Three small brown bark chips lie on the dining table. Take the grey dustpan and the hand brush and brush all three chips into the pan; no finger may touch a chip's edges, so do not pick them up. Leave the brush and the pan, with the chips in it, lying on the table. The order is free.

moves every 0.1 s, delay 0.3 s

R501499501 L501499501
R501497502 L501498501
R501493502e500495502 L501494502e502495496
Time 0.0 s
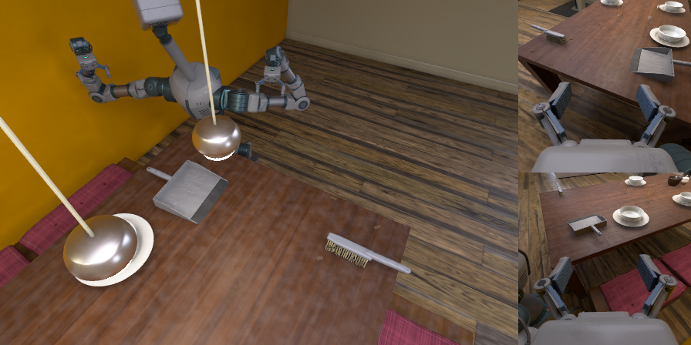C547 R317670552552532421417496444096e275728615 L508680537488537408401500513096e551730599

R501487503499500500500e501490503 L501489503499500500500e504490495
R501483503e502486503 L501484503e504486496
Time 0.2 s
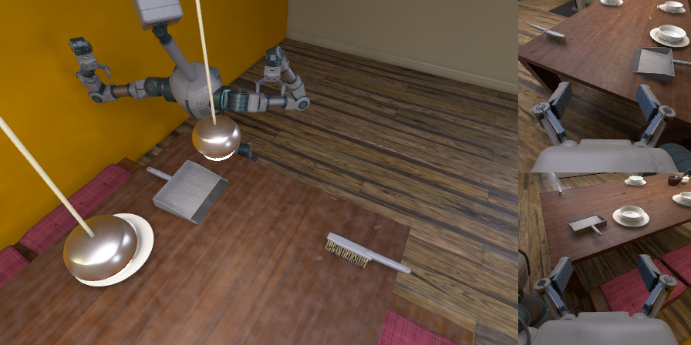C547 R317670552552532421417496444096e275728615 L508680537488537408401500513096e551730599

R501480503499500501500e502482504 L501481503e505481497
R501477502e502477507 L501478502500500501500e506476497
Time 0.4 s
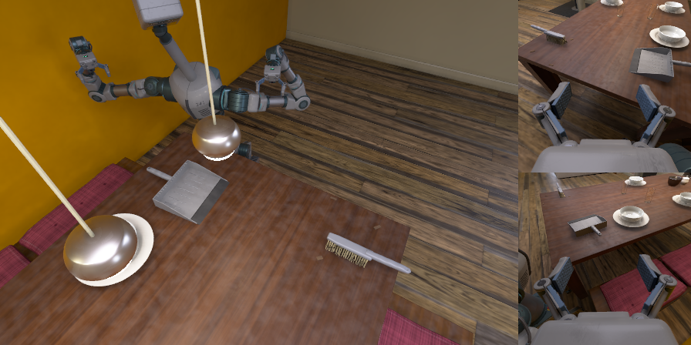C547 R317668552552532421417496444096e275727615 L508679537488537408401500513096e551729599

R501473502e502473509 L501474501e506472498
R501472502e502472508 L501473502499500500500e506471499
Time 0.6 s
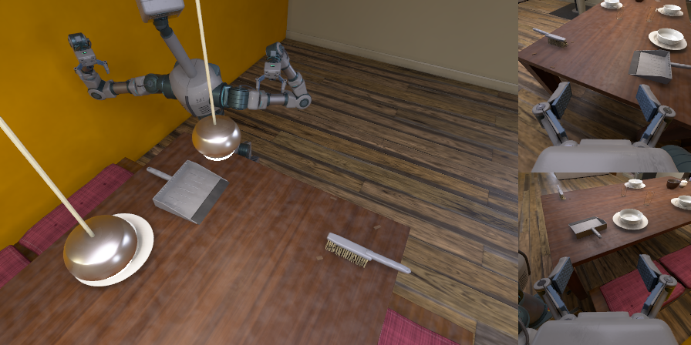C547 R317664553552531421418495444096e276724616 L509675538488536407401500513096e552726598

R501475501e502475507 L500475502e505473500
R501478500e502478505 L500477501e504476502
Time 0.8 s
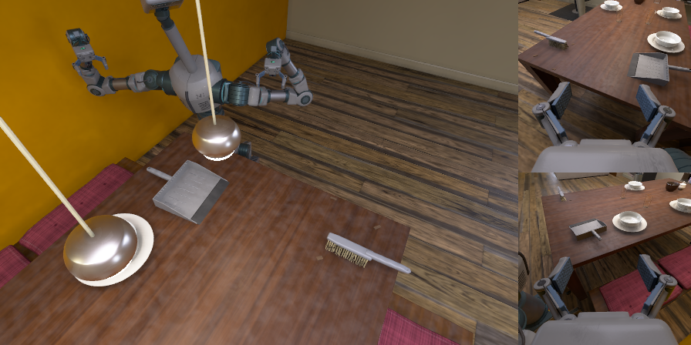C547 R318657553552531421418494444096e276715619 L509668538488536407401500513096e554718597

R500478501e502479505 L501478500e504476502
R500477501e502479506 L501478501e503476504
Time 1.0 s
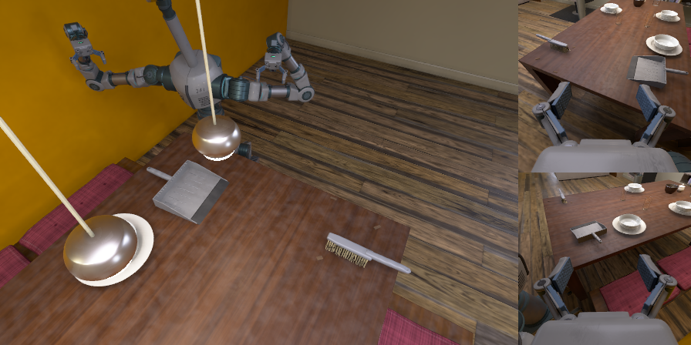C547 R318652553552531421418494443096e277709620 L509663538488535407401500513096e555712597

R501477501e502478506 L501478502e503476509
R501477501e502478506 L501476503e502476512
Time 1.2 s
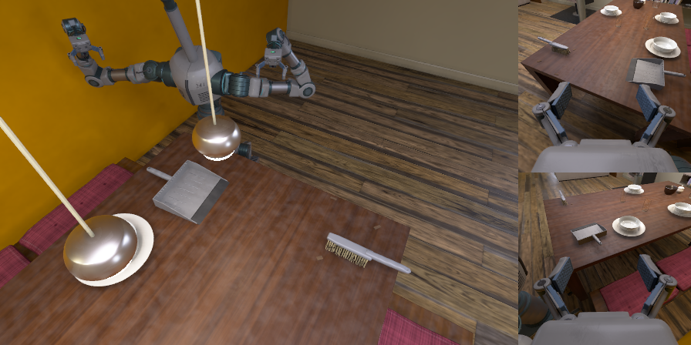C547 R318647553552531421418494444096e277704622 L509658538488535407401500513096e556706598

R500477501e502477506 L502474505498500501500e502477511
R500479501e502479505 L503475508497500501500e501482508
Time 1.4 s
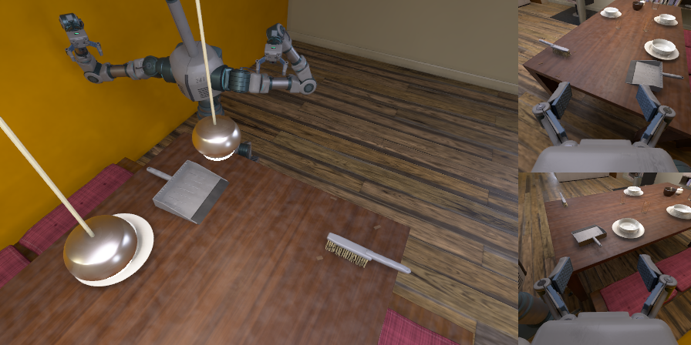C547 R318643553552531421418494444096e277702622 L509655538488535407401500513096e557704599

R501478500e502479505 L504474511496500501500e501484506
R501477500e502477505 L504472512496500501500e502483505
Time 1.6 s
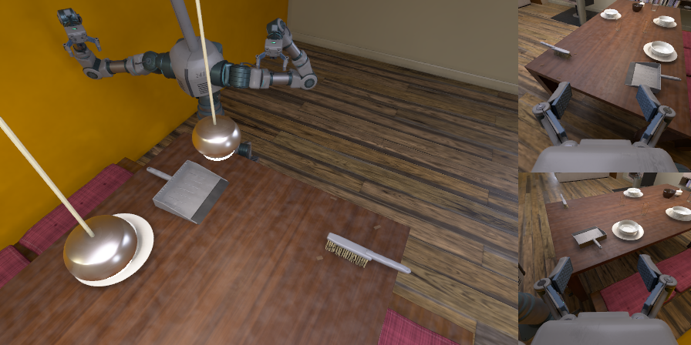C547 R318637553552531421418494444096e278694624 L509648539488534407401500512096e557696602

R500477501e502477506 L504472512496500501500e502482504
R500478501e502477505 L504473512496500501500e502483504
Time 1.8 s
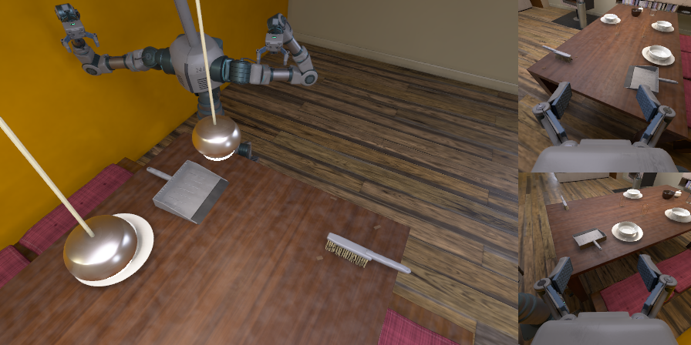C547 R318633553552531421418494444096e278689625 L510643541488532406401499512096e557692604

R501478500e502477505 L504474511497500501500e502483503
R501478500e502478505 L503474510497500501500e501483504
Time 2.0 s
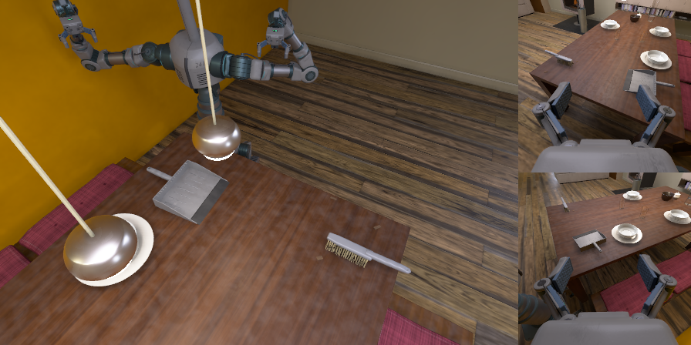C547 R318629553552531421418494444096e279686626 L510638543488529405401499512096e558690604

R500478500e502477505 L503473510497500501500e501483504
R500477500e501476505 L504472510497500501500e501482503
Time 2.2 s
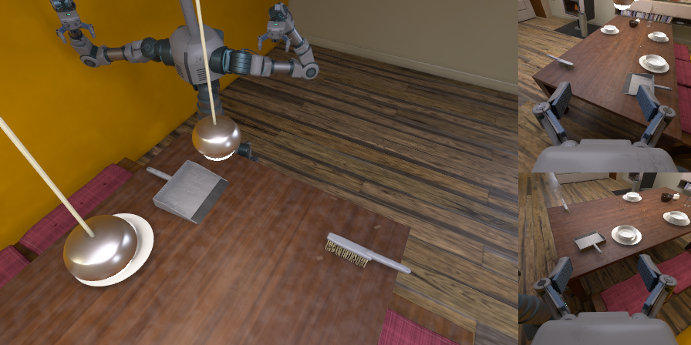C547 R318623553552531421418494444096e279678628 L511631546488526404401499512096e558685606

R500476500e501475505 L504472510497500501500e501482503
R500477500e501475505 L503473510497500501500e501482503
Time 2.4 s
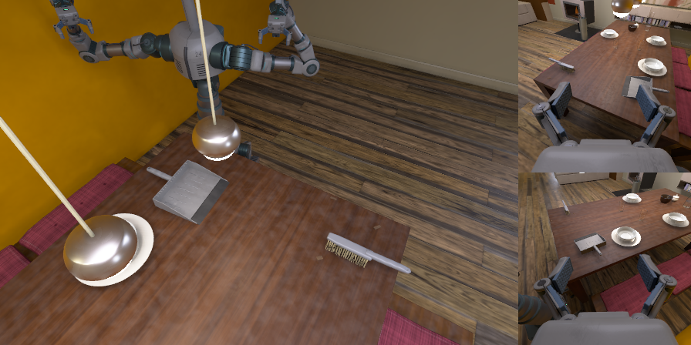C547 R318620553552531421418494444096e279676628 L512627547487524404401498513096e558683606

R500478500e501477504 L503475509497500501500e501483503
R501481500501500499500e501480504 L503478507498500501500e501485502
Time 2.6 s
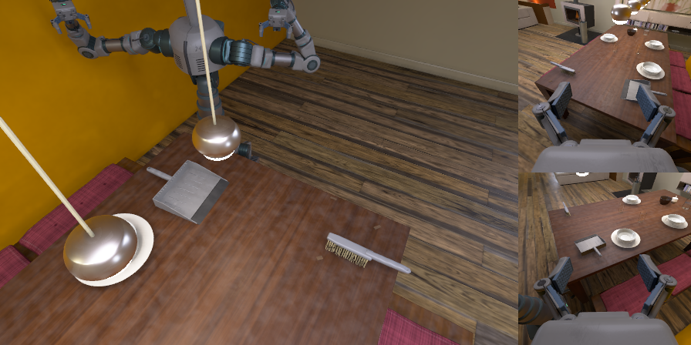C547 R317614552552531421418494444096e280668630 L512619550487522403401498513096e559676607

R501484500e502483502 L502481506498500501500e499487503
R500487500e502488500 L502485505e498491504
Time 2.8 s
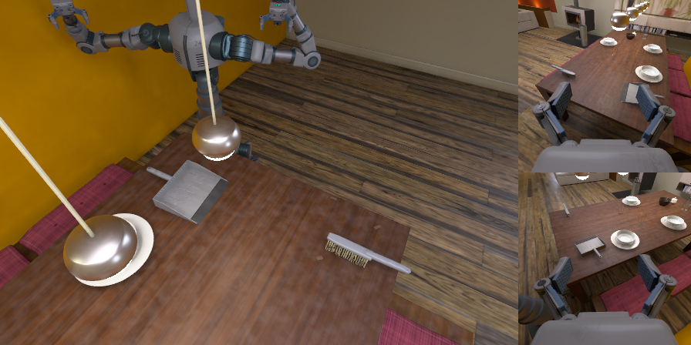C547 R317610552552532421418494444096e280665631 L513615552487520403401498513096e559674608

R500491500 L502490504e499493504
L501495502
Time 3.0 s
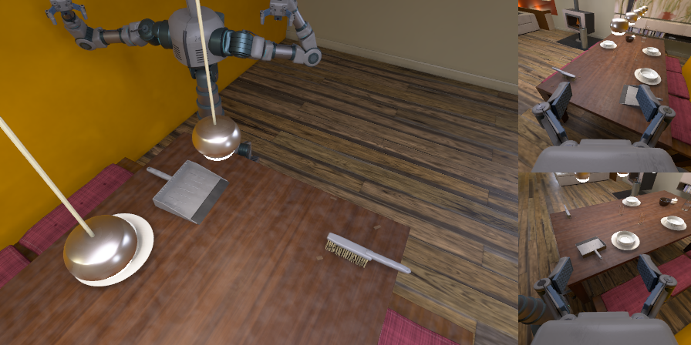C547 R317606552552532421418496444096e280658632 L513610553487518403401497513096e559669608

hold
hold
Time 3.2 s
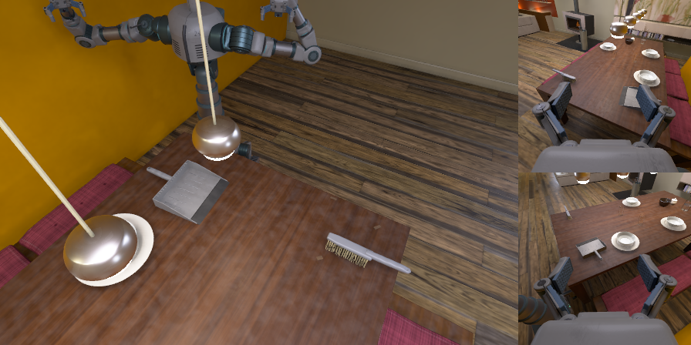C547 R317604552552532421418496444096e281657632 L514608554487517402401497513096e558668609

hold
hold
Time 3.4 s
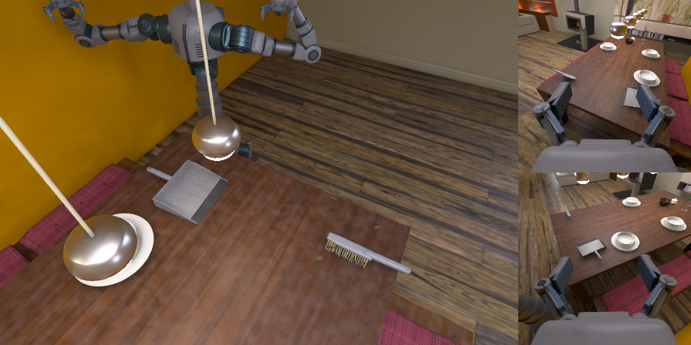C547 R317605551552532421418496444096e281657632 L513608554487518402401497513096e559667609

hold
B499504499
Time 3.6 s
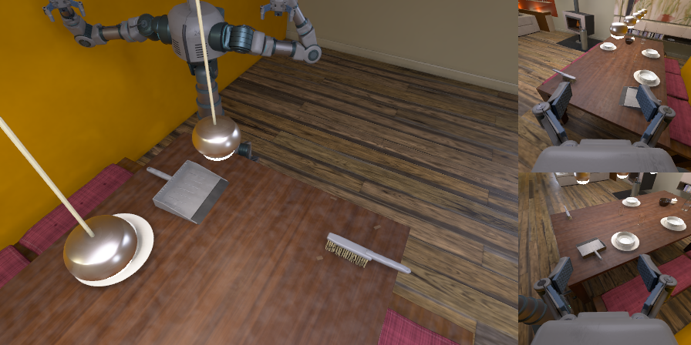C547 R317604551552532421418496444096e281657632 L513608553487518402401497513096e559667609

B496512497
B494523495
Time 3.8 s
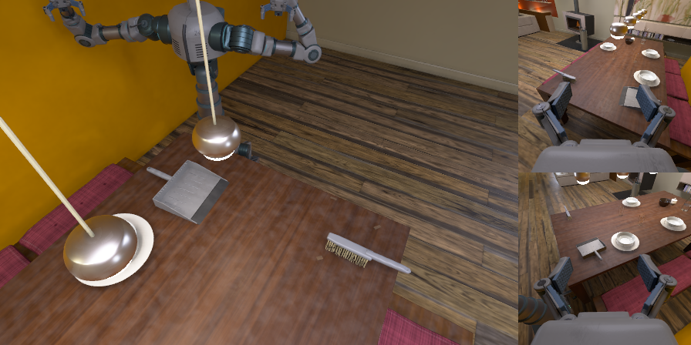C547 R317604552552532421418496444096e281656632 L513607554487518402401497513096e559667609

B491532493
B489541491
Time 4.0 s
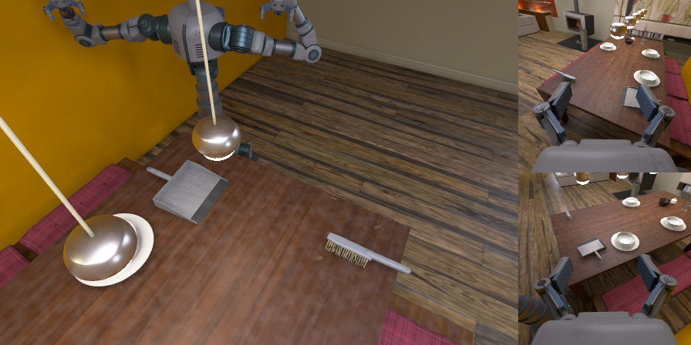C547 R317605552552532421417496444096e281656632 L513607554487518402401497513096e559667609

B487548489
B485554488
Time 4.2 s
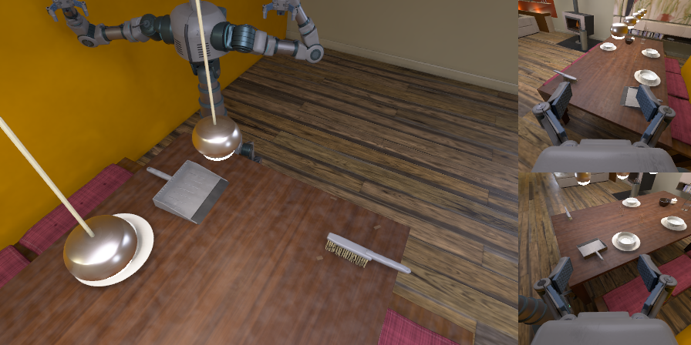C547 R323605554552531420417496445096e290655634 L519607553486518403401498514096e567668608

B484558487
B483561486
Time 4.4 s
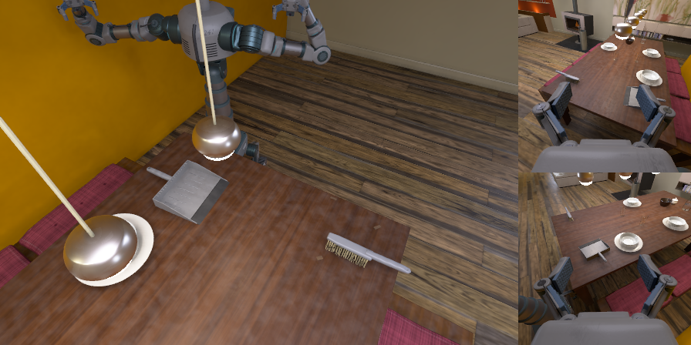C547 R331605554550532420416496446096e295655635 L528607551484518403401497515096e572669607

B482563485
B482565485
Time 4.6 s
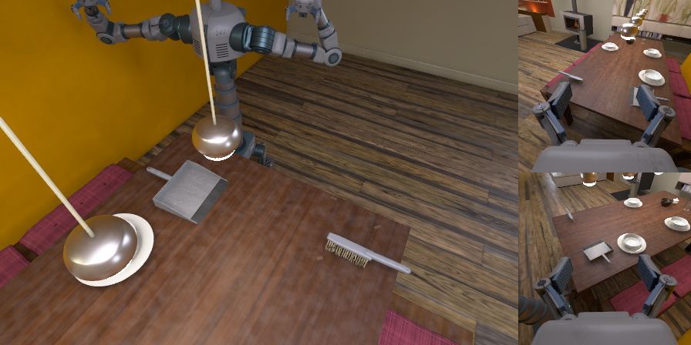C547 R347604556548532419415496448096e315655638 L543607548482518403402497518096e591669602

B483565486
R501499500 B483562486
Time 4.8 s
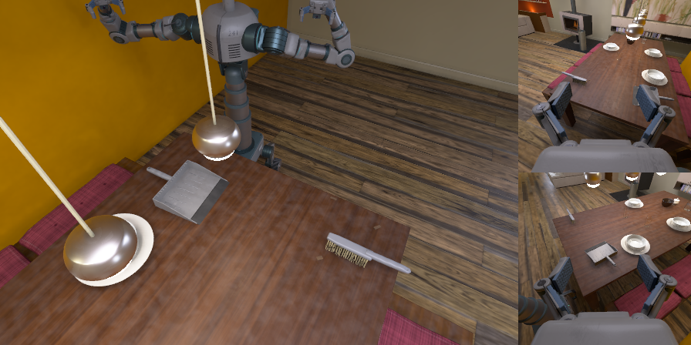C547 R357604557547532418414496449096e322655639 L553607546480518404402497519096e598669600

B484559486
B485554488
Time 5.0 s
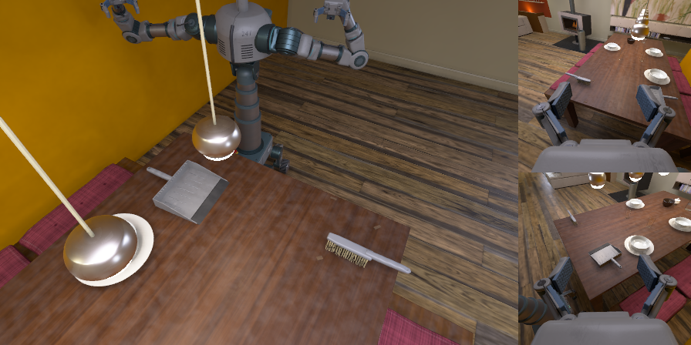C547 R374604559545532416413496452096e345656642 L569607542478518404403497522096e619668593

B486548489
B488541491
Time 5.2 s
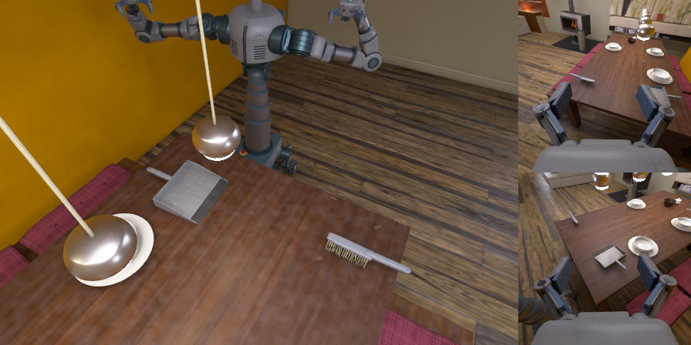C547 R384604559543532416412496453096e352656643 L579608539476518405403497524096e626668591

L496497503499500500500 B491533493
B494523494
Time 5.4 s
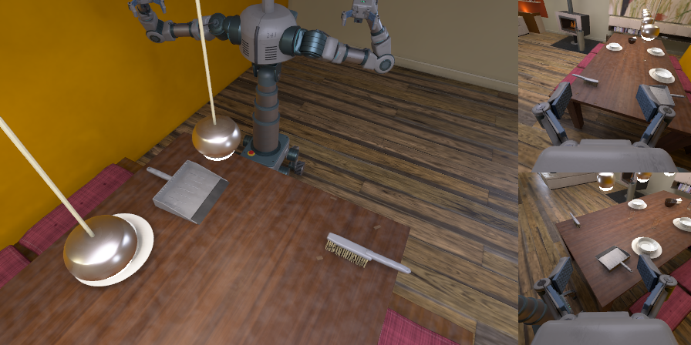C547 R398604559541532415411495455096e371657644 L593608535474518405403497526096e643667585

B496514496
B499506499
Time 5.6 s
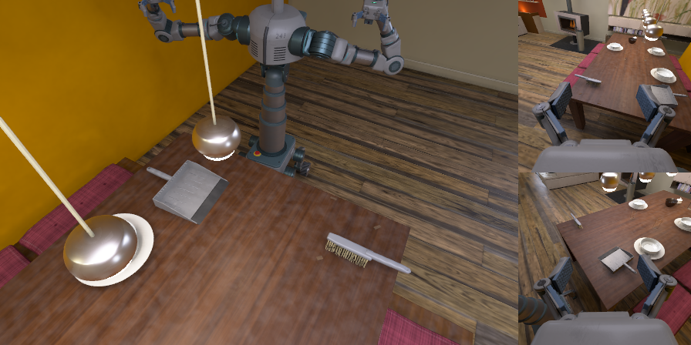C547 R405604559540532414410495456096e379657644 L600608533473517405404496527096e651667582

B508503502
B520506505
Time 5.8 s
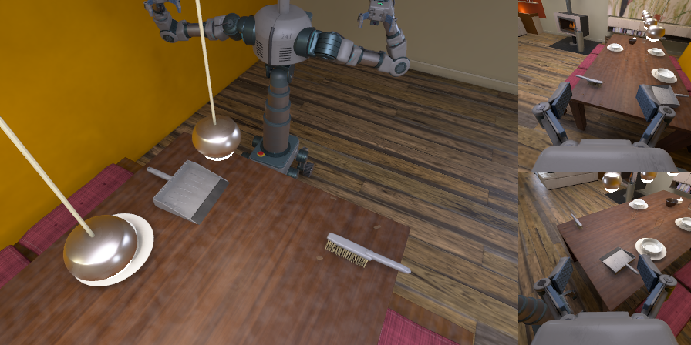C547 R408604559540532414410495457096e382657644 L602608532472517405404496528096e653667581

B533512508
B543517510
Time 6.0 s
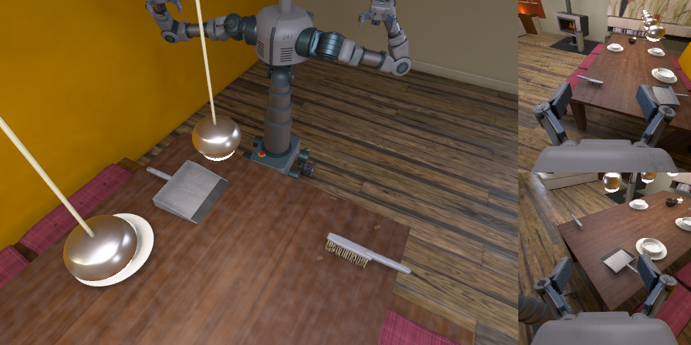C547 R407604559540532414410495457096e383658643 L602607532472517405404497528096e654667579

B551521512
B556522513
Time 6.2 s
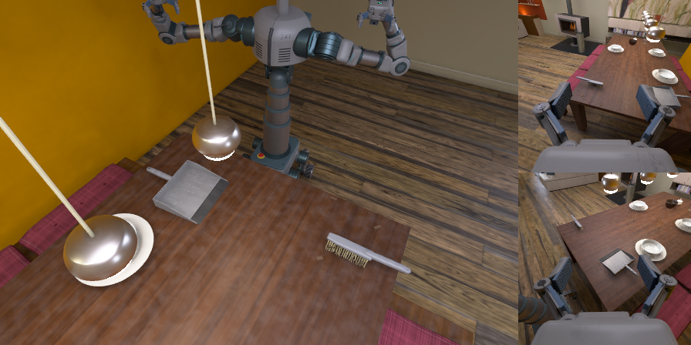C547 R405604552541531414410496456096e381657635 L600607527474516405404498526096e654668574

B558521513
B555519513
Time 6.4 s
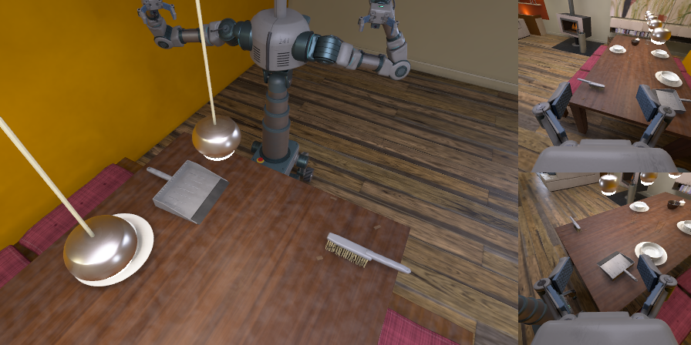C547 R406605537543531415411496454096e380656621 L601607516475517405403497525096e653668565

B549517512
B540514510
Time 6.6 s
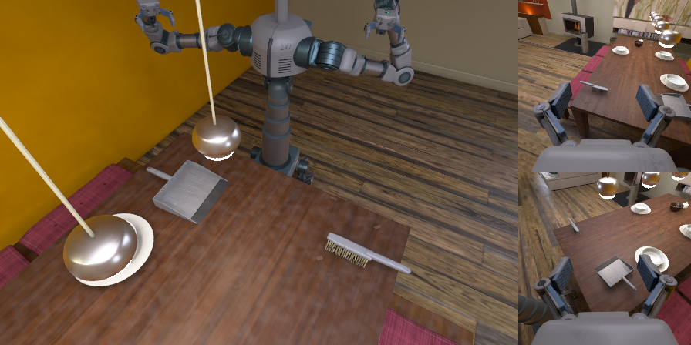C547 R408604524544532416412496453096e380656612 L603607506477517404403497523096e653669560

B529510507
B516505504
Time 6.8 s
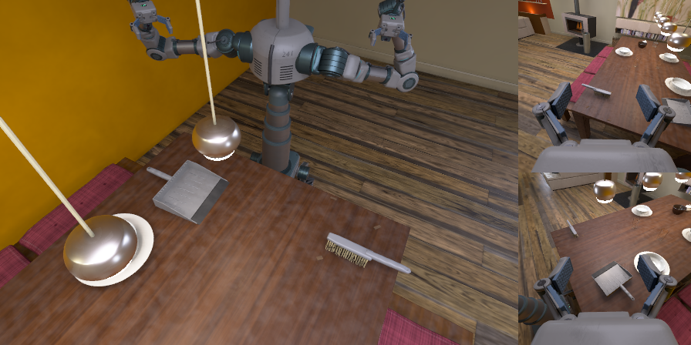C547 R408604505546532417413496450096e378656589 L604608491479517404402497521096e653668544

hold
hold
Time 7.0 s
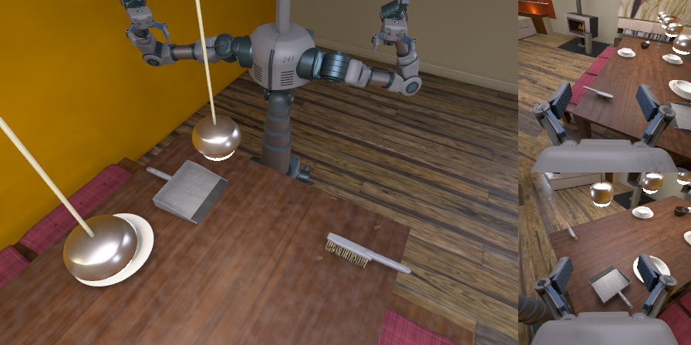C547 R409604496547532418414496449096e378657580 L605608485480517404402497520096e653668539

hold
hold
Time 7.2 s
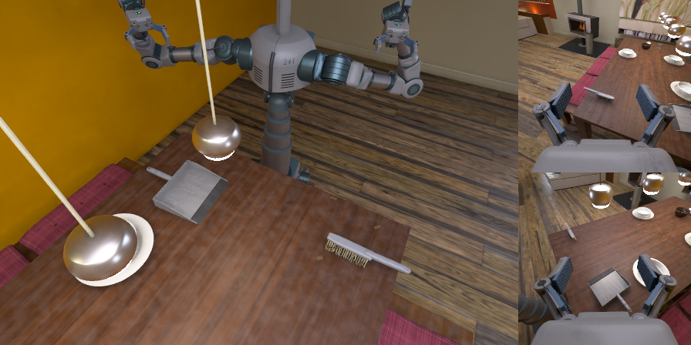C547 R409604495547532418414496449096e377657578 L605608484480517403402497519096e653668538

hold
hold
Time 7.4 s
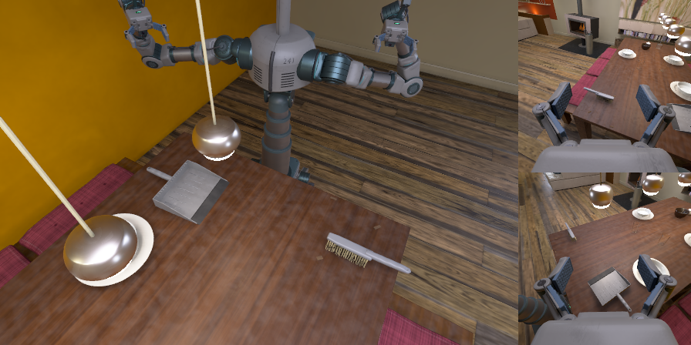C547 R408604497547532418414496449096e377657579 L604607486480517403402497519096e653668538

hold
hold
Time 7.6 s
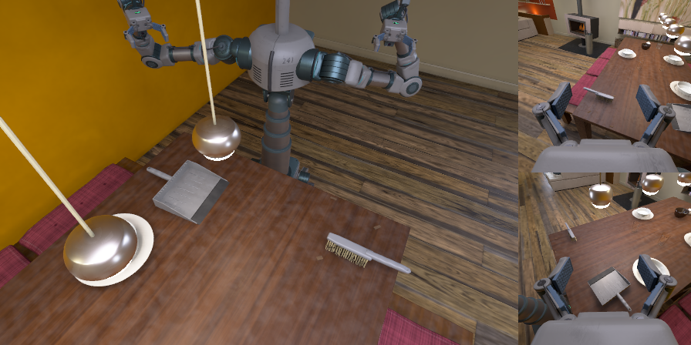C547 R408604496547532418414496449096e377657579 L604607485480517403402497519096e653668538

hold
hold
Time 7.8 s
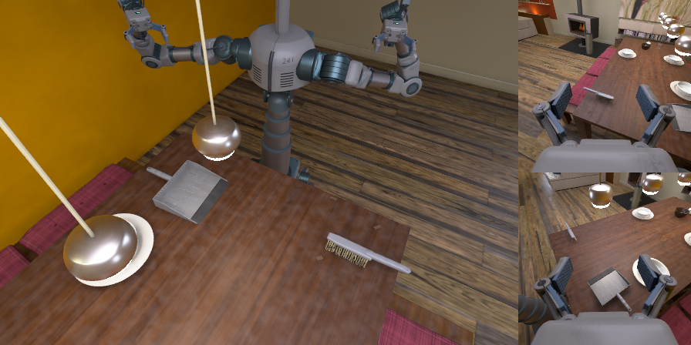C547 R408604496547532418414496449096e377657579 L604607485480517403402497519096e653668538

R499506499501499501471 L506500495501499500471
R497515497502497501500 L514501488502497500500
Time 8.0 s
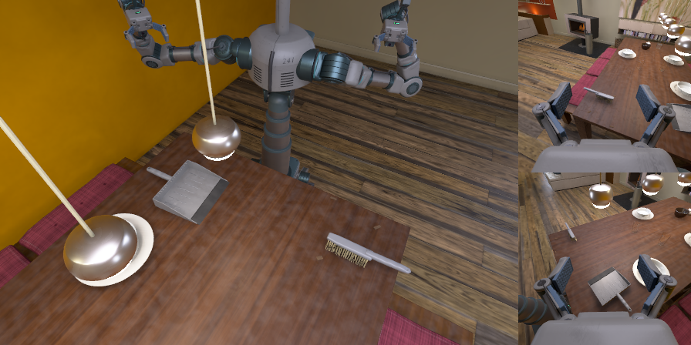C547 R408604496547532418414496449096e377657579 L605607485480517403402497519096e653668538

R495527493504495502500 L522502477503494499500
R493538490506493503500 L528504467504492499500
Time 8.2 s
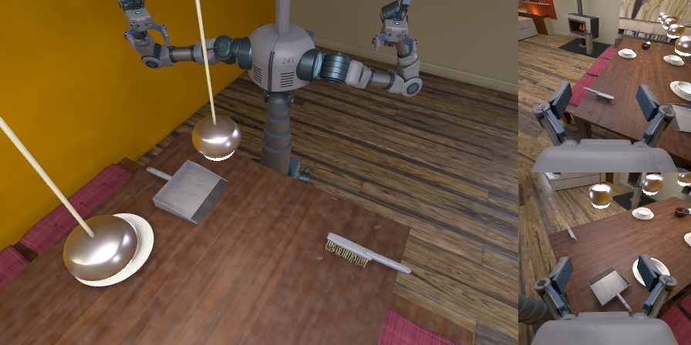C547 R408605496547533418414496449094e377657578 L605608484481518403402497519096e653668538

R491544488507492504500 L531508461505491499500
R490547489507492505500 L530513459505489499500
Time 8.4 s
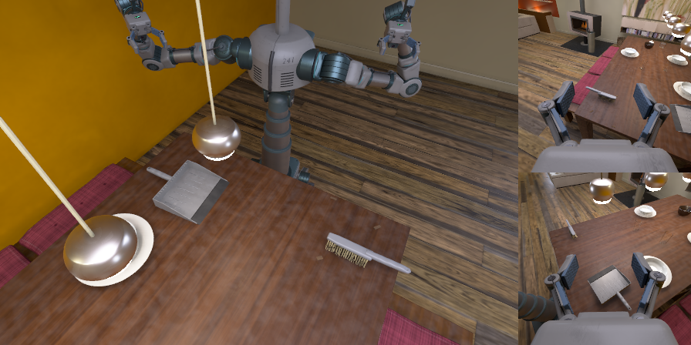C547 R407611495550535421416496445068e378661577 L610608479485520403401497515073e653668538

R491547490507492505500 L526517458506488499500
R491547490507492505500 L520521457506487500500e503490498
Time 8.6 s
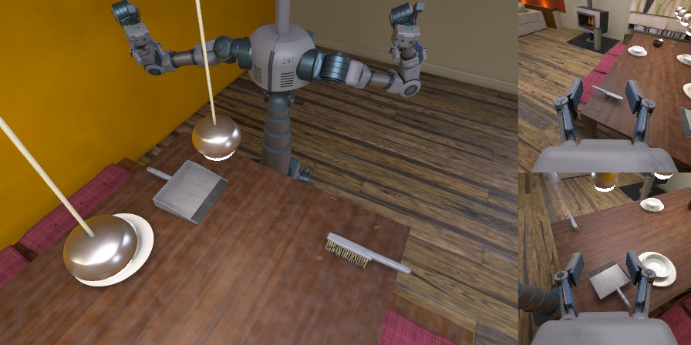C547 R405619492553539425419496442067e378664576 L615609473489523403401497510067e653668539

R491548489507492505500 L513526458506487500500e503487494
R490548489506493505500 L507530459507487500500e505484491
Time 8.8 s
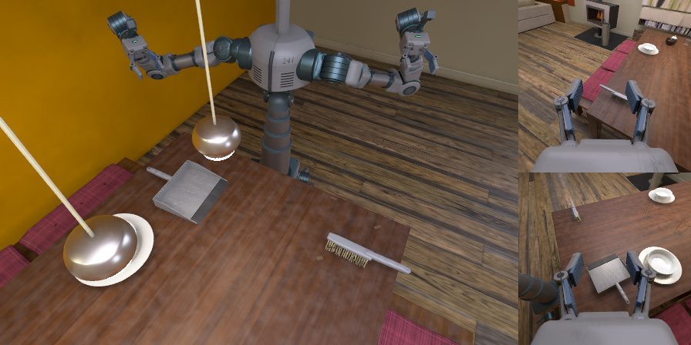C547 R403630490556545430423497436067e379668574 L621613463497527404400497502067e653668540

R490548490506493505500 L500534461507487501500e505480485
R491547491506493505500 L494536463507487501500e506479478
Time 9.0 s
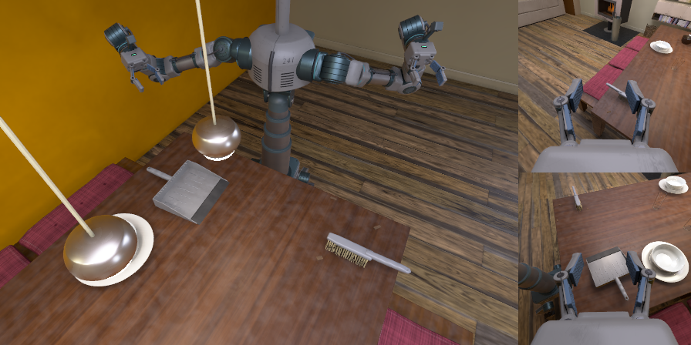C547 R401640487558550436427497432067e380672573 L625618454506532406400497493067e653665540

R491547490505493506500 L489538466506487501500e504478471
R491548490505493506500 L485539468506488502500
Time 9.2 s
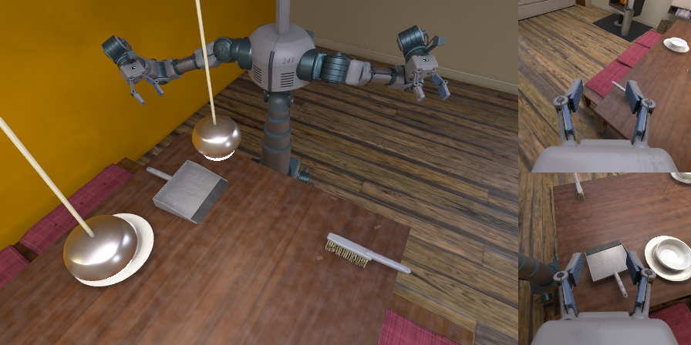C547 R399651484560555442431498428067e381675573 L626626445515538409401498483067e654662538

R491547490505493506500 L482539471506489502500
R491548491505494506500 L479540473506489502500
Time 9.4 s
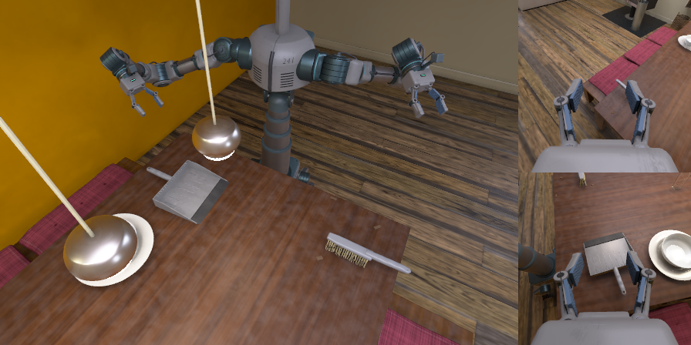C547 R396665481561561449437498423067e382678571 L624636434525544414404498471067e656655530

R491548491504494506500e506513487 L477541474506489503500
R492547491504494506500 L476541474506489503500
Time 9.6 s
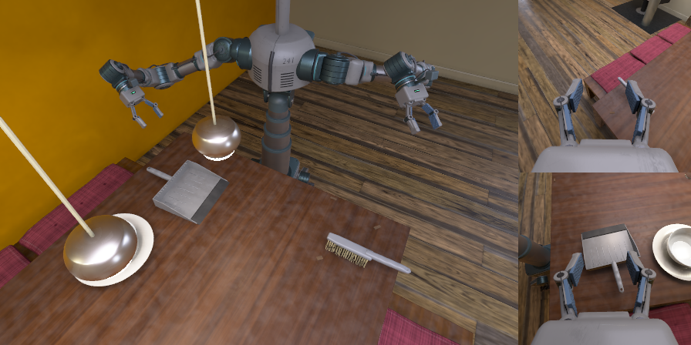C547 R394676479561565455441499419067e383680569 L621645428532548418407499463067e657651522

R492547491504494506500 L476540475506490503500
R491547492504494506500 L475540477505490504500
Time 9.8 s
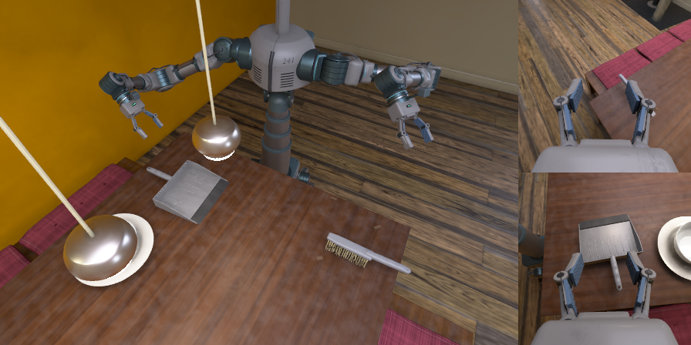C547 R392687476560569460445499416067e385683566 L616654421538553424411499455067e655647511

R492545492503494506500 L475539478505490504500
R492541492502495506500 L474539477505490503500
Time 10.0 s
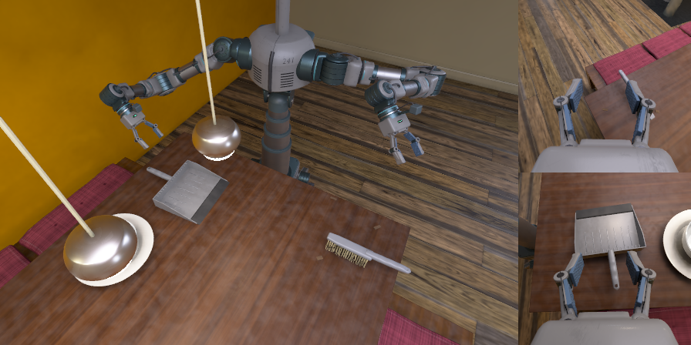C547 R390698474559573465450500414067e386685563 L610663415542557429415499448067e652645499

R494532495502496504500 L474540477505490504500
R497520497501497503500 L475540477505490504500e469504457
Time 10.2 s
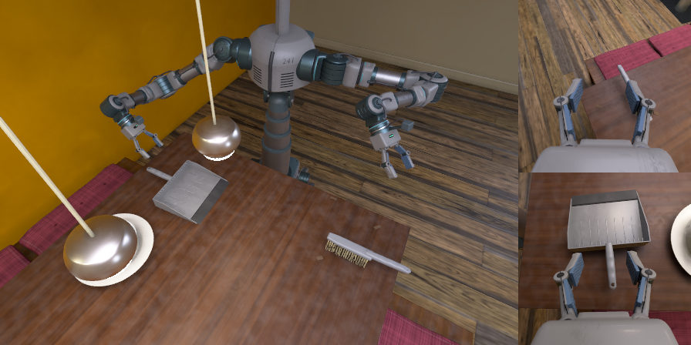C547 R389708472558576470454500411067e387687560 L605672410546560435419499441067e648644488

R499508500 L476539476505490504500e465504459
R500500501 L477538475504490505500
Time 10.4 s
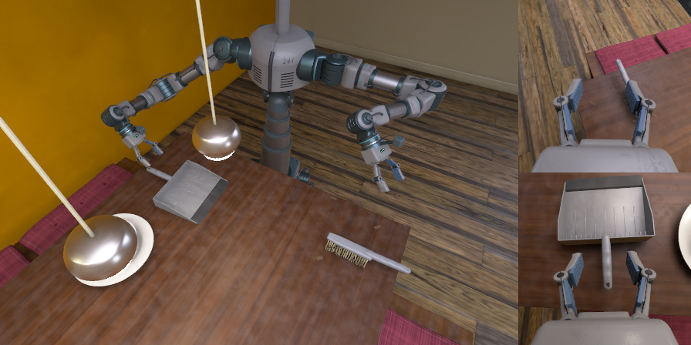C547 R387716470557578473457500410067e388688557 L599682404550564441424499435067e641646477

R500498501 L478539474504490506500
L479539473505490506500
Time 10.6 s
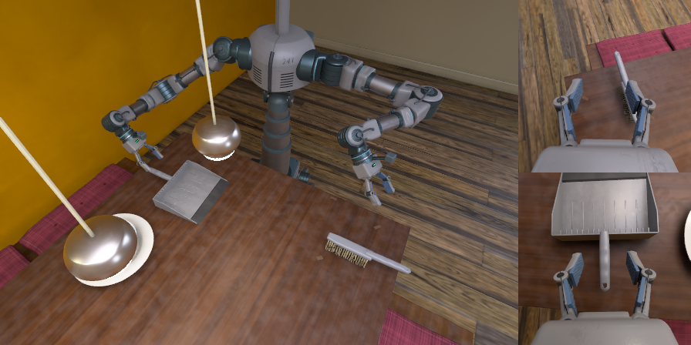C547 R387719470556579474458500409067e388689557 L594691399553567448430500429067e634646468

L482537472505490505500
L486533473503491505500
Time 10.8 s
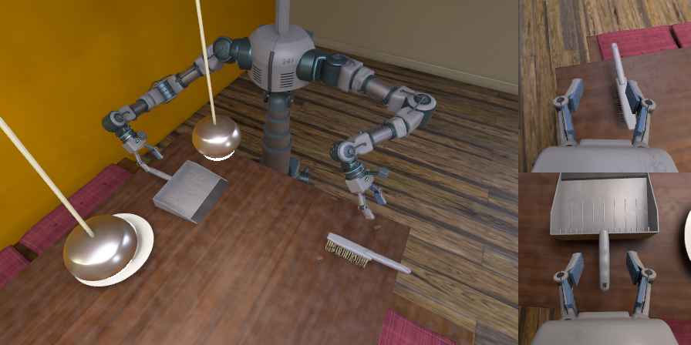C547 R387719470556579474458500409067e388689557 L589700393554571454436500423067e626649461

L490524479502493505500
L495514486501496504500
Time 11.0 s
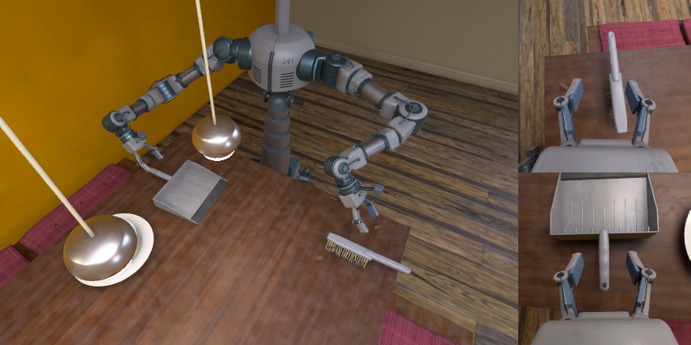C547 R387719470556579474458500409067e388689557 L586706388555574460441501419067e622651458

L499505493500498502500
hold
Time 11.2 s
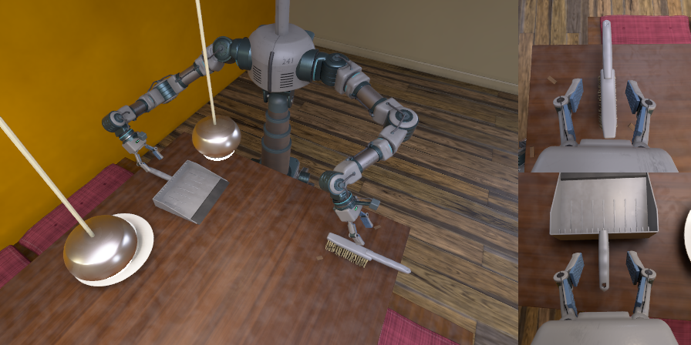C547 R387719470556579474458500409067e388689557 L583715381555577467448501415067e612655451

hold
hold
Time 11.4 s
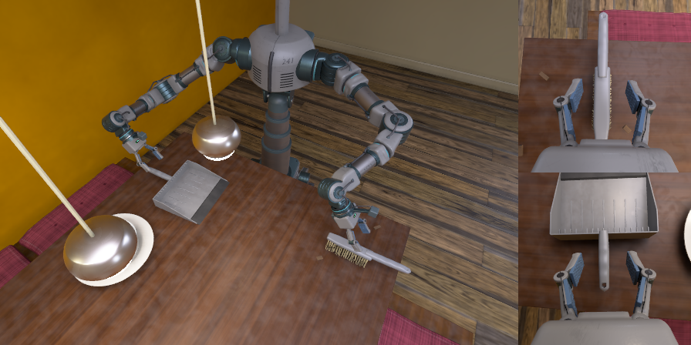C547 R387719470556579474458500409067e388689557 L582717379555578468450501414067e610656450

hold
hold
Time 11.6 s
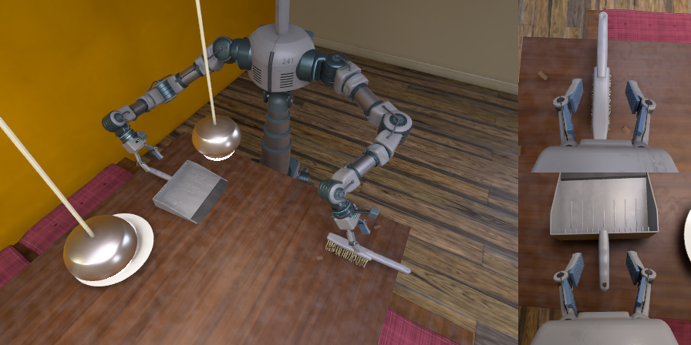C547 R387719470556579474458500409067e388689557 L582717379555578468450500414067e610656450

R501497502 L501497501
hold
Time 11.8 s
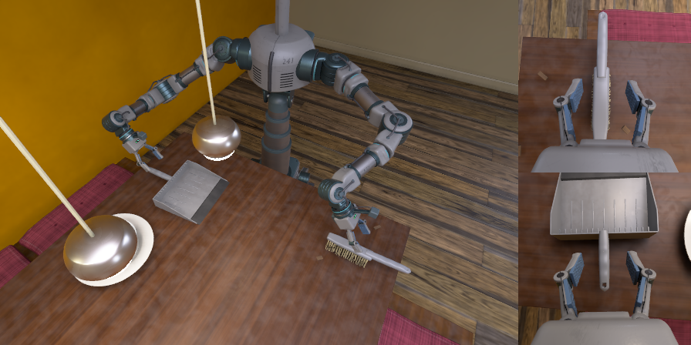C547 R387719470556579474458500409067e388689557 L582716379554578468449500414067e610656451

L501497501
hold
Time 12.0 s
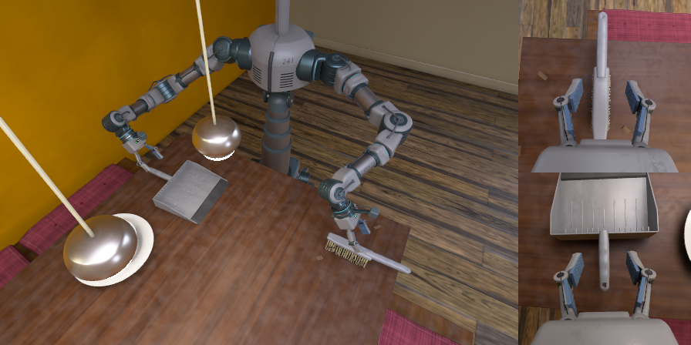C547 R387718470556579474458500409067e388689557 L582716379554578468449500414067e610656451

hold
R503506500500500500486 L504506500500500500486
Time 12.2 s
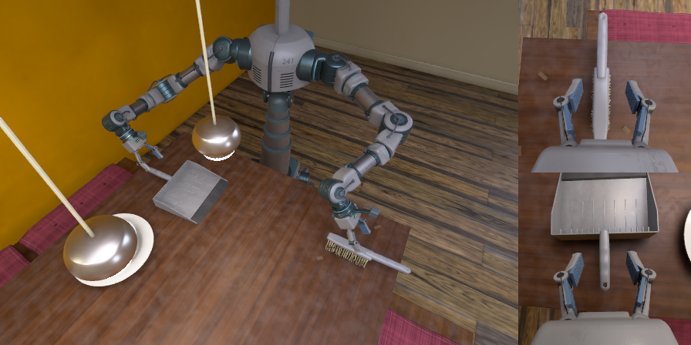C547 R387718470556579474458500409067e388688557 L583716379554578468449500414067e610656451

R506515499 L507514499
R509525498 L512524498
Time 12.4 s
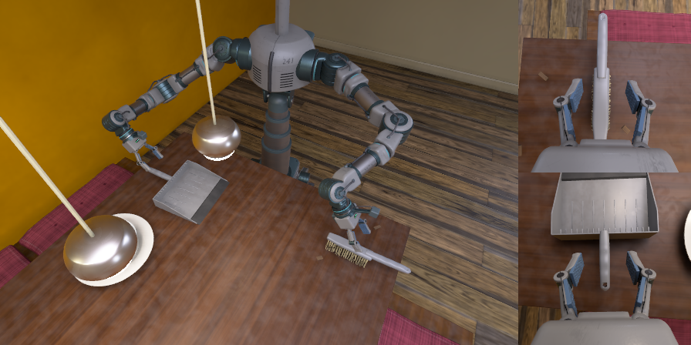C547 R387718470556579474458500409067e388689557 L583716379554578468449500414067e610656451

R511531497500501500500 L514530497
R511531497e511516496 L514530497500499500500
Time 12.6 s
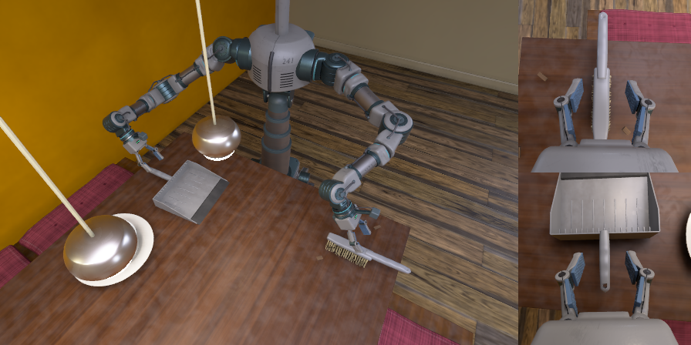C547 R388722470556579474458500409054e389690557 L584719379554578468449500414055e610657451

R509525498 L510525497e494507499
R506517499 L506516498e493506498
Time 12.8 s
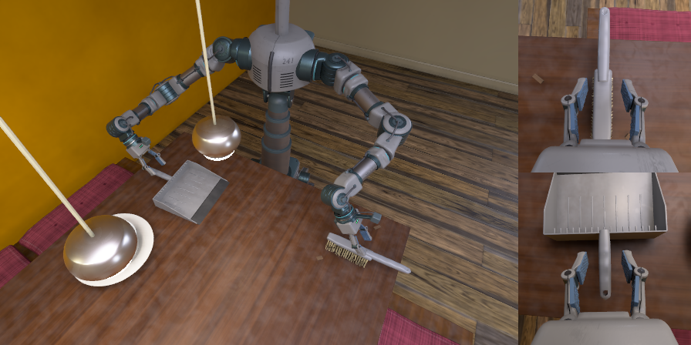C547 R390729469556579474458500409053e391692557 L587726378555578468449500414053e610660451

R504510499 L504508499e495505499
R502503500
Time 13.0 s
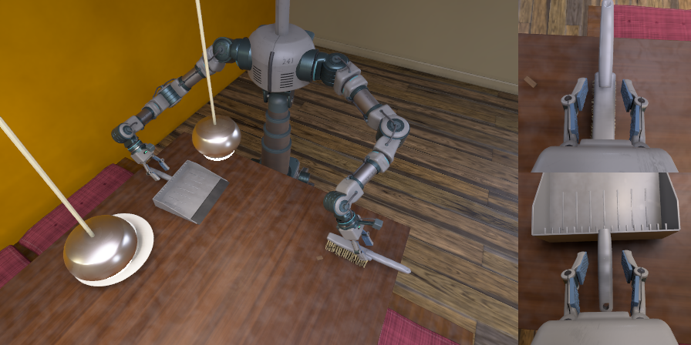C547 R392735468556579474457500410053e393696557 L589732377555578469450501413053e609662451

L501500501
hold
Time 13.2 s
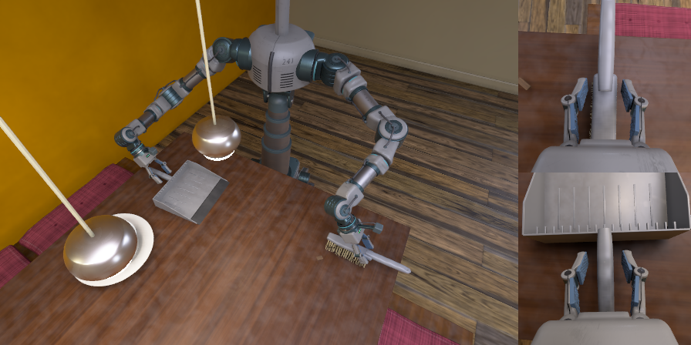C547 R393738468556579474457500410053e394696556 L590734377555578469450500413053e609663451

R500498501500500500460 L500499501500500500460
R500498501500500500460 L500498501500500500460
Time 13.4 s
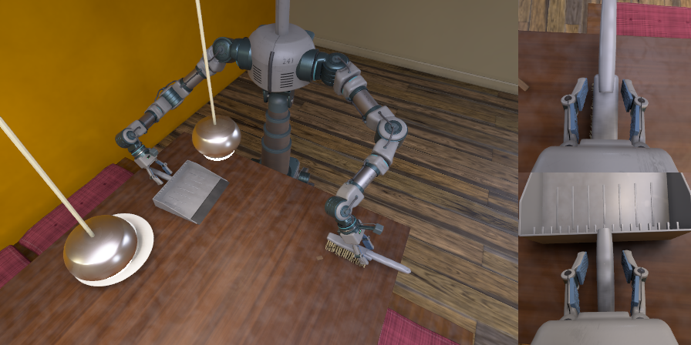C547 R393738468556579474457500410053e394697556 L590735377555578469450500413053e609663451

R500499501500500500460 L500498501500500500460
R501499501500500500461 L500498501500500501464
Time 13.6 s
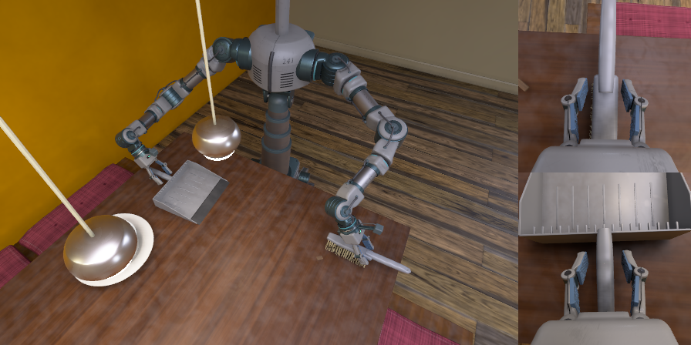C547 R393738468556579474457500410052e394697556 L590735377555578469450500413050e609663451

R501498501
hold
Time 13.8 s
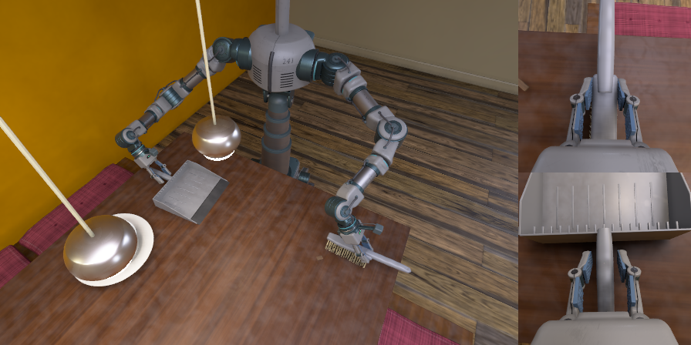C547 R393738468556579474457500410021e394697556 L590735377555578469450500413035e609663451

hold
hold
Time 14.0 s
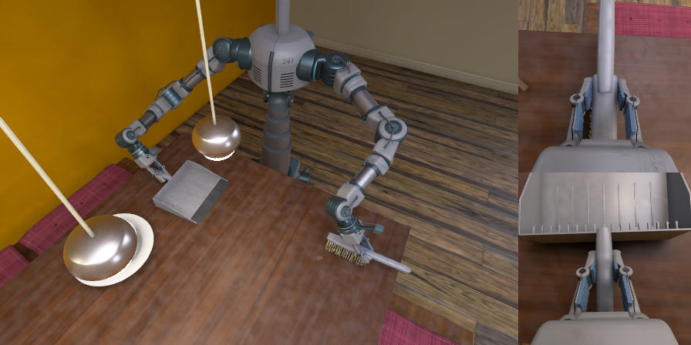C547 R393738468556579474457500410022e394697556 L590735377554578469450500413036e609663451

L501498501500500500500
R501498501 L501497501
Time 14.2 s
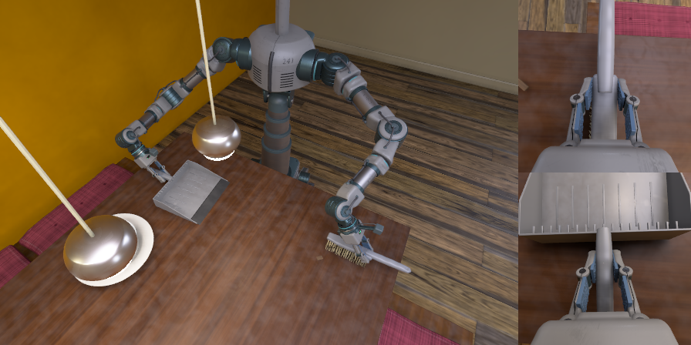C547 R393738468556579474457500410022e394697556 L590735377554578469450500413036e609663451

R506496500 L500493502
R514492498500499500500 L500487504500501500500
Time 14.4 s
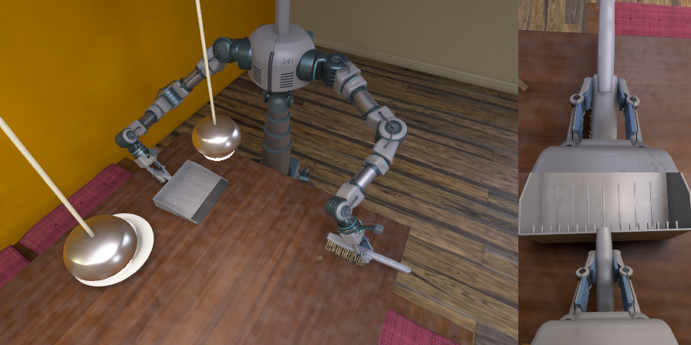C547 R393738468556579474457500410022e394697556 L590735377554578469450500413036e609663451

R525487496499498499500 L503481511500503500500
R534484494498497498500 L505477520500505500500
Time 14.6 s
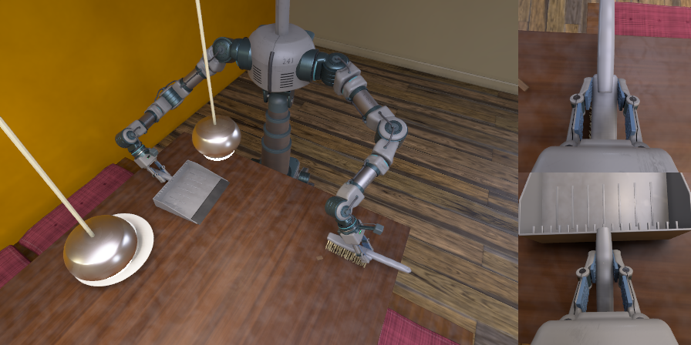C547 R394738468555579474457500410022e394697557 L590734377555578469450500413036e609663451

R540485493499496497500 L508479532500507500500
R543488492499496498500 L510483543500510500500
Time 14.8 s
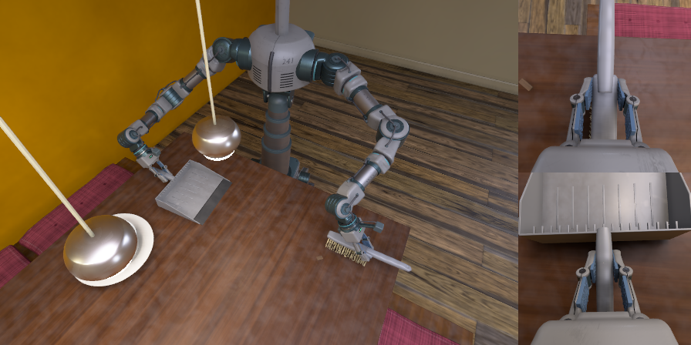C547 R397737467555579475458500409022e394697557 L590732378554578468449500414036e610662452

R544492491499496499500 L511488549500512501500
R544495492499496499500e513513487 L511493551501512500500
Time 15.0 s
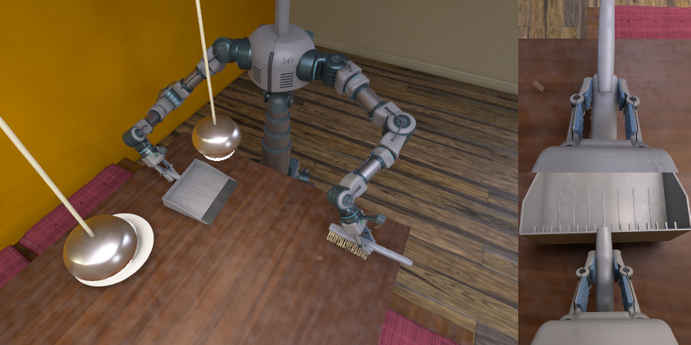C547 R405734465557578475460500408022e395698557 L591727383553577465445500417036e615659454

R545497492499497498500 L511497551501512500500
R544499491500497499500 L511498551501512500500
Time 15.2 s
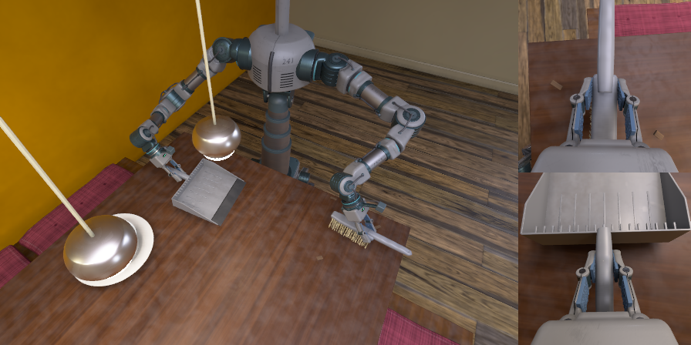C547 R417732463558578477463500407022e397700554 L594724395548577459436499423036e629656464

R544500491500496499500 L511499552500512500500
R544501492499496499500 L511502552500512500500
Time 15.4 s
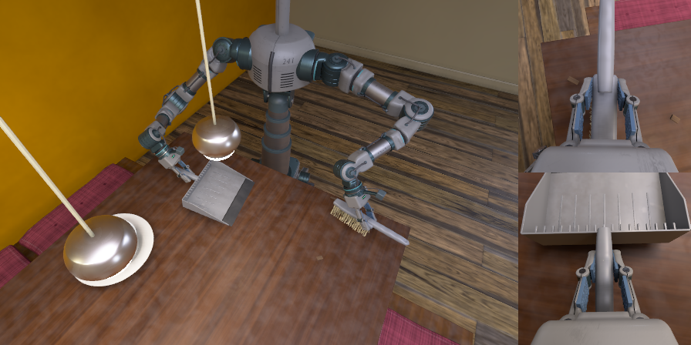C547 R427731461559578478465500406022e400703552 L596724406544578455429500430036e636654471

R543504492499496499500 L510504549501512500500
R542506492500496500500 L508505544501511500500
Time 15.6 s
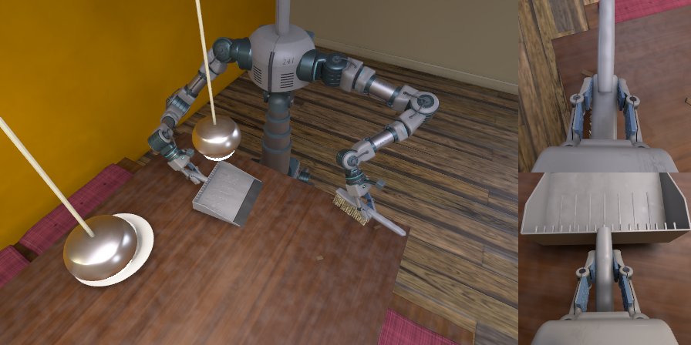C547 R436732459559578480468500405022e403705549 L598724417540577451423500436036e643652479

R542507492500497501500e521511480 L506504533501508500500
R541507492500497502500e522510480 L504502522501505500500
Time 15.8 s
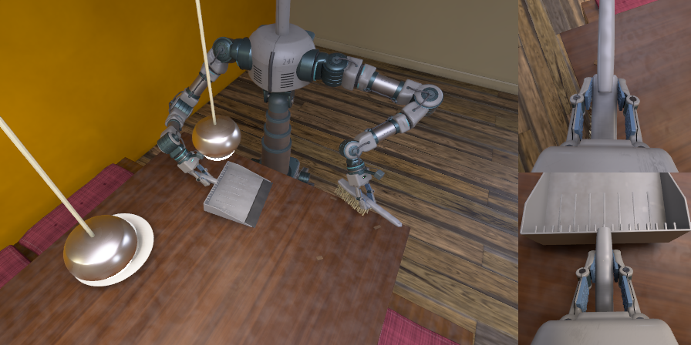C547 R444732457560578481470500405022e404706547 L600724425537577448419500442036e645651484

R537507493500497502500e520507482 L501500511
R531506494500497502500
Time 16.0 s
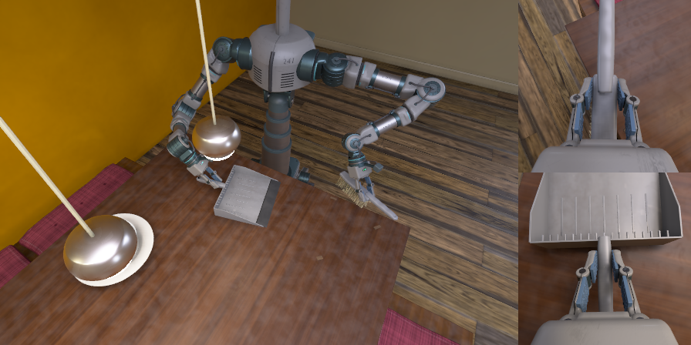C547 R453734455560578483473500404022e408708543 L602726434532577446414500449036e649649491

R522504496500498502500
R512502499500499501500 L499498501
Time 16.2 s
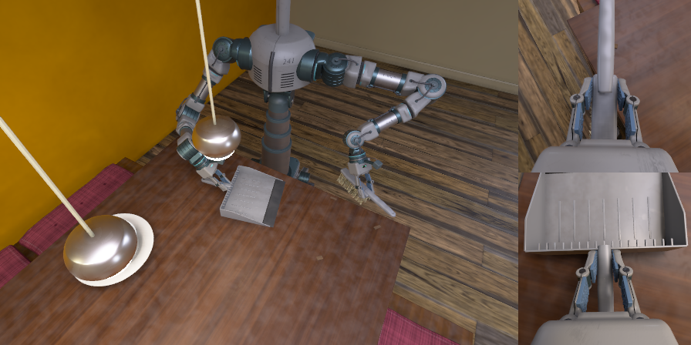C547 R464737453559579485475500403022e415711538 L602727438531578445413500451036e651647495

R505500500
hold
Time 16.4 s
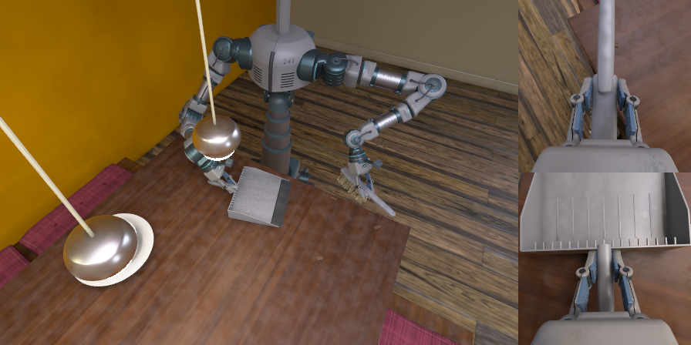C547 R469738452558580486477500403022e416711536 L602727438531578445413500451036e651647495

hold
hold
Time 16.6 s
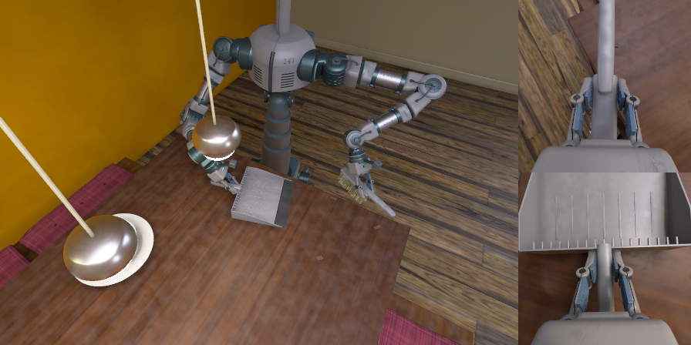C547 R471738452558580486477500403022e418712535 L602727438531578445413500451036e651647495

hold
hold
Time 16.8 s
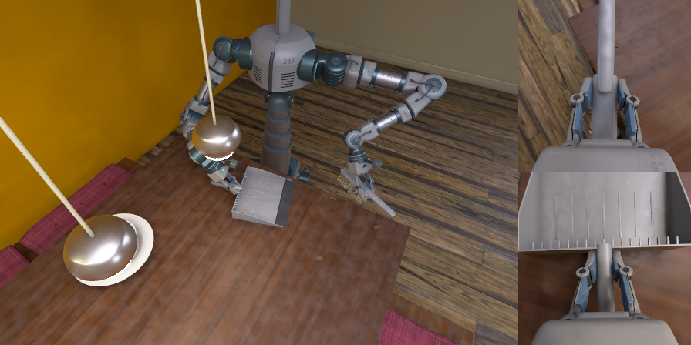C547 R471738452558580486477500403022e418712535 L602727438531578445413500451036e651647495

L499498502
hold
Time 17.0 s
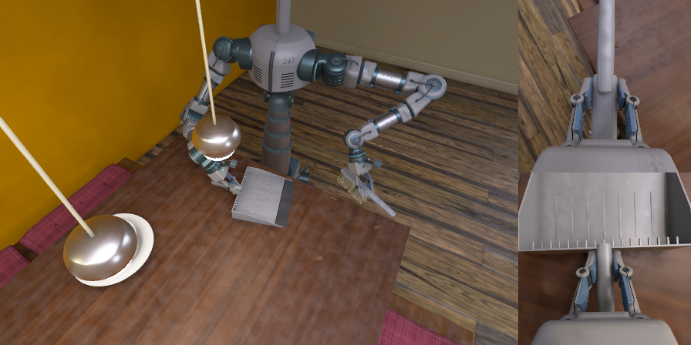C547 R471738452558580486477500403022e418712535 L602727438531578445413500451036e651648495

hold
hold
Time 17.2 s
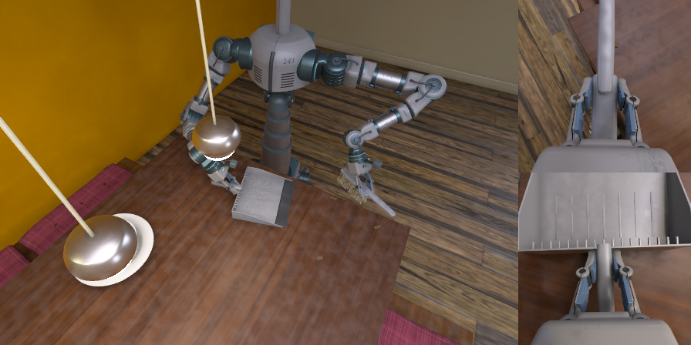C547 R471738452558580486477500403022e418712535 L602727438531578445413500451036e651648495

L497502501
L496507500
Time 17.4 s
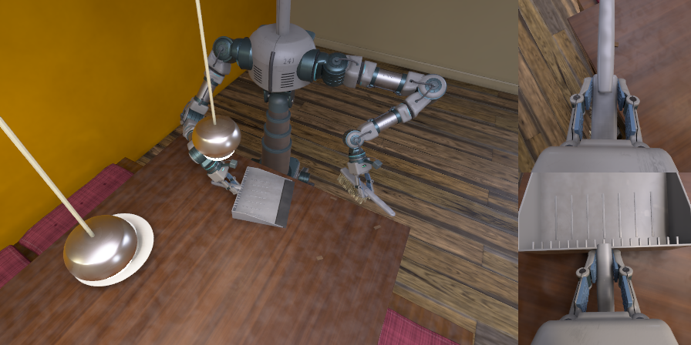C547 R471738452558580486477500403022e418712535 L602727438531578445413500451036e651648495

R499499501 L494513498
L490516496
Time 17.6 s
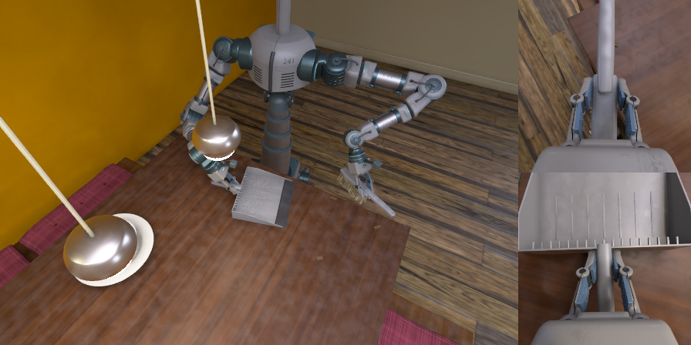C547 R471738452558580486477500403022e418712535 L602727438531578445413500451036e651648495

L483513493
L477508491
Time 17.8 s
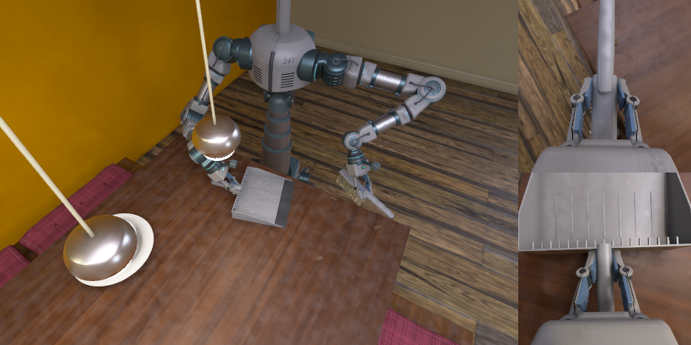C547 R471738452558580486477500403022e418712535 L601731437531578445413500451036e649650491

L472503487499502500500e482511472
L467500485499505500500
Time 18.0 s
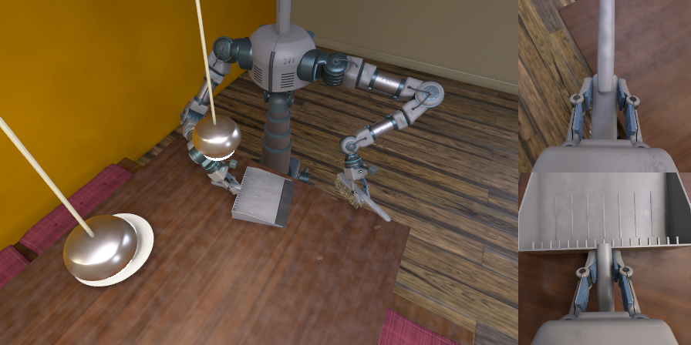C547 R471738452558580486477500403022e418712535 L599734436531578445413500451036e648651489

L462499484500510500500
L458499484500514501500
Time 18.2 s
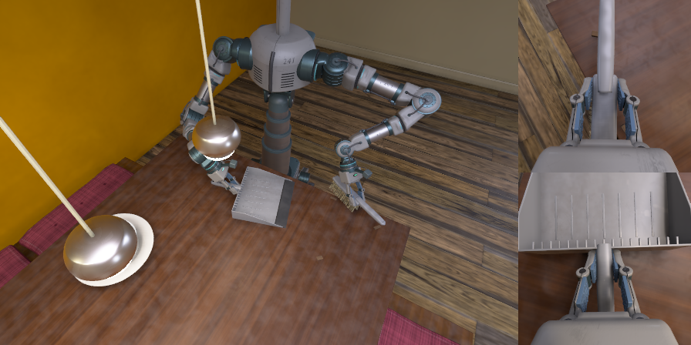C547 R471738452558580486477500403022e418712535 L594735433531577445413500451036e645654484

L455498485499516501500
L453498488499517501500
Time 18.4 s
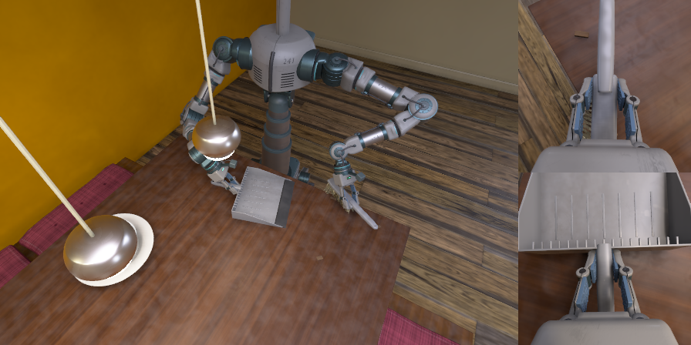C547 R471738452558580486477500403022e418712535 L586736429529577443410501456036e641656477

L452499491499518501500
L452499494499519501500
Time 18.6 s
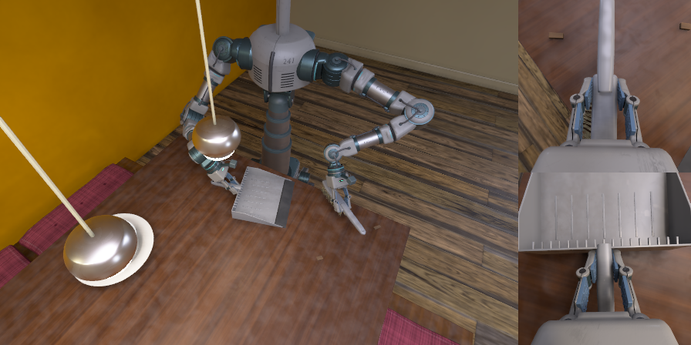C547 R471738452558580486477500403022e418712535 L574736425520578440405501470036e634659470

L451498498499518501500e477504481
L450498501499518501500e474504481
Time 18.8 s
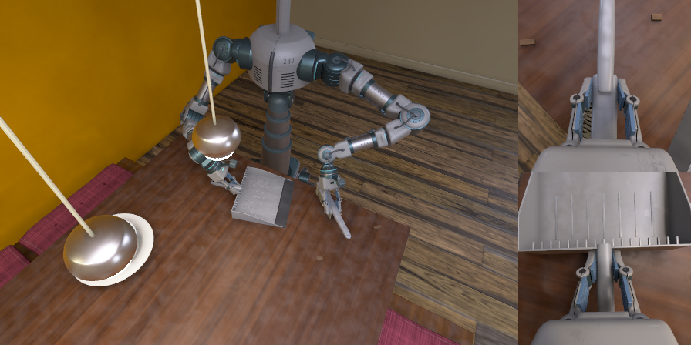C547 R471738452558580486477500403022e418712535 L566736423513578438402501479036e632660468

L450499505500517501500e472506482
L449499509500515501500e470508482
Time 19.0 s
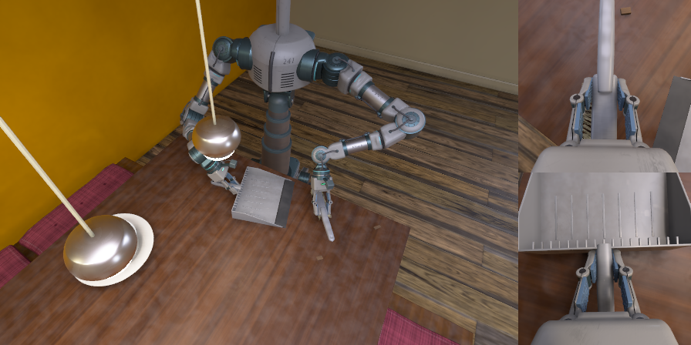C547 R471738452558580486477500403022e418712535 L553736421502578437400500497036e625662462

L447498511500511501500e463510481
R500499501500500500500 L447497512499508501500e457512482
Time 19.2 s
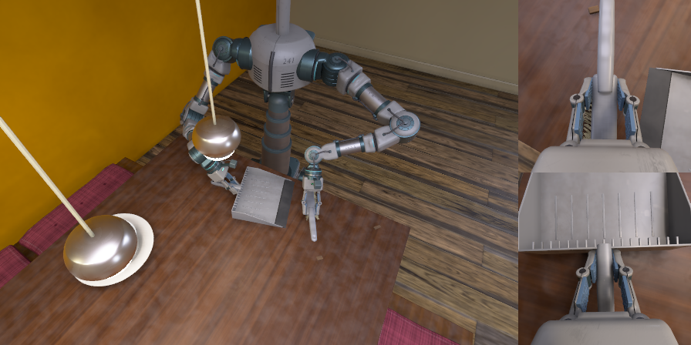C547 R471738452558580486477500403022e418712535 L545736421496577437400500507036e622662459

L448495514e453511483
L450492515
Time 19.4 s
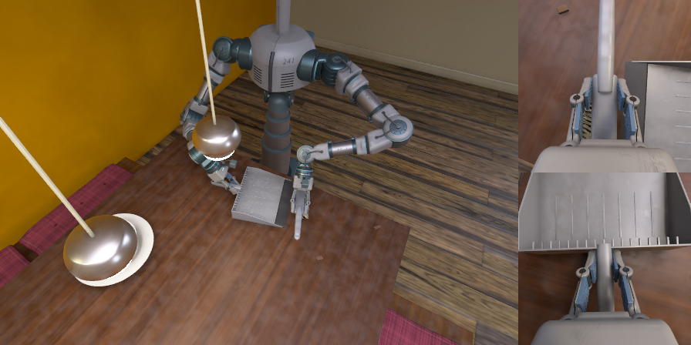C547 R471738452558580486477500403022e418712535 L534736423489578438402500518036e616664455

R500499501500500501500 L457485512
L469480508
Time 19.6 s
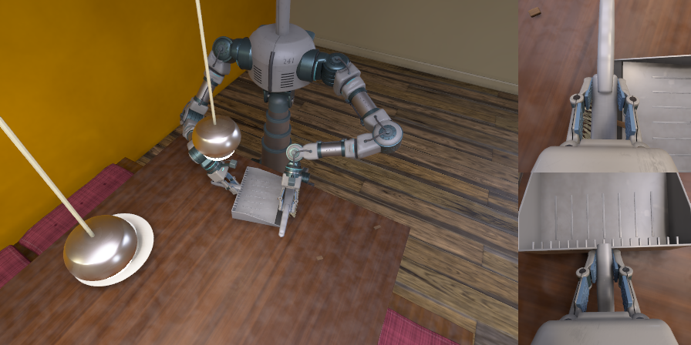C547 R471738452558581486477500403022e418712535 L519735426486577438403500523036e601667449

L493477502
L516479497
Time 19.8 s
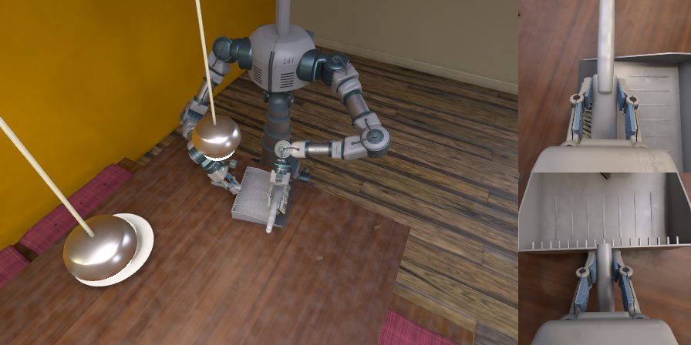C547 R471738452558581486477500403022e418712535 L509733429486577438403500522036e592669446

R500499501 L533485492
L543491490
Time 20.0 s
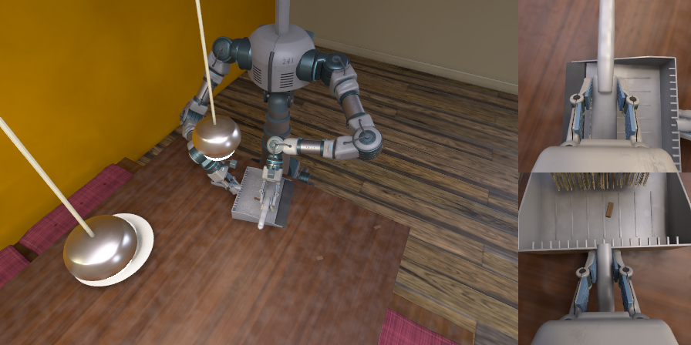C547 R471738452558581486477500403022e418712534 L506729429486577438403500522036e589668446

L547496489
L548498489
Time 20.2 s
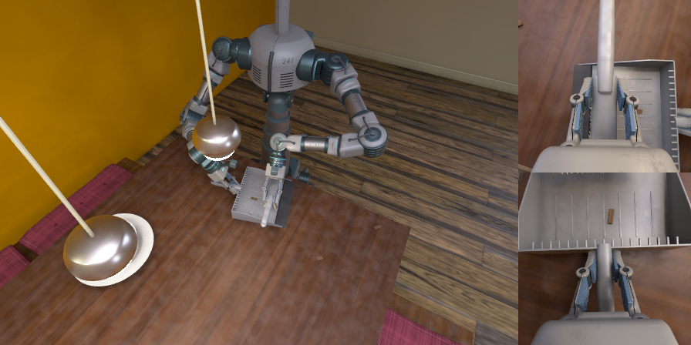C547 R471738452558581486477500403022e418712534 L511725428485577438403499522036e593666446

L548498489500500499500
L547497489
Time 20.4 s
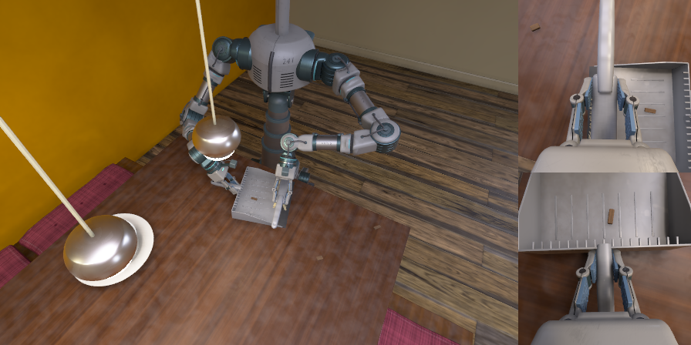C547 R471738452558581486477500403022e418712535 L523724425485577438403499523036e608662451

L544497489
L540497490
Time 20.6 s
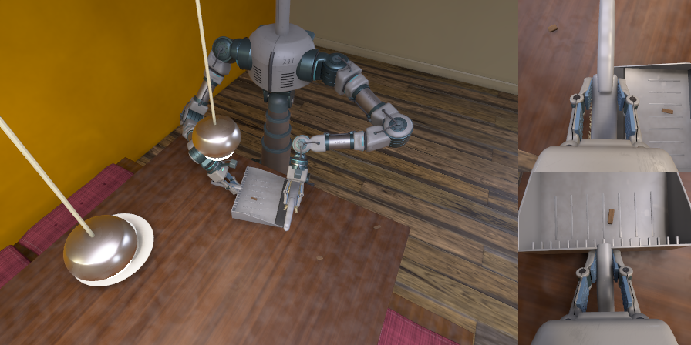C547 R471738452557581486477500403022e418712535 L534724423485577438403500523036e618660456

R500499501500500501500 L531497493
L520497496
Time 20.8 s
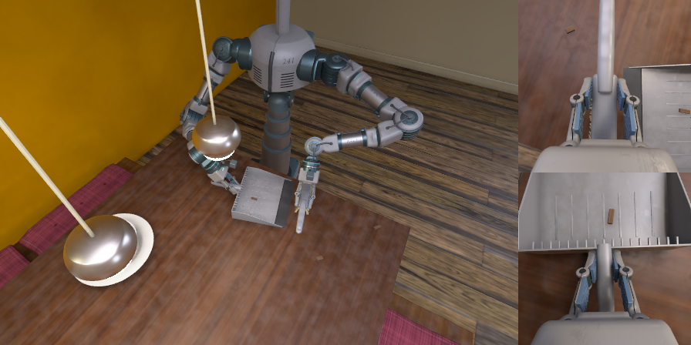C547 R471738452557581486477500403022e418712535 L544724420485577438403500523036e627657463

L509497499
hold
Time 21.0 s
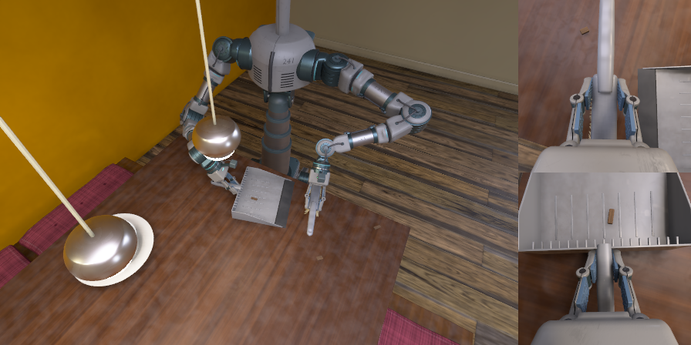C547 R471738452557581486477500403022e418712535 L552724418485577438403499523036e633655468

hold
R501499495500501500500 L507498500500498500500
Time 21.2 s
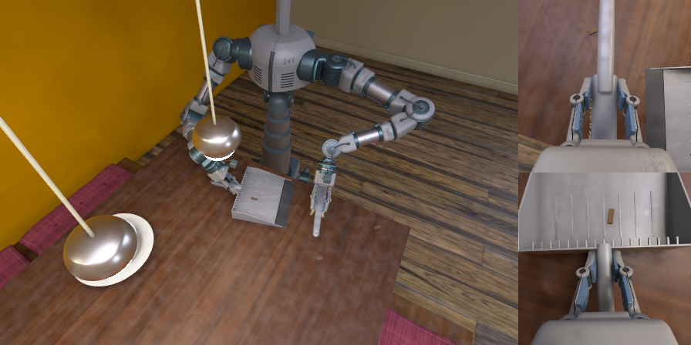C547 R471738452557581486477500403022e418712534 L554724418485577438403500523036e634655469

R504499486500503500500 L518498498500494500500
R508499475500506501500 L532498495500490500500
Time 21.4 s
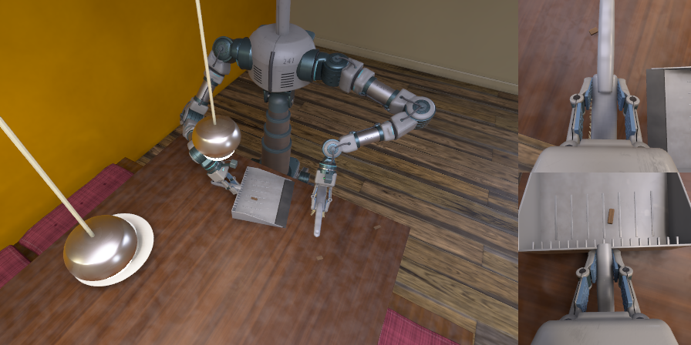C547 R471738452557581486477500403022e418712534 L554724418486577438403500522036e635655470

R510499466500508501500 L543498493500487499500
R511499460500509500500 L549498493500484500500
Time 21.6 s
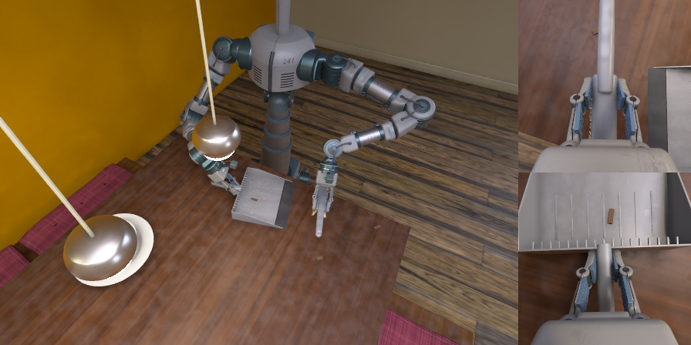C547 R471738450557581486476500403022e419711534 L556724418487577438402500520036e635655470

R512499458500510500500 L552498493500483500500
R511499461500509500500e524492471 L552498492500483499500
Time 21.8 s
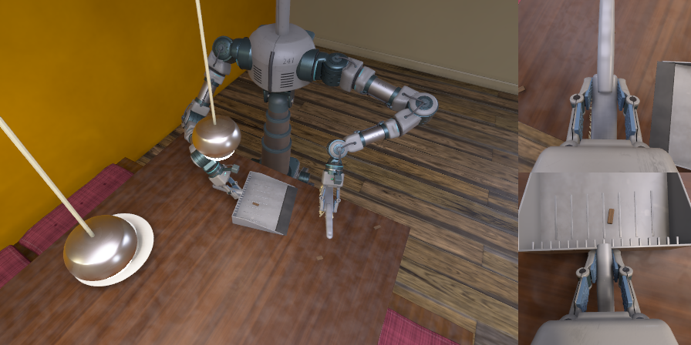C547 R474738441556581482470500405022e423710526 L567724416494577437400500509036e640653476

R510499467500508500500 L552498492500483499500
R507499478500506500500 L552497492500483500500
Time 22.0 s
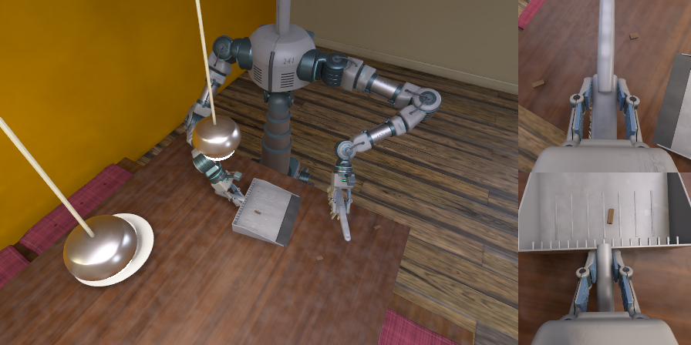C547 R477738432554581479463500407022e427708520 L579724414502577436400499496036e644651482

R503499488 L553497493499483499500
R500499496 L552498494500483499500
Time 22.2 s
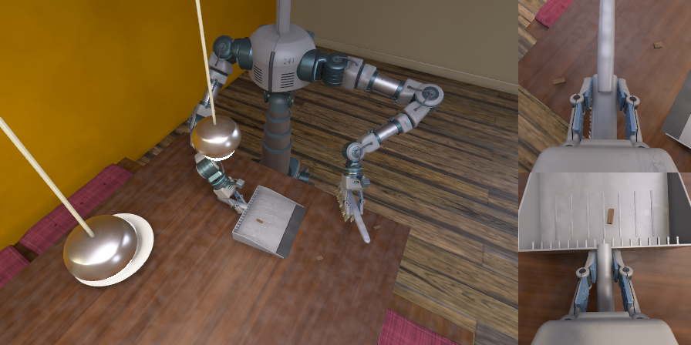C547 R480738424553581476458500409022e432707515 L590724412511577437401500483036e647650486

R499499500500501500500 L552498493500483499500
L552499492500483500500
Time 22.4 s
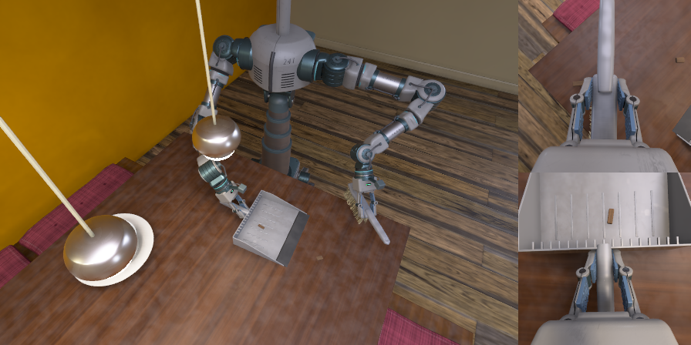C547 R481738421552581474456500410022e434706513 L602724411519577439404500471036e649649490

L552501493500483500500
L551503493500484499500
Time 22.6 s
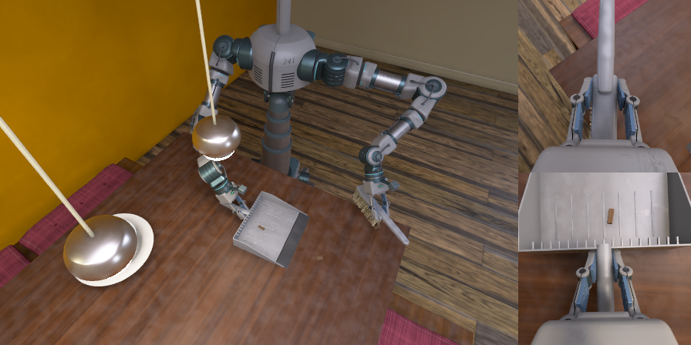C547 R481738421552581474456500410022e434705512 L611724410525577441408500462036e649648492

L547505493500485499500
L535510494500488500500
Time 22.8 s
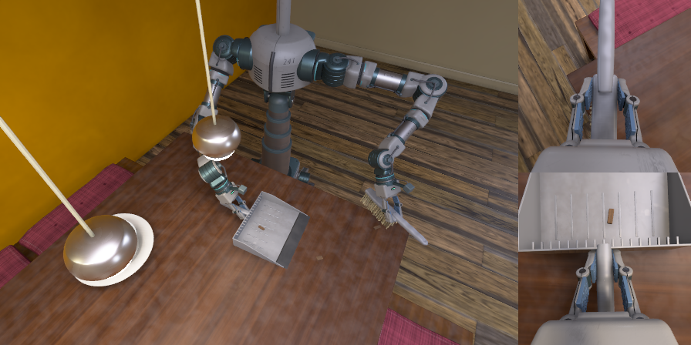C547 R481738421552581474456500410022e434705512 L623725408532577445414500450036e650647494

L522514494500491500500
L505517493500495500500
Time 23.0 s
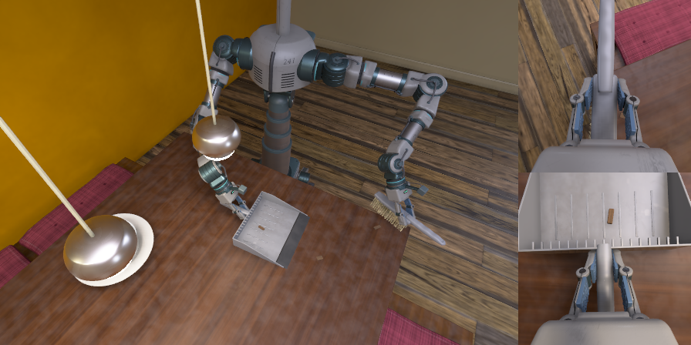C547 R481738421552581474455500410022e434706512 L637726406540577450422500437036e651647495

L491516490
L482510487
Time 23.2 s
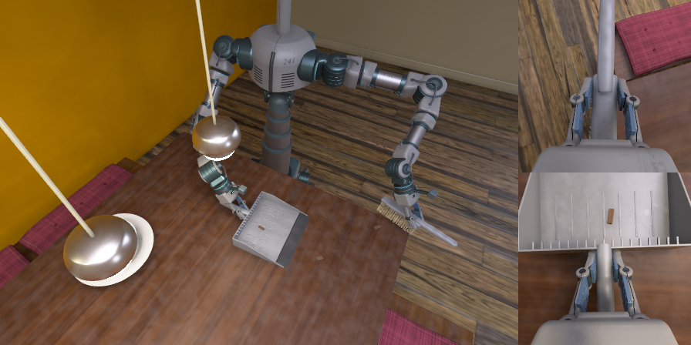C547 R481738421552581474455500410022e434706512 L643730405544577453427500432036e650648492

L477504483500501500500e486507475
L472501479500504500500e484504474
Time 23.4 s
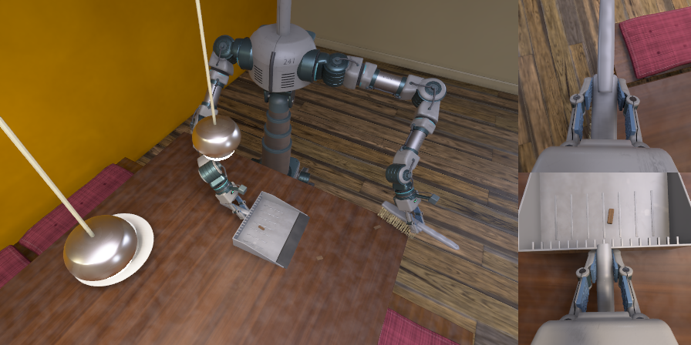C547 R481738421552581474455500410022e434706513 L642733403544577454428500431036e649649491

L468500476500507500500
L464499474500511500500
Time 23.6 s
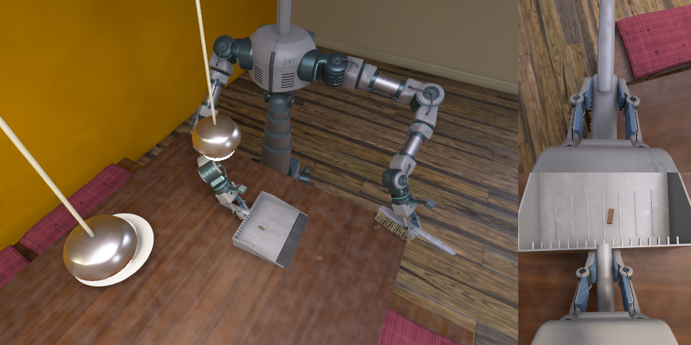C547 R481738421552581474455500411022e434706513 L637735398544577454428500431036e645651484

L461499474500514500500
L458499475499515501500
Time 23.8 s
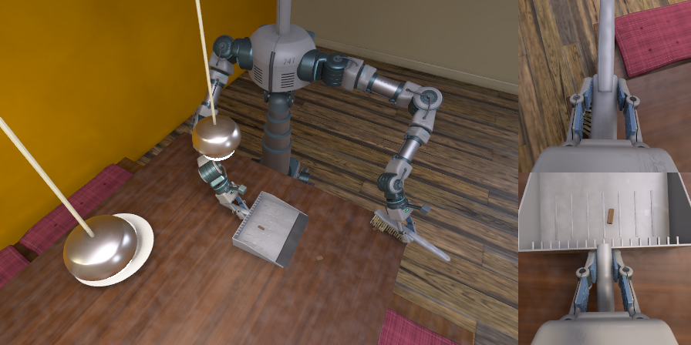C547 R481738421552581474455500411022e434706513 L630736392542577452424501435036e642652478

L456499477499515501500
L456499480499516501500
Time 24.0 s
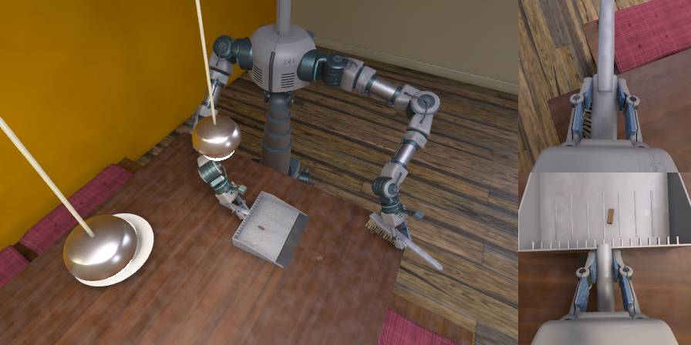C547 R481738421552581474455500411022e434706513 L622736386537577448418501443036e638653474

L455499482500516501500
L454499485500516501500
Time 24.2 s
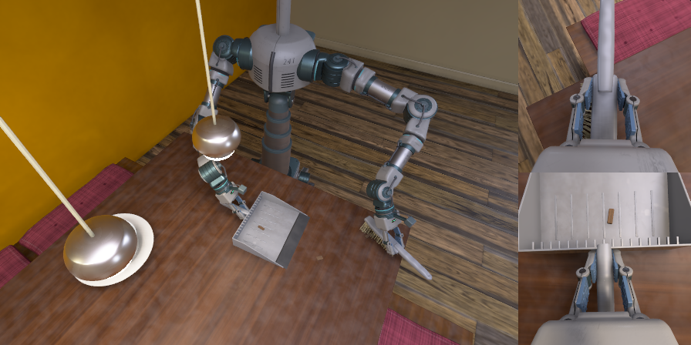C547 R481738421552581474455500411022e434706513 L613736381531577444412501453036e635655470

L452499488499516501500e481502483
L452499491499516501500
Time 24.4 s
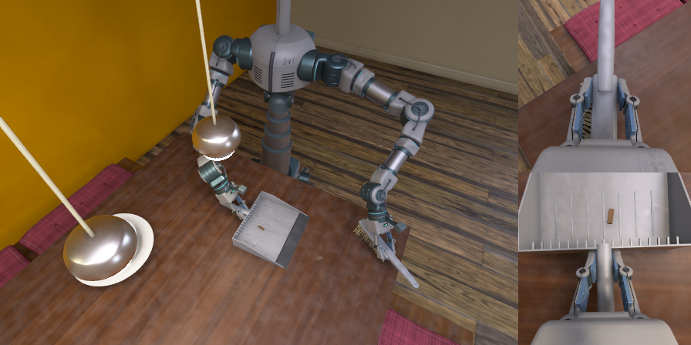C547 R481738421552581474455500411022e434706513 L606736377525577441408501461036e633655468

L452499493500516501500
L452499496500516501500
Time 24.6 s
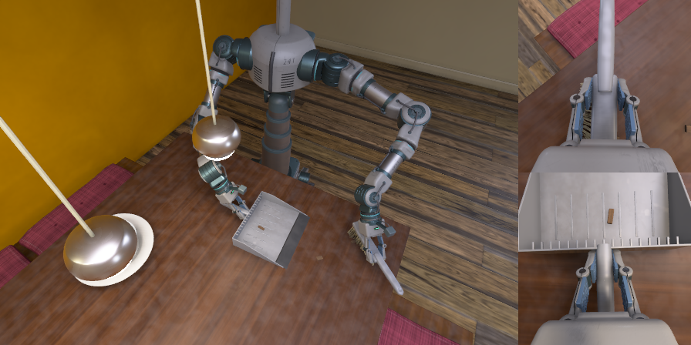C547 R481738421552581474455500411022e434706512 L593736373516577438403501475036e628656463

L451499499500515501500
L451499503500515501500
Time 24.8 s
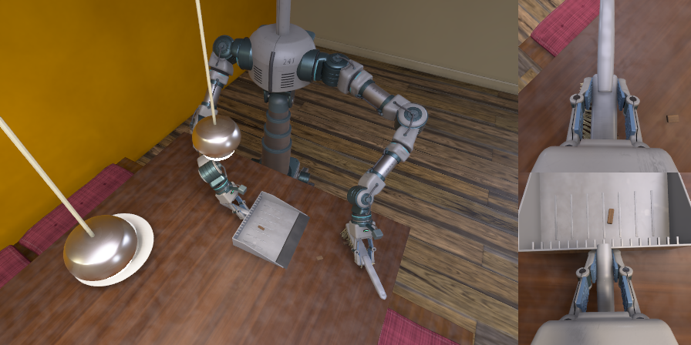C547 R481738421552581474455500411022e434706513 L583736371509577437401501487036e624656460

L451499505500516501500
L451499508500516501500
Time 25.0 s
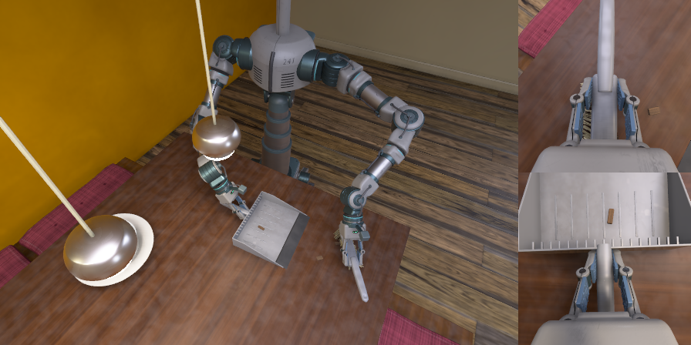C547 R481738421552581474455500411022e434706513 L572736370501577436400501499036e620657457

L450498511500516501500e481500489
L450498516500516501500e482499490
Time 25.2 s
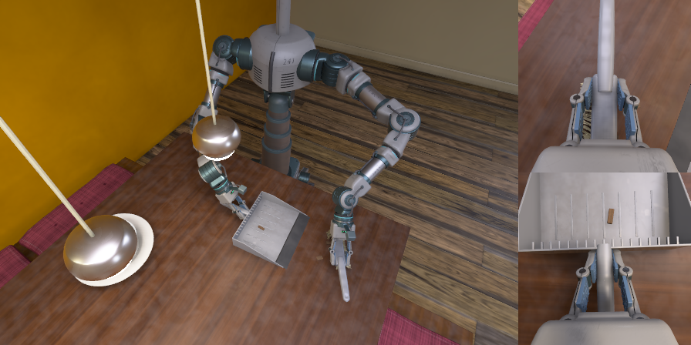C547 R481738421552581474455500411022e434706513 L564736371496577436400501508036e619657456

L449498519500516501500e482501491
L446498523500514500500e478503490
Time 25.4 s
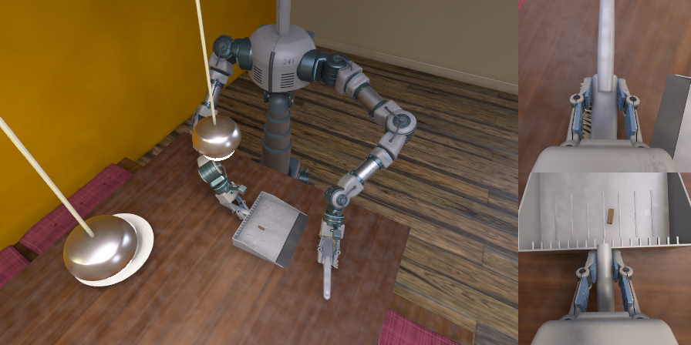C547 R481738421552581474455500411022e434706513 L554736372488577437402501520036e615657454

L443497527500511500500e474504489
L443493529500506501500e471505489
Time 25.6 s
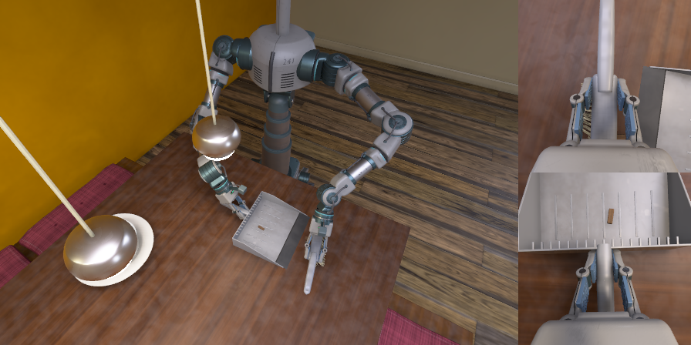C547 R481738421552581474455500411022e434706513 L542736375480577439405500532036e611657451

L447489528500503501500e470504490
R500499501500500501500 L460483522e476498492
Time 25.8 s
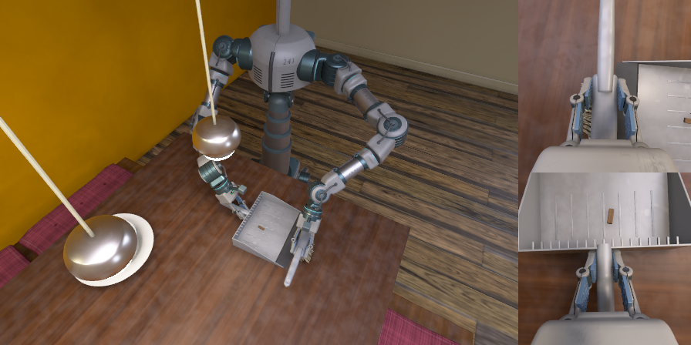C547 R481738421552581474455500411022e434706513 L527735382473577442410500543036e604658448

L478477512
L502476500
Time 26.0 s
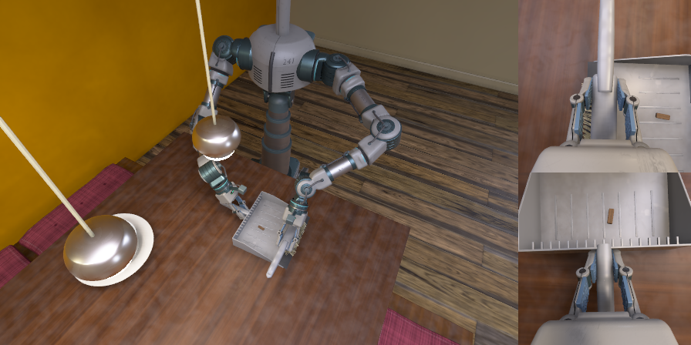C547 R481738421552581474455500411022e434706513 L515733387471577443411500545036e598658446

L521481490500500500500
L534488483
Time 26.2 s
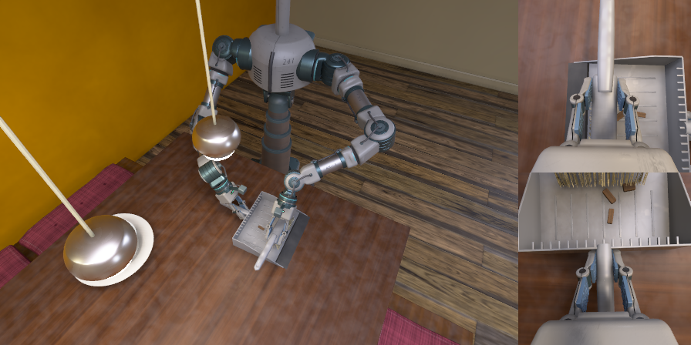C547 R481738421552581474455500411022e434706512 L510731390471577443411500545036e596658445

L540494480
R500499501500500501500 L541497479
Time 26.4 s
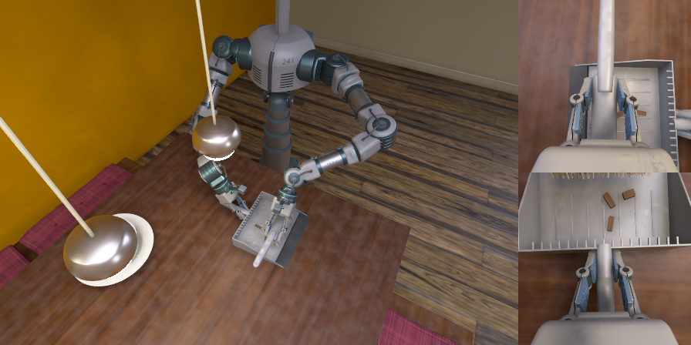C547 R481738421552581474455500411022e434706512 L514725388471577443411500545036e599654446

L541497479
L541497479
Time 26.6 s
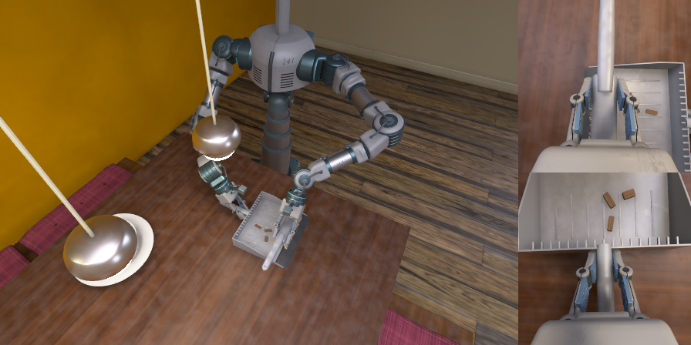C547 R481738421552581474455500411022e434706512 L520725385471577443411500545036e602653447

L541497480
L539497481
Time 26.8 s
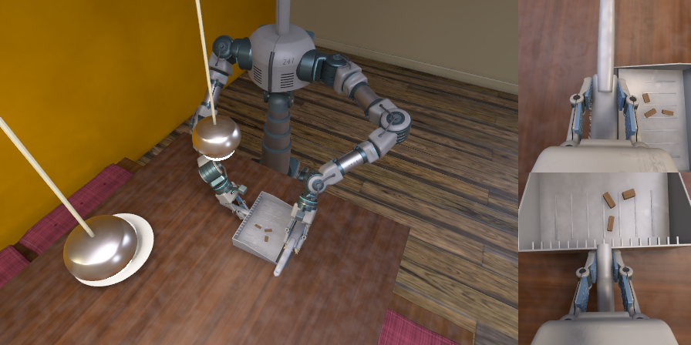C547 R481738421552582474455500411022e434705512 L531724379471577443411499545036e610652450

L535496482
L526497487
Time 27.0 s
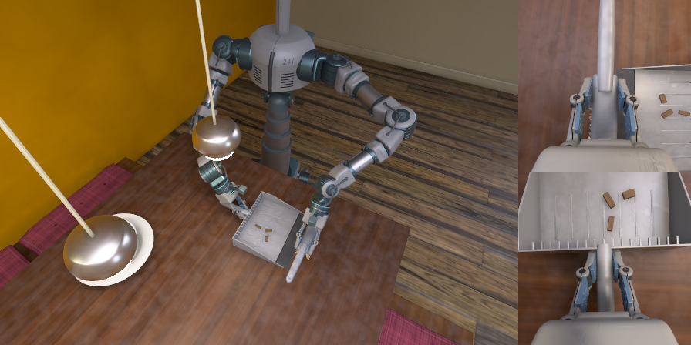C547 R481738421552582474455500411022e434705512 L538724376471577443411499545036e612651451

L517497493499499499500
L508497497
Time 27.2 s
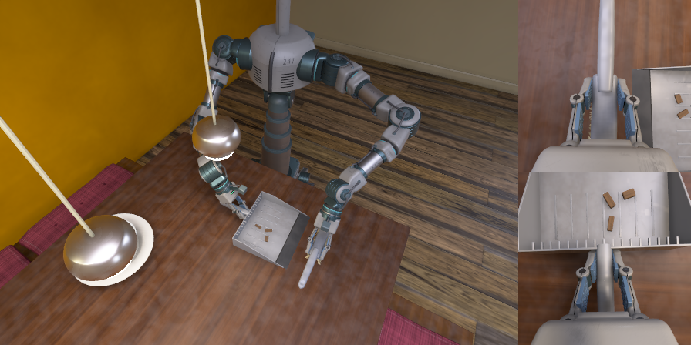C547 R481738421552582474455500411022e434705512 L547724371471577443411499545036e616651453

hold
hold
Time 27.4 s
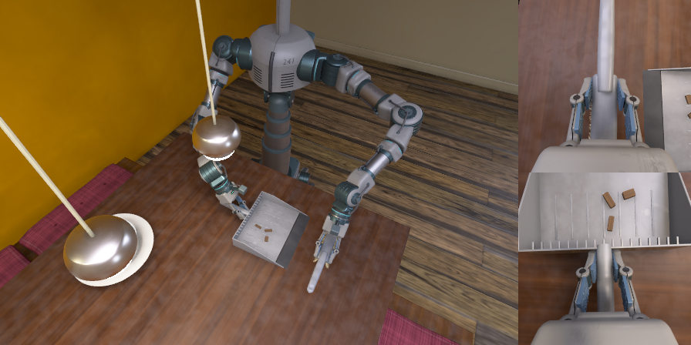C547 R481738421552582474455500411022e434705512 L552724369471577443411499545036e617650454

hold
hold
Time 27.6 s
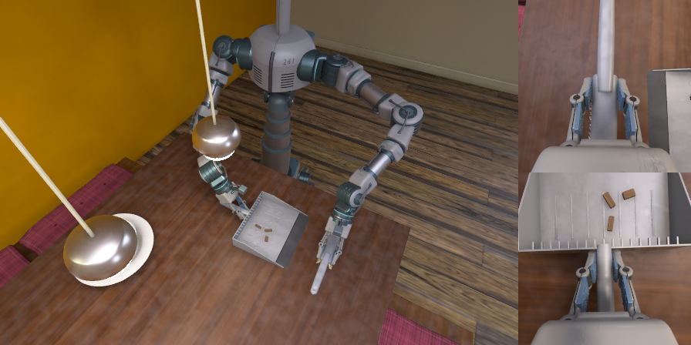C547 R481738421552582474455500411022e434705512 L554724368471577442410500545036e618650455

hold
L499498503
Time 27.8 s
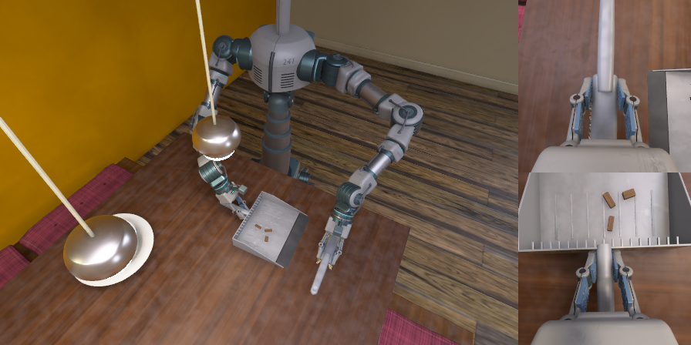C547 R481738421552582474455500411022e434705512 L554724368472577442410500544036e618650455

hold
hold
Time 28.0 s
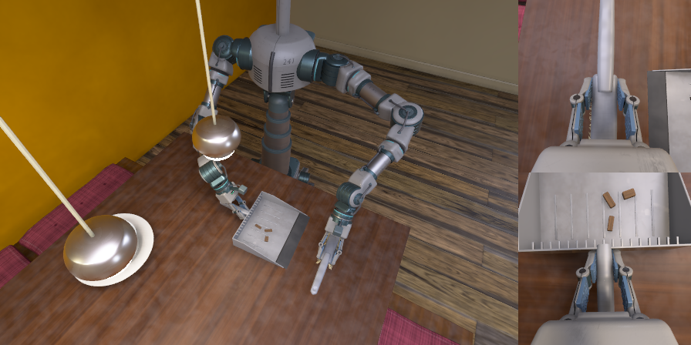C547 R481738421552582474455500411022e434705512 L554724368472577442410500544036e618650455

L500497502501501500500
hold
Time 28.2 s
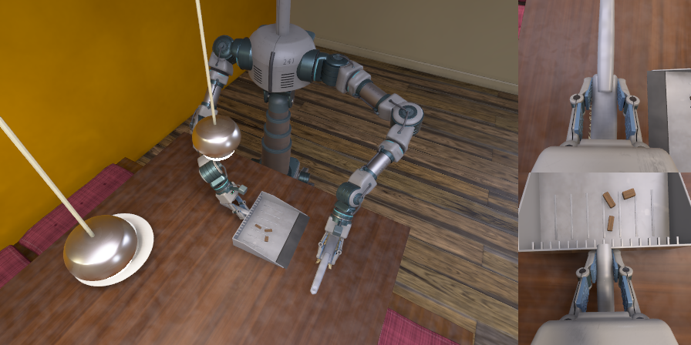C547 R481738421552582474455500411022e434705512 L553724368472577442410500544036e618650455

L499498502500500500500
L499505502
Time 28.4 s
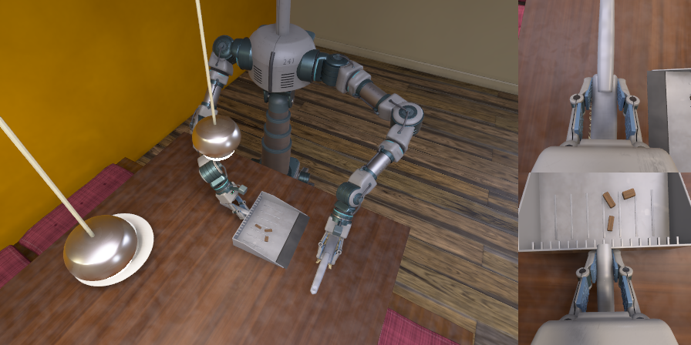C547 R481738421551582474455500411022e434705512 L553724368471577442411500545036e618650455

L499511502501500499500
L500517502
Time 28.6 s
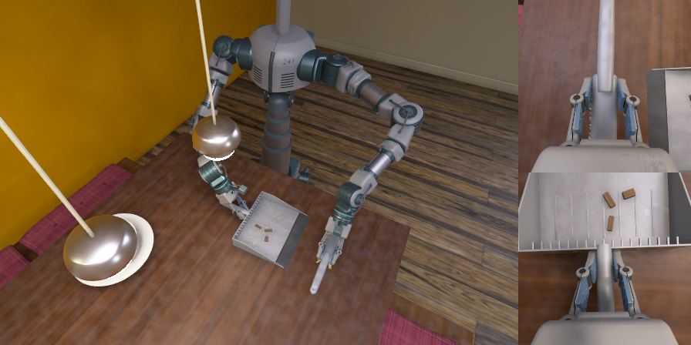C547 R481738421551582474455500411022e434705512 L554724368471577443411500545036e618650455

L499519502501500499500e489507494
L500515502e491505495
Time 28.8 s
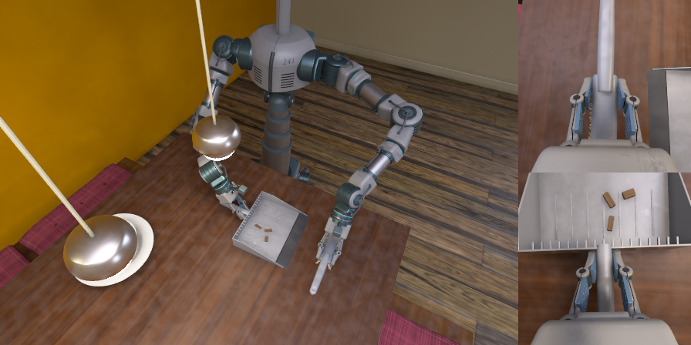C547 R481738421551582474455500411022e434705512 L553726368471577443411500545036e618651454

L500508501501500500500
L499504502502500499500
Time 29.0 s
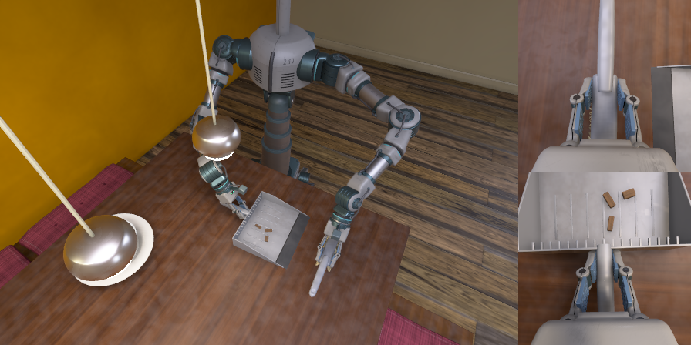C547 R481738421551582474455500411022e434705512 L553732368472578444411500545036e615653453

L499500502
hold
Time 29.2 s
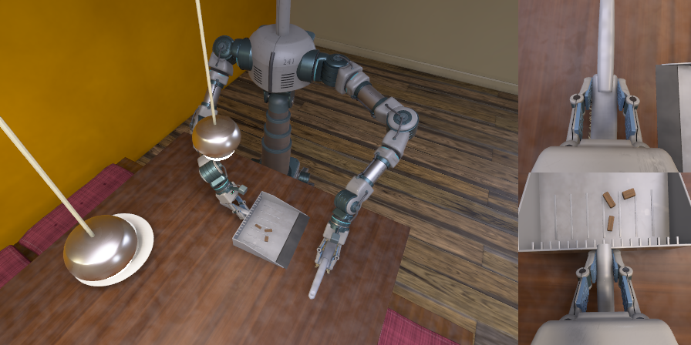C547 R481738421551582474455500411022e434706512 L554734368472578444411500545036e615653453

hold
R499498501
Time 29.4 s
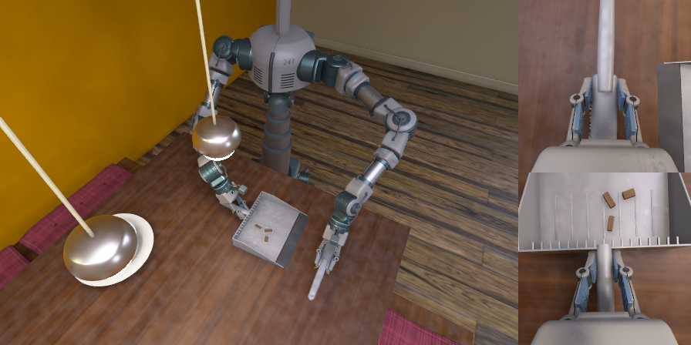C547 R481738421551582474455500411022e434706512 L553735368472579445411500545036e614654452

hold
hold
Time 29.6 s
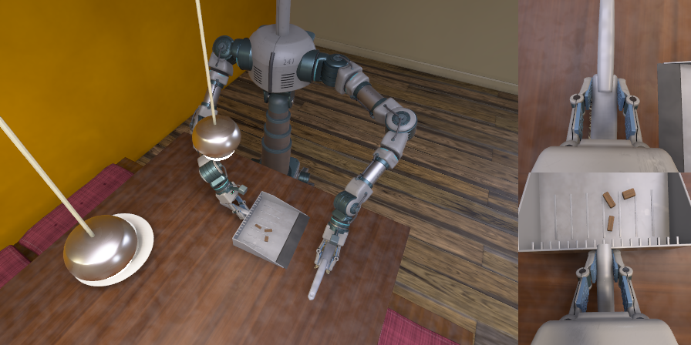C547 R481738421551582474455500411022e434706512 L553735368472579445411500545036e614654452

hold
hold
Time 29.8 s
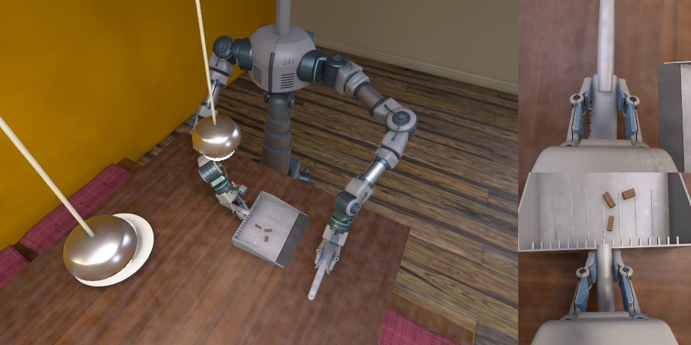C547 R481738421551582474455500411022e434706512 L553735368472579445411500545036e614654452

hold
hold
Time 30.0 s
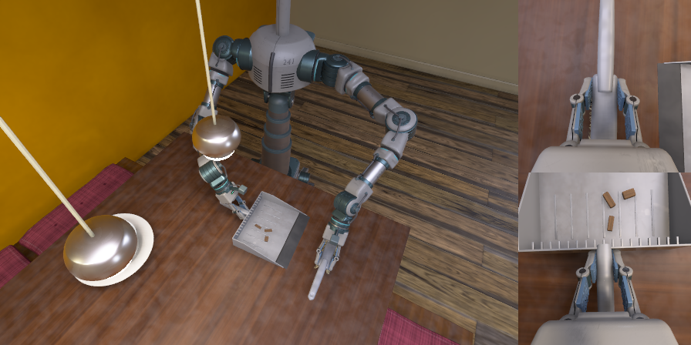C547 R481738421551582474455500411022e434706512 L553735368472579445411500545036e614654452

hold
R500498502500500500512 L500499502500500500512
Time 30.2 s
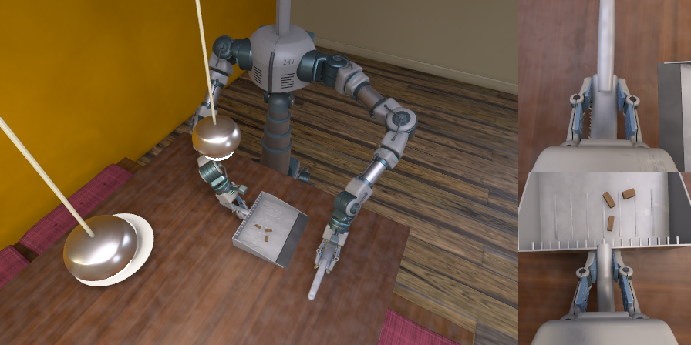C547 R481738421551582474455500411022e434706512 L553735368472579445411500545036e614654452

hold
hold
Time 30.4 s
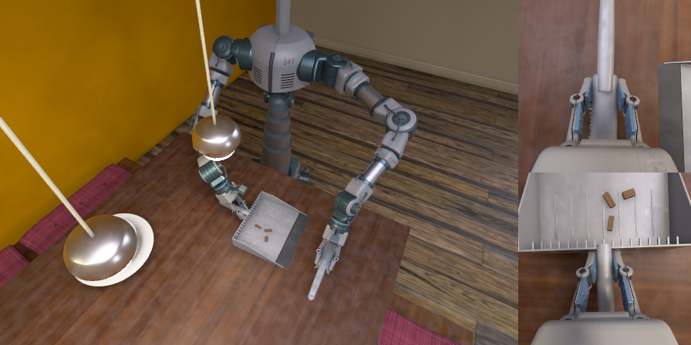C547 R481738421551582474455500411022e434706512 L553735368472579445411500545036e614654452

L499498502
R499498501500500500508 L499497502500500500508
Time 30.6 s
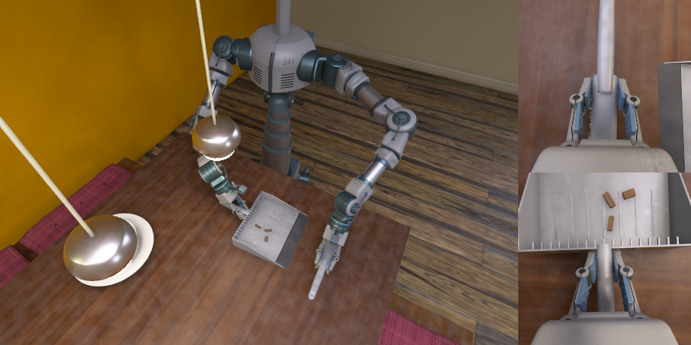C547 R481738421551582474455500411033e434706512 L554735368472579445411500545047e614654452

R498493501 L500492504
R496487502 L502485505
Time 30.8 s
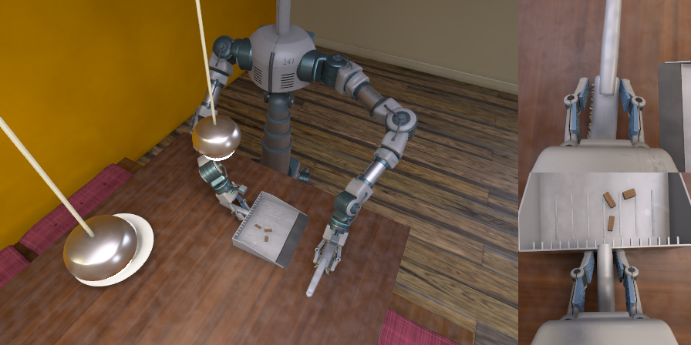C547 R481738421551582474455500411034e434706512 L554735368472579445411500545048e614654452

R495479504 L503477507
R493472506500500501540 L503472510500500500540
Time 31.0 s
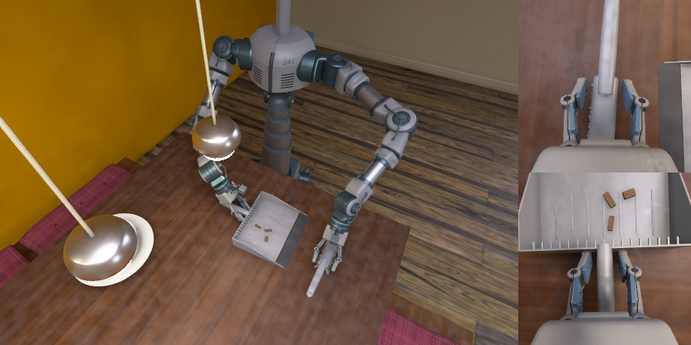C547 R480737421551582475455500411042e433705512 L554734369472579445411500545056e615653453

R491464506500500501540 L504465511
R490460506500500500540 L505460512
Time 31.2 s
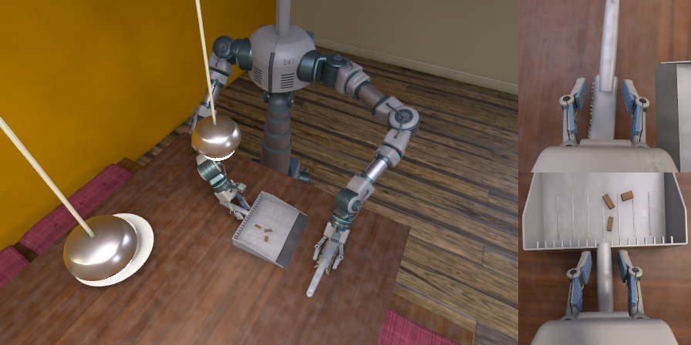C547 R479733421551582474455500411042e432704512 L554730370472579445411500545056e617651454

R489458507500500499530e493488493 L506457512
R490459506e494488492 L505459512
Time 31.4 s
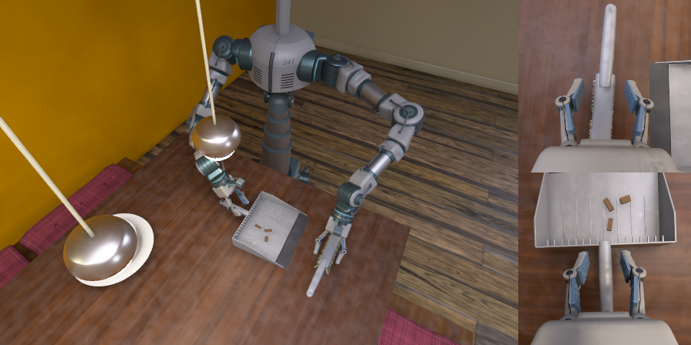C547 R477726422550582474455499411066e429702511 L555723372472579445411500545080e621648456

R492467505e495488492 L504466510500500499500
R494476504e496490493 L502476507
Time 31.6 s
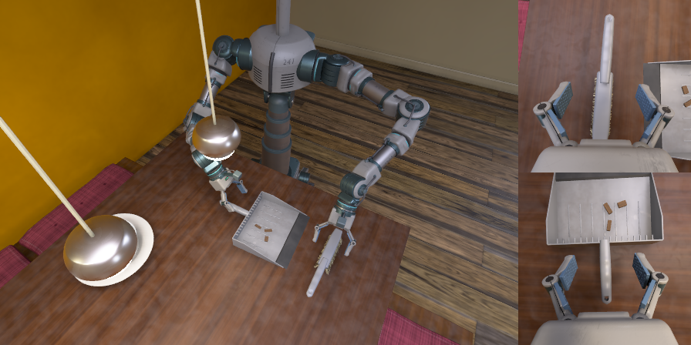C547 R476719423551582474455500411093e428701511 L556716374472579445411500545096e623647458

R496487503e499494495 L501487504
hold
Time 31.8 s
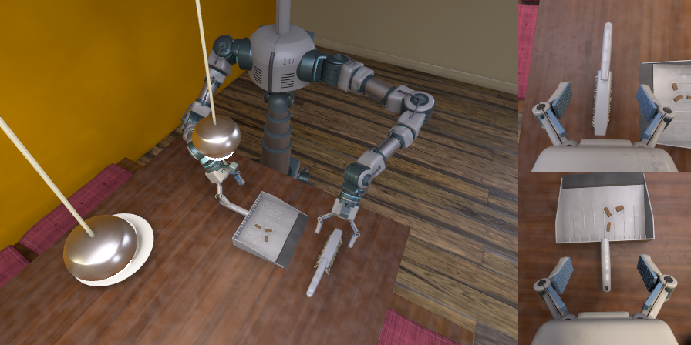C547 R473709424551582474455500411096e426698509 L558707377472579445411500545096e627643462

L499498501
hold
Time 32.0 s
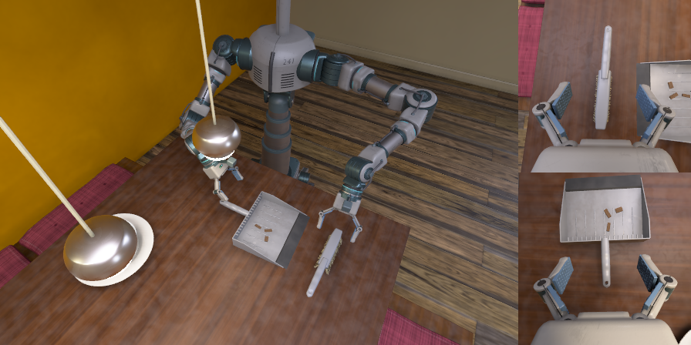C547 R472707425551582474455500411096e425697509 L558704377473579445411500545096e628642462

hold
hold
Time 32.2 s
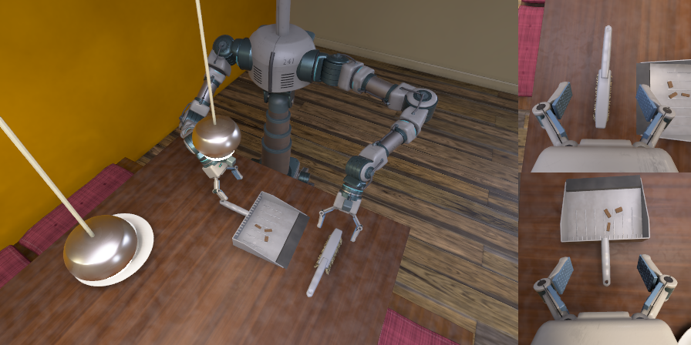C547 R472706425551582474455500411096e425697509 L558704377473579445411500545096e628642462

hold
R499498501
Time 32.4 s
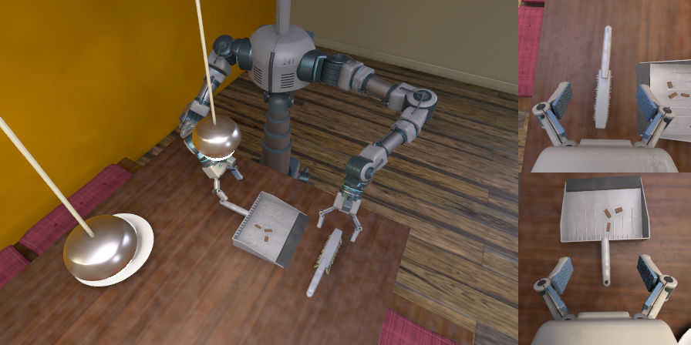C547 R472706425551582474455500411096e425697509 L558704377473579445411500545096e628642462

hold
hold
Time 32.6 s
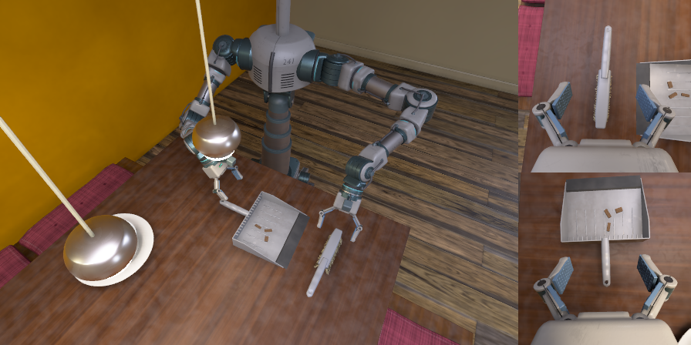C547 R472706425551582474455500411096e425697509 L558704377473579445411500545096e628642462

R499499502
hold
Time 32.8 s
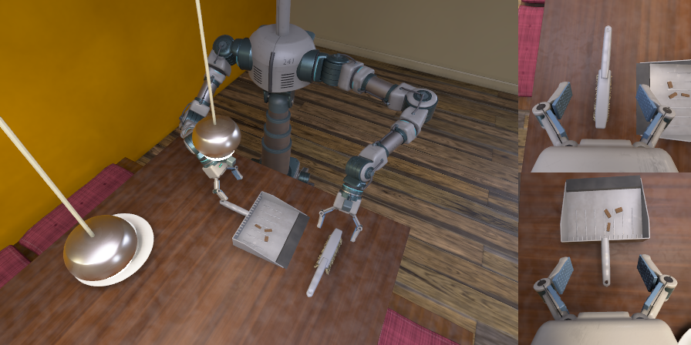C547 R472706425551582474455500411096e425697509 L558704377473579445411500545096e628642462

hold
hold
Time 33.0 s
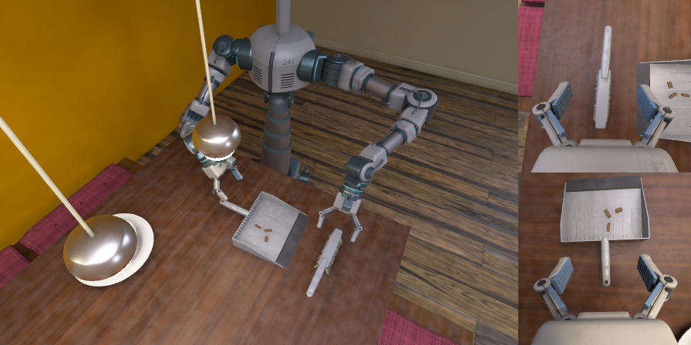C547 R472706425551582474455500411096e425697509 L558704377473579445411500545096e628642462

hold
hold
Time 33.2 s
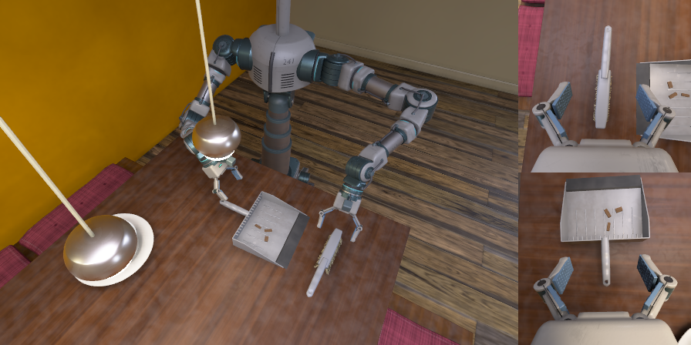C547 R472707425551582474455500411096e425697509 L558704377473579445411500545096e628642462

hold
hold
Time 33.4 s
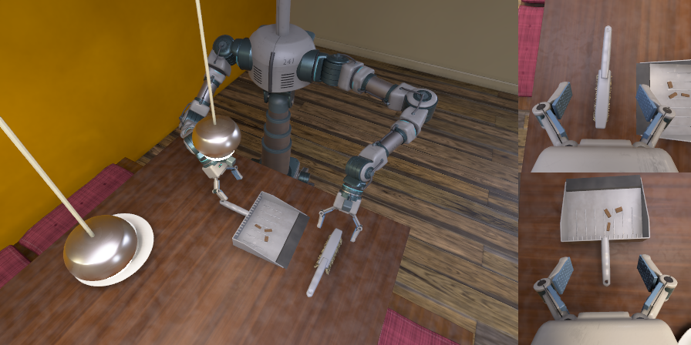C547 R472707425551582474455500411096e425697509 L558704377473579445411500545096e628642462

hold
hold
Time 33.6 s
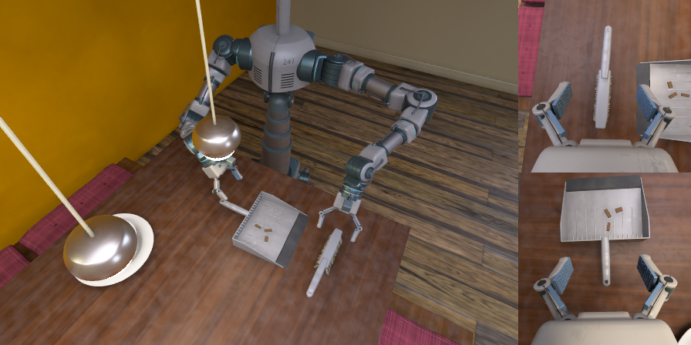C547 R472707425551582474455500411096e425697509 L558704377473579445411500545096e628642462

hold
hold
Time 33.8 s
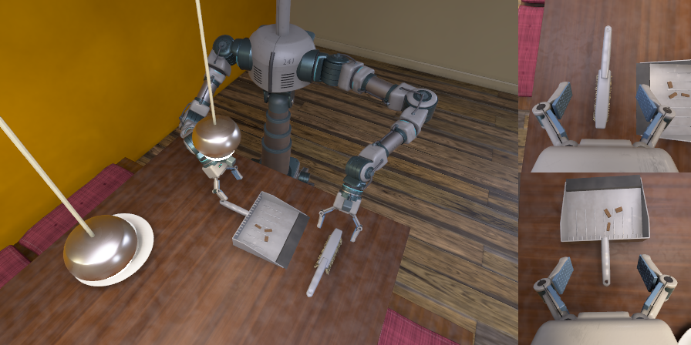C547 R472707425551582474455500411096e425697509 L558704377473579445411500545096e628642462

hold
hold
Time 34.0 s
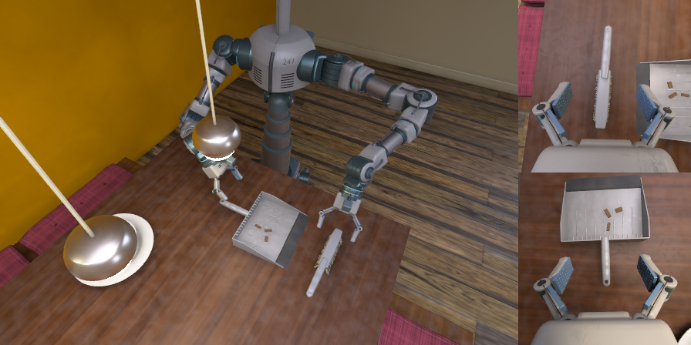C547 R472707425551582474455500411096e425697509 L558704377473579445411500545096e628642462

hold
hold
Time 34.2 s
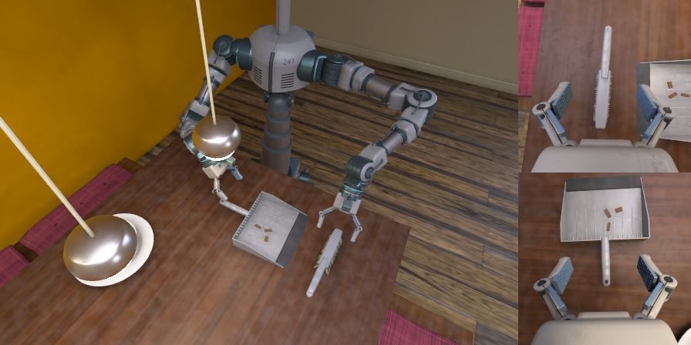C547 R472707425551582474455500411096e425697509 L558704377473579445411500545096e628642462

done
